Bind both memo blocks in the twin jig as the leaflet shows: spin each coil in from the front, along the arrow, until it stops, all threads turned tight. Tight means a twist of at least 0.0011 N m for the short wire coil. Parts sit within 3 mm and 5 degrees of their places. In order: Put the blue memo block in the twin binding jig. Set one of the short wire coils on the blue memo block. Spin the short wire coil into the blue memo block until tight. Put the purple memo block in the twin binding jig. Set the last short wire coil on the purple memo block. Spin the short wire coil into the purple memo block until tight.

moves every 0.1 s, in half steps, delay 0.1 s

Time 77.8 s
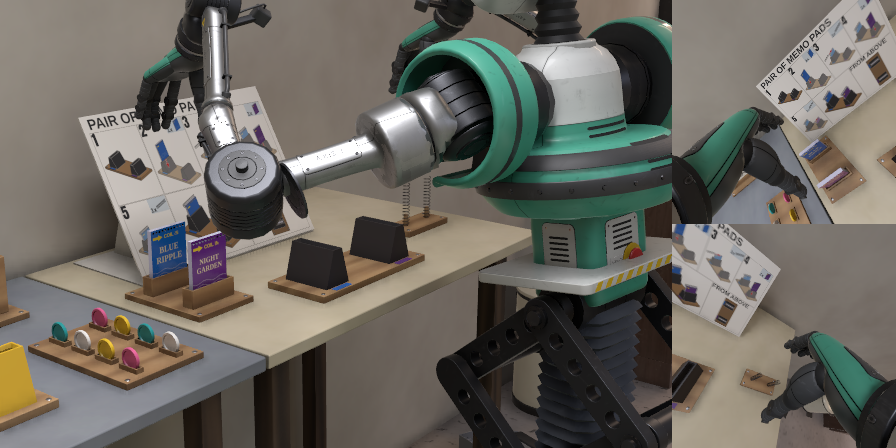C516 R536580754501600499432501573096t515488623i521606624m504606625r487607622l472604602e625571761 L441580673501600499568499427096t515512623i521394624m504394625r488393622l472396602e470583590

hold
R501492498e503490499 L501492498
R503476499e508468497 L503474499e504480502
R503456499502500501500e512448492 L503456499502500501500e506466502
R503448497e511440489 L503450497e507458505
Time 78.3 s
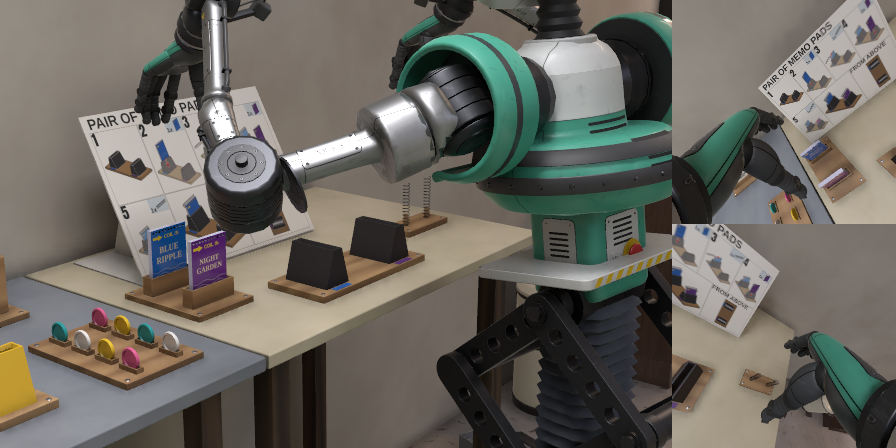C516 R536577754501600500432501573096t515488623i521606624m504606625r487607622l472604602e626568761 L441577673500600500568499427096t515512623i521394624m504394625r488393622l472396602e471581590

R501452498e510444491 L501454498e507458505
R499464502e510450491 L497464501e507462505
R497482503498500499500e509466493 L497480503498500499500e506474502
L498496504e503492503
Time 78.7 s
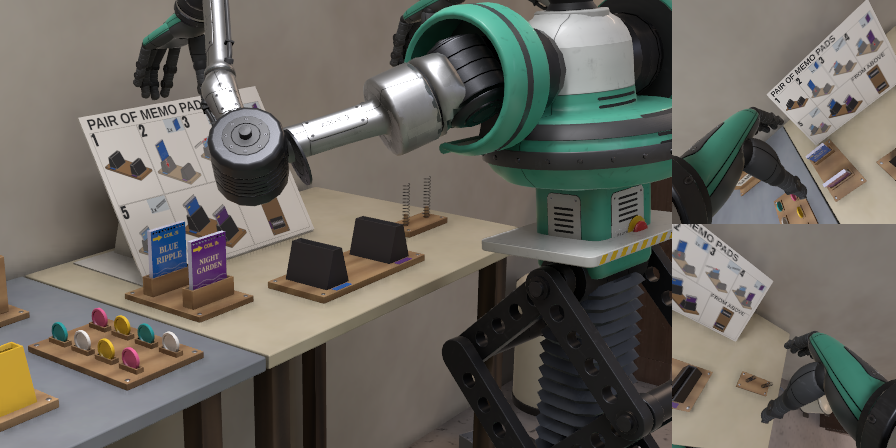C516 R536567754500600500432500573096t515488623i521606624m504606625r487607622l472604602e628556759 L441567673500600500568500427096t515512623i521394624m504394625r488393622l472396602e472573591

R499504502
hold
hold
hold
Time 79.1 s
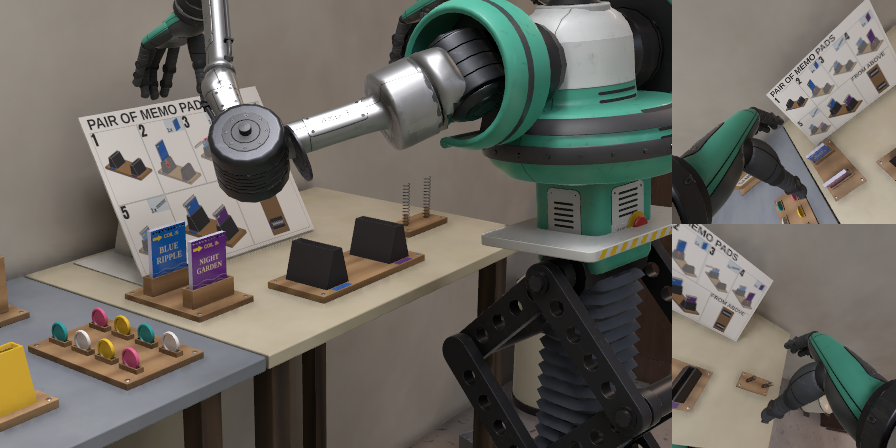C516 R536568754501600499432501573096t515488623i521606624m504606625r487607622l472604602e628554758 L441568674501600499568499427096t515512623i521394624m504394625r488393622l472396602e472572591

B496499500
B485497498
B469494497
B457492496
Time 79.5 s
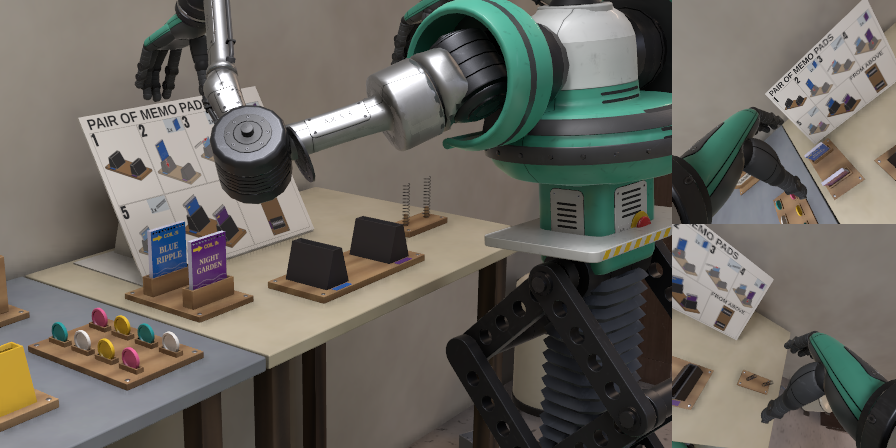C516 R538569753501600499432502573096t515488623i521606624m504606625r487607622l472604602e630554757 L443569673501600499568498426096t515512623i521394624m504394625r488393622l472396602e474571590

B452491495
B456492495
B469495497
B487498499
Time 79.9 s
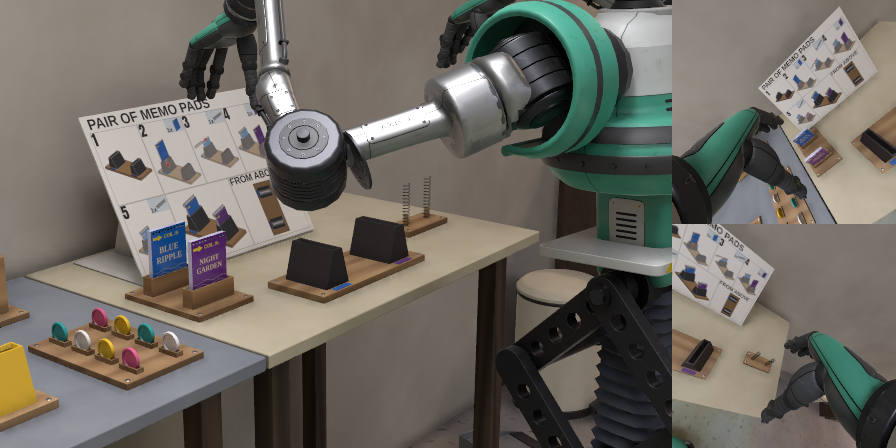C516 R558567740500600500433500574096t515488623i521606624m504606625r487607622l472604602e647554745 L462566661500600500567500425096t515512623i521394624m504394625r488393622l472396602e489571580

hold
hold
hold
hold
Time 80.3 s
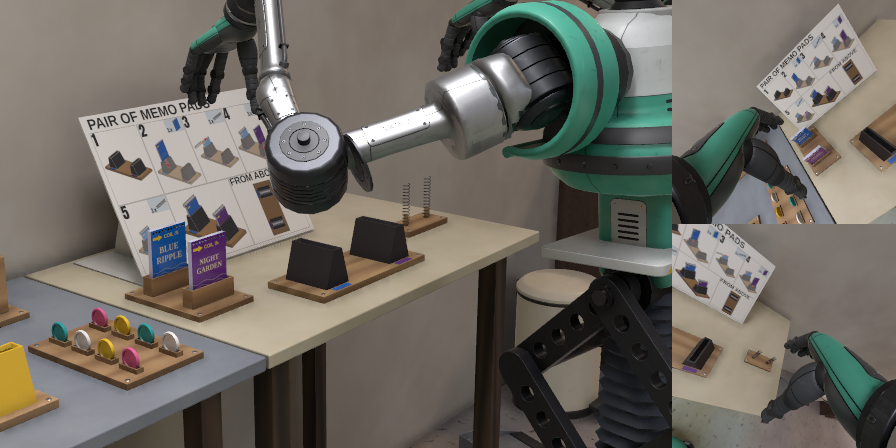C516 R557568741501600499433501574096t515488623i521606624m504606625r487607622l472604602e650554743 L460569662501600499567499425096t515512623i521394624m504394625r488393622l472396602e491572578

hold
hold
hold
hold
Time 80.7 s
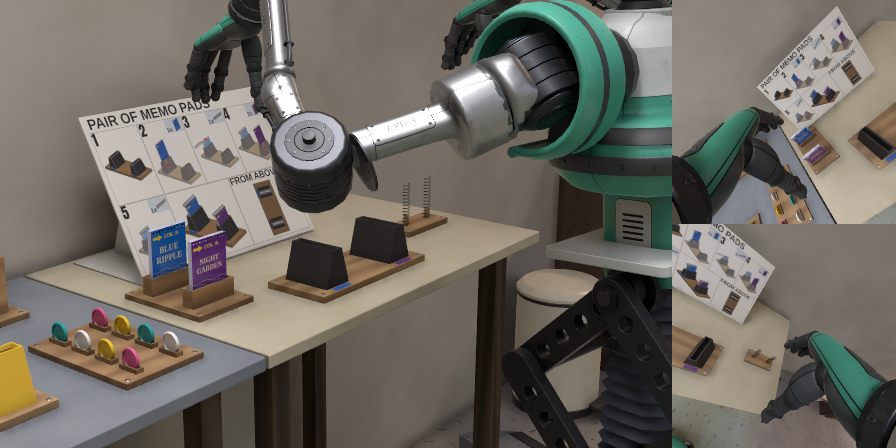C516 R558567740500600500433501574096t515488623i521606624m504606625r487607622l472604602e650554743 L462567661500600499567499425096t515512623i521394624m504394625r488393622l472396602e491571578

hold
hold
hold
Ri501500500r500492501l500499501
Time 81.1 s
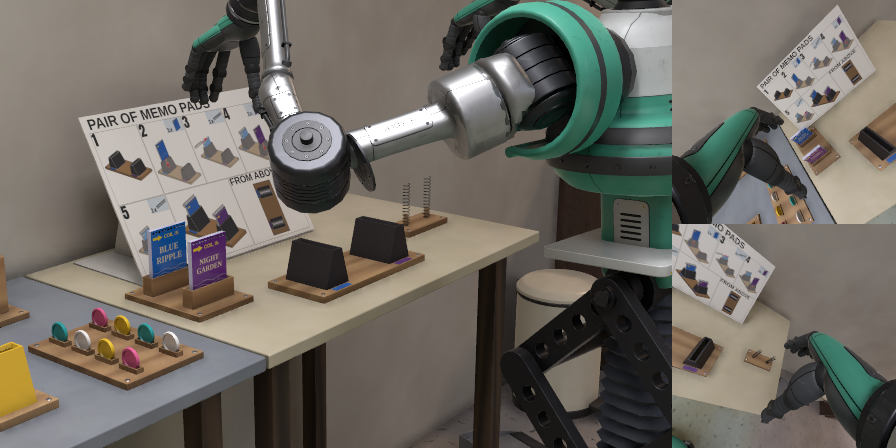C516 R558568740501600499433501574096t515488623i521606624m504606625r487607622l472604602e650554743 L461568661501600499567499425096t515512623i521394624m504394625r488393622l472396602e491571578

Ri502500500m501500500r500462496l502480507
Rm502500500r502437471l505448499
Ri502500500m502500500r502445450l507437472
Rr502471450l505456452
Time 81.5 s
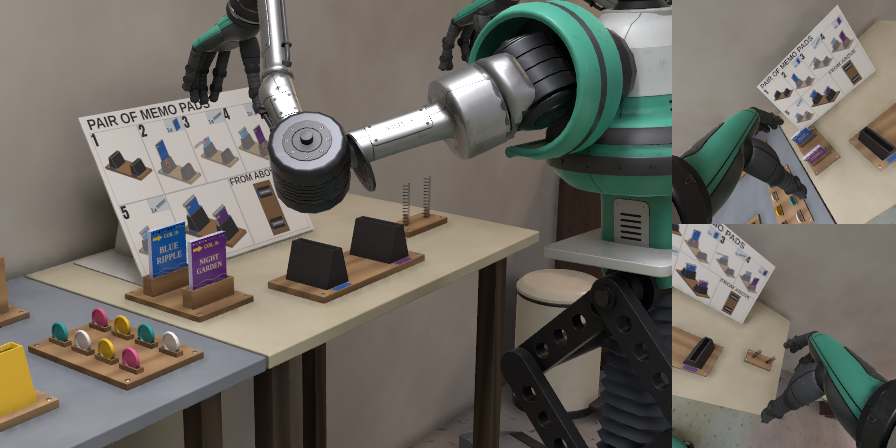C516 R558568740501600499433501574096t515488623i523605624m505606625r488555608l475568608e650554743 L461568661501600499567499425096t515512623i521394624m504394625r488393622l472396602e491571578

Rr501494471l502485459
Rl500500480
Rr501501497
R500500500l501500498
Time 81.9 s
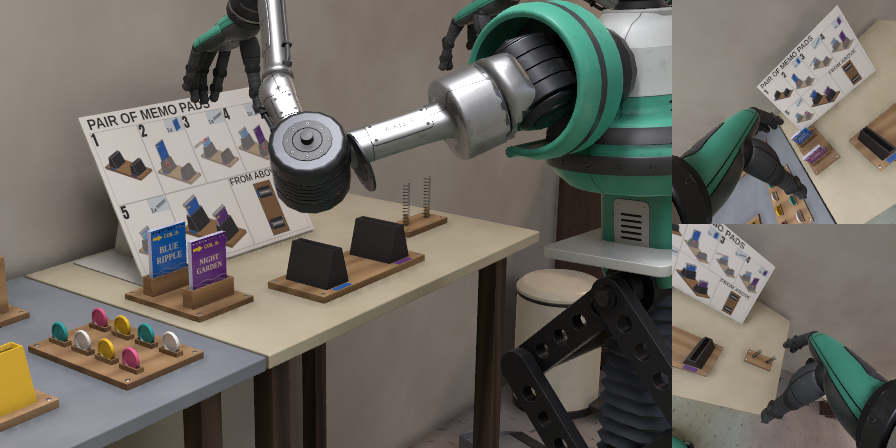C516 R558568740501600500433501574096t515488623i524605624m506606625r490540567l478539561e650554743 L461568661501600499567499425096t515512623i521394624m504394625r488393622l472396602e491571578

R500504496497500501500
R496512490492498499500
R494518484486496498500
R490526476480494500500e503506499
R489534469474492500500e503508499
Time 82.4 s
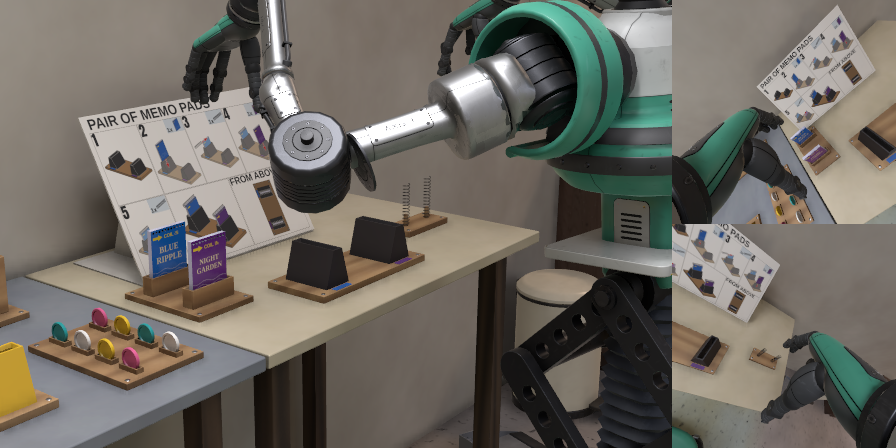C516 R557570738501600494432505573096t515488623i524605624m506606625r491541566l479539560e649555743 L461568661501600499567499425096t515512623i521394624m504394625r488393622l472396602e491571578

R488538460467492501500e501512498
R487540453461494501500e503516499
R486540444454494500500e501516498
R485540437447496502500e503518497
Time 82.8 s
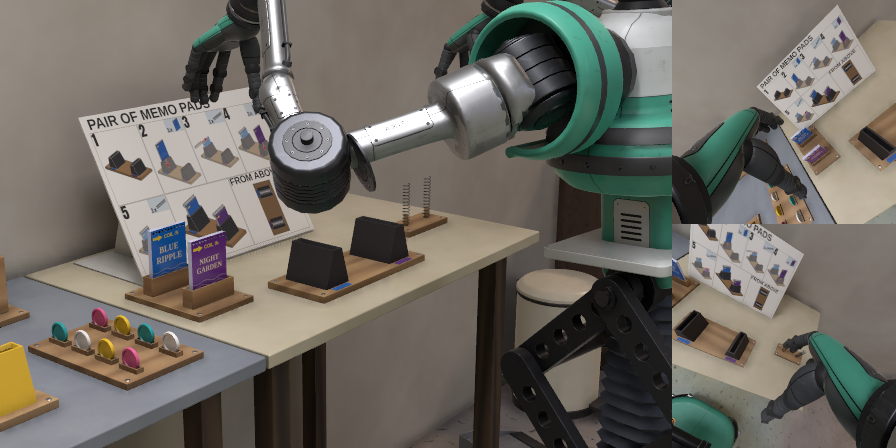C516 R554578729502596471428521567096t515488623i524605624m506606625r491541566l479539560e650558742 L461568661501600499567499425096t515512623i521394624m504394625r488393622l472396602e491572578

R485536433441498501500e502522496
R486528431435502501500e504524495
R484520430428506502500e509526495
R480508435423512502500e509526495
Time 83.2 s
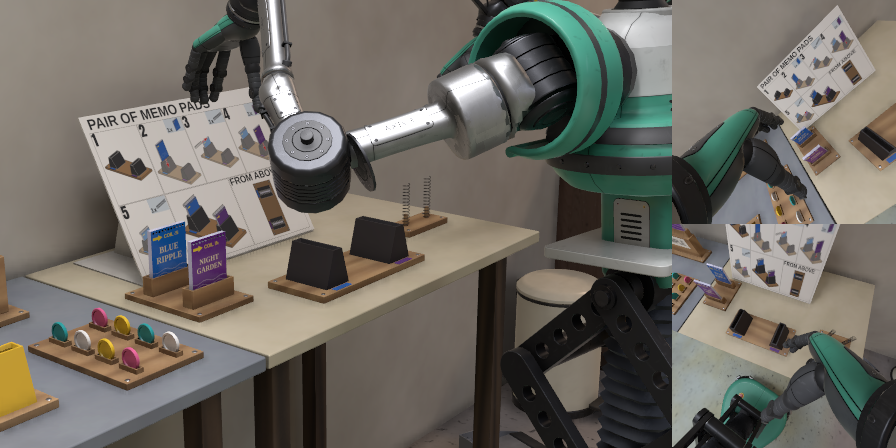C516 R551584713502575434427546551096t515488623i524605624m506606625r491541566l479539560e650562742 L461568661501600499567499425096t515512623i521394624m504394625r488393622l472396602e491571578

R472496443418520500500e507528494
R462476456412528498500e505528493
R447452476404542496500e505524493
R429426505395556493500e502520494
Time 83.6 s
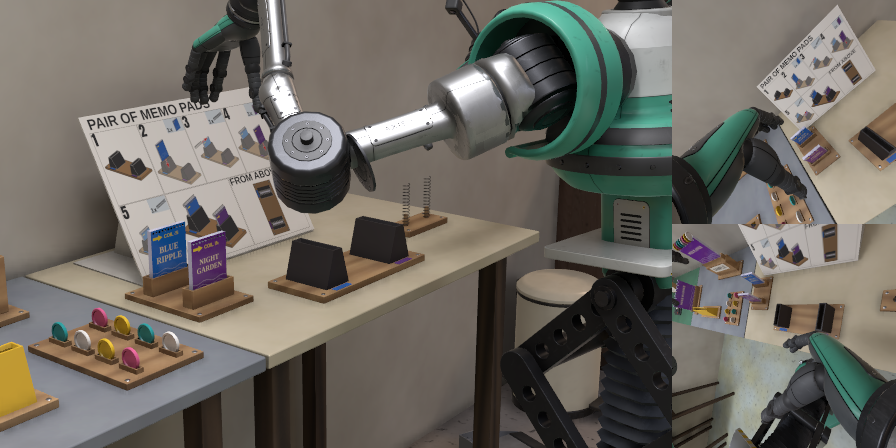C516 R545582700490526404432569526096t515488623i524605624m506606625r491541566l479539560e651568741 L461568661501600499567499425096t515512623i521394624m504394625r488393622l472396602e491571578

R415402538384566486500e498516495
R412392569377568479500e493512497
R422400593371562472500e490510498
R434422605365550469500e487510499
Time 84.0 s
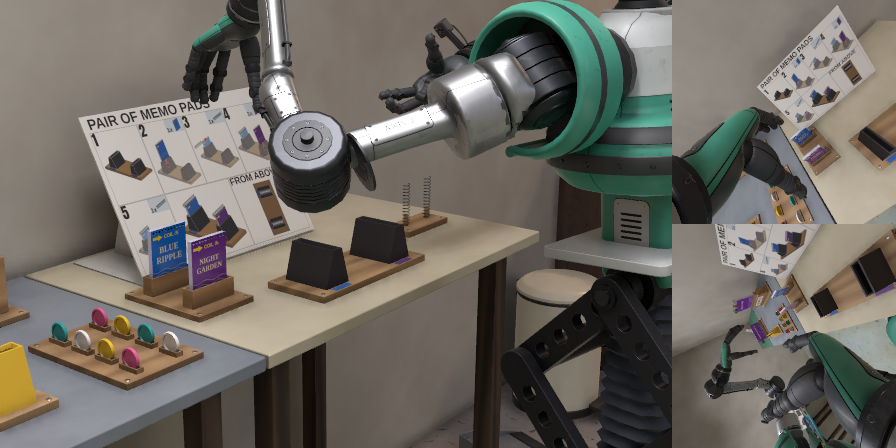C516 R526560707448455427444582489096t515488623i524605624m506606625r491541566l479539560e651571740 L461568661501600499567499425096t515512623i521394624m504394625r488393622l472396602e491571578

R448446608360538467500e484512497
R458472604357526468500e482516497
R466492596356516472500
R469512585354510475500
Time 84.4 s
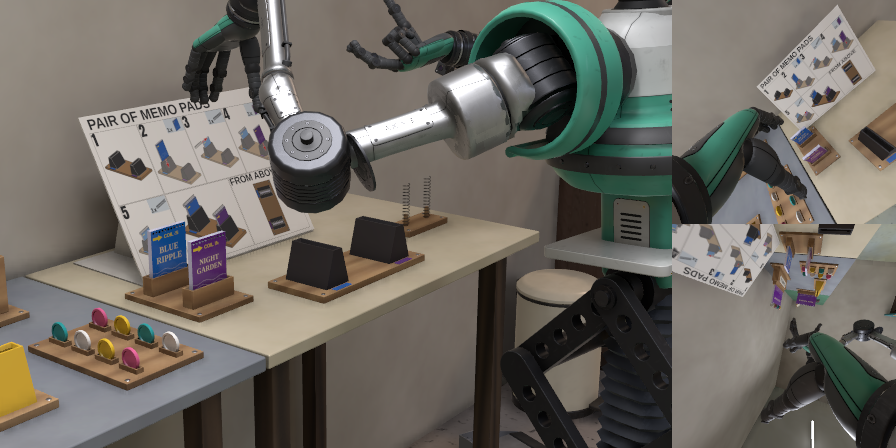C516 R513548733422438507451554431096t515488623i524605624m506606625r491541566l479539560e647573739 L461568661501600499567499425096t515512623i521394624m504394625r488393622l472396602e491571578

R473524573354506480500
R477534564354502482500
R479542561350502485500
R480548557347506488500
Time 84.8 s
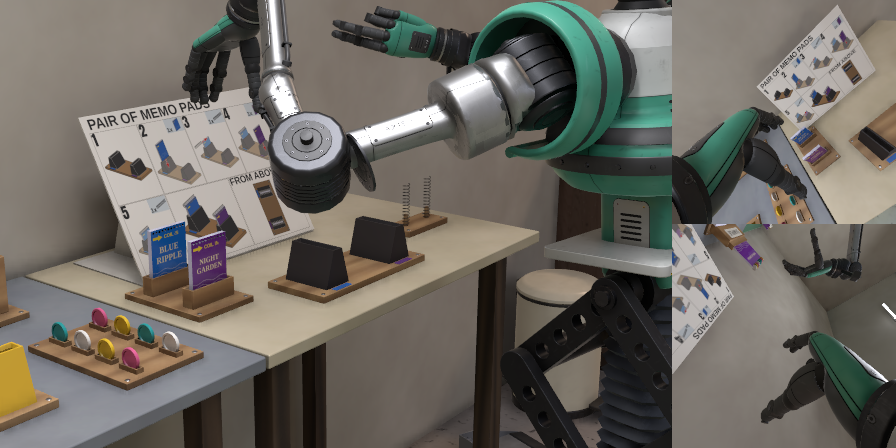C516 R507555751416489554450473418096t515488623i524605624m506606625r491541566l479539560e643576739 L461568661501600499567499425096t515512623i521394624m504394625r488393622l472396602e491571578

R485556552349510487500e473522491
R490558544361514485500e477514493
R496558535375516482500e476508494
R504560526396516474500e480504496
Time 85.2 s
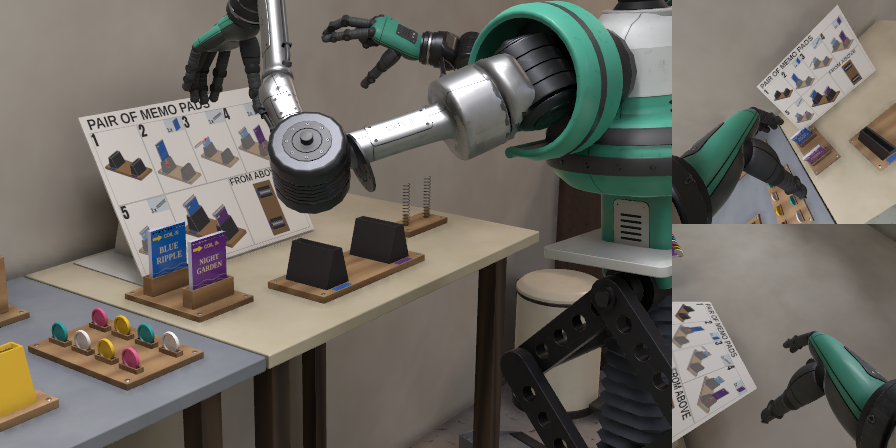C516 R504569761422552535441421486096t515488623i524605624m506606625r491541566l479539560e638579737 L461568661501600499567499425096t515512623i521394624m504394625r488393622l472396602e491572578

R517560516427514463500e485498500
R530552511458508456500e492490503
R540546508483504454500e498486506
R548540509495498455500e500482506
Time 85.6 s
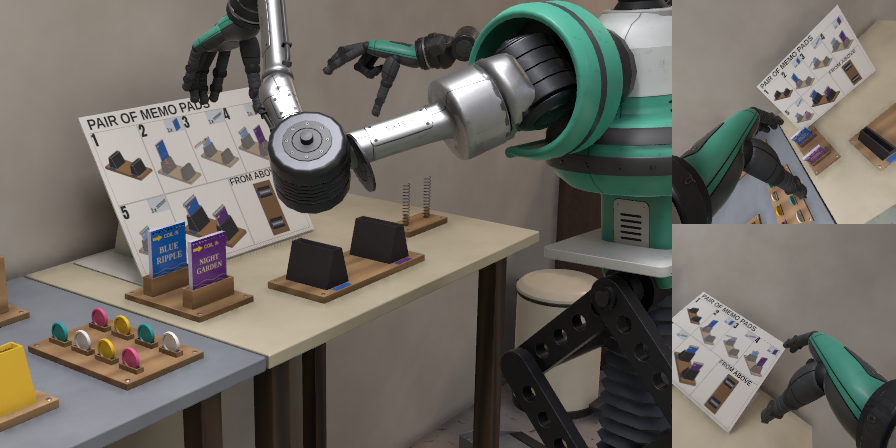C516 R508582764441581503425444534096t515488623i524605624m506606625r491541566l479539560e635579737 L461568661501600499567499425096t515512623i521394624m504394625r488393622l472396602e491572578

R551536508502496455500e501484507
R552526506503494458500e501482507
R551524502503492462500e502486505
R548514500501492468500e502486505
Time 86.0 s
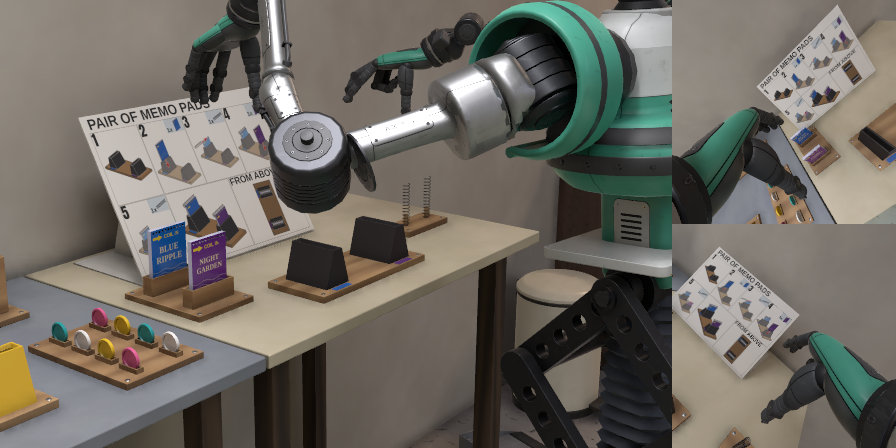C516 R519591766470595501410471533096t515488623i524605624m506606625r491541566l479539560e635576738 L461568661501600499567499425096t515512623i521394624m504394625r488393622l472396602e491572578

R544514499502492470500e500488504
R539510499500492474500e498490504
R533504499500494480500e499492502
R527504498498496484500
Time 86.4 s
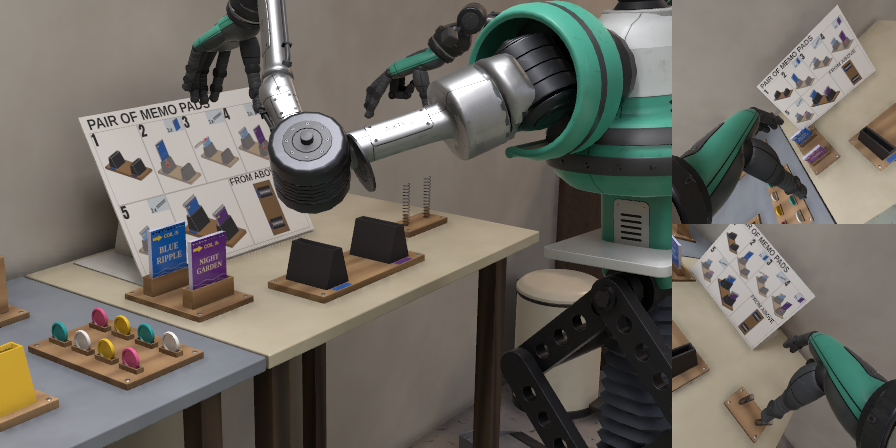C516 R530594766491600501404491527096t515488623i524605624m506606625r491541566l479539560e635573739 L461568661501600499567499425096t515512623i521394624m504394625r488393622l472396602e491572578

R520502498498496488500
R512502498501496492500
R504500500502498496500
hold
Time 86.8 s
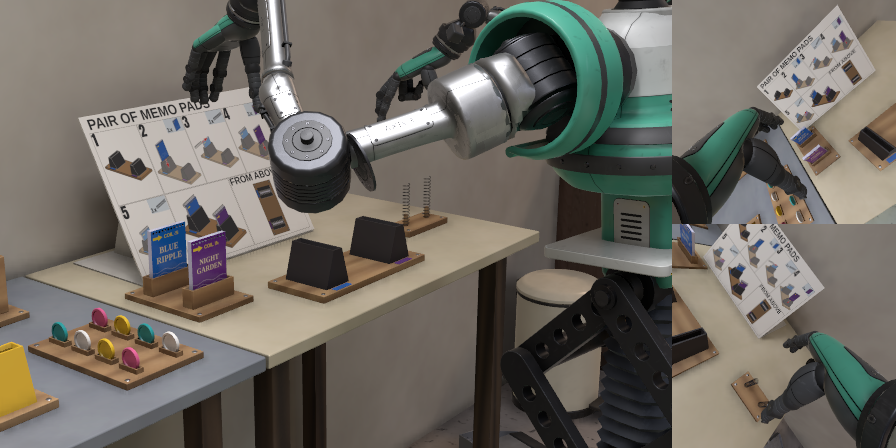C516 R534595765499600500403499524096t515488623i524605624m506606625r491541566l479539560e636572740 L461568661501600499567499425096t515512623i521394624m504394625r488393622l472396602e491571578

hold
R500500500i500498501 L500500500m500501500r500501500
R499504502t500506501i500491501m500494500 L494506504t500494501i500506501m500506500r500506500l500504502
R497508501t500511501i500486501m500488500 L488512508500498500500t500489501i500511501m500512500r500512500l500509504
R495514502t500511501i500488500m500488500 L482518512500496500500t500489501i500512501m500512500r500512500l500508504
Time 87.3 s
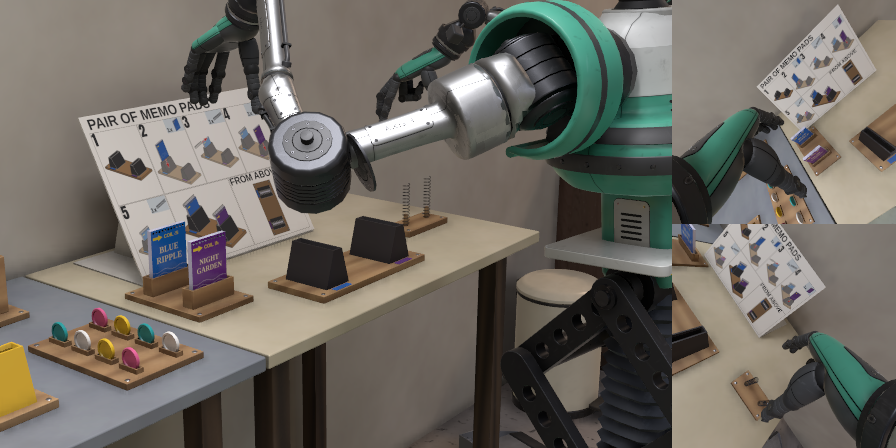C516 R534595766500600500403500524096t515491624i524599626m506603625r491541566l479539560e636572740 L460569662501600499567499425096t515509624i521398625m504397625r488397622l472398603e491572578

R497516503t500512500i500490499m500488500 L474522515500496500500t500487500i500512500m500512500r500512500
R497518503t500513500i500489500m500488500 L468528519500494500500t500488500i500512500m500512500r500512500l501505503
R497520503t500513500i500488500m500488500 L465534522502494501500t500488500i500511500m500512500r500512500l501510503
R497522503t500513500i500489500m500488500 L464534524502494501500t500487500i500511500m500512500r500512500l500510503
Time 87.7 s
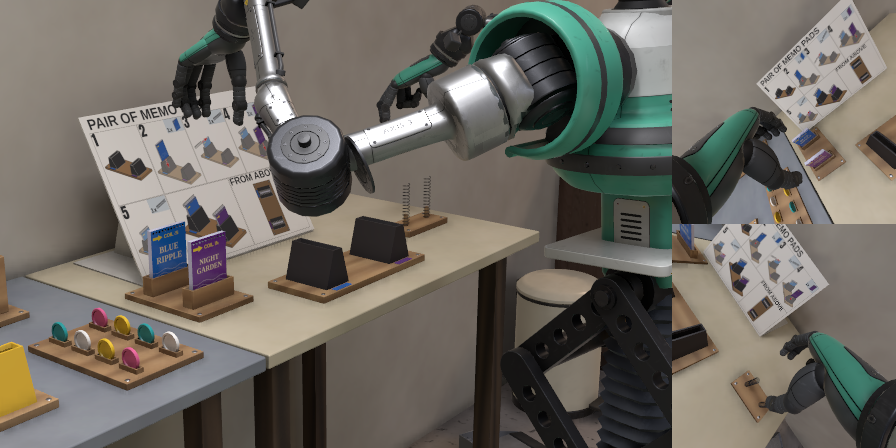C516 R533599766500600500403500524065t515506624i524584625m506587625r491541566l479539560e635573739 L455574665501600499569499428065t515493624i521414626m504413625r488413622l472406607e491573581

R497522503t500505500i500495500m500495500 L463536526499494502500t500496500i500501500m500501500r500505500l500510501
R499524502t500503500i500497500m500495500 L461534525501492503500t500487499i500506500m500502500r500504500l499506499
R499526502t500503500m500496500 L462536523502494501500t500499500m500504500r500503500l500497498
R500528500t500499500m500499500 L465536522502494501500t500497500m500505500l500500499
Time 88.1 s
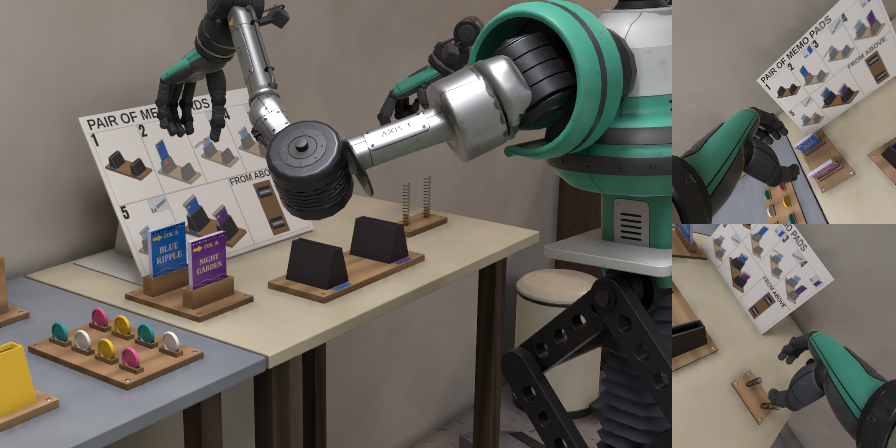C516 R533604767500600500403500524048t515515624i524577625m506579625r491541566l479539560e635575739 L447582670500600500573500431047t515482624i521421626m504419625r488421622l473420610e491576585

R500526500t500507499i500496499m500497499r500500499l500500499 L465538522499494502500t500498500i500503500m500501500l500502500
R500526500t500502500i500499500m500499500r499500500l500501500 L467540523499494502500t501486498i500507499m500502499
R500526500t500505500i500498500m500497500r500500499 L469542522502494501500t500501500i500500499m500501500
R500524500t500499500i500502500m500500501r500499500 L471544518502496501500i500498500
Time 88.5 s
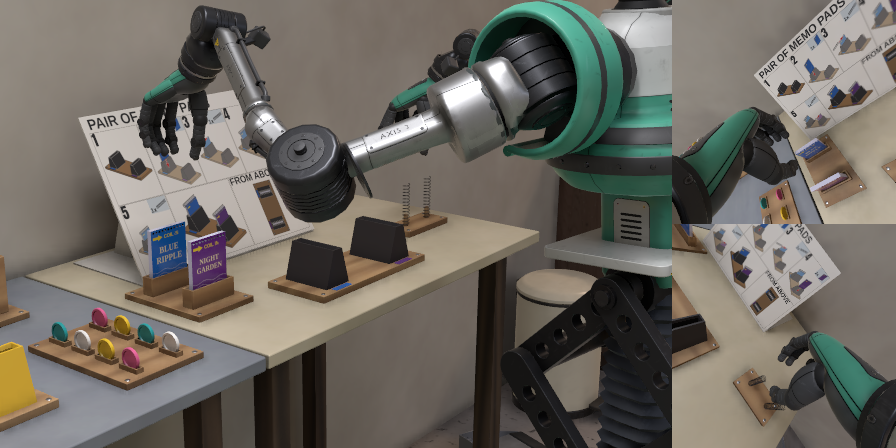C516 R533610767500600500403500524041t515519624i524574625m506576625r490541566l479539559e635577738 L439590675500600500576499434034t516475624i521428625m504423625r488423622l473421609e491578590

R500520500t500499500i500501500 L474548515t499508501
R500518500m500501500l500499500 L477550514499498502500
R500516500 L479550513499496502500
R500512500 L485550511
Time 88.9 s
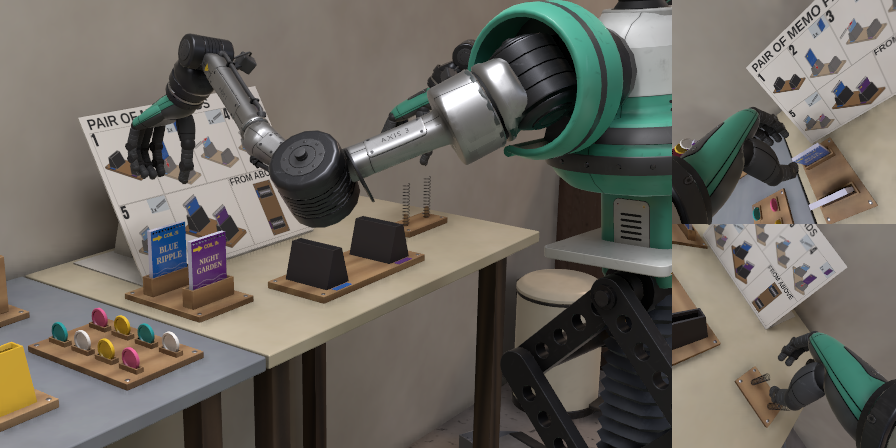C516 R533614767500600500403500524042t515518624i524575625m506576626r490540566l479539560e636579737 L434601679500600499577500436043t515482624i521424625m504424625r488423622l473421610e492580594

R500510500r500501500 L488546508502498501500
R500510500 L491536505
R501508498 L494526504
hold
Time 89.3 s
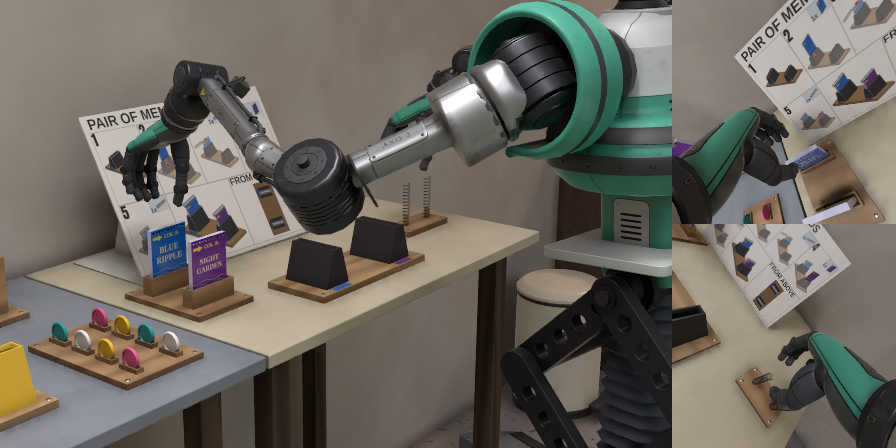C516 R533617767500600500403500524043t515518624i524575625m506576625r490540566l479539560e636580737 L431610680500600500578500437043t515482624i521424625m504424625r488423622l473421610e494583595

L500504500
hold
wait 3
R498514499498500499500t500502500i500498500m500497500 L500510500498502499500t500497500i500503500m500503500r500503500l500501500
R496530500t500505500i500496500m500495500 L499524497t500494500i500505500m500505500r500505500l500504500
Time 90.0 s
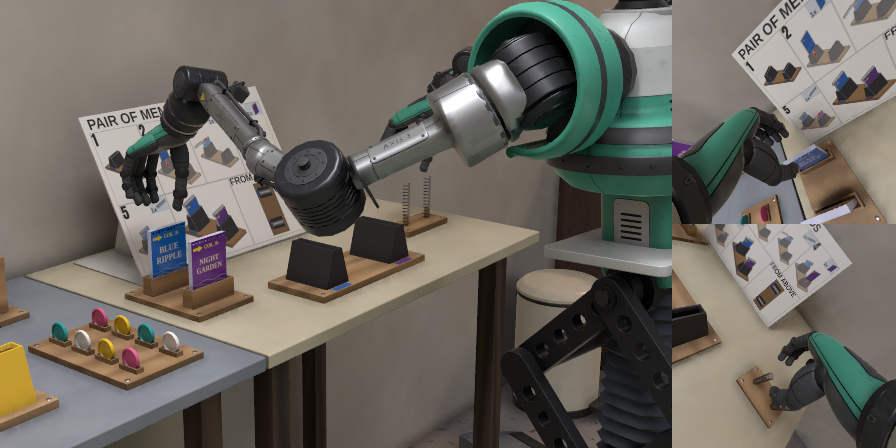C516 R533617767500600500403500524043t515518624i524575625m506576625r490540566l479539560e636580737 L431611680500600500578500437043t515482624i521424625m504424625r488423622l473421610e494584596

R496548500i500496500 L498538499498502499500i500505500m500505500r500505500
R498558499t500504500i500496500m500495500 L498546499498500499500t500495500i500505500m500505500r500505500l500503500
R502562501t500503500i500496500m500495500 L500548500t500496500i500505500m500505500r500505500l500504500
R503556499t500503500i500496500m500495500 L502544501t500496500i500505500m500505500r500505500l500504500
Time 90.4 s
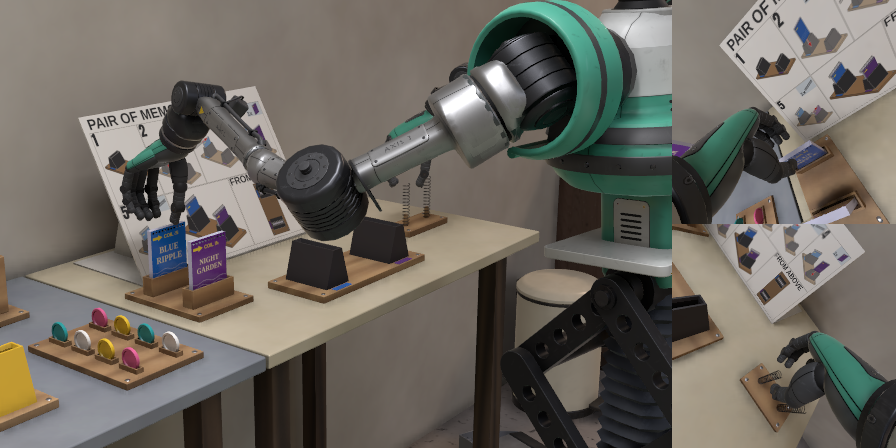C516 R532626767500600499403500524034t515523624i524571625m506571625r490540566l479539560e635584735 L431618680500600499577499436032t515476624i521429625m504429625r488429622l473425610e495586596

R501540498t500503500i500496500m500495500 L502532501t500496500i500505500m500505500r500505500l500504500
R500526500t500504500i500496500m500495500 L500522500t500496500i500505500m500505500r500505500l500504500
R500512500t500504500i500496500m500495500 Lt500496500i500505500m500505500r500505500l500505500
Rt500504500i500496500m500495500 L500502500t500496500i500506500m500505500r500505500l500505500
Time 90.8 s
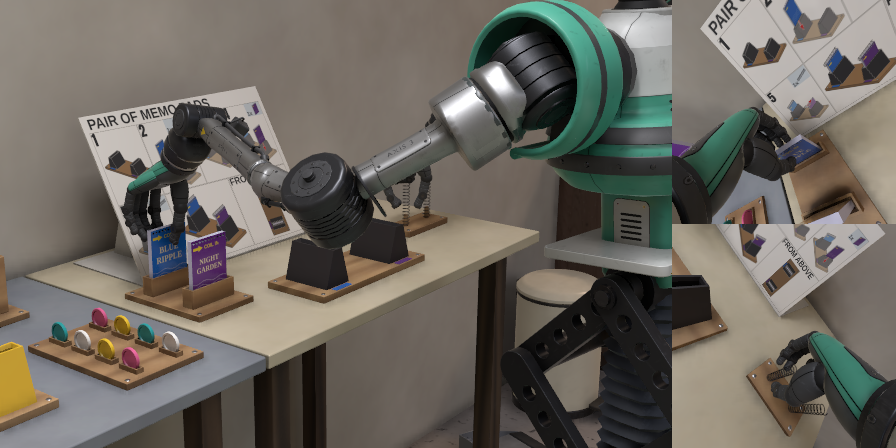C516 R532636767500600499403500524025t515526624i524566625m506564625r490540566l479539560e635587733 L431626680500600498577499436021t515472624i521436626m504436625r488435622l472429610e496588596

R500500500t500504500i500496500m500495500 Lt500496500i500506500m500505500r500505500l500506500
Rt500504500i500496500m500495500 Lt500496500i500506500m500505500r500505500l500506500
Rt500504500i500496500m500495500 Lt500495500i500506500m500505500r500505500l500506500
Rt499504500i500496500m500495500 Lt500495500i500506500m500505500r500505500l500506500
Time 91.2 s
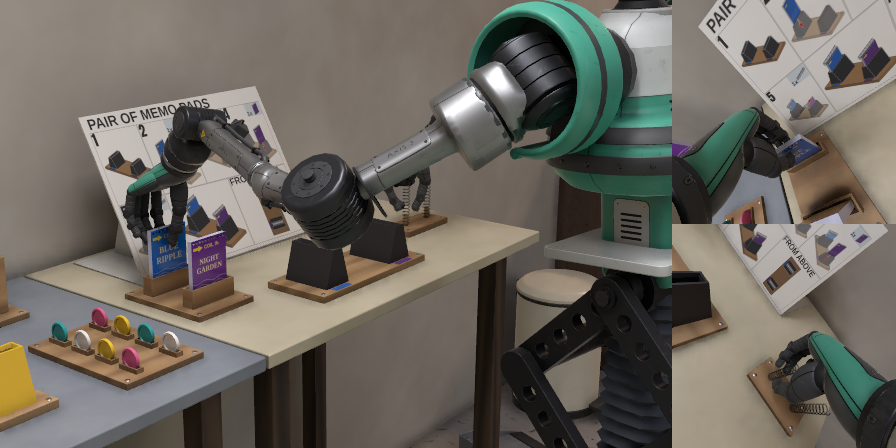C516 R532636767500600499403500524014t516531624i524562625m506558626r490540566l479539560e635587733 L431626680500600499577499436010t515467625i521442626m504442625r488441622l472436610e496588596

Rt499504500i500496500m500495500 Lt500495500i500506500m500505500r500505500l500506500
Rt499500500i500495500m500499499 Lt500498499i500503499m500501499r500506500l500507500
Rt500499500i500495500 Lt500493498i500504498r500506500l500508500
Rt500502500i499500500m500498499 Lt501488496i499505498m500501499r500502499
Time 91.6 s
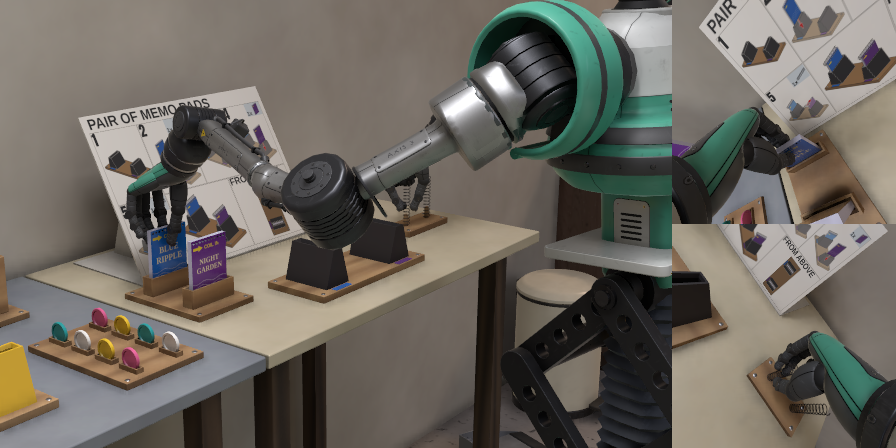C516 R532636767500600499403500524008t515533625i524557625m506555626r490540566l479539560e635587733 L431626680500600499577499436005t515466625i521446626m504446626r487446622l472444610e496588596

R501496498t501508498i499500499m500495499l500500499 L501496498t501485495i499507497m500502499r500502499
R501476498t501512497i499499499m500494498r500500497l501500497 L501474498r500503499
R500452500i499497499 L500448500i500508497m500503499r501503499
R500434500500498500500t500509498i499495499 L504430502500498500500
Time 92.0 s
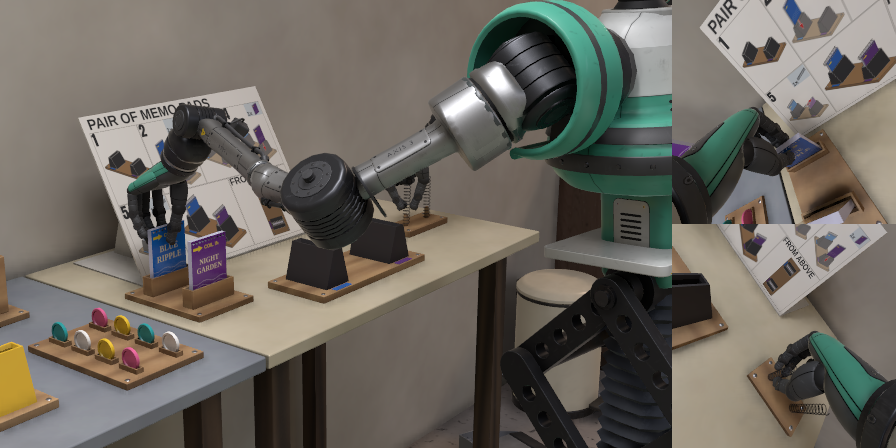C516 R532635766500600499403500524007t516534624i524557625m506554626r490541565l479539559e635586733 L431624680500600498577499436003t515464625i521446626m504446625r487447623l472450610e496588595

R500428494502494501500i499494498r500500497l501501497e506472516 L515426506500492500500r501504498
R503436471511480505500 L538434523503474499500i499509497r500503499e493488512
R507448447520464510500t499509497r499500497 L562448537504456500500
R510464430525452513500t499510497r499500497l500500498 L582464548506444500500
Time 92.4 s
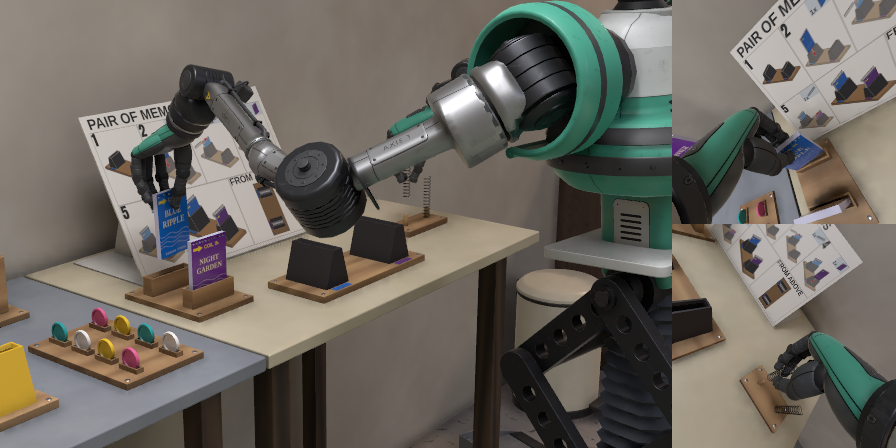C516 R532621764499600503402498518006t516534625i524557625m506554625r491540561l479540555e637582736 L434610682501600500582499443003t516464624i522445626m504446625r487449622l472450610e494584597

R511476427527448513500t500511496m500495498l500500498 L592474550508438501500
R511484427529446514500t500512496m500494498r500501497l500500498 L595484538506436500500
R511486428527448513500i499494498l500501498 L588488522506438500500
R506488444522460509500m499494497 L566494508504452500500t499488496
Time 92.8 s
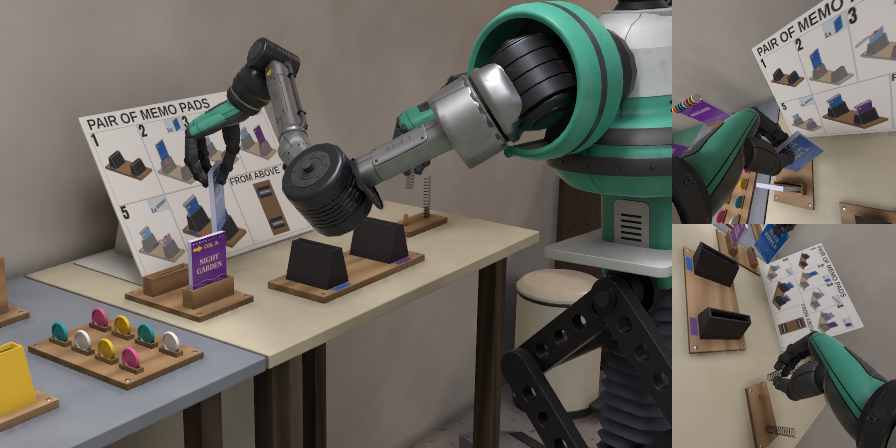C516 R534615750484597520403488480006t515535624i524557625m506554626r490540558l479540553e647582736 L452604691499600504598502483003t516464624i521445626m504446625r487449622l472450610e497588608

R503492462515474506500r500501499 L542498498502468501500
R503496473509482504500 L531500493500478500500
R504498476509482504500r500501499l500501499 L528500495501480498500
R504496476509482504500 L533494505504482500500e486474503
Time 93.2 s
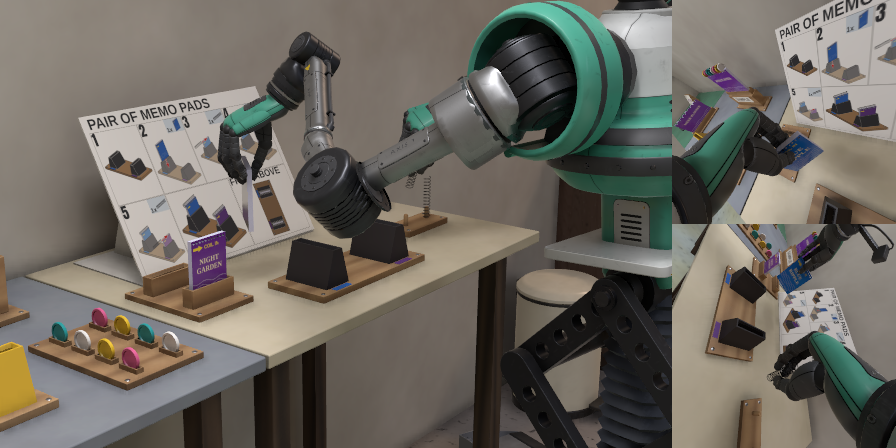C516 R534612741474592528411487457005t515535624i524557625m506553626r490542557l479541551e651582736 L463603692496600506599503510003t516464624i521446626m504446625r487449622l472450610e500590614

R503494473509482504500 L535496504504480502500e449416481
R503496467516478504500 L539498490502472501500e437378475
R502498455523474503500 L545504480502464496500e448368489
R501496451525472502500 L552502480503460497500e468376508
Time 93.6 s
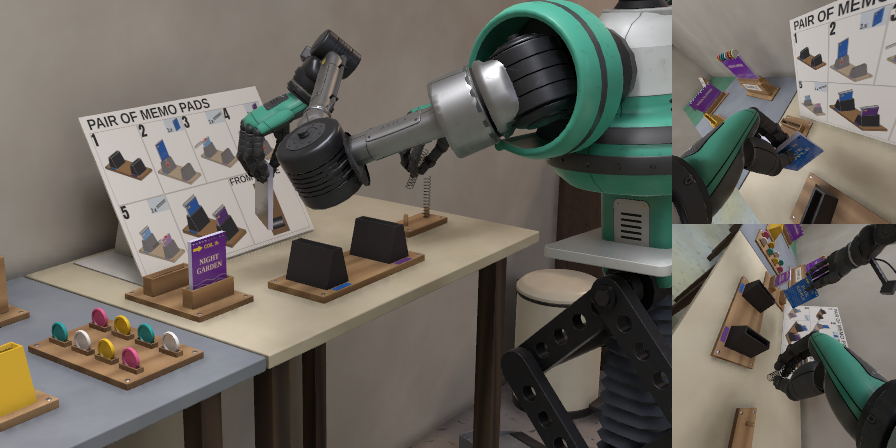C516 R535612735467589531418489444005t515535624i524557625m506553626r490542556l478542551e652582735 L471602692494599508596504526003t516464624i521446626m504447625r487449622l472450610e493576612

R501498442530466502500 L562498481503452497500e485378524
R499502430539462499500 L576496480505442498500e501384539
R497506419546460498500 L570506477504446500500e509416536
R494506415548460499500 L552518479503458499500e509460525
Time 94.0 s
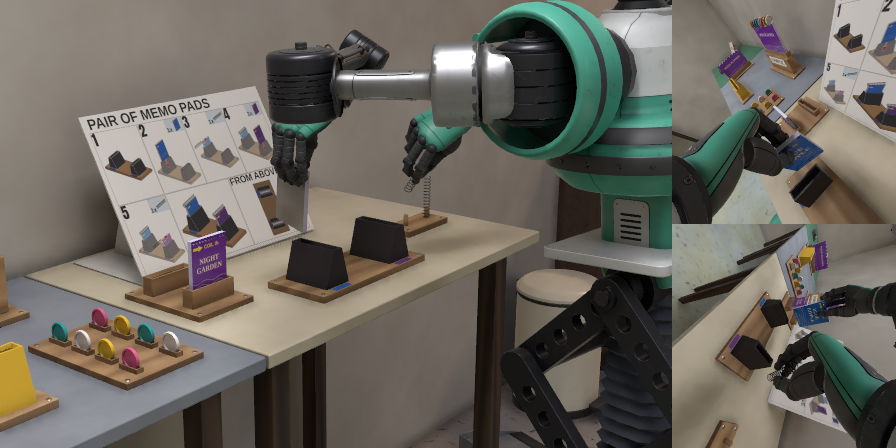C516 R534611723457580542434504425005t515535624i524557625m506553626r490542556l478542551e651582735 L484603688491599509582502558003t516464624i521446626m504447625r487449622l472450610e489551617

R494506417548462499500 L530518486501474498500e506490518
R494510417549462497500 L511510494e501500507
R492508421549462497500 L503502499t498488496r501503498e500498500
R489508422551464498500
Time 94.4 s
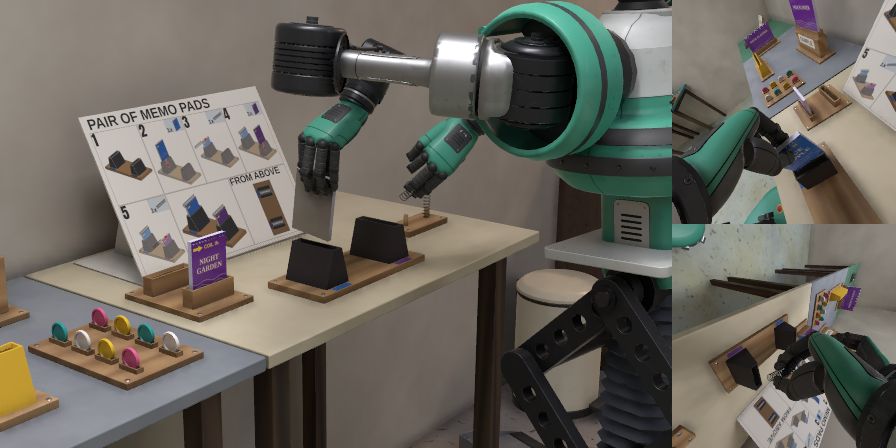C516 R533612706444563554458534416005t515535624i524557625m506553626r490542556l478542551e642584735 L491606685488599508568502574003t516464624i521446626m504447625r487449622l472450610e490547620

R486510425552468494500 L502498501501500498500
R479514431553472492500 Lr500501499
R470516437556476491500
R464518441558482490500
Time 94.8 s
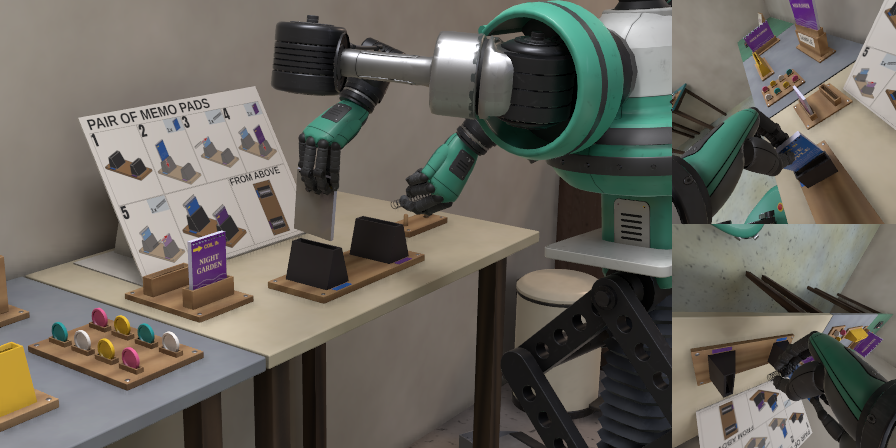C516 R529614690432543559479566428005t515535624i524557625m506553626r490542556l478542551e626585733 L491605685489599509568501574003t515464624i521446626m504447625r488449622l472450610e490546620

R460518444561484489500t499511497m500495498r499501499
R460518446560486491500
R461520449558488490500
R462520451557488489500
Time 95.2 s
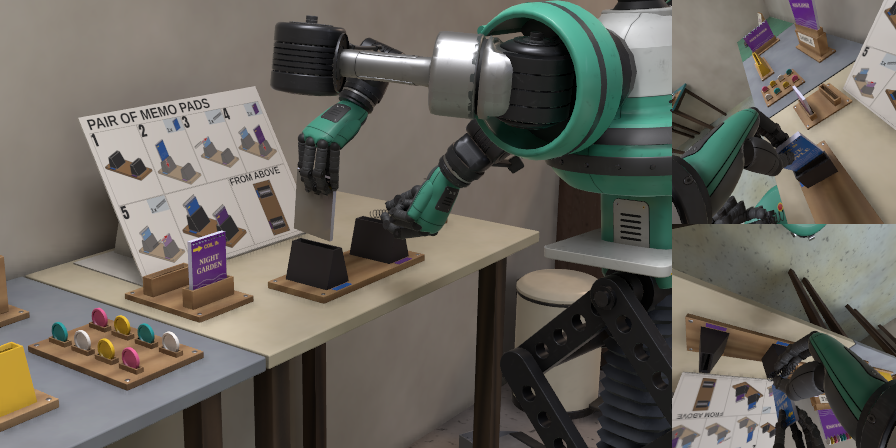C516 R520617679426520565492592462005t515535624i524556625m506554626r490543556l478542551e603584723 L491606685489599509568501574003t515464624i521446626m504447625r487448622l472450610e490546620

R467516460547490492500e444508433
R477510471535492495500e472524447
R490506483519496497500e491520470
R498502495507498499500e497508488
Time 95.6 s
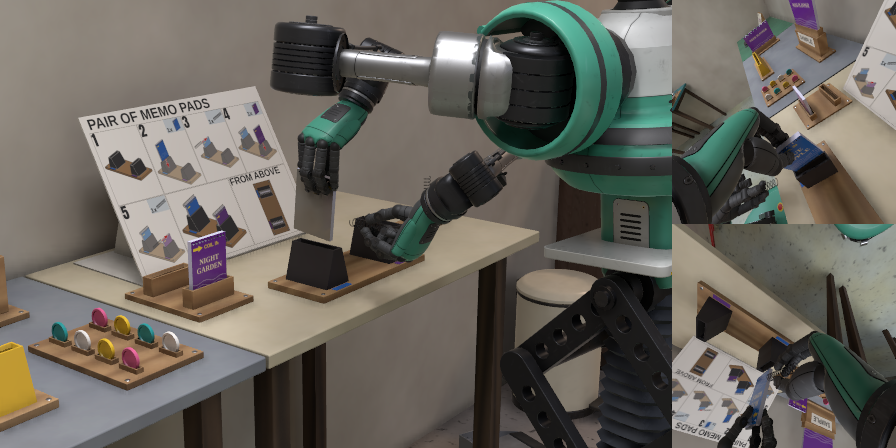C516 R513620671423502563499600497005t515535625i524556625m506554626r489543556l478542551e590585709 L491606685490599509568501574003t515464624i521446626m504447625r487448622l472450610e490546620

R500500500
hold
hold
L504504506498504506500
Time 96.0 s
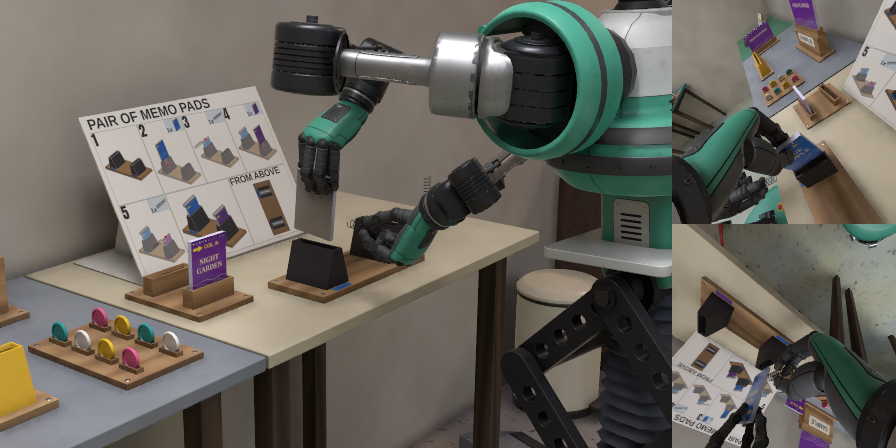C516 R513620670422500563500600500005t515535625i524556625m506554626r489543556l478542551e590586708 L491606685490599509568501574003t515464624i521446626m504447625r487448622l472450610e490546620

L507510514494506508500
L508514512e509492521
L505514504e504490510
L503514497e501492503
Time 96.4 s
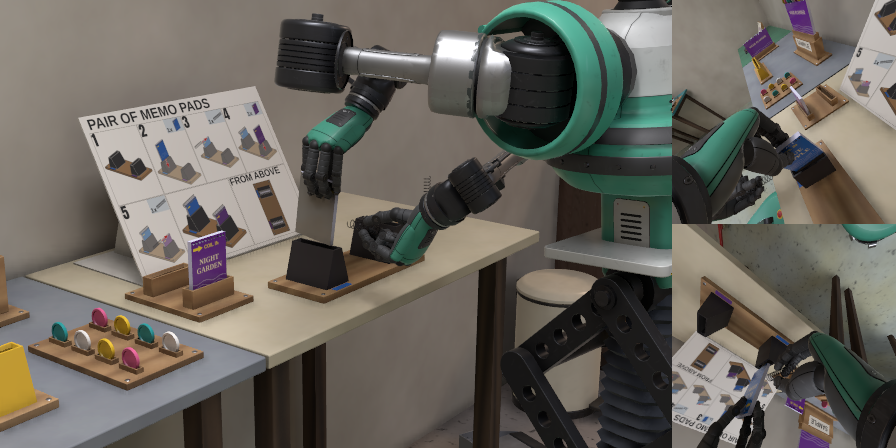C516 R513620670422500563500600500005t515535625i524556625m506554626r489543556l478542551e590586708 L492608687486599506570505572003t515464624i521446626m504447625r487448622l472450610e491546624

L505514493e501494503
L508510492e502488501
L509508493498500499500e502490501
L502514501492500492500e506488511
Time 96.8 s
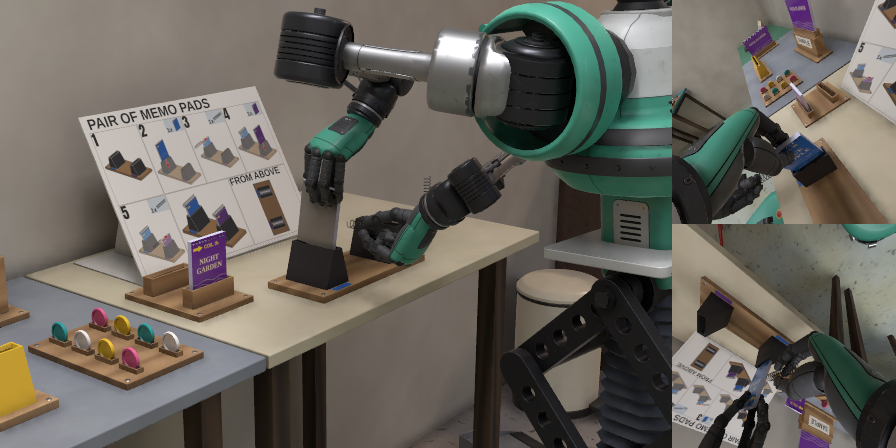C516 R513620670422500563500600500005t515535625i524556625m506554626r489543556l478542551e590586708 L493611686486599506569505572003t515464624i521446626m504447625r487448622l472450610e492544624

L490522509489500485500e510488522
L484530513489500485500e511494524
L484538513490500487500e510504522
L491546505
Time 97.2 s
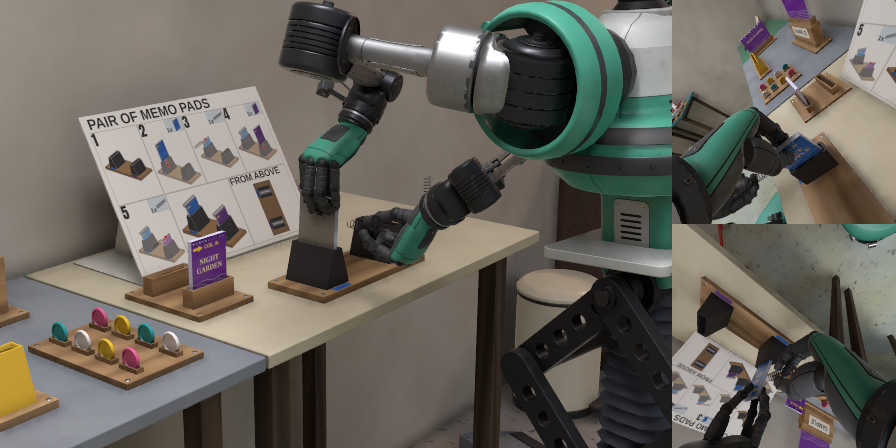C516 R513620670422500563500600500005t515535625i524556625m506554626r489543556l478542551e590586708 L491616687495600499570504571003t515464624i521446626m504446625r487448622l472450610e493542628

L499544502
L503536499
L500526500
L500514500
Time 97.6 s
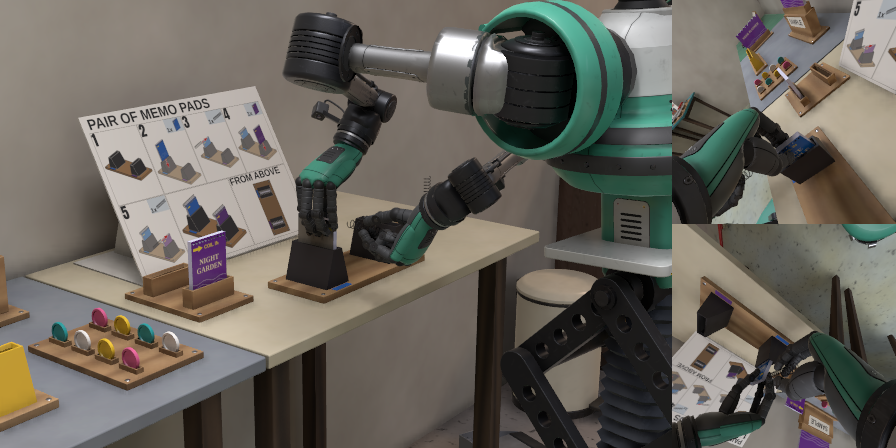C516 R513620670422500563500600500005t515535625i524556625m506554626r489543556l478542551e590586708 L491625688497600498570504571003t515464624i521446626m504446625r487448622l472450610e495546631

hold
L501506498
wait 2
R490502509499498497500e508512501 Lt499494498i500505498r500501500
R480502516497496497500e514520502 Lt501500500i500501500m500501500r500501500
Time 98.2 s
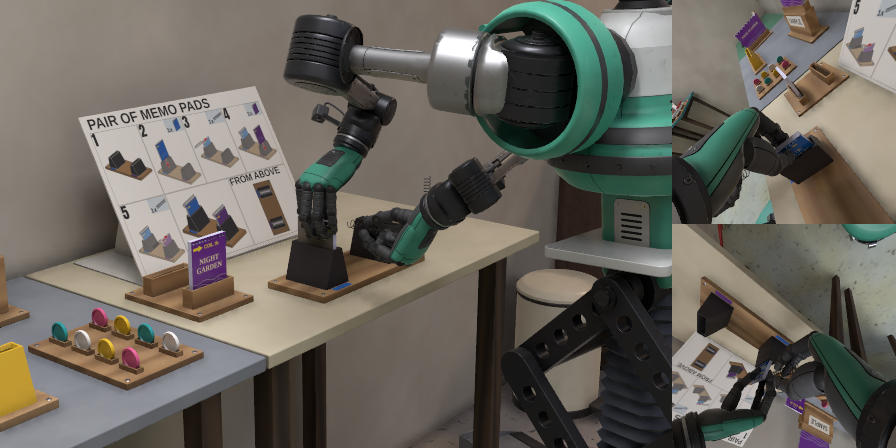C516 R513620670422500563500600500005t515535625i524556625m506554626r489543556l478542551e590586708 L491625688497600498570504571003t515464624i521446626m504447625r487448621l472450610e495547631

R477504519e514518502 Lt500501500i500499500m500499500r500499500l500499500
R480502517499498497500e511514500 L500504500t500501500i500498500m500498500r500498500l500498500
R484500513e509512499 Lt500501500i500497500m500497500r500497500l500497500
R488500508500498500500e508512497 L500496500t500502500i500497500m500496500r500496500l500496500
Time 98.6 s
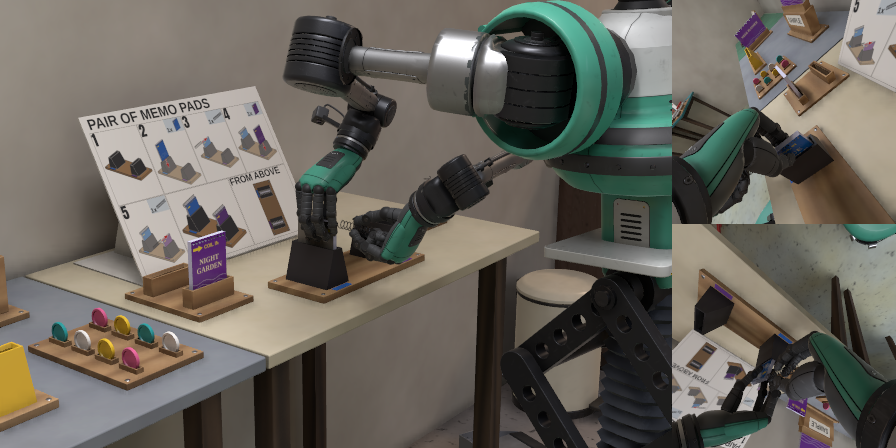C516 R508621673421503561502600498005t515535625i524556625m506554626r489543556l478542551e592590708 L491626688497600498570504571006t515467625i521445626m504446625r487448622l472449610e495547631

R491500507e508512497 L502472501t500507500i500489500m500490501r501493499l500489500
R493502506497500501500e512516497 L501448498500502500500t500512500i500488499m500486500r501488500l500480500
R497502503485500509500t501512496m500497498e525526502 L497432497500504500500t500515500i500486499m500486500r500484500l500481500
R497502503471500523500 L490426494500508500500t500510500i500488500m500488500l500488500e497446477
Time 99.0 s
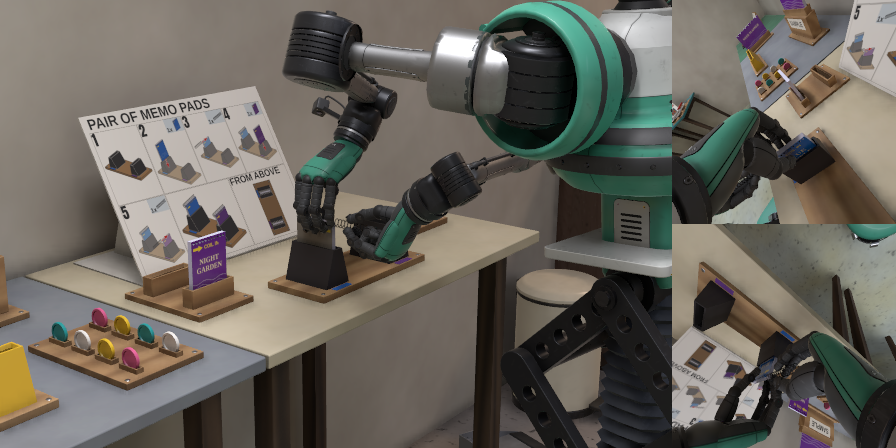C516 R506621674420503560502600498005t514534625i524556625m506552626r489543556l478542551e594593707 L491621688497600498570504571022t515473625i521436626m504436625r488440621l472438610e494545630

R497500503450500542500 L473434478498524499500i500492500r500490500l501491499e493432456
R498500504431500556500 L452444458498544499500r500494500
R500500504422500561500 L437460443499556497500r500496500
R500502504422500561500 L431474438499562497500r500498500l500499500
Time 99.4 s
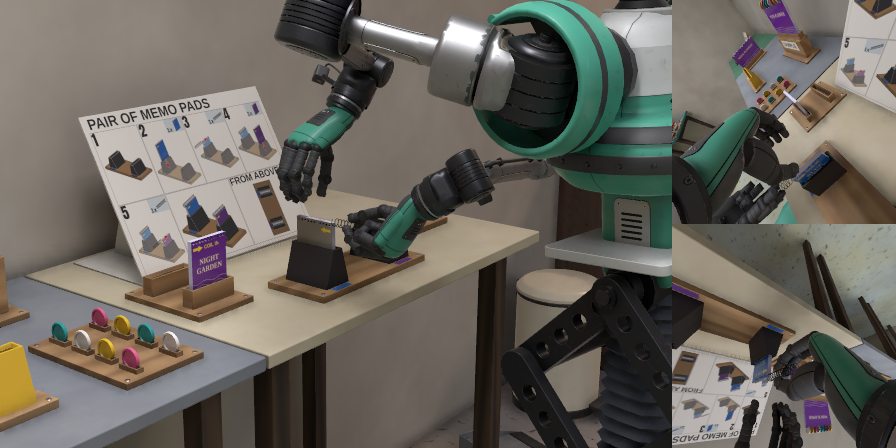C516 R506620675420502560476590465005t514534624i524556625m506553625r489543556l478542551e606599711 L485607683497600498582504557043t515483625i521424626m504425625r488426621l473423609e492533620

R498504504427504560500 L431480436499566497500
R497504501433508556500t503512496 L433482437498566499500
R498502499452512543500 L431482436500566500500
R500500500471514527500 L431482438500566500500
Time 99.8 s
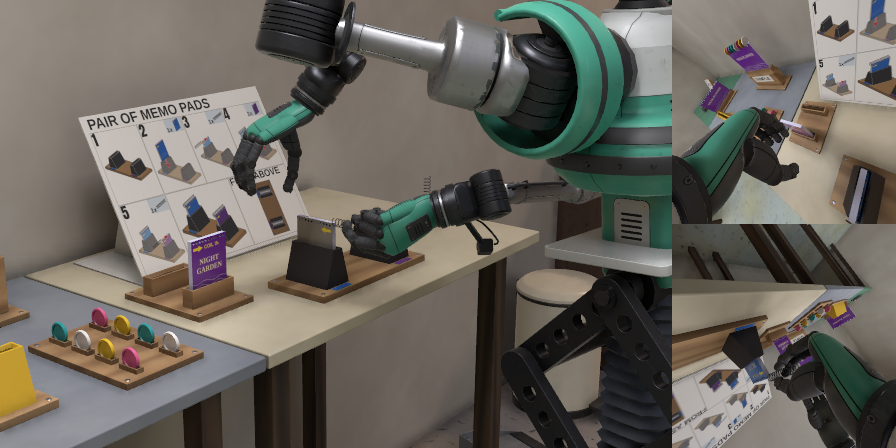C516 R506620675422500562444543429005t514535624i524556625m506553625r489543556l478542551e625610709 L471602670498600499599502514043t515483625i521424626m504425625r488424621l473422609e488533591

R498500499486510513500 L429482437499566497500
L429482437498564499500
L434482440498562499500
L440484447498556499500
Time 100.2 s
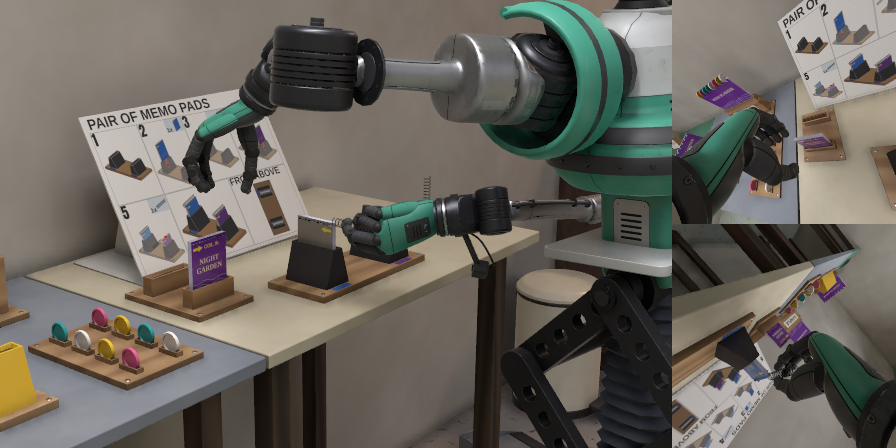C516 R506620675426500568435526429005t514534624i524556625m506553625r489543556l478542551e629615703 L456598657500600500594500466043t515483625i521424626m504425625r488424621l473422609e494543564

L455486462500542500500
Ri498494497m500496499 L471492475500526500500
L488496488500512500500
hold
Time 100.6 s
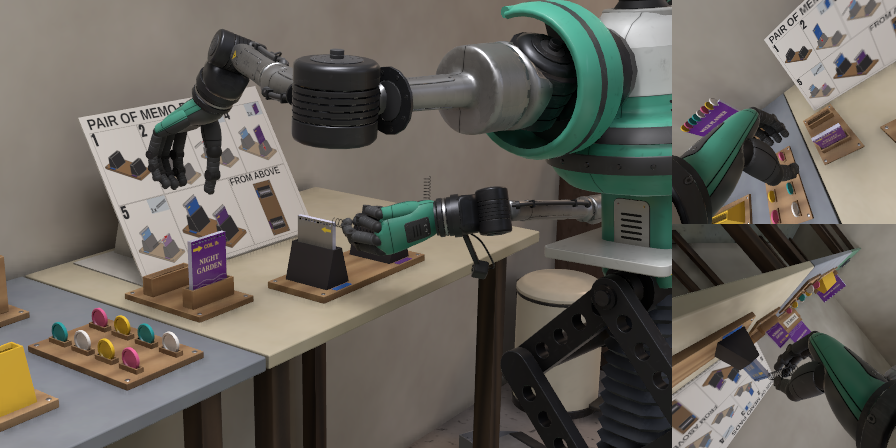C516 R506620675426500568435526429005t514534624i524556625m506553625r489543556l478542551e629615703 L446595648500600500579500439043t515483625i521424626m504425625r488424621l473422609e499549554

hold
Rt502509497i499495498m500498499
Rt500503500i500498500m500499500
Rt500499500i500501500m500501500
Rt500499500m500502500
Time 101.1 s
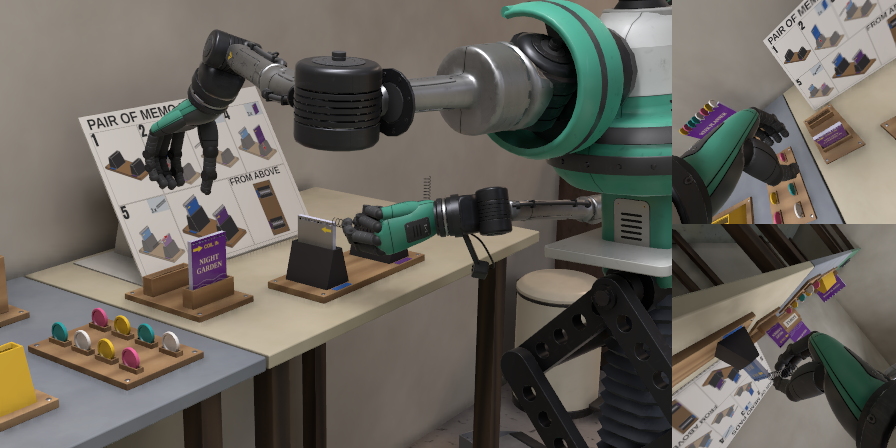C516 R506620675426500568435526429006t515534624i523556625m506553626r489543556l478542551e629615703 L446595648500600500578500438043t515483625i521424626m504425625r488424621l473422609e499549554

Rt500499500i500502500m500503500
Rt500498499i500503500m500503500
Rt500495499i500506500m500508500r500499501l500499501
Rt500491499i500510500m500514499r500499502l501497503
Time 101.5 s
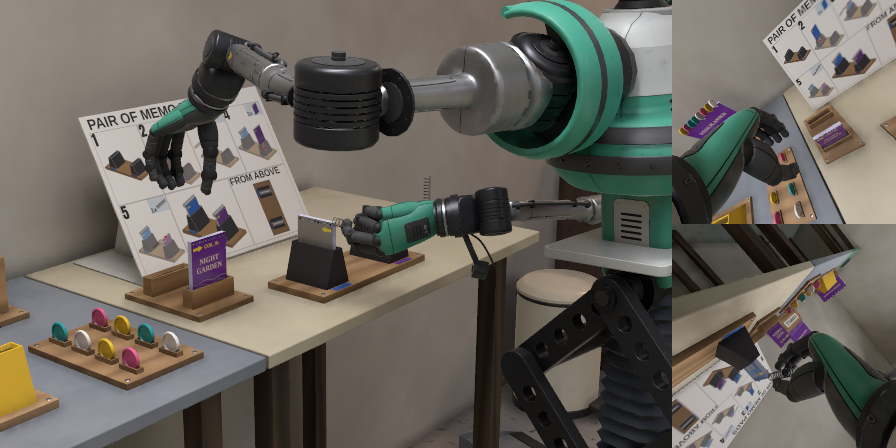C516 R506620675426500568435526429011t514531625i523558625m506556626r489543556l478542551e629615703 L446595648500600500578500438043t515483625i521424626m504425625r488424621l473422609e499549554

Rt500493500r500499505l500499504
Rt501497501m500507500r500499504l501499503
R500494500498500499500r500499507l501500506
R499476497487498495500
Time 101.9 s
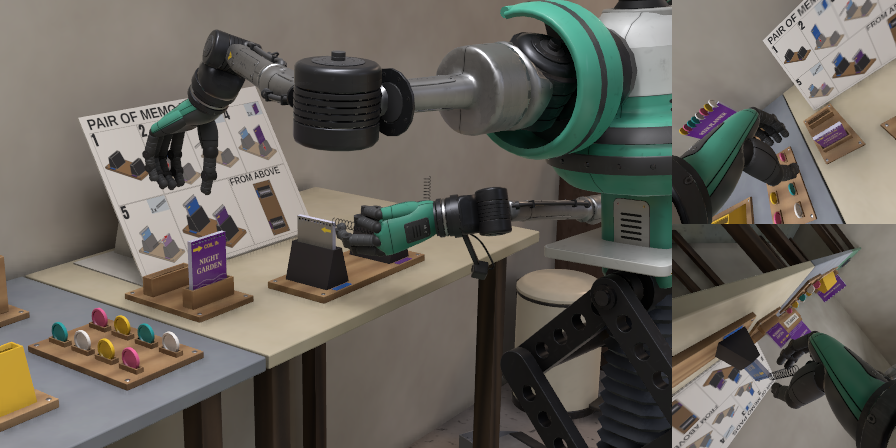C516 R506620675426500568435526429030t514524624i523568625m506569625r490541560l478540554e629615703 L446595648500600500578500438043t515483625i521424626m504425625r488424621l473422609e499549554

R498454495475496487500t500501500r500499505
R492446492461492479500r500500502l500500502
R488446493453490474500
R483456493449488472500
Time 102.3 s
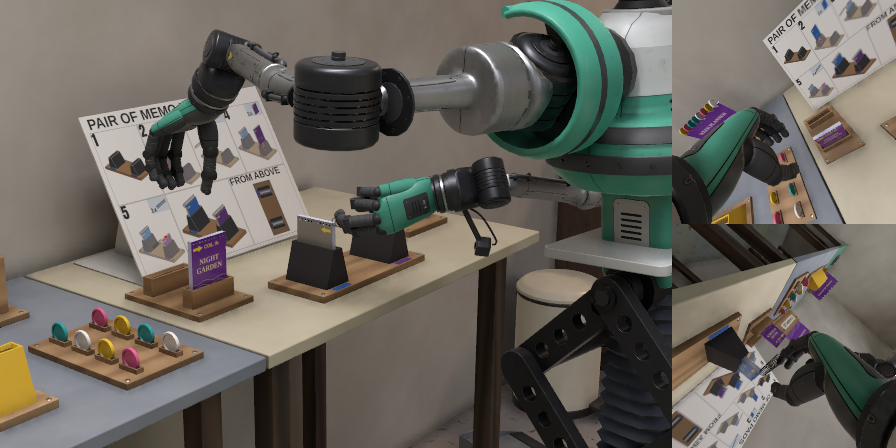C516 R505613674425517564439519423029t515525625i523568625m506569625r490540566l479539559e625611707 L446595648500600500578500438043t515483625i521424626m504425625r488424621l473422609e499549554

R478468495447488471500
R473478497447490471500
R470482498447490471500
R466490499445488470500
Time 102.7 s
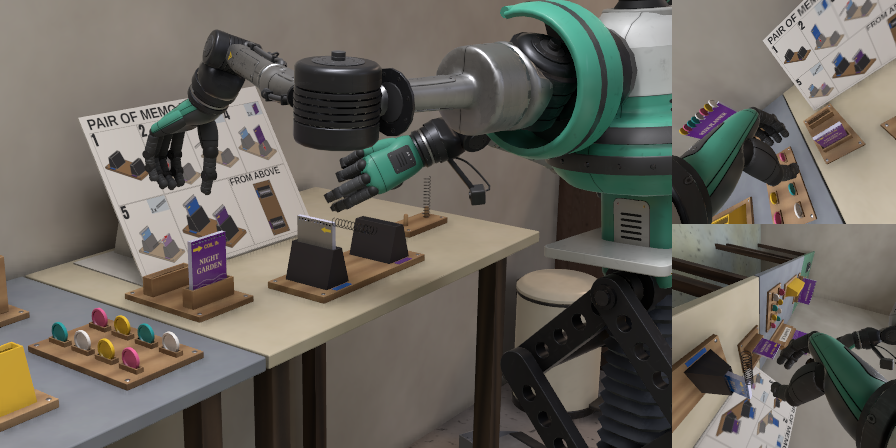C516 R501607672428553544447500415029t515525625i523568625m506569625r490540566l479539560e616604713 L446595648500600500578500438043t515483625i521424626m504425625r488424621l473422609e499549554

R462494502444488472500
R459502504446488473500
R455506503447488471500e455484483
R453510504447490471500
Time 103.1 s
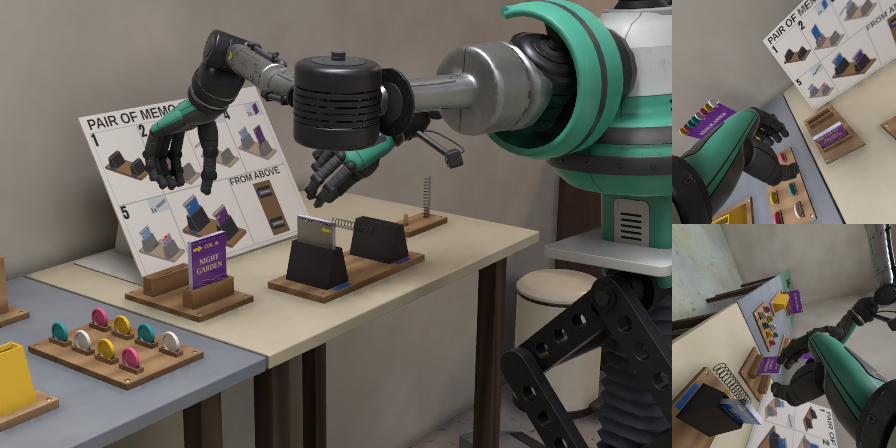C516 R493607672439579513452477415029t515525625i523568625m506569625r490540566l479539560e608597715 L446595648500600500578500438043t515483625i521424626m504425625r488424621l473422609e499549554

R453514504450490475500
R462512503458492480500e454476474
R473510502469494485500e464474487
R486504503484498491500e480482496
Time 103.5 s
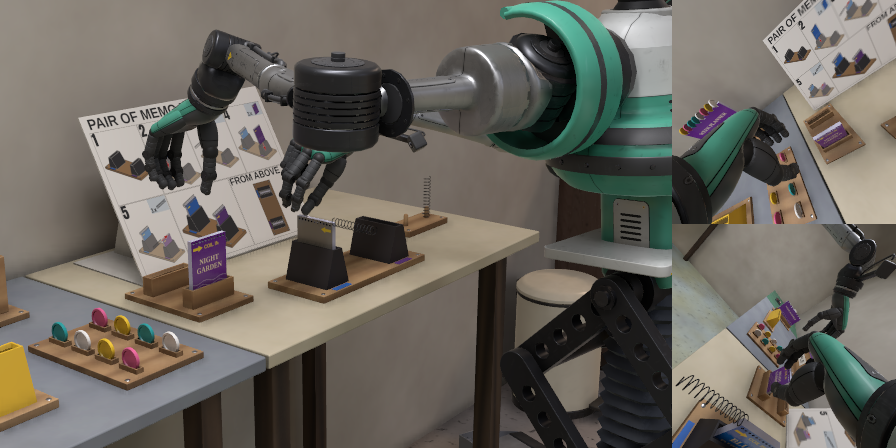C516 R484610671455587479452457424029t515525625i523568625m506569625r490540566l479539560e597593709 L446595648500600500578500438043t515483625i521424626m504425625r488424621l473422609e499549554

hold
R500500500500500500500 L500498500
hold
hold
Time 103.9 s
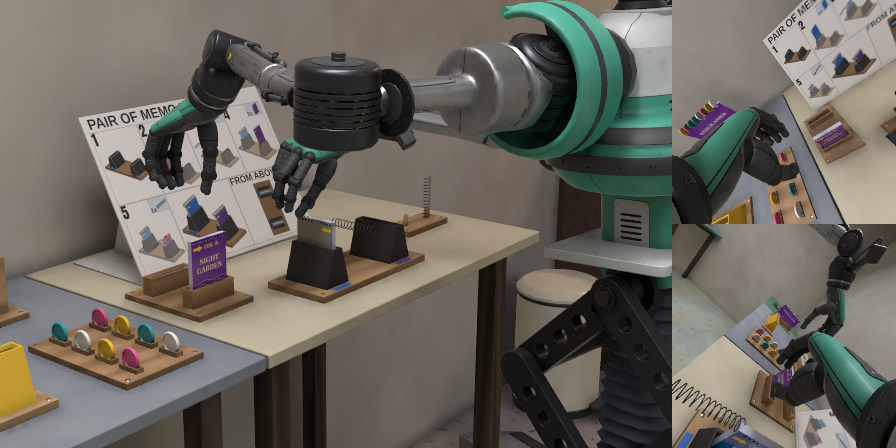C516 R483611671459587472451454426029t515525625i523568625m506569625r490540566l479539560e594591708 L446595648500600500578500438043t515483625i521424626m504425625r488424621l473422609e499549554

Ri500501501
Rt515507500i501512501m501505502r500500501
R502498501t539524492i503536497m501523504r500498515l500499506
Rt550544477i503559484m500557496r497523547l497508529
Rt537557461i502556477m498570482r492574549l487541544
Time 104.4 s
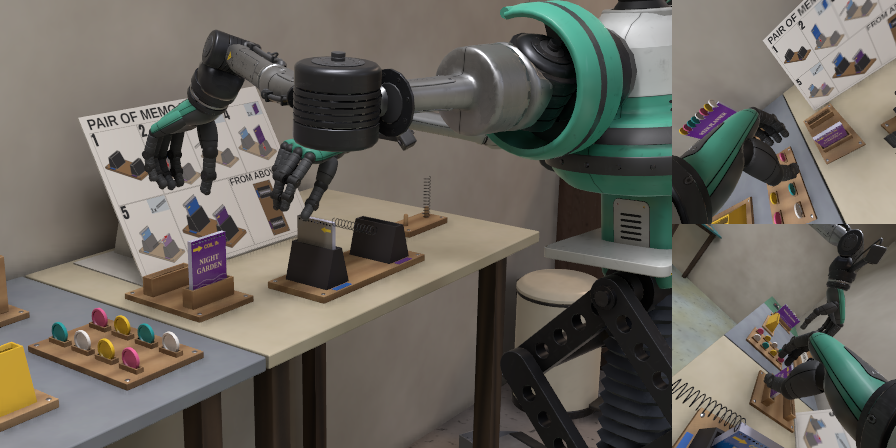C516 R483611671459587473451454426035t541537623i525591625m507582629r490538574l479538563e594591708 L446595648500600500578500438043t515483625i521424626m504425625r488424621l473422609e499549554

R500500500t504560455i500539476m498555478r493605515l481574526
Rt493538469l482574499
Rt488520484i500508492m499510491l493543485
Rt492505498i500504496m499507493r500509491l500514490
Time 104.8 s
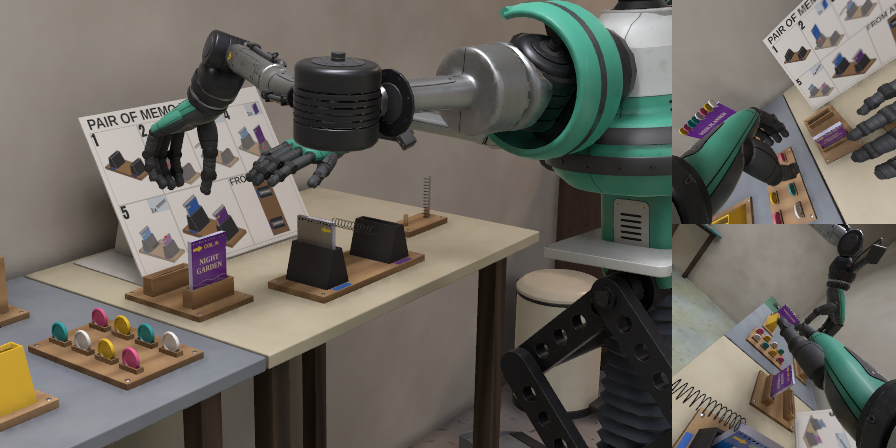C516 R483611671459587473451454426028t562600575i526640600m505647608r482640603l460612595e594591708 L446595648500600500578500438043t515483625i521424626m504425625r488424621l473422609e499549554

R500502500t495502501r500503496l501507494
R500520500t496501501r500502497e503500503
R501542498l500504496e505500504
R502564501t499501499e505504504
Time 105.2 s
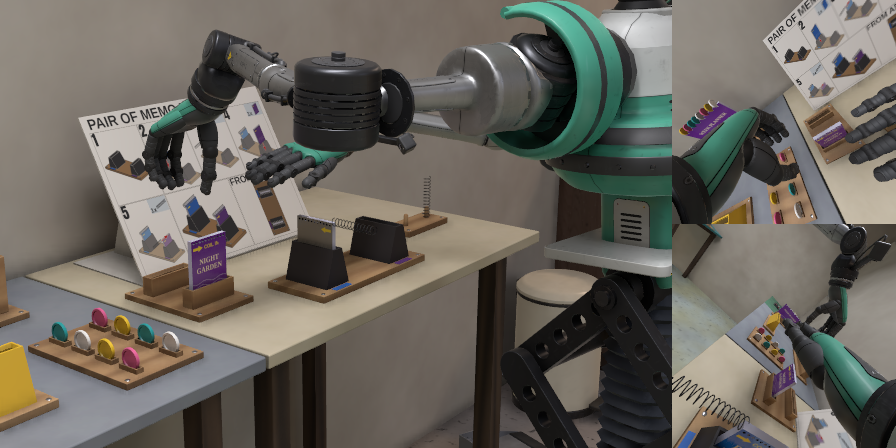C516 R483614671459587473451454426030t556604575i526643597m504653603r483643600l460623586e594591709 L446595648500600500578500438043t515483625i521424626m504425625r488424621l473422609e499549554

R502576501r500502497e504504500
R502570501l500499500e501504498
R500550500499498502500l500499500e499500497
R502536501l500499500e498500499
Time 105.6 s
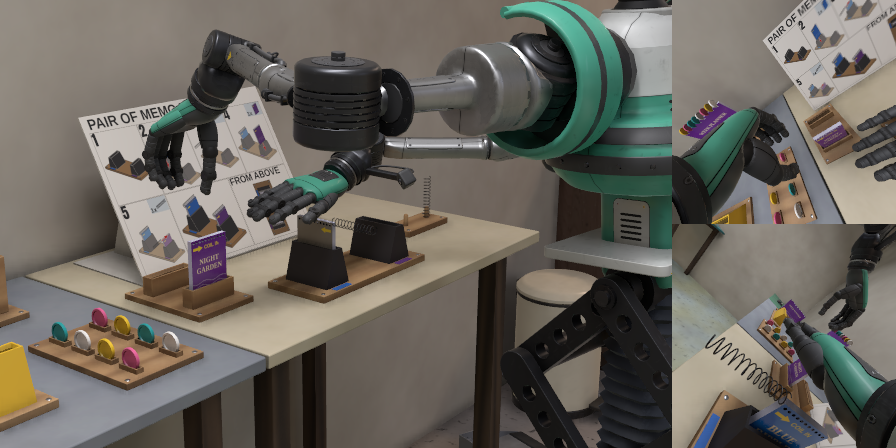C516 R483628671459587472451454426029t555604574i526643597m504653603r483642601l461620588e595592709 L446595648500600500578500438043t515483625i521424626m504425625r488424621l473422609e499549554

R506524511500500500500l499503496e505500504
R526512546e527504524
R548502583e547506544
R561498604e557504550
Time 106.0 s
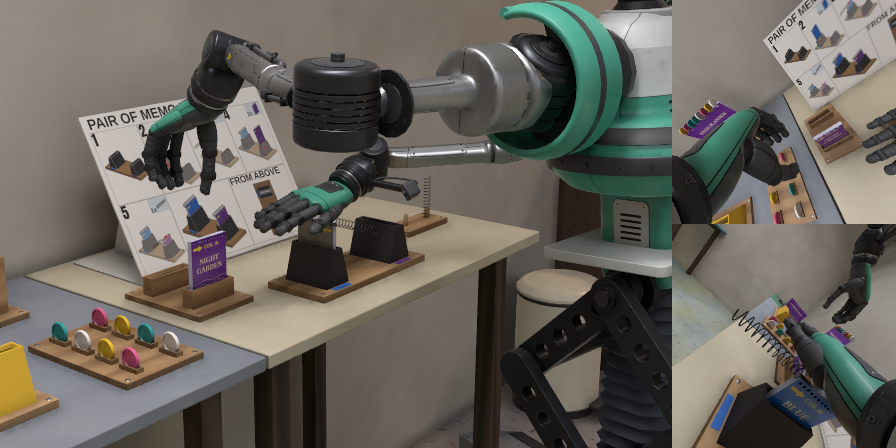C516 R486632677459587472452453426029t555604574i526643597m504653603r483642601l461620589e597592710 L446595647500600500578500438043t515483625i521424626m504425625r488424621l473422609e499549554

R558498600e553502544
R536486563t501499500e533496529
R510478517
R476480459
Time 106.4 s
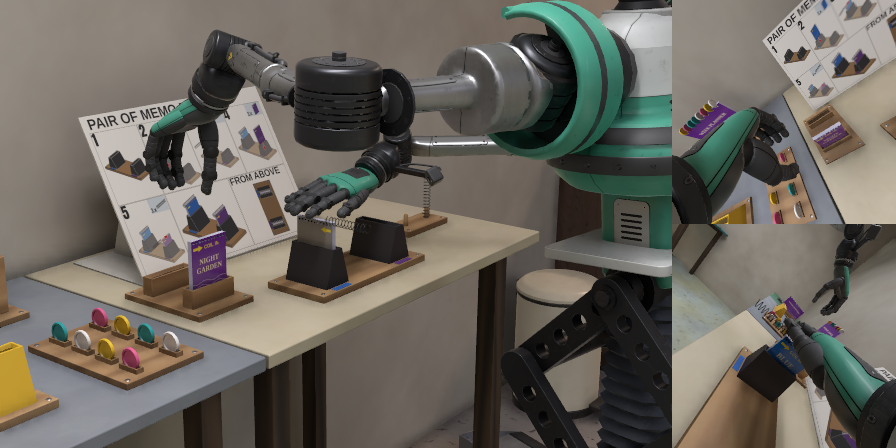C516 R496630694459587472452453426029t555604574i526643597m504653603r483642601l460620589e607592719 L446595648500600500578500438043t515483625i521424626m504425625r488424621l473422609e499549554

R451494414
R438504394
R440510401e440488451
R465516440e462488471
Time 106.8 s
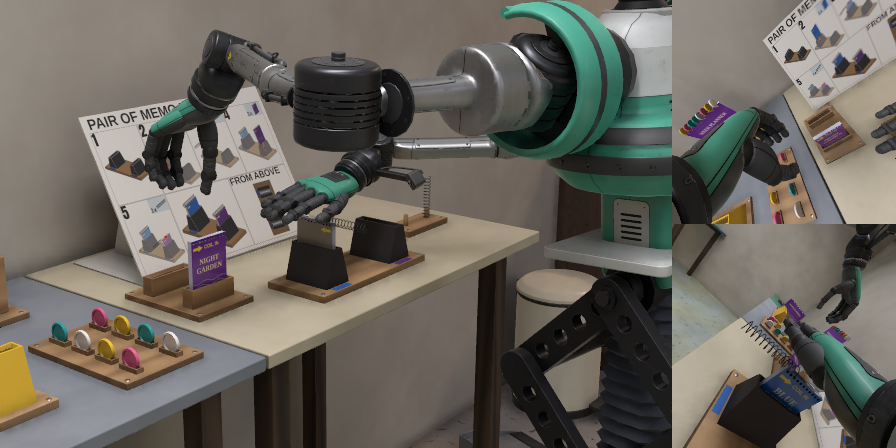C516 R486630677459587472452453426030t556604574i526643597m504653602r483642601l460620588e599592713 L446595648500600500578500438043t515483625i521424626m504425625r488424621l473422609e499549554

R493518491e492496494
R526512546e525504523
R549502586e549506544
R561498604t502499500e559504551
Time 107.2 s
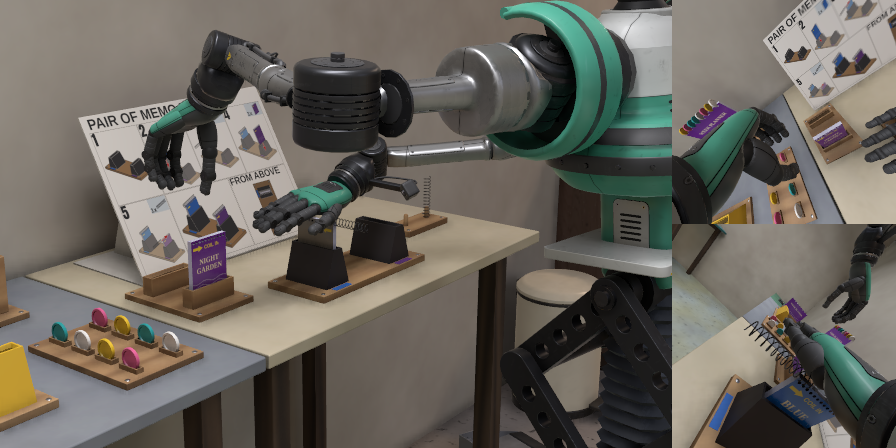C516 R486632678459587472451453426030t556604574i526643597m504653602r483642601l460620588e596590712 L446595648500600500578500438043t515483625i521424626m504425625r488424621l473422609e499549554

R558500600e555502545
R536488563
R509480521t503499501
R466482466t498501501
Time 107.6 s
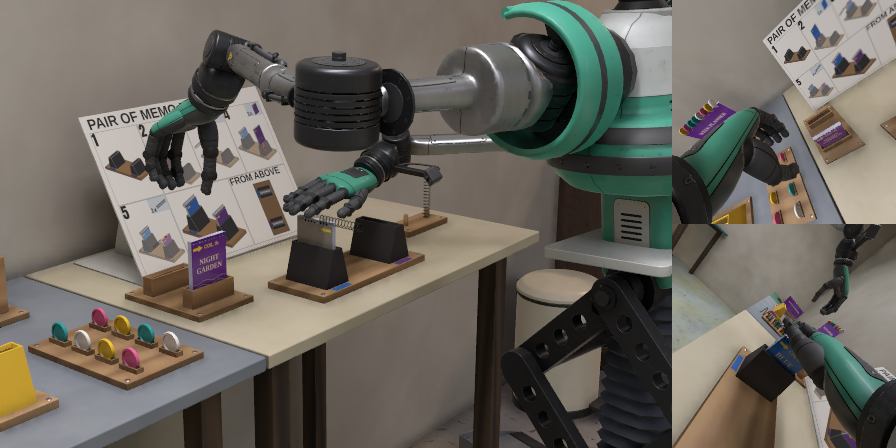C516 R495630694459587472451453426030t557603574i526643597m504653602r483642601l460621588e607590721 L446595648500600500578500438043t515483625i521424626m504425625r488424621l473422609e499549554

R433492428
R424502403t497501500
R436510406e434480444
R464518441e461482468
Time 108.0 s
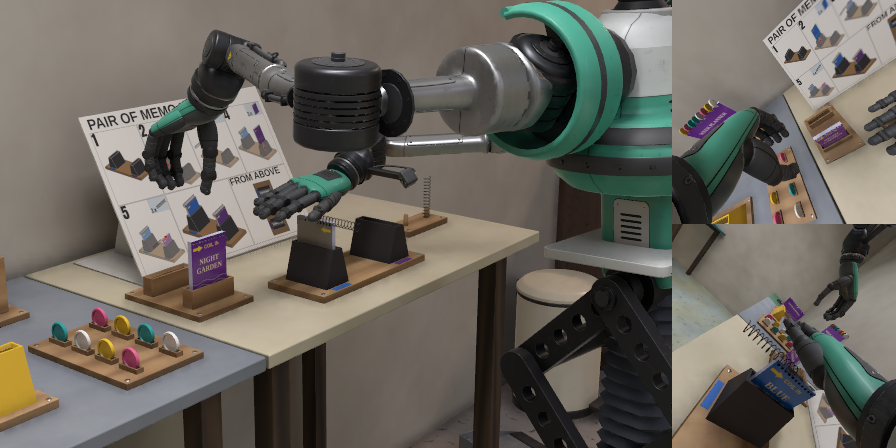C516 R483629679459587472452453426029t555604575i526643597m504653602r483642601l460621588e596589713 L446595648500600500578500438043t515483625i521424626m504425625r488424621l473422609e499549554

R493520491e489492495
R527514544e523500529
R547500585e547500552
R558496605t499501500e557502556
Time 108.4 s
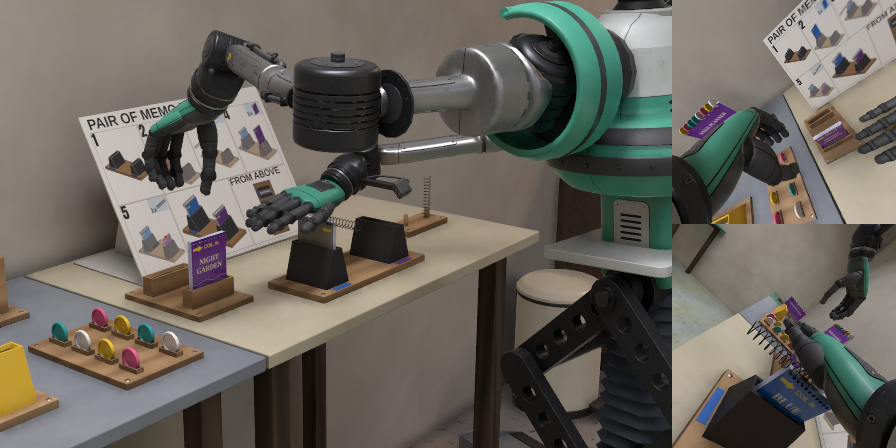C516 R483632680459587472451454426030t555604574i526643597m504653602r483642601l460621588e592586711 L446595648500600500578500438043t515483625i521424626m504425625r488424621l473422609e499549554

R558498600e553504548
R538488564t500500501l500499501e536498533
R509478519t501500500l500502497e512492514
R466480466t501499500e469488481
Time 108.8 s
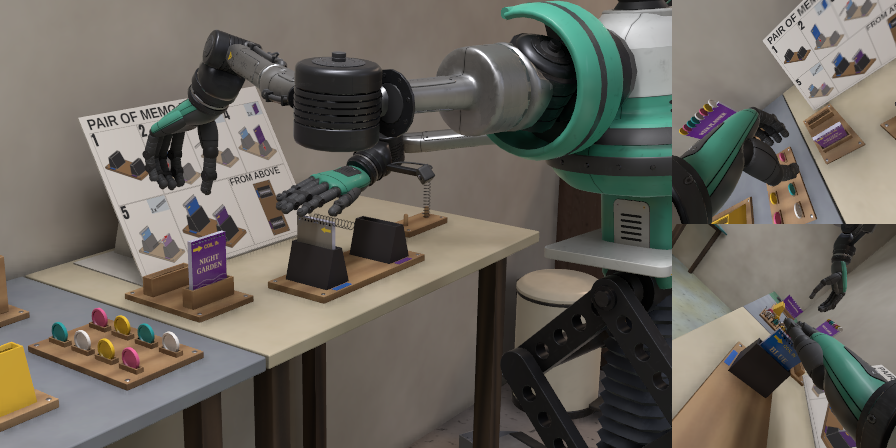C516 R492630696459587472452453426029t555604574i526643597m504653602r483642601l461620589e603586721 L446595648500600500578500438043t515483625i521424626m504425625r488424621l473422609e499549554

R433494428t501500500e433486448
R424504403500500500500t500500501e422482433
R434510405e431476436
R464516441t499500500e460486457
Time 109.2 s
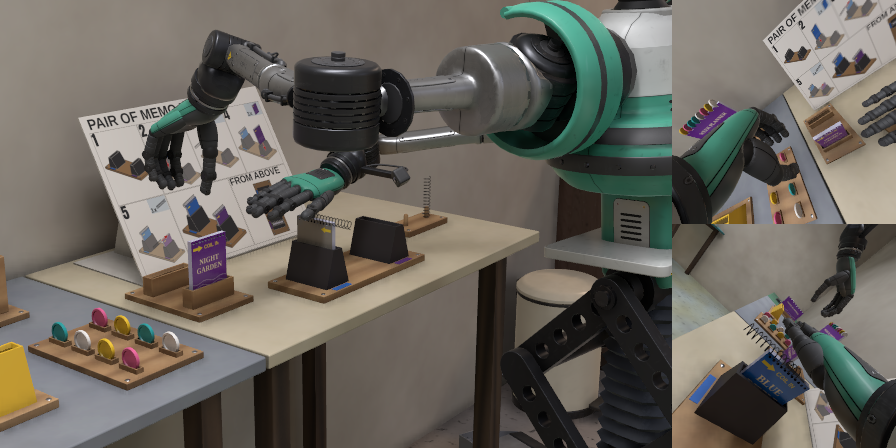C516 R480629681459587472452453426030t557604575i526643597m504653602r483642601l461621588e592583713 L446595648500600500578500438043t515483625i521424626m504425625r488424621l473422609e499549554

R493520491e489500485
R526514546
R549504584
R559496603t498501500
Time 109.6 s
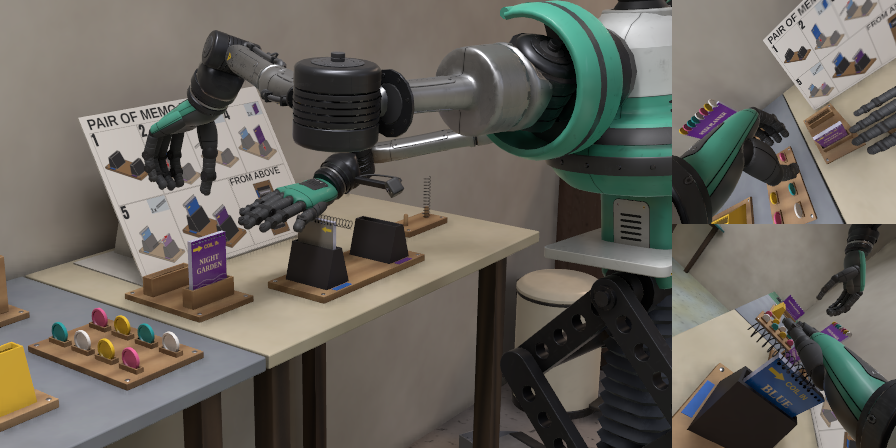C516 R480632682459587472451453426030t556603574i526643597m504653602r483642601l461621588e588582709 L446595648500600500578500438043t515483625i521424626m504425625r488424621l473422609e499549554

R558496598
R536486563t502500500
R512474518
R482464460t501499500
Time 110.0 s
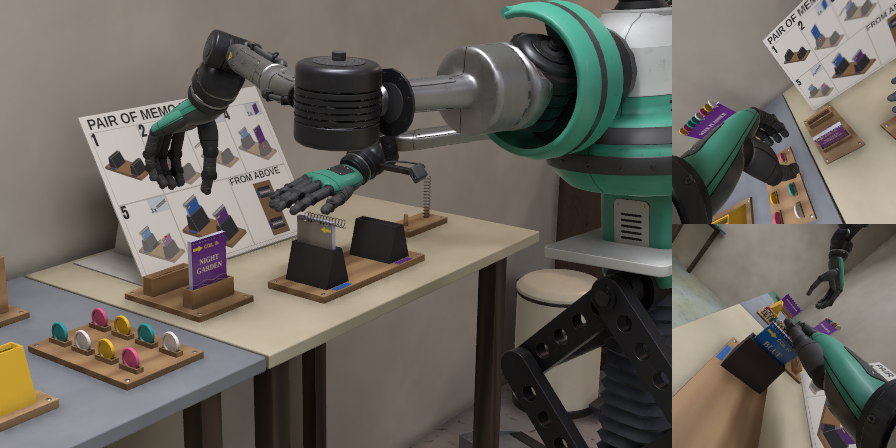C516 R489630699459587472451453426029t556604574i526643597m504653602r483642601l461621588e599583720 L446595648500600500578500438043t515483625i521424626m504425625r488424621l473422609e499549554

R463460417t501500500e473482487
R450464401e458478471
R448468413t499501500e453480463
R461480438e461486468
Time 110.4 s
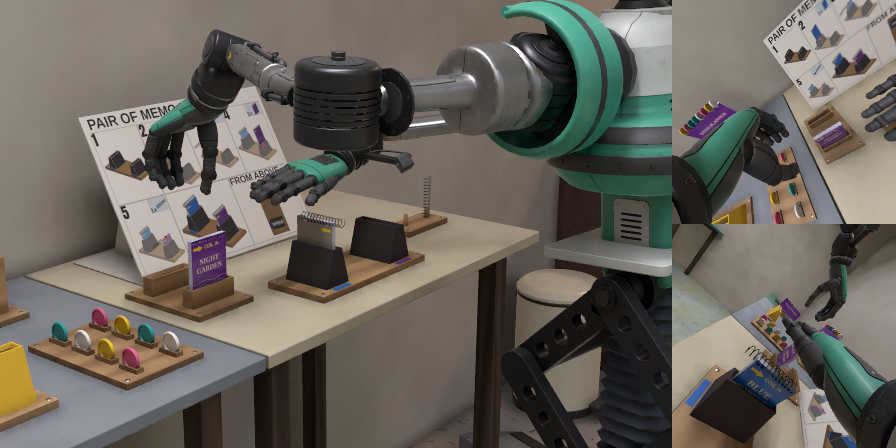C516 R481623683459587472452453426030t558603574i526643597m504653602r483642601l461621588e594579717 L446595648500600500578500438043t515483625i521424626m504425625r488424621l473422609e499549554

R476488464t498501500e477488482
R490494487t501499500
Rt501499500
Rt500499500
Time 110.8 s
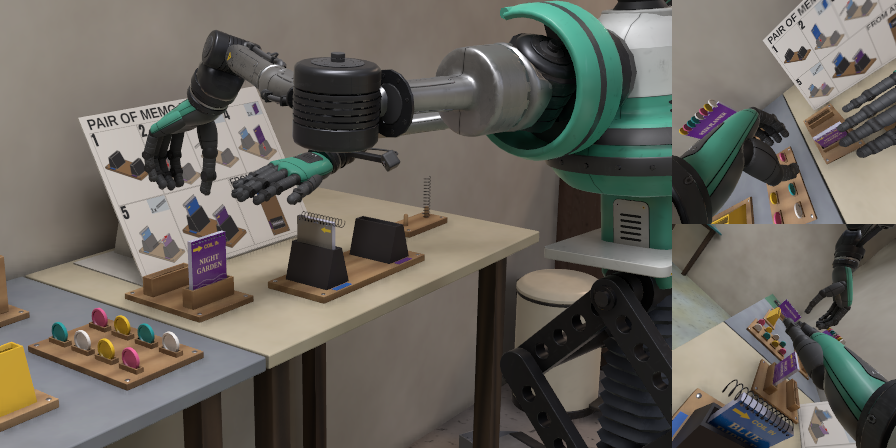C516 R477621676459587472451453426030t556604574i526643597m504653602r483642601l461621588e588577713 L446595648500600500578500438043t515483625i521424626m504425625r488424621l473422609e499549554

Rt499500500l500499501
R500504500l499502497
R497520501t499501500
R497536503
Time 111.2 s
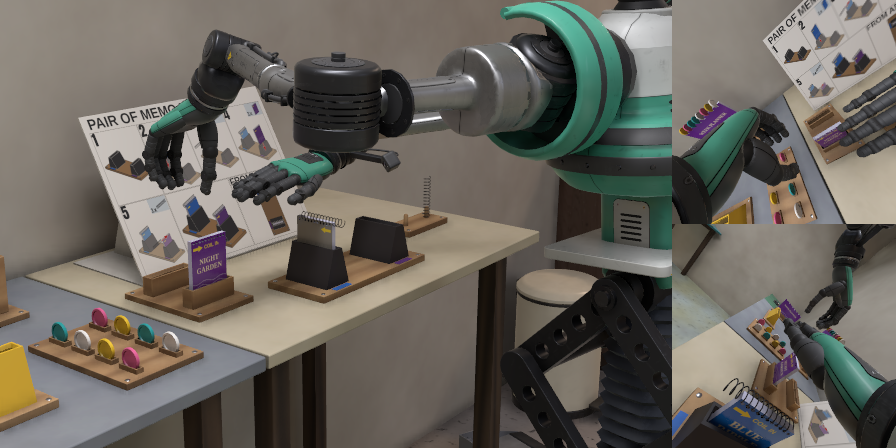C516 R477621676459587472452453426030t556603574i526643597m504653602r483642601l461620589e588577713 L446595648500600500578500438043t515483625i521424626m504425625r488424621l473422609e499549554

R494544504
R494542504
R498534504
R505526509
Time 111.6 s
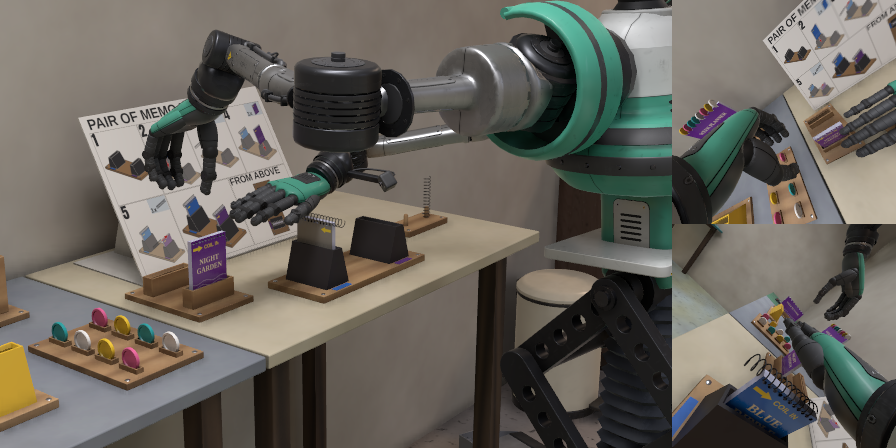C516 R475630677459587472452453426029t555604574i526643597m504653602r483642601l460621588e586580707 L446595648500600500578500438043t515483625i521424626m504425625r488424621l473422609e499549554

R516514529
R527504548
R533498560e530498541
R535500562e531498539
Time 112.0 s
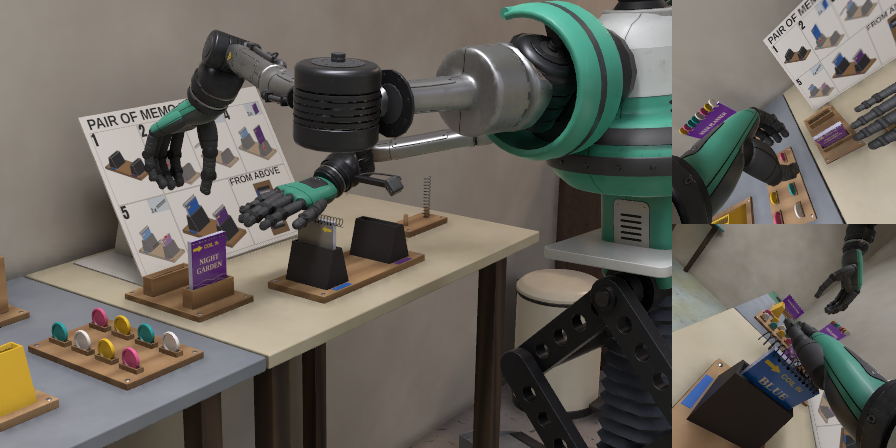C516 R479632684459587472451453426029t555604574i526643597m504653602r483642601l460621588e588582709 L446595648500600500578500438043t515483625i521424626m504425625r488424621l473422609e499549554

R535500562e531500535
R533500555t501499501e530502532
R522488535
R511474515
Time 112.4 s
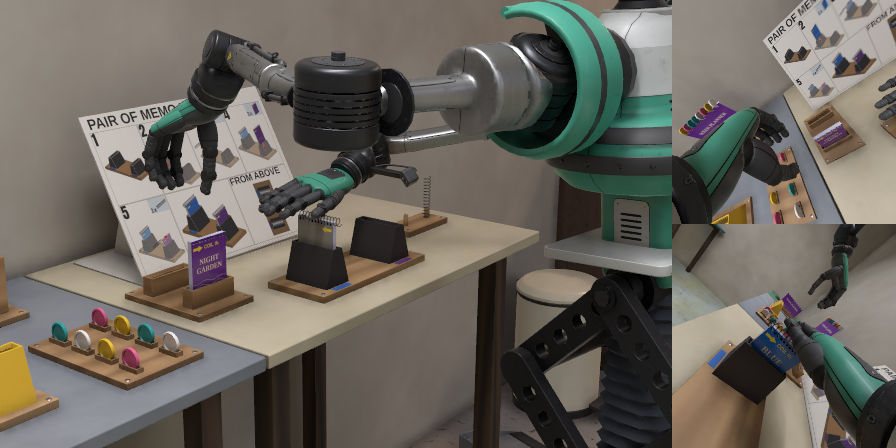C516 R486632695459587472451453426029t555604574i526643597m504653602r483642601l460621588e595582717 L446595648500600500578500438043t515483625i521424626m504425625r488424621l473422609e499549554

R509456499
R516442494
R525422491t500500499
R532408490e540460549
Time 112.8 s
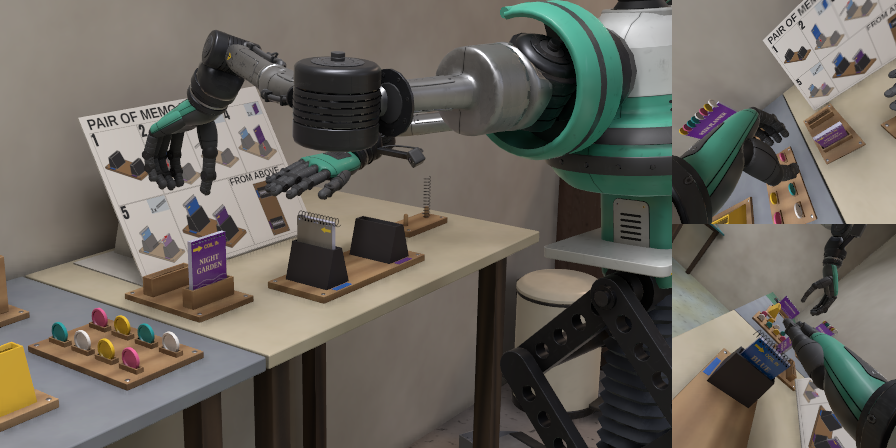C516 R489622695459587472451453426030t556603575i526643597m504653602r483642601l460621588e599579722 L446595648500600500578500438043t515483625i521424626m504425625r488424621l473422609e499549554

R528418490e533460540
R521442491e520472524
R510470496e511486511
hold
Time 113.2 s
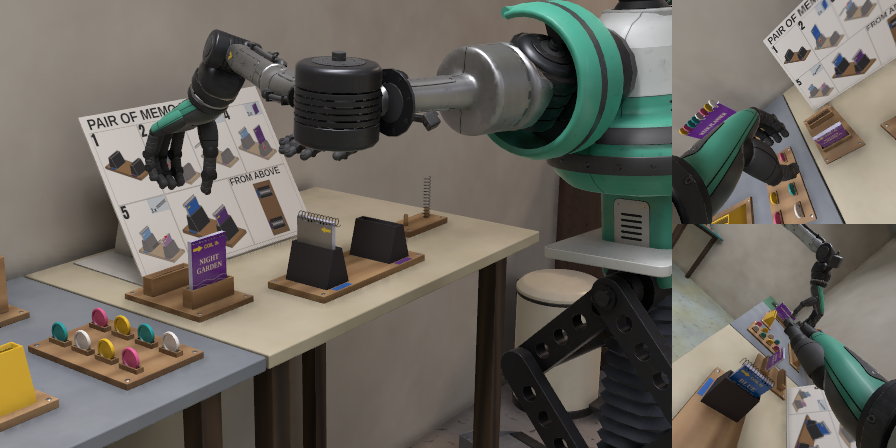C516 R494607694459587472451453426030t556604574i526643597m504653602r483642601l460621588e606572730 L446595648500600500578500438043t515483625i521424626m504425625r488424621l473422609e499549554

R500500500t500501500
hold
Rr499501499
Rt509493504i500495505m500498502
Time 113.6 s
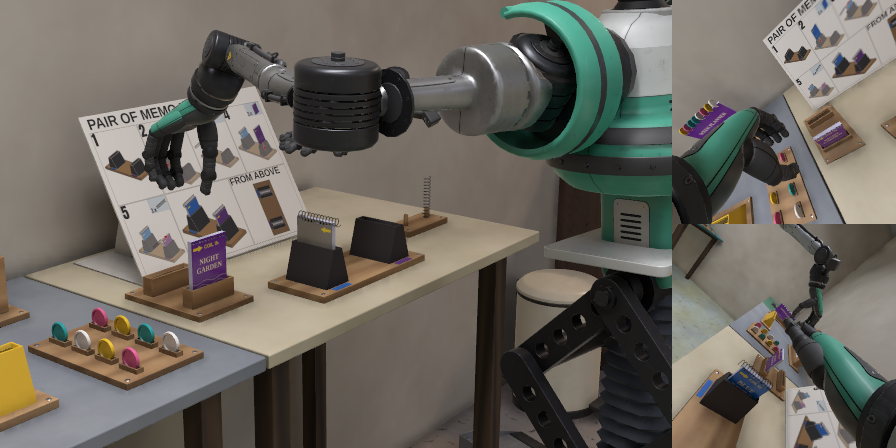C516 R494606694459587472451453426029t556604574i526643597m504653602r483642601l460621588e606571731 L446595648500600500578500438043t515483625i521424626m504425625r488424621l473422609e499549554

Rt522468520i499489511m501488510r501474517l500494505
Rt515438538i498474521m502471519r504425515l506460517
Rt483414545i498472520m502466518r507402481l515426499
Rt442412533i499479514m501466513r506426450l517427467
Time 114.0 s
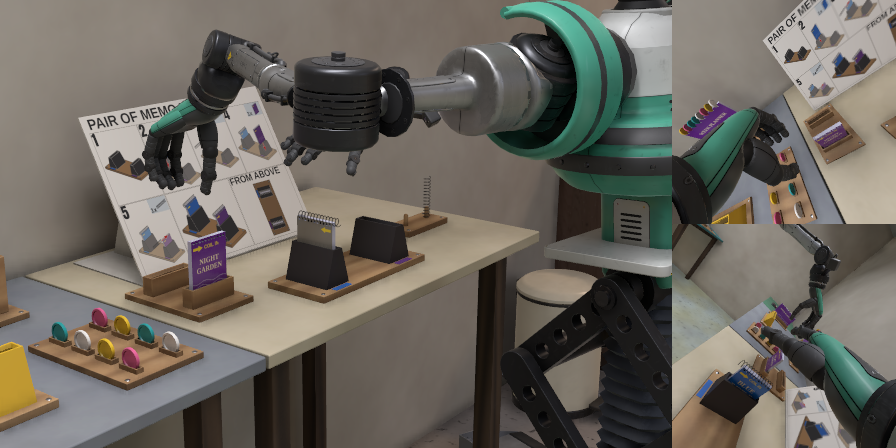C516 R494606694459587472451453426051t577565600i525626613m505634617r485593621l464598604e606571731 L446595648500600500578500438043t515483625i521424626m504425625r488424621l473422609e499549554

Rt448440514i499489506r504468453l506457457
Rt465470501i499492504m500489502l505489472
Rt490487497r500499493l504501490
Rt492501500i500490503m500496500r500501496l502501495
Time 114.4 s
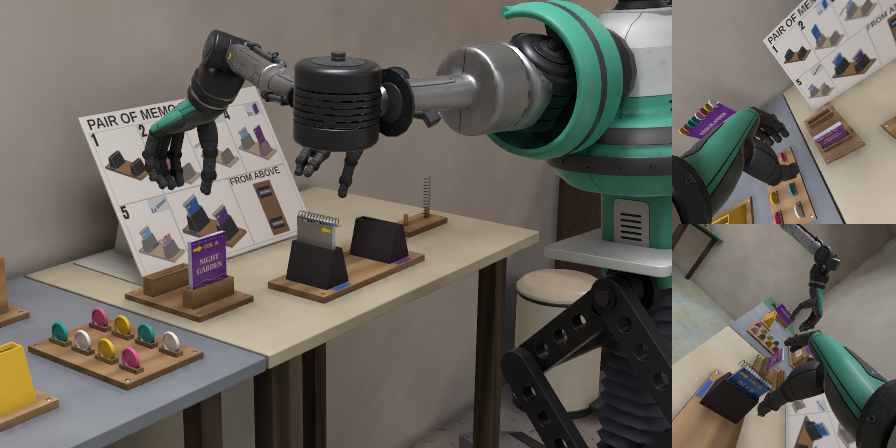C516 R494606694459587472451453426096t521492624i524609623m506607625r490539570l477538564e606571731 L446595648500600500578500438043t515483625i521424626m504425625r488424621l473422609e499549554

R506498511501504498500t495509500i500487502m500492500 L500500504
R513498525500510496500t496513501i500485501m500488500 L502500512
R524498545499520491500t499511500i500488500m500488500 L504500517
R535498560499528487500t500509500i500490500m500488500 L505500519500502500500
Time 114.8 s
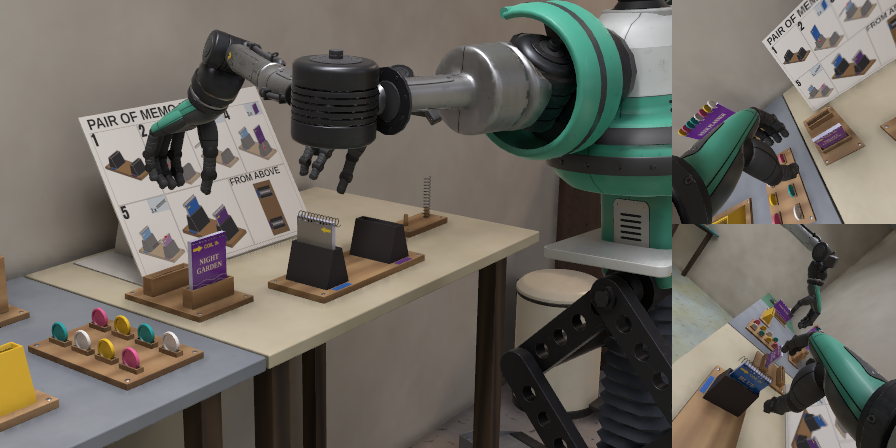C516 R496606697460588474447454429079t515501625i523593626m506597625r490540566l478539559e608571732 L446595649500600500578500438043t515483625i521424626m504425625r488424621l473422609e498549555

R543498574500534485500t500510500i500489500m500488500e559462536 L504500521
R546498580501536483500t500512500i500489500m500488500 L503502525
R547498585501536483500t500511500i500491500m500488500 L502506527
R546498582499536482500t500502500i500499500m500498500r500500499 L504508528
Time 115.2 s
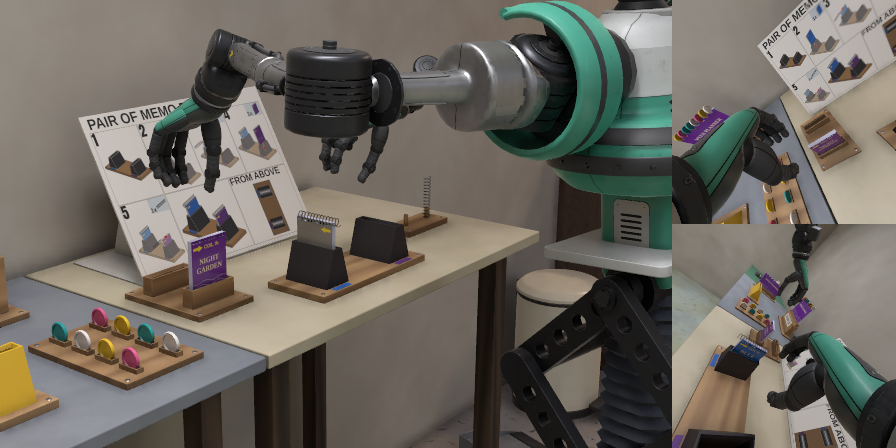C516 R505606713465592484426462445053t515513625i523580626m506582625r490540566l478539559e620564739 L447596654500600500578500437043t515483625i521424626m504425625r488424621l473422609e496547558

R545498584500538480500i500498500m500499500r500499500e548450516 L503512525
R547496585501538481500t500502500i500498500m501497500r500499500e545446512 L503514525
R547496585501538483500t500504499m500496499r500500499e542452509 L503516523
R546500582501536483500t500501500m500498500r500501500e533458505 L502518520
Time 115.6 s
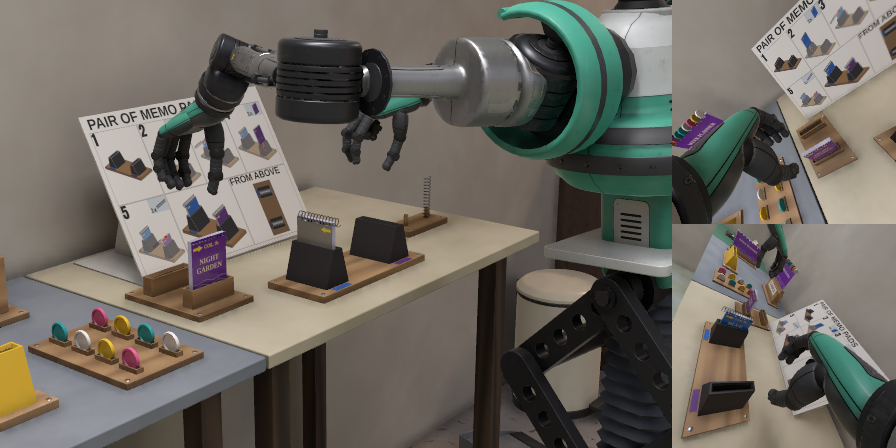C516 R516606732474596492409473468047t515515625i523576626m506578626r490540566l478539559e631554742 L447599660500600500578500437043t515483625i521424626m504425625r488424621l473422609e494544563

R545500584501536481500t500502500m500499500 L501520518
R545498584500538480500r500500501 L501522518
R545498584500538480500 L503526514
R546500587501536481500 L502526510
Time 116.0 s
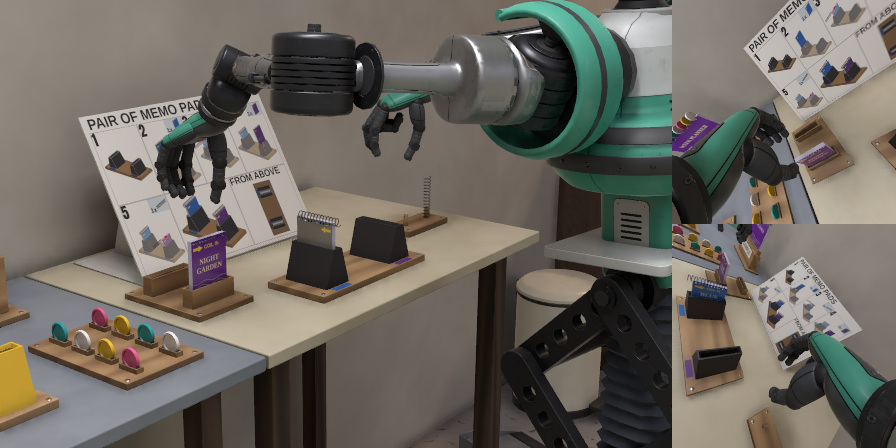C516 R526606750486599497401485494043t515518625i523576626m506576625r490540566l478539559e638547743 L448604663500600500578500437043t515483625i521424626m504425625r488424621l473422609e492543567

R545506584501534483500e512478498 L501524507
R545514584502530486500 L500524504
R544526581500524489500 L500520504
R540538575501516492500 L500518504
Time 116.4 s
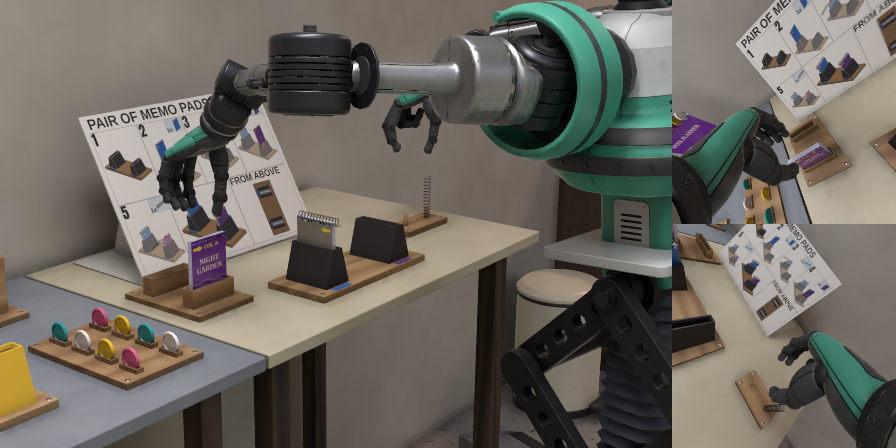C516 R536609768497600500402497517043t515518625i523576626m506576625r490540566l478539559e641543743 L448609665500600500578500437043t515483625i521424626m504425625r488424621l473422609e491544569

R533542560500510494500 L501514503
R525538543 L499508502
R514522523 L500504500
R505506509
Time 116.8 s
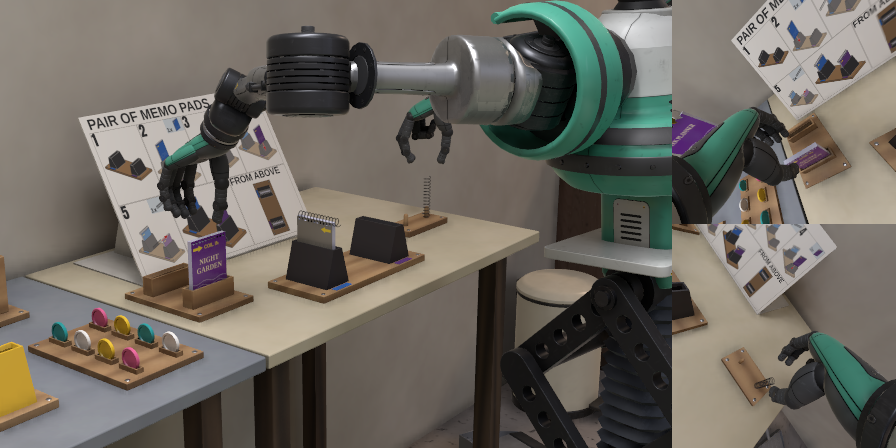C516 R543617780500600499403500524043t515518625i523576626m506576625r490540566l478539559e641547743 L448611666500600500578500437043t515483625i521424626m504425625r488424621l473422609e491544570

hold
hold
hold
R502516501t500503500i500496500m500497500 L501510503t500496500i500503500m500503500r500502500l500503500
R503532503t500505500i500494500m500495500e494506500 L503522503498502499500t500494500i500505500m500505500r500505500l500505500
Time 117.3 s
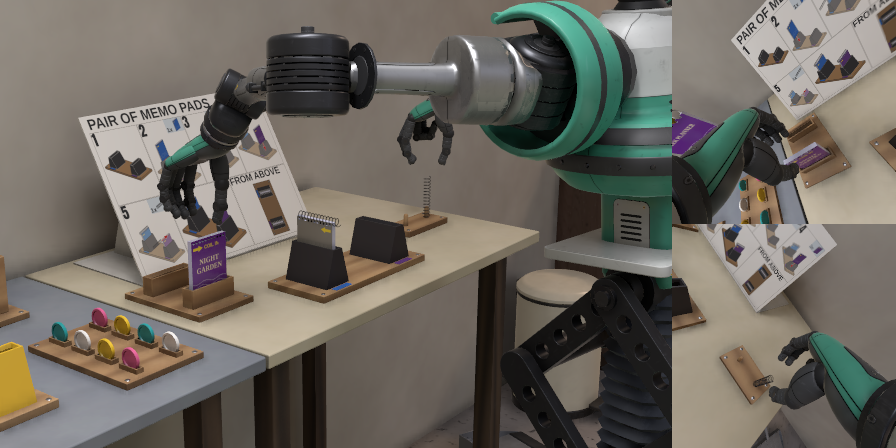C516 R543617780500600500403500523043t515518625i523576626m506576625r490540566l478539559e641548743 L448612665500600500578500437043t515483625i521424626m504425625r488424621l473422609e491544570

R503548503t500505500i500494500m500495500 L503536503t500494500i500505500m500505500l500505500
R501556503t500505500i500494500m500495500 L501542503t500494500i500506500m500505500r500505500l500505500
R502564501t500505500i500494500m500495500 L500548500t500495500i500506500m500505500r500505500l500505500
R500558500502500501500t500505500i500494500m500495500 L500542500t500495500i500506500m500505500r500505500l500505500
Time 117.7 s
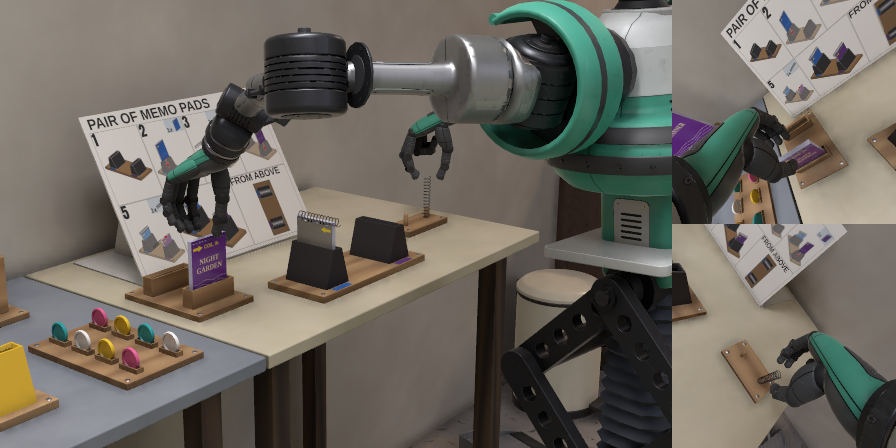C516 R543626781500600499403500523032t515523625i523569626m506571625r490540566l478539559e639551743 L448619666501600499577499436032t515477625i521429626m504430625r488429621l473427609e490545572

R500542500t500505500i500494500m500495500 L500532500t500494500i500506500m500506500r500505500l500505500e498516506
R500526500t500506500i500494500m500495500 L501520498t500494500i500506500m500506500r500505500l500505500e498516504
R500510500t500505500i500494500m500495500 L499508497t500495500i500506500m500506500r500505500l500505500e499508502
Rt500506500i500494500m500495500 Lt500494500i500506500m500506500r500505500l500505500e500502500
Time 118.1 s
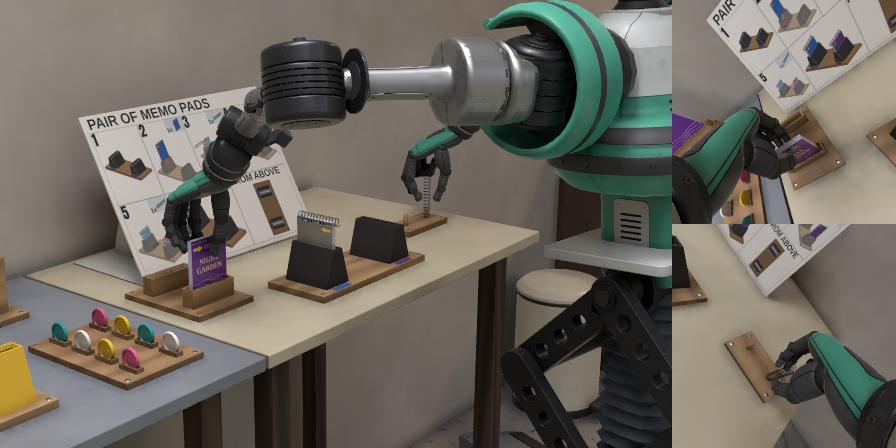C516 R543636781500600500403500523019t515529625i523562626m506564625r490540566l478539559e638556743 L448626666501600499577499436018t515470625i521437626m504437626r488435621l472433609e489548574

Rt499506500i500493500m500495500 Lt500494500i500506500m500506500r500505500l500505500
Rt499506500i500493500m500495500 L502500501t500494500i500506500m500506500r500505500l500505500
R500500500m500495500 Lt500494500i500506500m500506500r500505500l500505500
Rt500505498i499497498m500498499 Lt500497499i500502499m500501499r500506500l500506500
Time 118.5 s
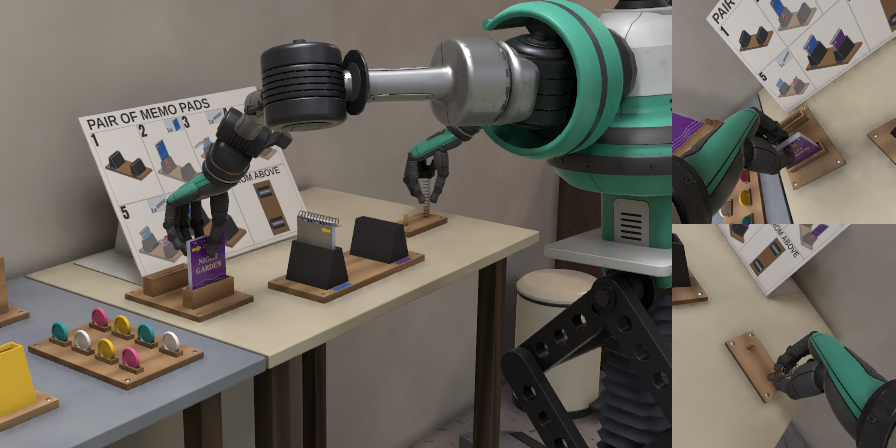C516 R543636781500600500403500523008t515534625i524555627m506559626r490540566l478539559e637556743 L448626666500600499577499436006t515464625i521443626m504444626r488441621l472440609e489548574

Rt501510497i499496498m500497498r500500498l501500499 Lt500492497i499503498m500501498r500508500l500507500
Rt502514495i499495497m500496497r500500497l501500497 Lt501487495i499505497m500502498r500506500
Rm500495497 Lt501486495i499507498r500502499
Rt502513496i498493498m499493497r500500497 Lr501503499
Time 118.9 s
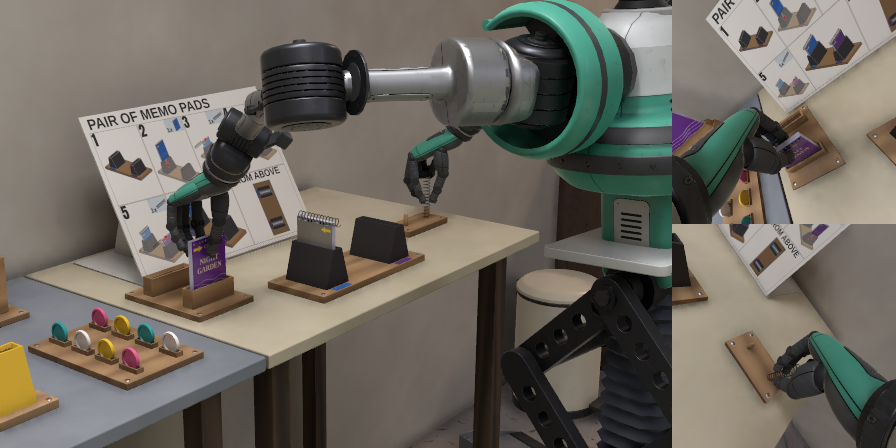C516 R543636781500600500403500523006t515536625i524554626m506559626r490540565l479539558e637556743 L448626666500600499577499436004t515464625i521445625m504445625r487447623l472447609e489548574

R500494500t501512496i498493498r500500497l501500498 L500494500i500506498r501504498
R500476500l501500498 L500474500r501503499
R502452501r500500497l500500498 L500450500r500504498
R503434499r500500497l500500498 L501432503500498500500
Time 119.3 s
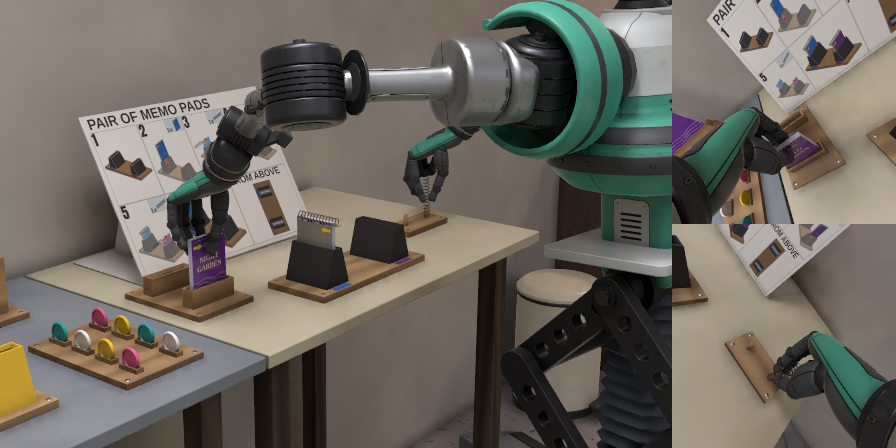C516 R543635781500600500403500523004t515537624i524552626m506559625r490540561l479539555e638555743 L448624666500600499577499436004t515463625i521445626m504445625r488446623l472448609e490548573

R503428493502496501500e519464501 L506428511500494500500
R509436473511480505500r500501497l500501498e537468500 L519438538502484501500
R513450453520462510500e553478498 L530454567502472501500
R518466442525452513500e562496496 L538468590504464502500
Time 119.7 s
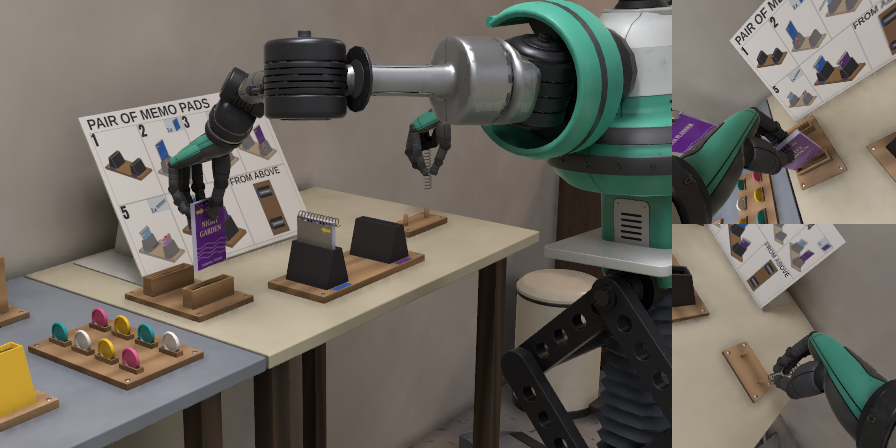C516 R544621778498600504402498518004t515537624i524552626m506559625r491540559l479540553e643549743 L450611669500600500581500441003t516463625i521444626m504445625r487448622l472448609e490545573

R521478439529448514500e566506493 L542482600504458502500t500488496i499508497r501502499e486474611
R523486436529446514500m500492497r499501499l500501499 L543488603504458500500e492476627
R521484435529446514500 L544486601504458500500e503482627
R520486432529446512500 L551488595506456502500e514490627
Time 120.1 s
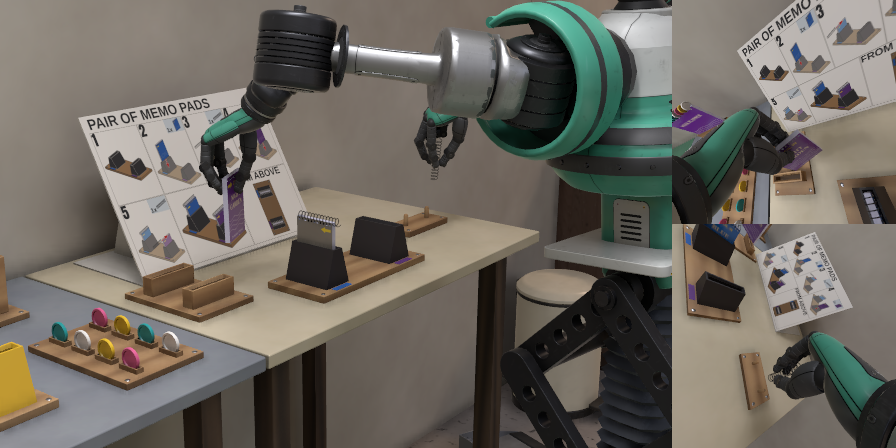C516 R547615766484596521403488480004t515537624i524552626m506559625r490541557l479540552e656549742 L458606690500600502594501466003t516463625i521444626m504445625r488448622l472448609e487540596

R520488432532448511500r500502499l500501499 L560490588506452502500e525492626
R517494433536450508500 L576492571506450502500
R515498435539450506500 L594494550506448500500
R512500431542454503500 L603496533506446500500
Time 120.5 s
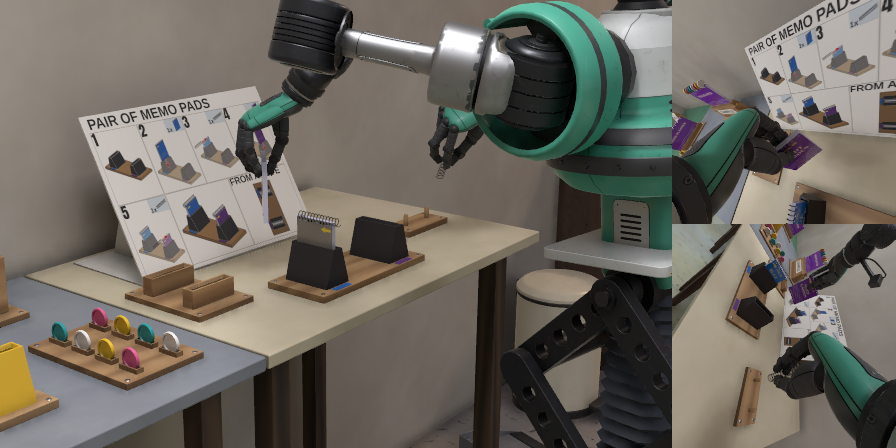C516 R551612753466588534419491442004t515537624i524552626m506559626r490543556l478542551e666551739 L471604708497600505600503500003t516463625i521444626m504445625r488448622l472448609e491538622

R510502430544458499500 L607496523506446500500e545502584
R507506431546460498500 L608498522506446502500
R506508433549462497500 L608498522506446502500
R508510434549462497500 L610498522504446500500e560518573
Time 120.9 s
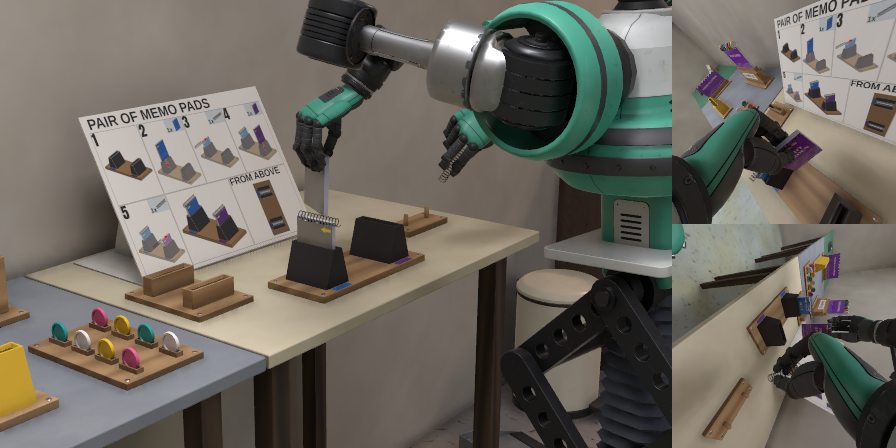C516 R552612739452574548441514420004t515537624i524552626m506559626r490543556l478542551e669551738 L493603714493599508592503539003t516463625i521444626m504445625r488448622l472448609e501539639

R506508435549462497500 L606500521504450500500t499488496e569498568
R503510436550464495500 L584510512504460500500e558494553
R500510439550466495500 L557520504504470502500e541494530
R494514443553470492500 L526518500503484499500
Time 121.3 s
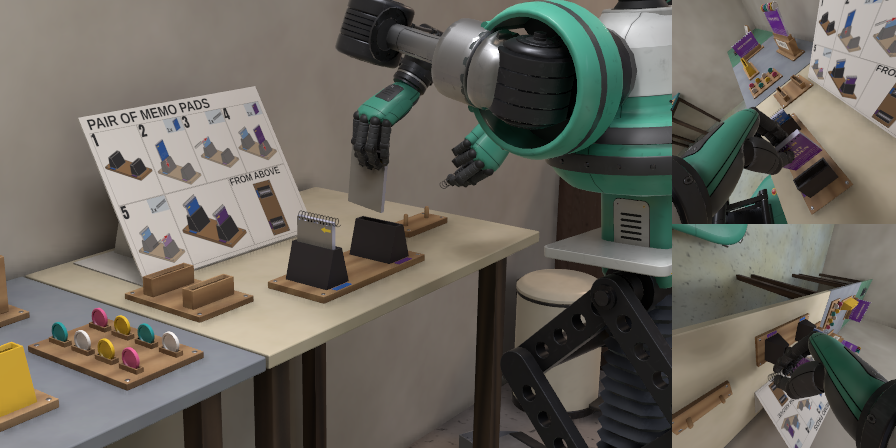C516 R553613726439556556465545418004t515537624i524552626m506559626r490543556l478542551e666551739 L515603718489599508573502568003t516463625i521444626m504445625r488448622l472448609e514541653

R485514448556474491500 L506506500
R478516454558478492500
R477516458558482490500e390516510
R473518461560486491500e373514503
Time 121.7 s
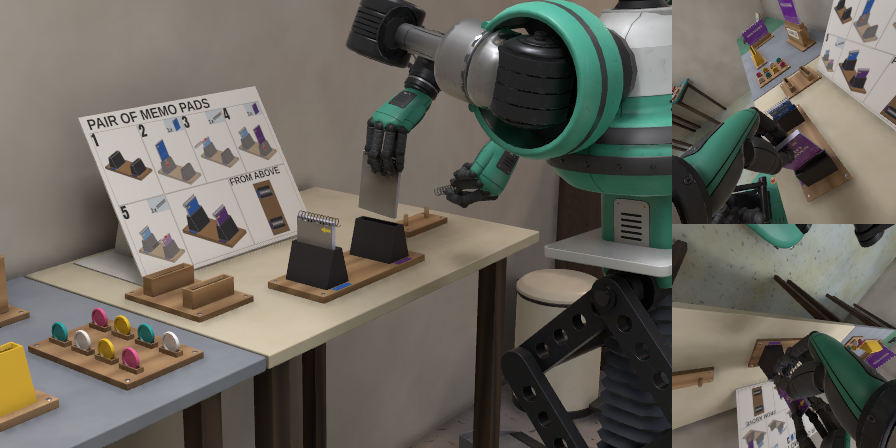C516 R550616715430536562484576438004t515537624i524552626m506559626r490543556l478542551e652554742 L518606718489599509568501574003t516463625i521444626m504445625r488448622l472448609e517541655

R470518463560486491500
R470518463558488490500
R473516467556490491500
R479514474544492493500
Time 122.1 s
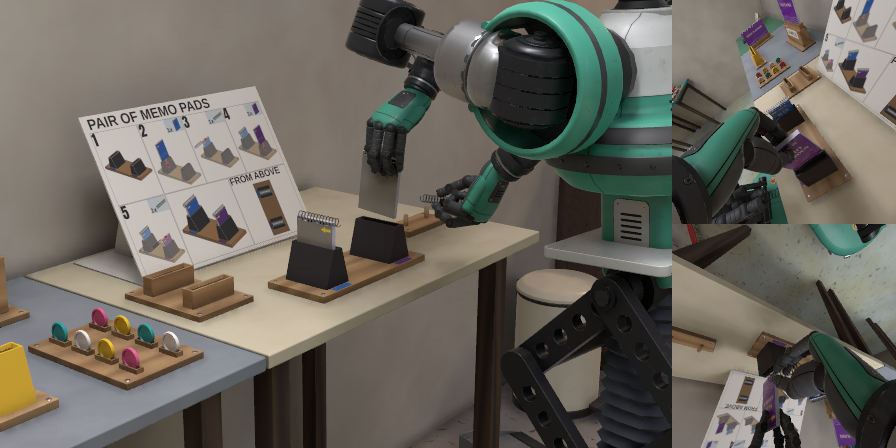C516 R544619707425513565495597475004t515537624i524552626m506559626r490543556l478542551e625557741 L518606718489599509568501573003t516463625i521444626m504445625r488448622l472448609e517541655

R486510481533494494500
R493506491517496496500
hold
R500500500500500500500t500511497m500491496
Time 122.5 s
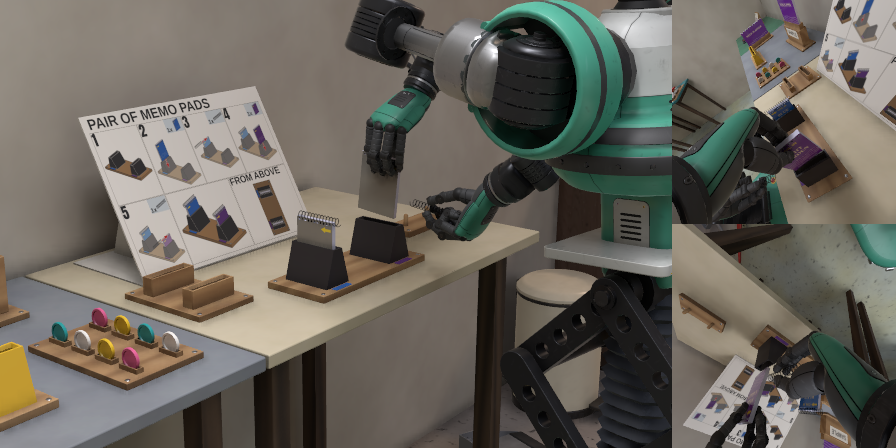C516 R540621703422500562500600500004t515537624i524552626m506559626r490543556l478542551e611561736 L518606718489599509568501573003t516463625i521444626m504445625r488448622l472448609e517541655

hold
Lt498488496m500501500
hold
L500500500499500502500
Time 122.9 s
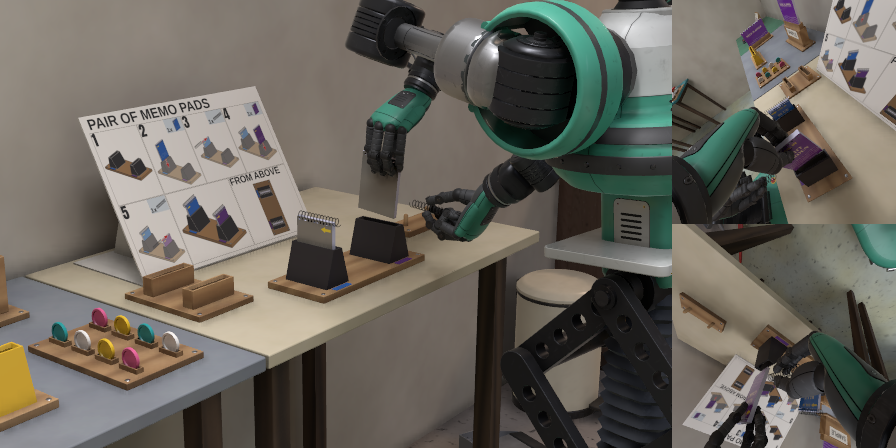C516 R540621703422500562500600500004t515536625i524552625m506558626r490543556l478542551e611561736 L518606718489599509568501573003t516463625i521444626m504445625r488448622l472448609e516541655

L501502507498506506500
L505506515497512507500e514512513
L504510510e508516508
L503514503e499522502
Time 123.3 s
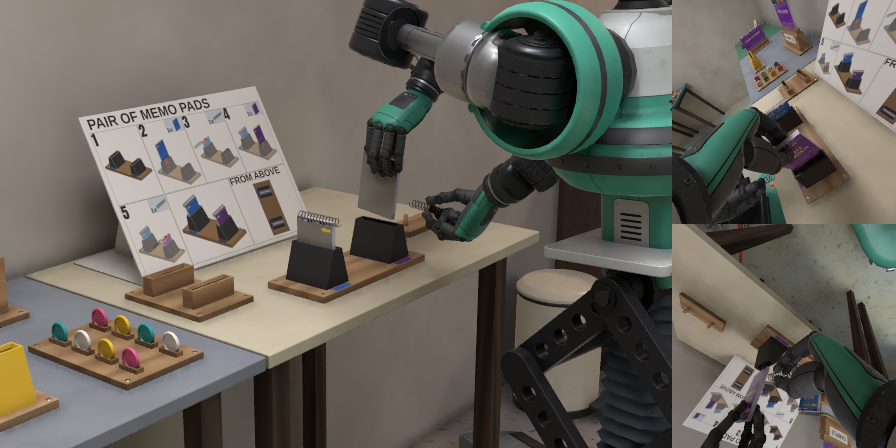C516 R540621703422500562500600500004t515536625i524552625m506558626r490543556l478542551e611561736 L518607720487599508571504570003t515463625i521444626m504445626r488447622l472448609e518542656

L502516496e496520500
L504514495e494520498
L509510493e496512498
L512508492
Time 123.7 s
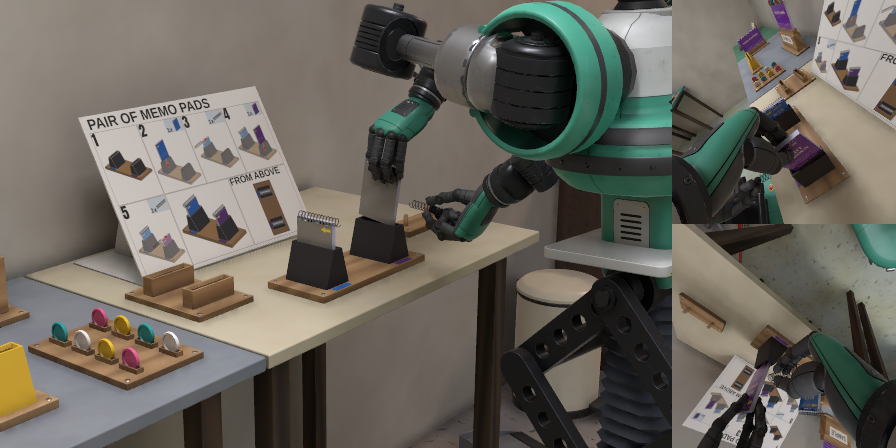C516 R540621703422500562500600500004t515536625i524552625m506558626r490543556l478542551e611561736 L519610720486599508572505570003t515463625i521444626m504445626r488447622l472448609e518546657

L502514501494500493500e503518503
L487520510488500486500e510534508
R500498500 L484532513487500484500e515544511
L486540512490502487500e516544509
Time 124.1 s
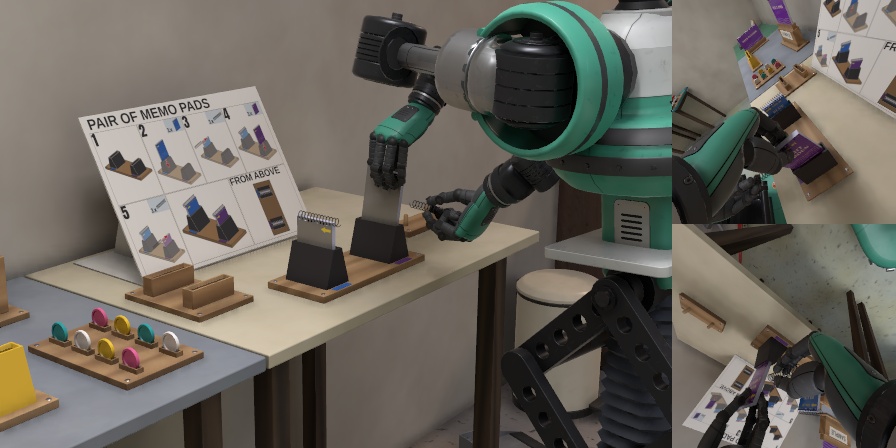C516 R540621703422500562500600500004t515536625i524552625m506558626r490543556l478542551e611561736 L519613720491600504572504569003t515463625i521444626m504445626r488447622l472448609e518550657

L493546506e513544505
L497544501498500499500
L500536500
L500526500
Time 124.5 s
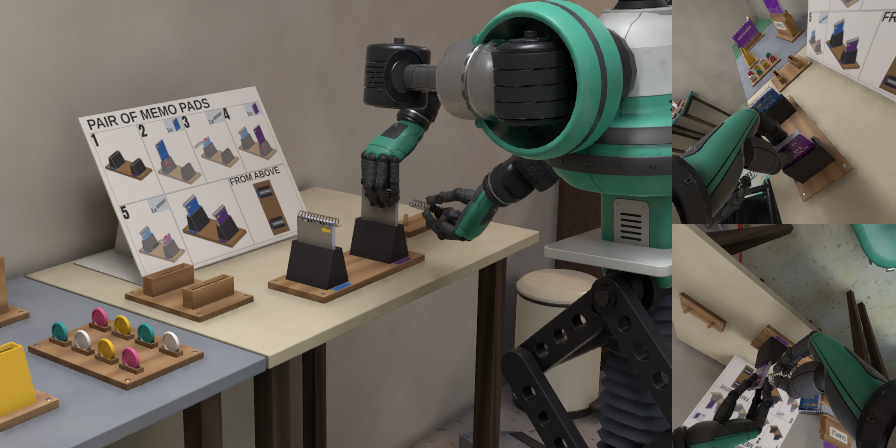C516 R540621703422500562500600500004t515536625i524552625m506558626r490543556l478542551e611560736 L518622721497600499572503569003t515463625i521444626m504445626r488447622l472448609e521559658

L500514500
hold
hold
hold
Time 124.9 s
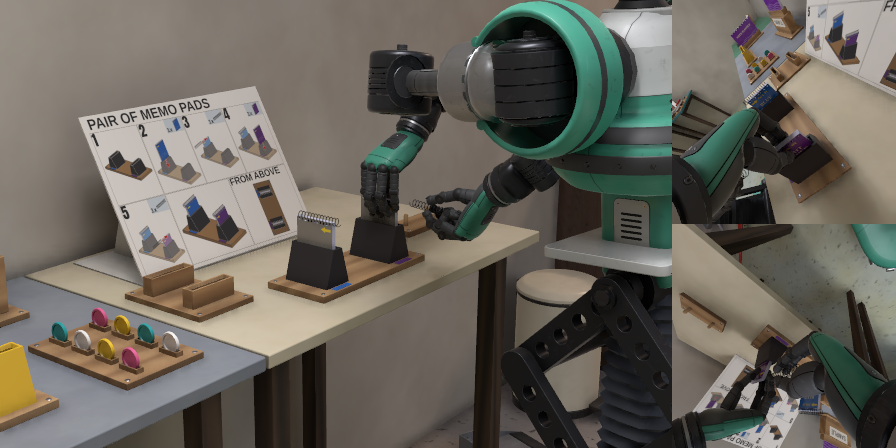C516 R540621703422500562500600500004t515536625i524552625m506558626r490543556l478542551e611560736 L518626721496600499572504569003t515463625i521444626m504445626r488447622l472448609e522561659

hold
R492500510498496499500 L500504500t499494499i500504499m500501500r500501499
R483500519497494497500 Lt501500500i500501500m500501500r500501500
R479498524497494497500 Lt500501500i500499500m500499500r500499500l500499500
R481498520499494497500 Lt500501500i500498500m500498500r500498500l500498500
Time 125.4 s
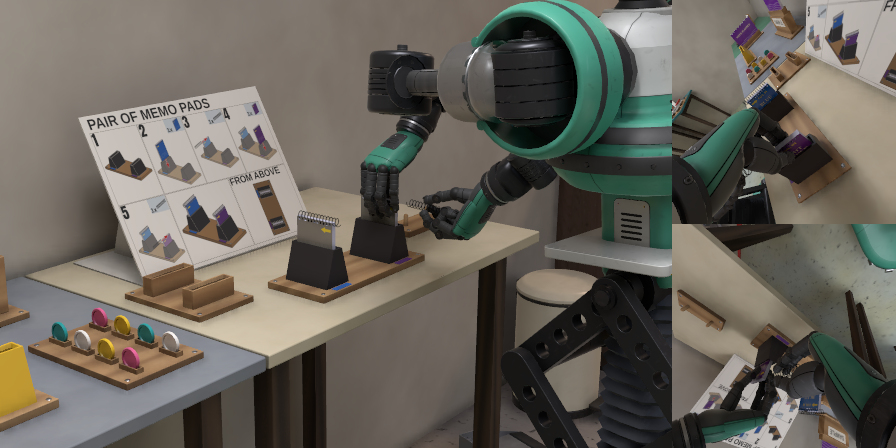C516 R538621704421501561501600499004t515536625i524552625m506558626r490543556l478542551e613559737 L518626721496600499572503569004t515464625i521444626m504445626r488447621l472448609e522561659

R485498515499496497500 Lt500501500i500497500m500497500r500497500l500497500
R489498511 L503494499t500502500i500497500m500496500r500496500l500496500
R491498507 L503474499t500508500i500492500m500491500r500489500l499489500
R493500506497498501500 L500452500t500512499i500488499m500489499r500484500l500484500
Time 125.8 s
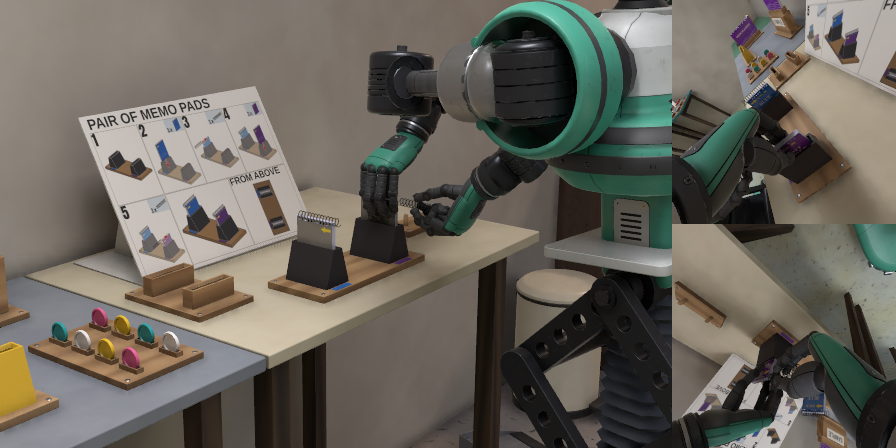C516 R535621708419503558503600498004t515536625i524552625m506558626r490543556l478542551e614557738 L518626721496600499572504569009t515466625i521441626m504442626r488445622l472445609e522561659

R495500502486498512500 L497436497t500515499i500485499m500485499r500487500l500483501e484462496
R497502501471500523500t501513496i499497499 L495430491500504500500i500489500m500488500r500490500e478446491
R499502502451500540500 L482430475500512500500r500493500l501491500e458432471
R499502502431500556500 L467436454501524498500e438418450
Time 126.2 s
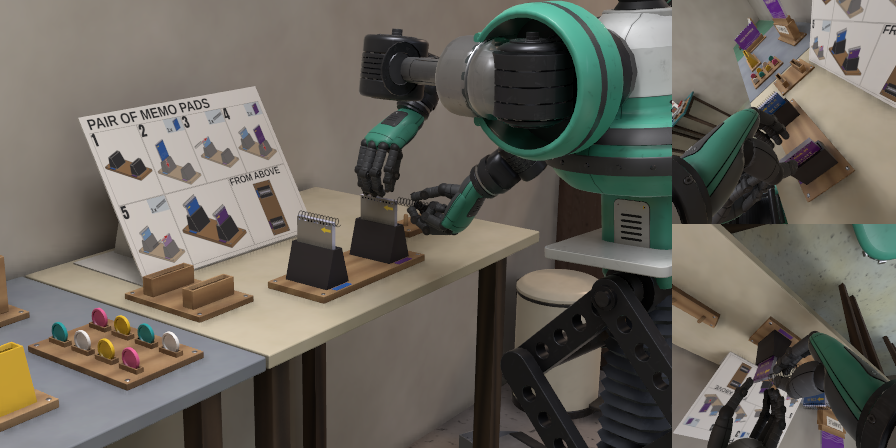C516 R534621708419503558495599488003t515536625i524551625m506557625r490543556l478542551e619558739 L517614720496600499573503568038t515480624i521426625m504427625r488429622l472427610e519553658

R498502504423500563500 L451452430499532497500r500497500e427412426
R499504502423500563500 L444466416497538497500e426426408
R500506500429502561500e567544489 L440472410496542498500e428446394
R501508498436506555500e572580467 L440472410498542499500e434462383
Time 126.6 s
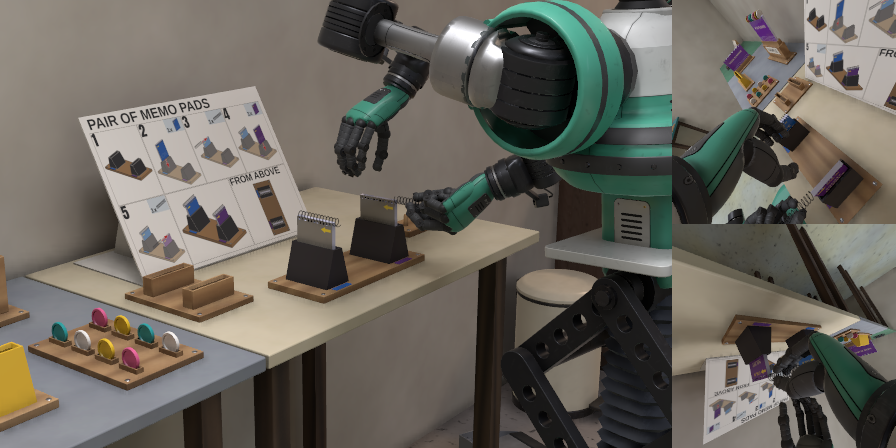C516 R534621708419498559457569442003t515536625i524551625m506558625r490543556l478542551e642570741 L508603707497600500586502551043t515482624i521424626m504424625r487424622l473422610e504536643

R497502497452510543500 L440472412499542497500e441472371
R503502499471514527500 L442474411499542497500e456478368
R499498497487510516500 L442472411498542499500
Rt501511496i499498499m500494497 L441474412498542499500
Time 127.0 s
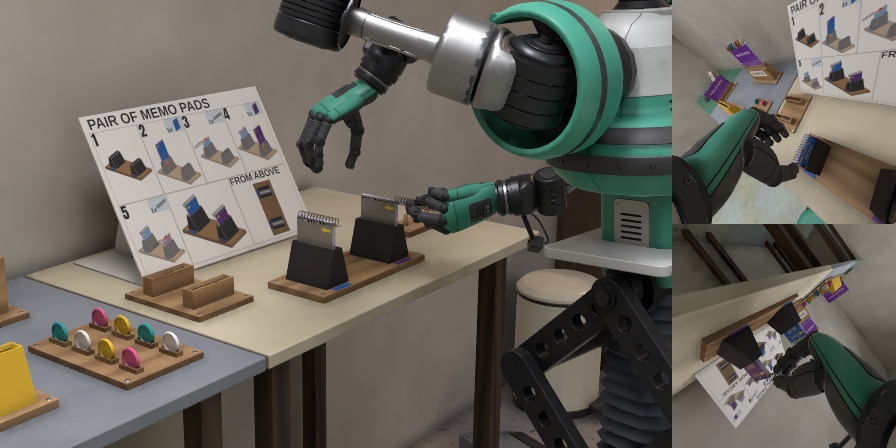C516 R534621708425496566436529429004t515536625i524551625m506558625r490543556l478542551e652582735 L496597689499600501598501522043t515482624i521424626m504424625r487424622l473422610e492530616

Rt500509497i499499499m500495497 L446474417498540499500
Rt500510497 L451476425498536499500
Rl500500501 L465482444498526499500
Rt500509497 L478488465498516499500
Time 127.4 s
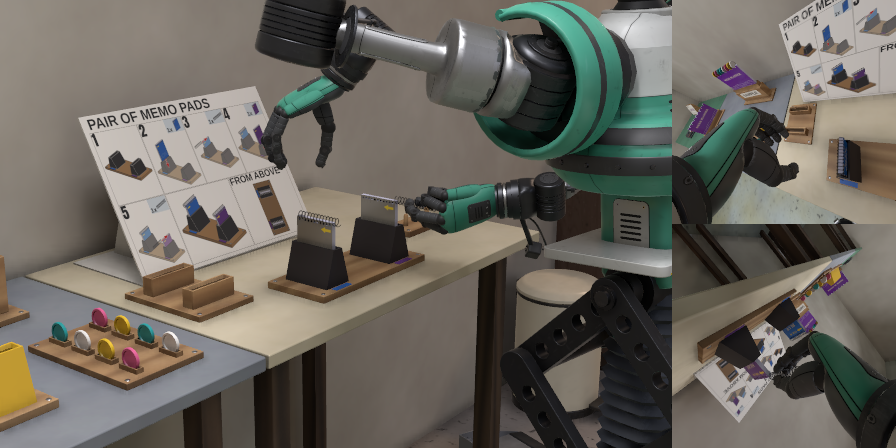C516 R533621708426495567434526429004t515536625i523552625m506558625r490543556l478542551e651584735 L484592671500600501600500492043t515482624i521424626m504424625r487424622l473422610e489533587

L489494485
L495498496500502500500
hold
hold
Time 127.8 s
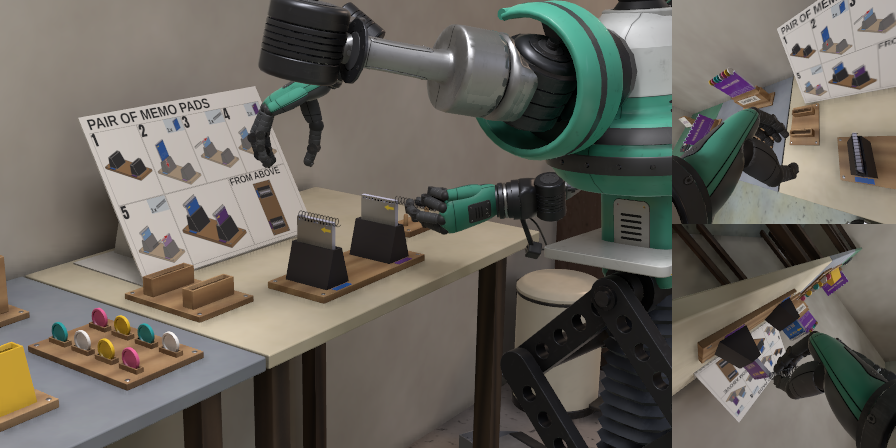C516 R534621708426495567434526429004t515536625i523552625m506559625r490543556l478542551e651584735 L481590666500600500599500484043t515482624i521424626m504424625r487424622l473422610e490535578

Rt500507498m500495498
Rt500502500i500499500m500498500
Rt500499500i500501500m500501500
Rt500499500i500502500m500501500
Rt500498500i500503500m500502500
Rt500498500i500503500m500502500
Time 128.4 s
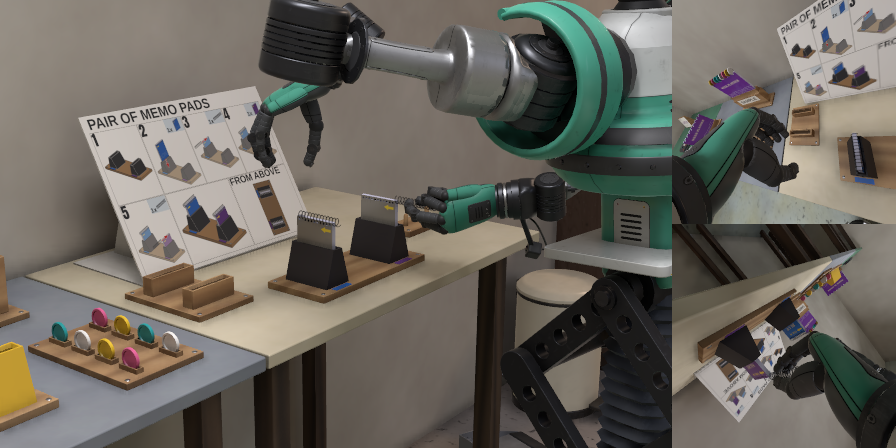C516 R534621708426495567434526429007t515534625i524553625m506560625r490543556l478542551e651584735 L481591666500600500599500485043t515482624i521424626m504424625r487424622l473422610e490535578

Rt500495499i500508500m500506499r500499501l500499501
Rt500491500i500513500m500510500r500499502
Rt500493500m500507500r500498506l501499503
Rt500495500m500503500r500499504l501498506
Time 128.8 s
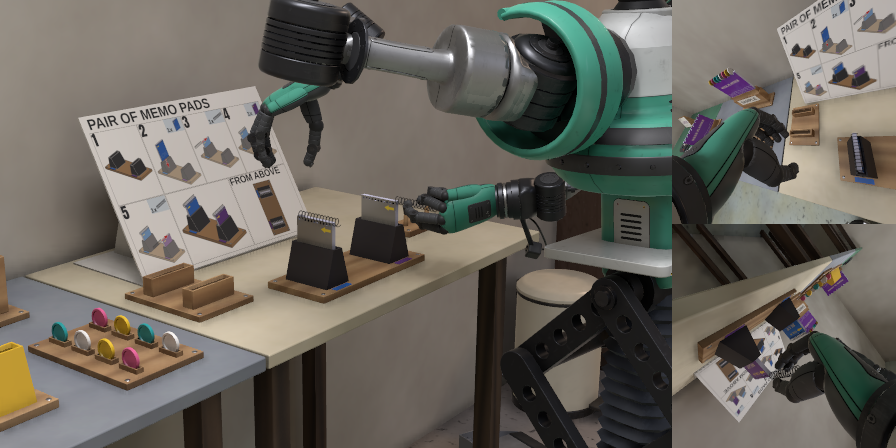C516 R534621708426495567434526430018t515530624i524561625m506566625r490542557l478541552e651584735 L481591666500600500599500485043t515482624i521424626m504424625r487424622l473422610e490535578

Rr500499507
Ri500501500r500499505l500500503
R500496500496500498500l500500502
R499476497486498492500
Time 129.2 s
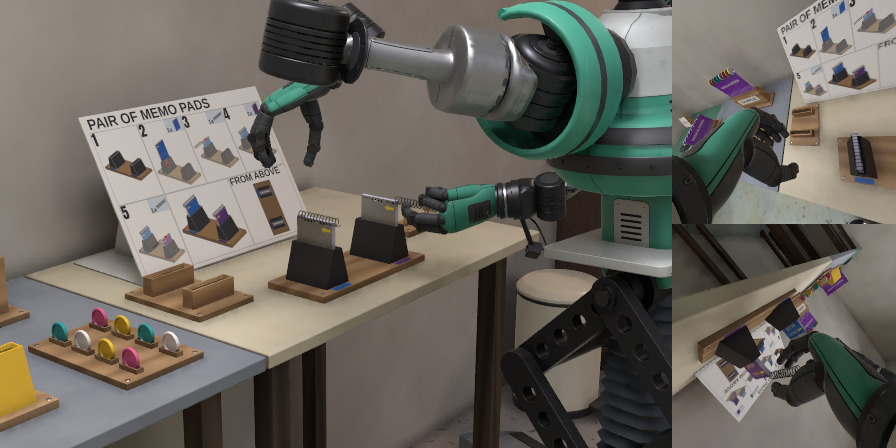C516 R534621708426495567434526429028t515525624i524568625m506569625r490541564l478540558e651584735 L481591666500600500599500485043t515482624i521424626m504424625r487424622l473422610e490535578

R498454495474494485500r500500501
R494444493462492477500
R489446491453490474500l501500501
R482456492447488471500e482416527
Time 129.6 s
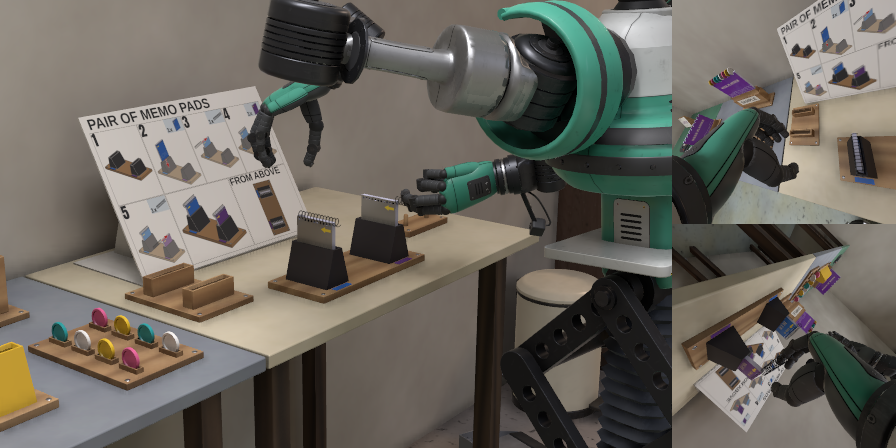C516 R533614707424514564439520423028t515525624i524568625m506569625r490540566l478539559e652576738 L481591666500600500599500485043t515482624i521424626m504424625r487424622l473422610e490535578

R476468494445488470500e473410523
R473478497445488470500
R470482498445488470500
R465488496444488468500
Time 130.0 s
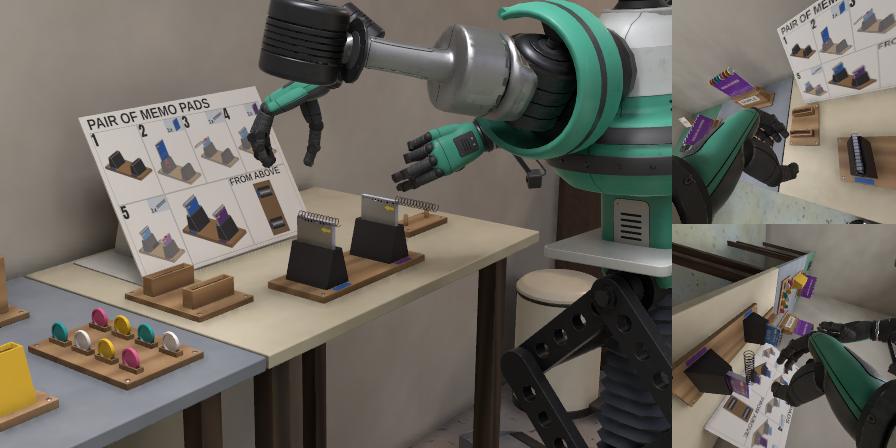C516 R528608705426551544448500414029t515525624i524568625m506569625r490540566l479539560e647558743 L481590666500600500599500485043t515482624i521424626m504424625r487424622l473422610e490535578

R460492498444490468500
R453496504445492470500e377348453
R450500511447492471500e378390440
R450506510447490471500e389458449
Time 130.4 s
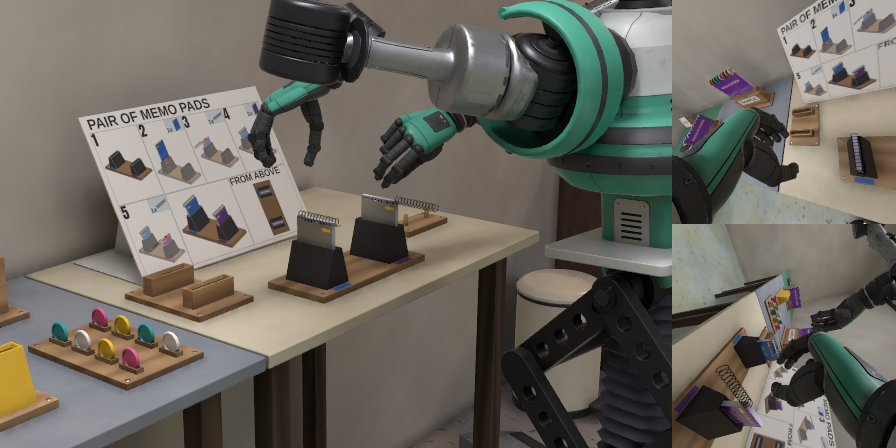C516 R521608704438578513452476415029t515525624i524568625m506569625r490540566l479539560e628529739 L481591666500600500599500485043t515482624i521424626m504424625r487424622l473422610e490535578

R452512506449488472500e410522471
R462512503458490476500e440546488
R472510504470494483500e459546494 Le501496498
R484504502484498491500e479526498
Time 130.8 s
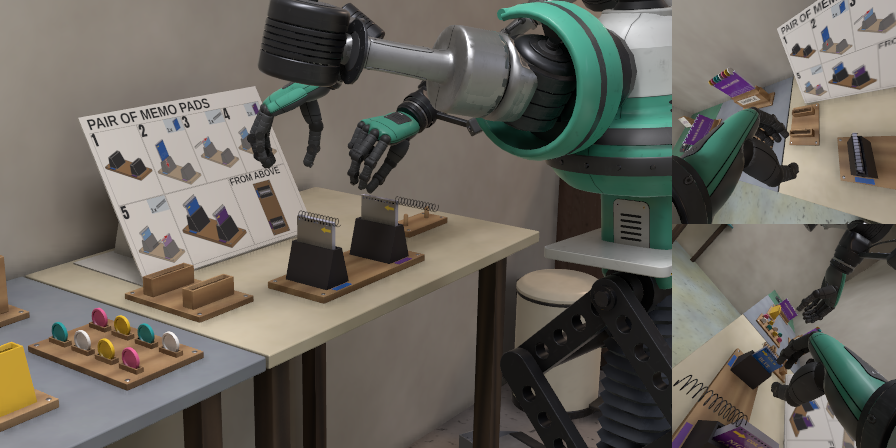C516 R511611705455587479452457424029t515525624i524568625m506569625r490540566l479539560e608528731 L481591666500600500599500485043t515482624i521424626m504424625r487424622l473422610e490536578

hold
hold
R503500499500500500500
hold
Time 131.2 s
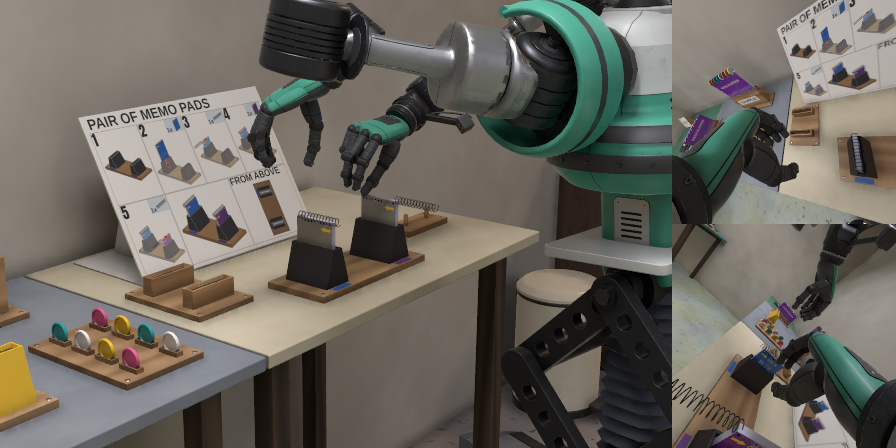C516 R510611704459587473451454426029t515525624i524568625m506569625r490540566l479539560e606532731 L481591666500600500599500485043t515482624i521424626m504424625r487424622l473422610e490534578

hold
Ri500501500
Rt515506500i501511501m501505502r500500501
Rt539524492i503536498m501526505r499500517l500499506
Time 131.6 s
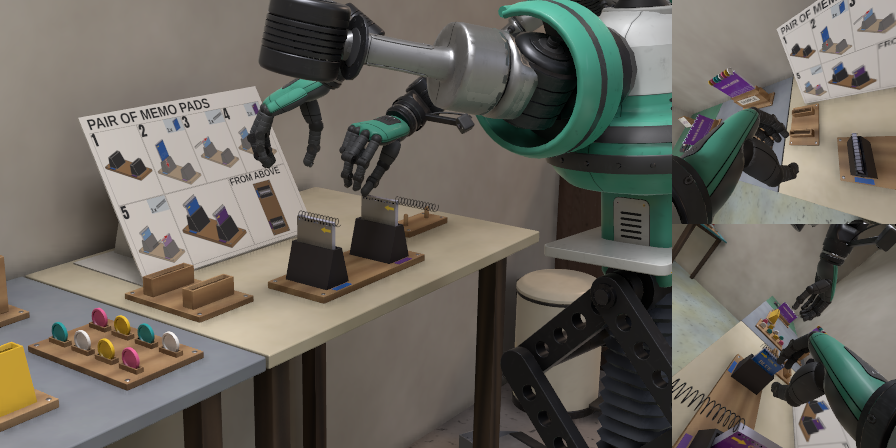C516 R510611705459587472451454426029t515525624i524568625m506569625r490540566l479539560e606532731 L481591667500600500599500485043t515482624i521424626m504424625r487424622l473422610e490534578

Rt550543477i503556486m500557497r496527548l497506528
Rt538558462i502560473m498570482r492578547l487539544
Rt505560455i500537479m498556475r493598517l479575525
Ri499517487m498528482r496577488l482576499
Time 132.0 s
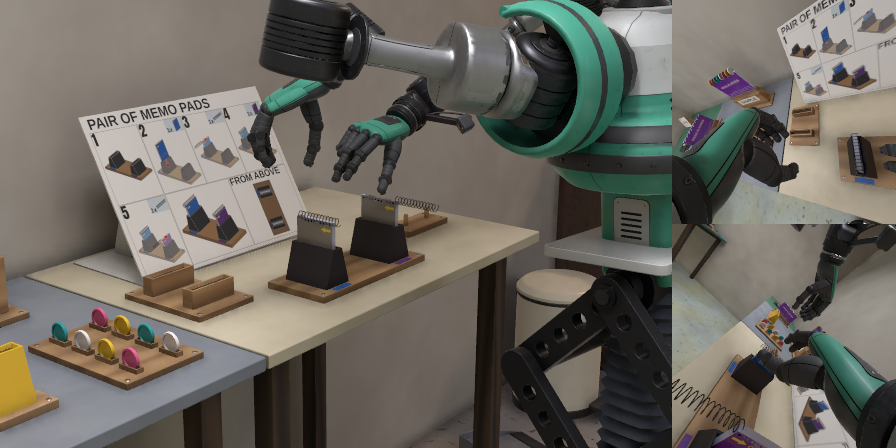C516 R510611705459587472451454426044t568563605i527622615m506622625r487563614l477545588e606532731 L481591666500600500599500485043t515482624i521424626m504424625r487424622l473422610e490534578

Rt489517486i500508492m499510491l493546484
Rt491505499m500505494r500511491l501514490
R500504500t496501500r500506495l501506494
R500520500r500505495l502504496e500522506
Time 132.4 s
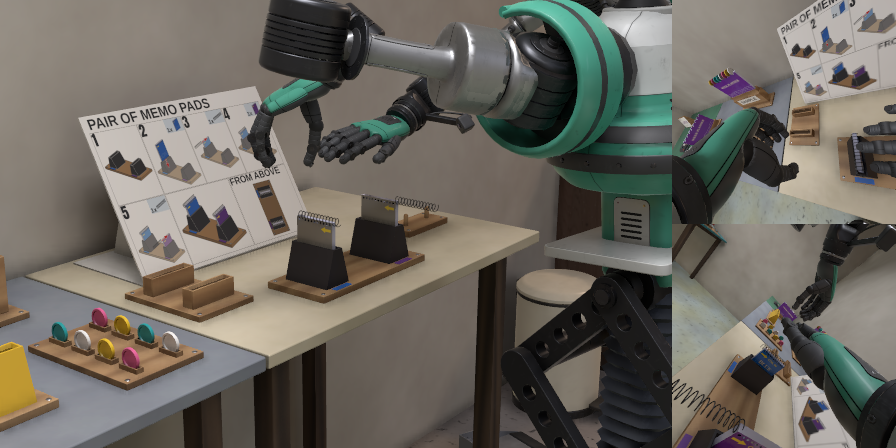C516 R510611704459587472451454426030t559602575i527642598m504651605r483640602l459618589e606532731 L481591666500600500599500485043t515482624i521424626m504424625r487424622l473422610e490534578

R500542500t499501499m500501499l500503497e502542512
R501566503r500501499l500501499e506570518
R500576504e505582515
R503570503e507572509
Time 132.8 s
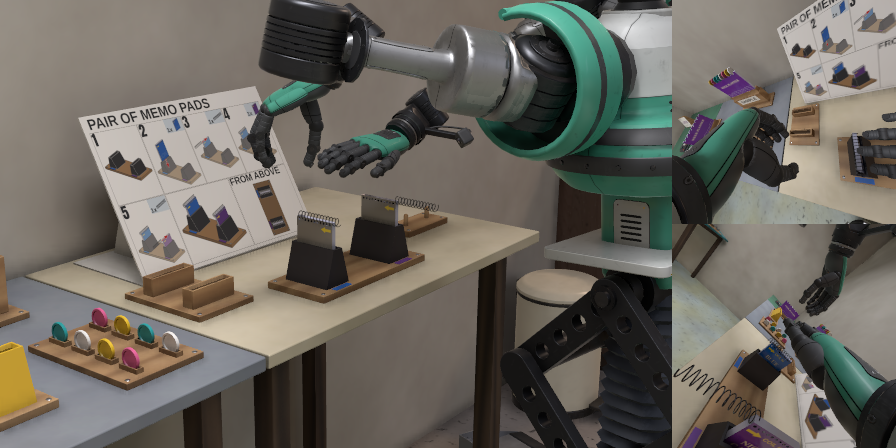C516 R510619704459587472451454426030t556604574i527643597m505653602r483645597l460623585e606540733 L481591666500600500599500485043t515482624i521424626m504424625r487424622l473422610e490535578

R504552502e505554504
R503536503e504540502
R506526511e507532503
R526512546e525520513
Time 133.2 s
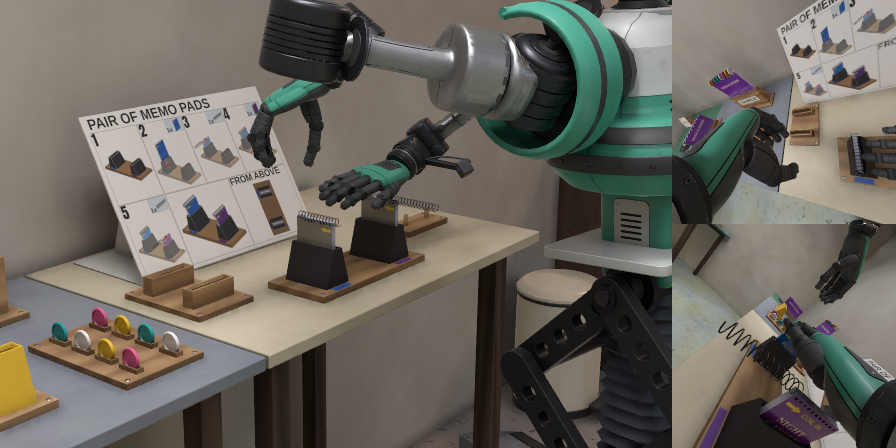C516 R510632705459587472451453426030t556604574i527643597m505653602r483645598l460623585e607553734 L481590666500600500599500485043t515482624i521424626m504424625r487424622l473422610e490534578

R546502580e545516521
R560500605e553512522
R560500601
R537490566
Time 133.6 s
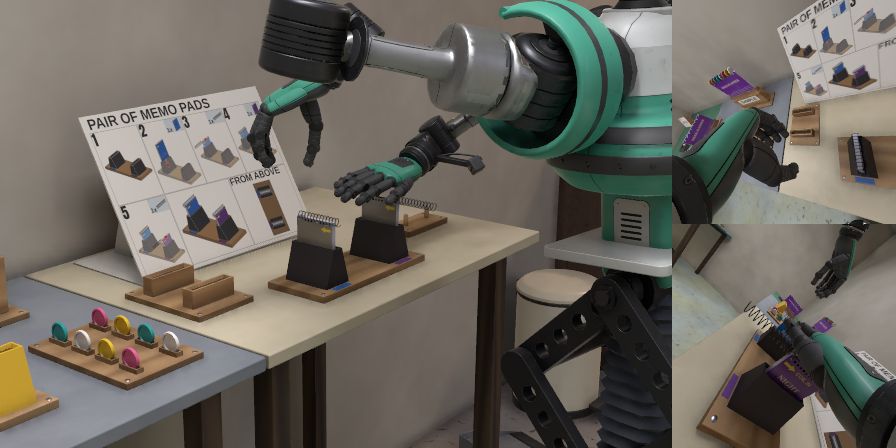C516 R518632719459587473451454426029t555604574i527643597m505653602r483645598l460623585e615556738 L481591666500600501599500485043t515482624i521424626m504424625r487424622l473422610e490534578

R511480520e517498507
R476482459e498498499
R450492414
R437502393
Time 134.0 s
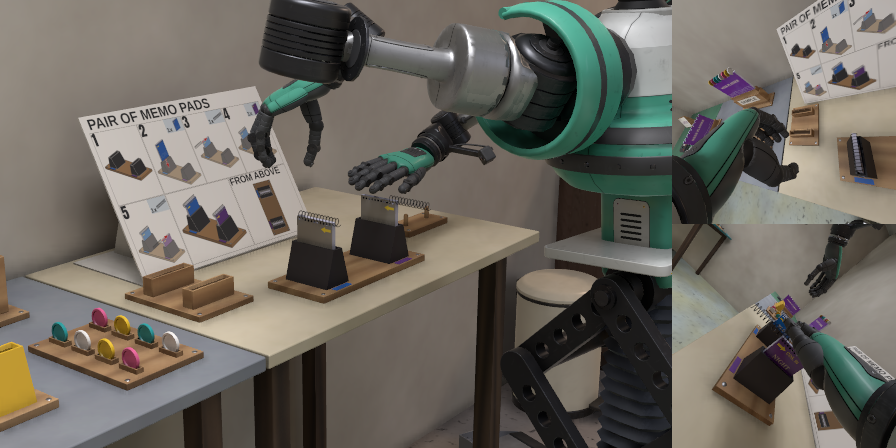C516 R521630724459587472451453426029t556604574i527643597m505653602r483645598l460623585e618556739 L481591667500600500599500485043t515482624i521424626m504424625r487424622l473422610e490535578

R442510402
R466518442
R494520489
R524510545
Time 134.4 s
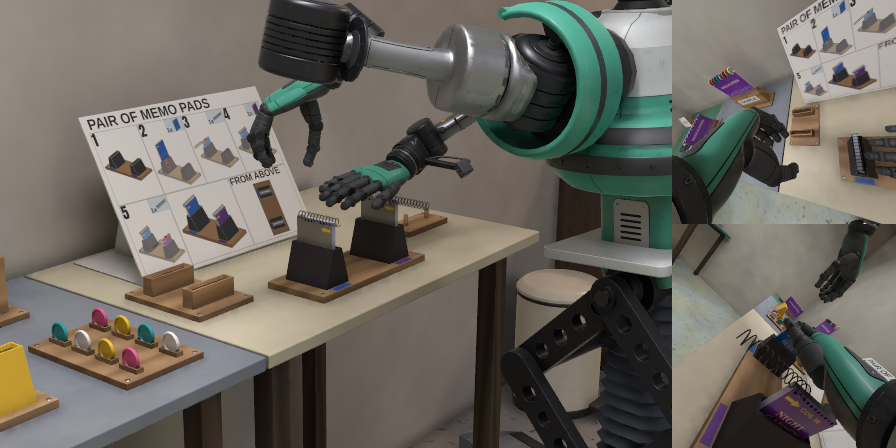C516 R510632705460587472451454426030t556604574i527643597m505653602r483645598l460623585e610558736 L481591666500600500599500485043t515482624i521424626m504424625r487424622l473422610e490535578

R549500584
R562500606
R560500601
R537490566
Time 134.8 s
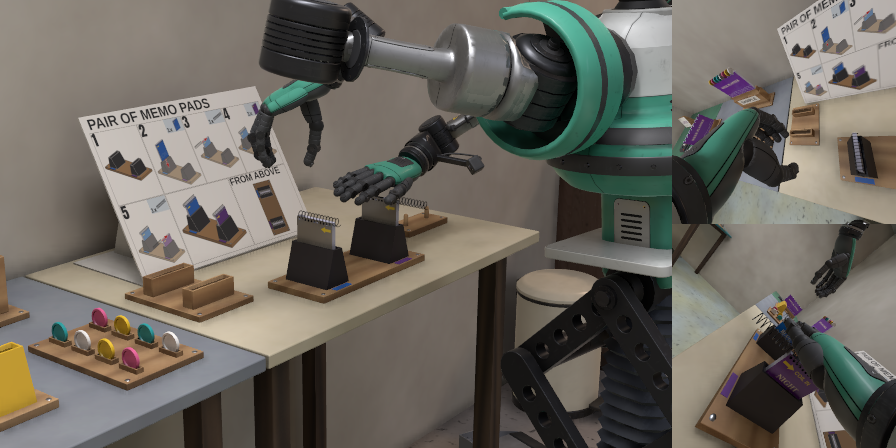C516 R518632719459587473451454426029t555604574i527643597m505653602r483645598l460623585e616558738 L481590666500600500599500485043t515482624i521424626m504424625r487424622l473422610e490534578

R509480521
R466482468e475486492
R433492428e448494480
R425504405
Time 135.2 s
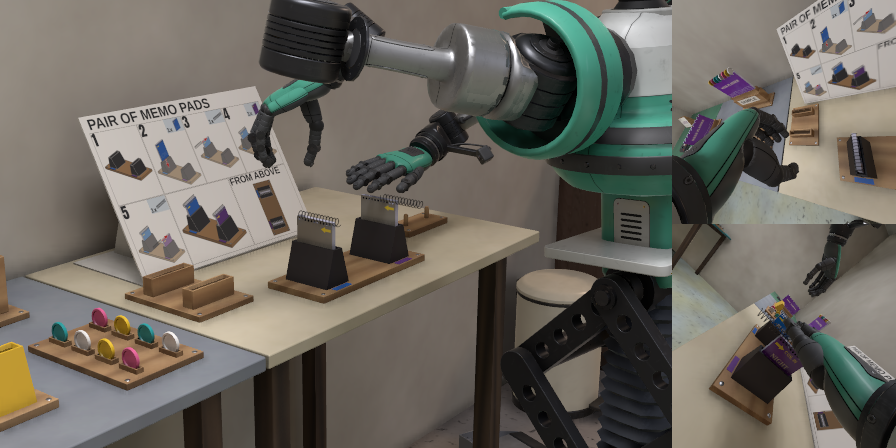C516 R520630725459587472451453426029t556604574i527643597m505653602r483645598l460623585e617557739 L481590667500600500599500485043t515482624i521424626m504424625r487424622l473422610e490534578

R436512406
R464518441
R496518490
R529510545
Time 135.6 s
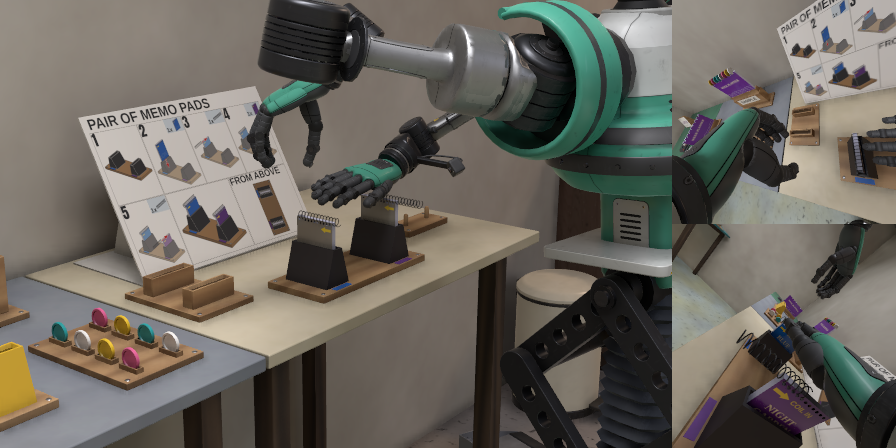C516 R506632708460587472451454426030t556604574i527643597m505653602r483645598l460623585e607559734 L481591666500600500599500485043t515482624i521424626m504424625r487424622l473422610e490534578

R549500584
R560500605
R558500600
R537490566
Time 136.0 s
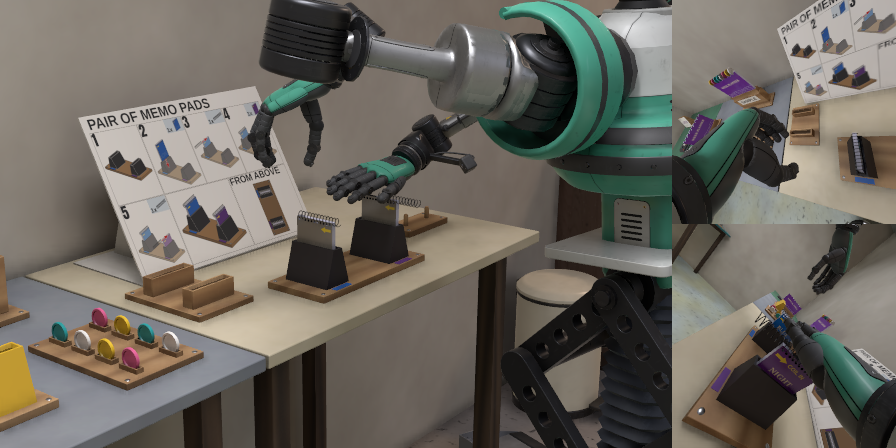C516 R515632721459587472451454426029t555604574i527643597m505653602r483645598l460623585e613559737 L481590666500600500599500485043t515482624i521424626m504424625r487424622l473422610e490534578

R510482522
R467482469
R433492428e450494479
R423504405
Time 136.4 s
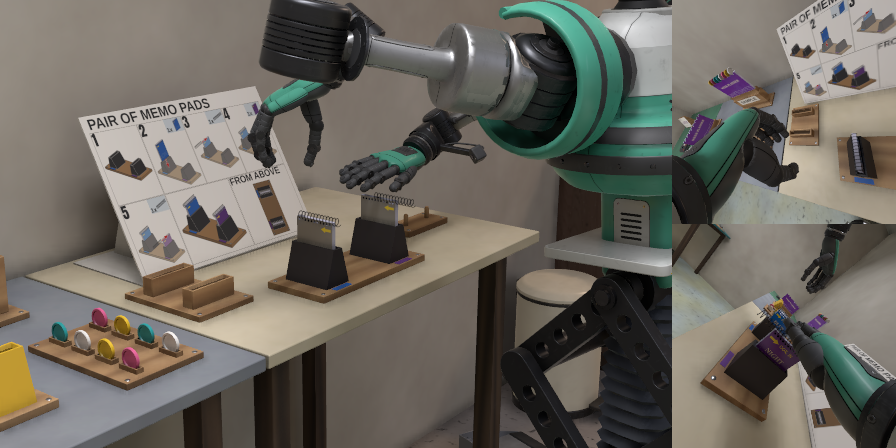C516 R517630727459587472451453426029t556604574i527643597m505653602r483645598l460623585e614559737 L481591667500600500599500485043t515482624i521424626m504424625r487424622l473422610e490534578

R435510407
R466518442
R496520490
R527512544
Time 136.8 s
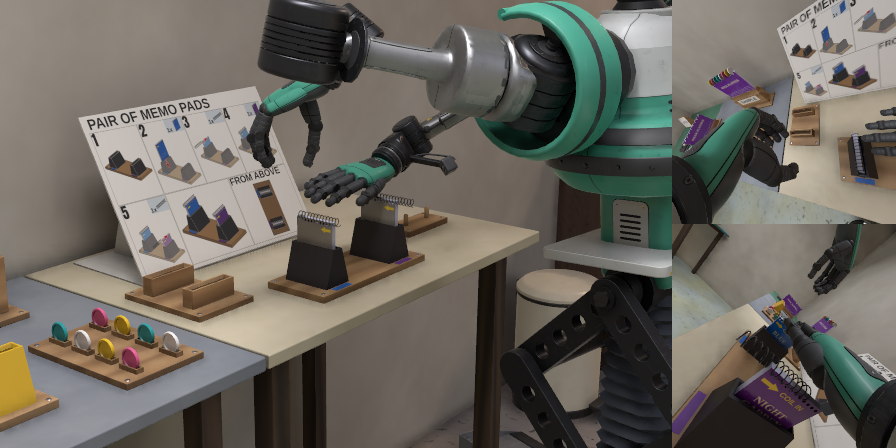C516 R504632710460587472451454426030t556604574i527643597m505653602r483645598l460623585e604560732 L481591666500600500599500485043t515482624i521424626m504424625r487424622l473422610e490535578

R549502584
R561500604
R560500601
R537490566
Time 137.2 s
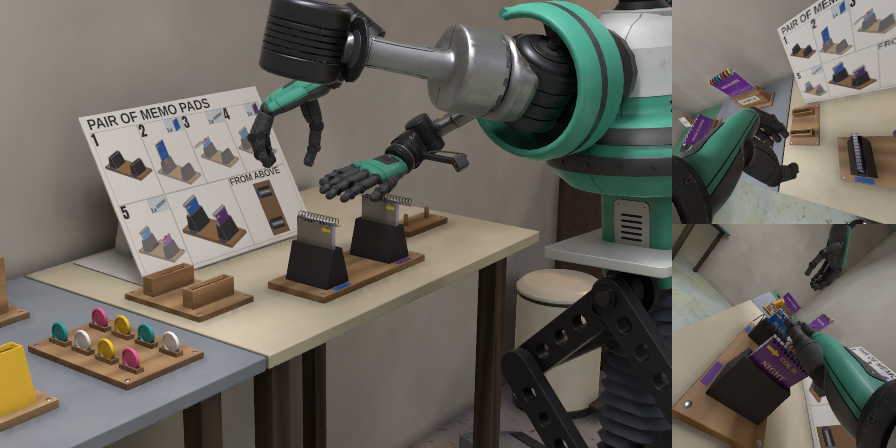C516 R512632724459587473451454426029t555604574i527643597m505653602r483645598l460623585e609561735 L481590666500600501599500485043t515482624i521424626m504424625r487424622l473422610e490535578

R513478521
R483466463
R463460417e491460501
R450462401
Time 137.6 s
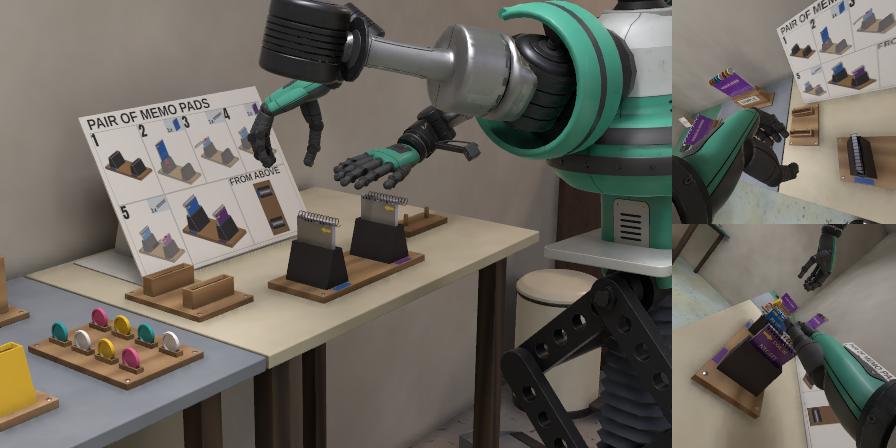C516 R515628729459587472451453426029t556604574i527643597m505653602r483645598l460623585e612559737 L481591667500600500599500485043t515482624i521424626m504424625r487424622l473422610e490535578

R448468411
R461480438
R477488467
R491494485
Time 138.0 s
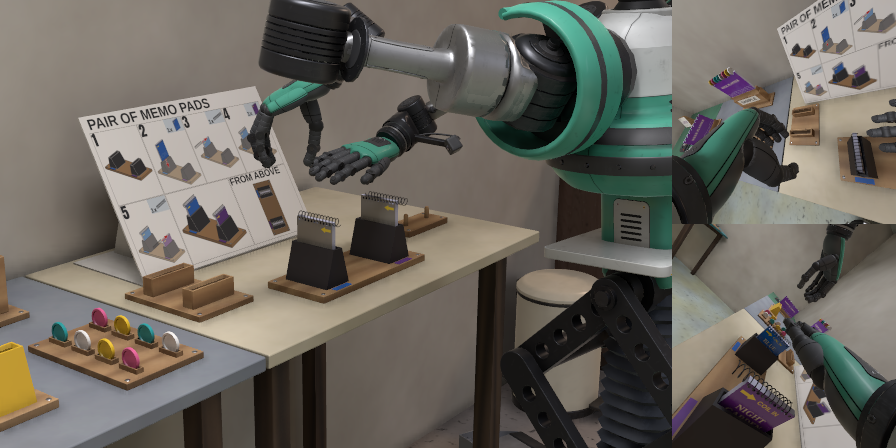C516 R505622711460587472451454426030t556604574i527643597m505653602r483645598l460623585e607553735 L481591666500600500599500485043t515482624i521424626m504424625r487424622l473422610e490535578

hold
hold
hold
R497520503
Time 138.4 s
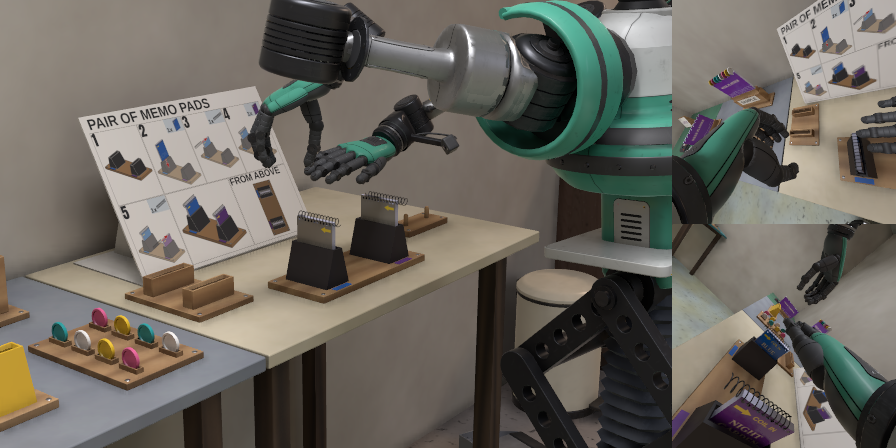C516 R504621709459587472451454426030t556604574i527643597m505653602r483645598l460623585e607553734 L481591666500600500599500485043t515482624i521424626m504424625r487424622l473422610e490535578

R493538506
R494546504
R495542507
R500536506
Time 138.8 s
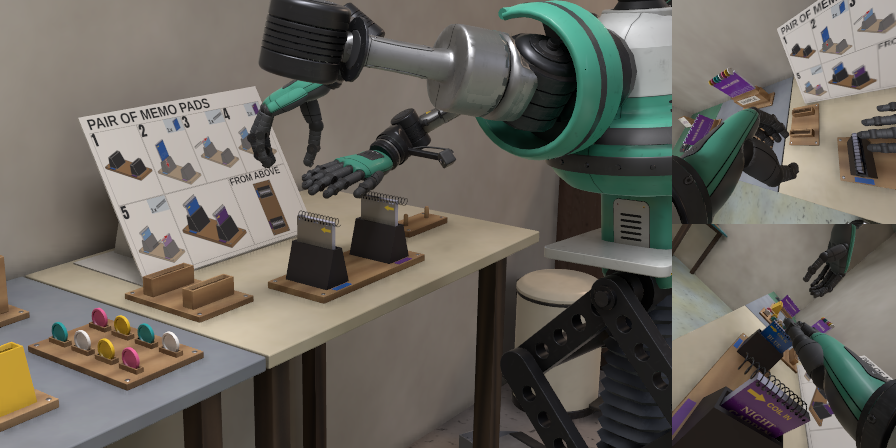C516 R503629710459587472451453426030t556604574i527643597m505653602r483645598l460623585e604558733 L481591666500600500599500485043t515482624i521424626m504424625r487424622l473422610e490535578

R505526509
R518514529
R531502554
R540502569
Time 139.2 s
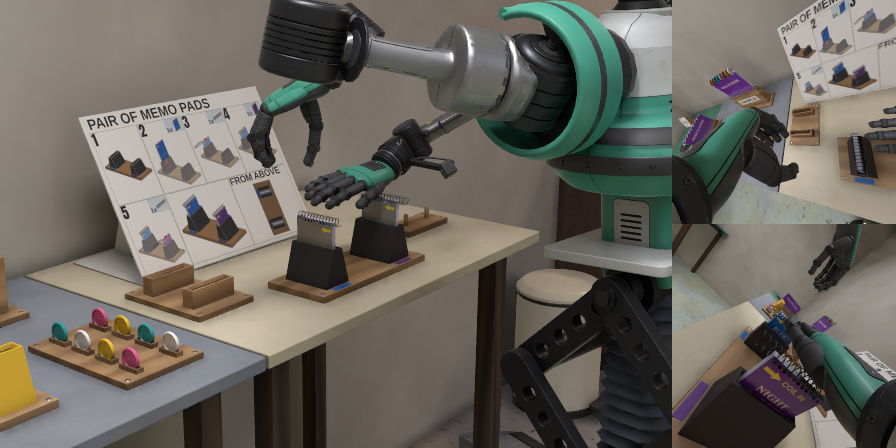C516 R505633714459587472451454426029t556604574i527643597m505653602r483645598l460623585e604562732 L481590666500600500599500485043t515482624i521424626m504424625r487424622l473422610e490535578

R540502571
R540504571
R536500563 L499500502
R525490543
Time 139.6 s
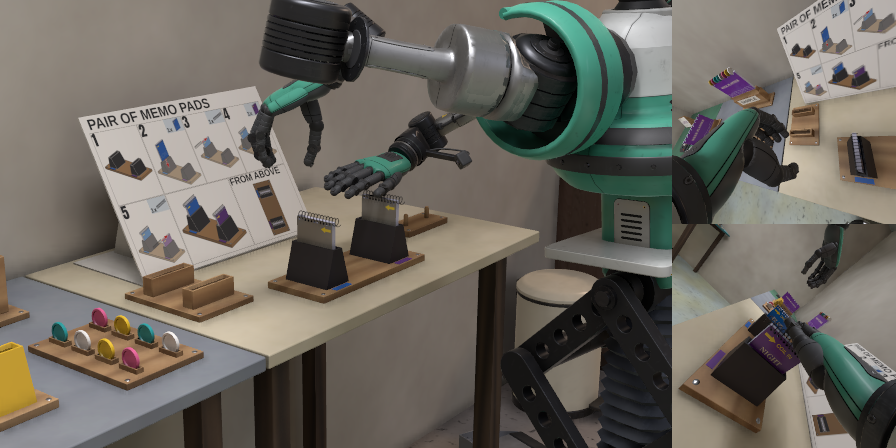C516 R513632729459587472451453426029t555605573i527643597m505653602r483645598l460623585e609562734 L481591666500600500599500485043t515482624i521424626m504424625r487424622l473422610e490535578

R512476518e508480508
R510460498
R513446486
R519424475
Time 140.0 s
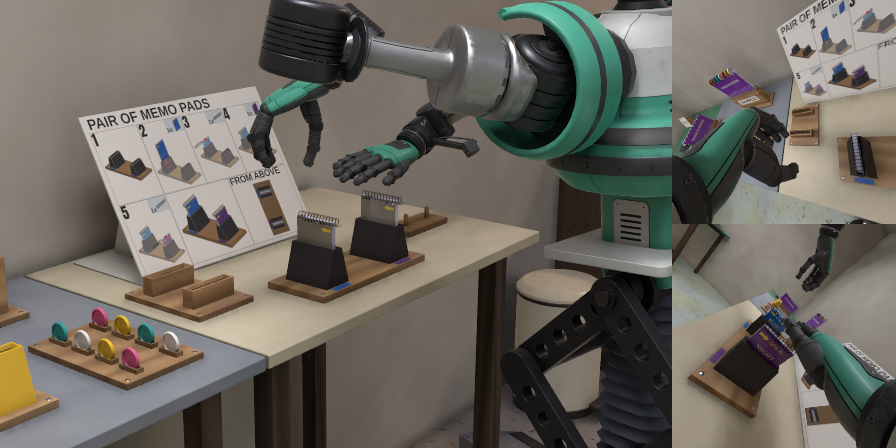C516 R516627732459587472451453426029t556604574i527643597m505653602r483645598l460623585e612558737 L481591667500600500599500485043t515482624i521424626m504424625r487424622l473422610e490535578

R523404471
R527394468
R527398468
R522420474e536446502
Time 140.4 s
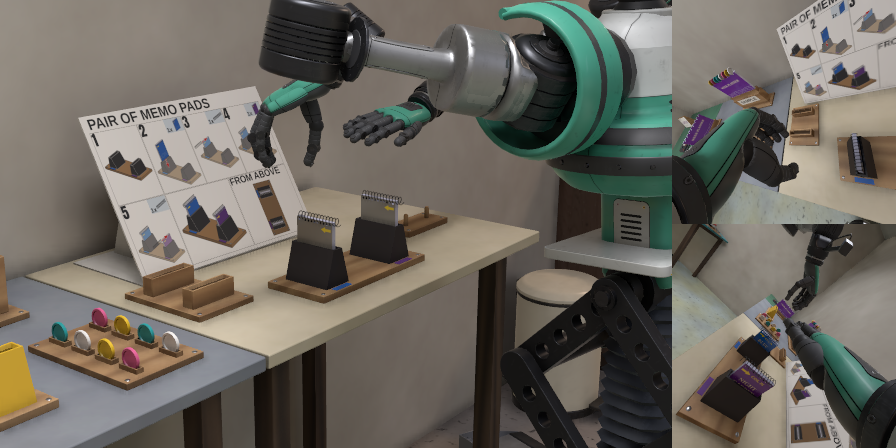C516 R521607726459587473451454426030t556604574i527643597m505653602r483645598l460623585e622545740 L481591667500600500599500485043t515482624i521424626m504424625r487424622l473422610e490535578

R513446484e520460498
R508474492e509484499
Re502498501
R500500500
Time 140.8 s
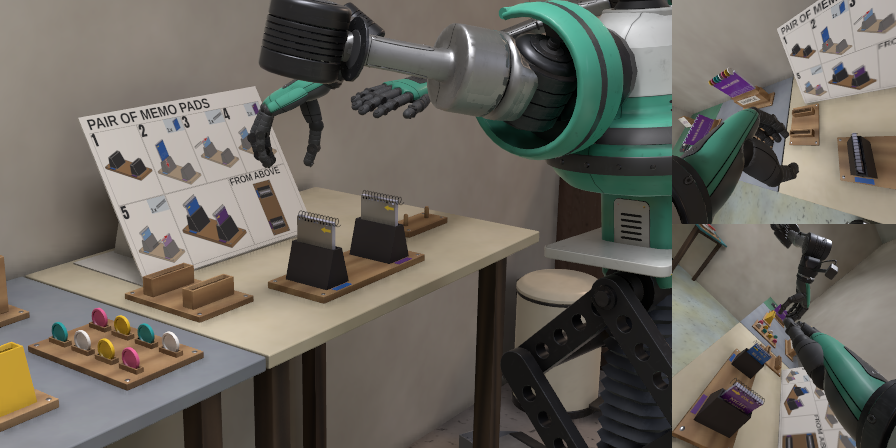C516 R524597723459587473451454426030t556604574i527643597m505653602r483645598l460623585e628536741 L481591666500600500599500485043t515482624i521424626m504424625r487424622l473422610e490534578

hold
hold
hold
hold
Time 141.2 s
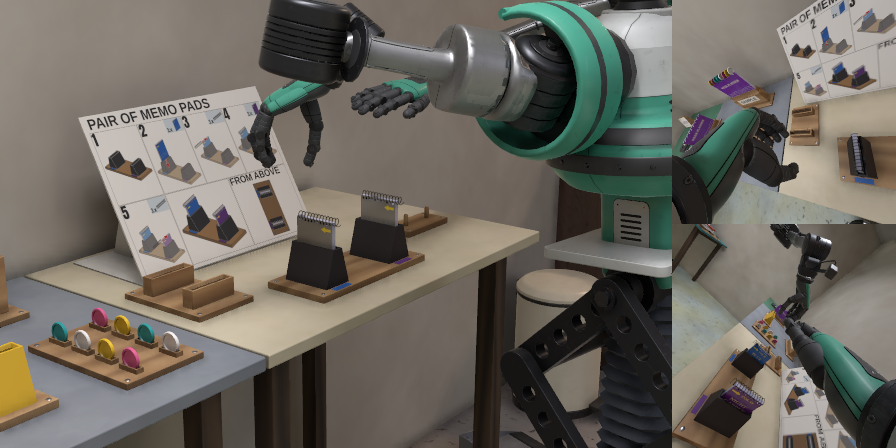C516 R523597723459587472451454426030t556604574i527643597m505653602r483645598l460623585e628536741 L481591667500600500599500485043t515482624i521424626m504424625r487424622l473422610e490535578

hold
hold
hold
hold
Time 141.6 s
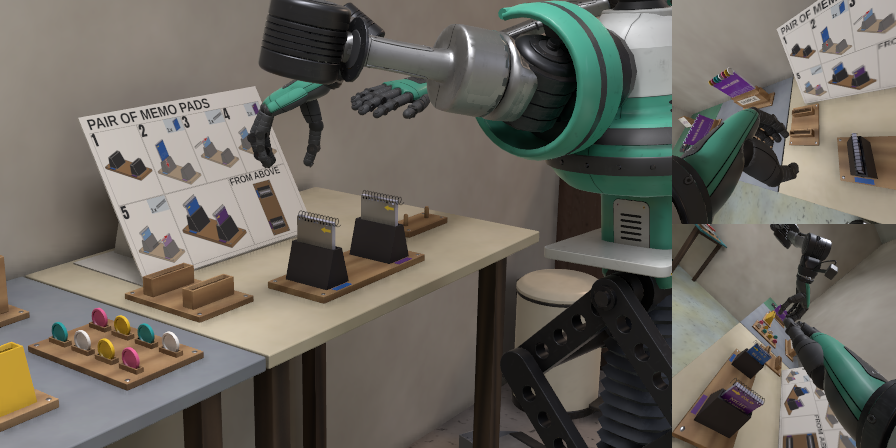C516 R523597723459587472451454426030t556604574i527643597m505653602r483645598l460623585e628536741 L481591667500600500599500485043t515482624i521424626m504424625r487424622l473422610e490535578

hold
hold
hold
hold
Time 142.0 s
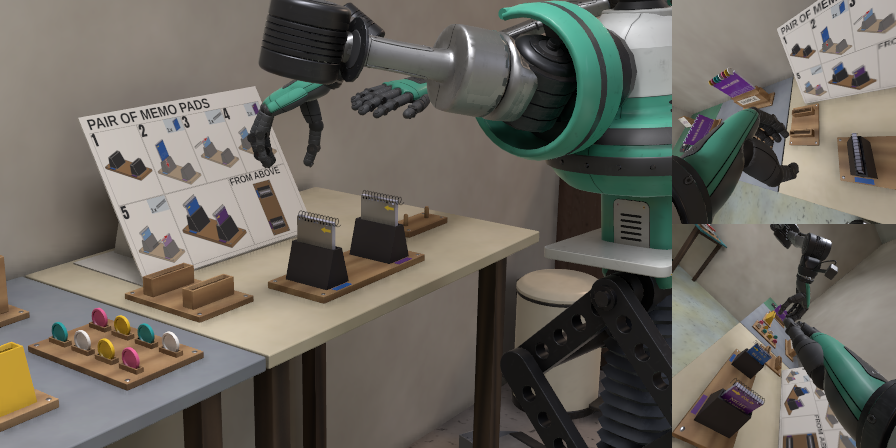C516 R523597723459587472451454426030t556604574i527643597m505653602r483645598l460623585e628536741 L481591667500600500599500485043t515482624i521424626m504424625r487424622l473422610e490535578

hold
hold
hold
hold
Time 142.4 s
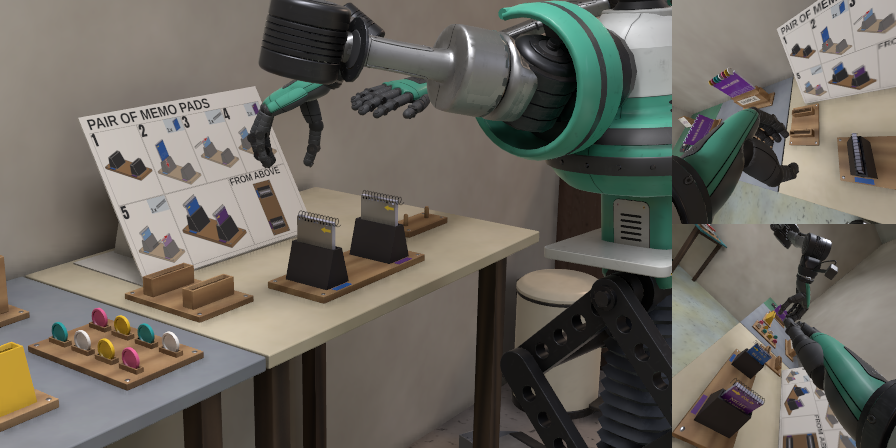C516 R523597723459587472451454426030t556604574i527643597m505653602r483645598l460623585e628536741 L481591667500600500599500485043t515482624i521424626m504424625r487424622l473422610e490535578

done
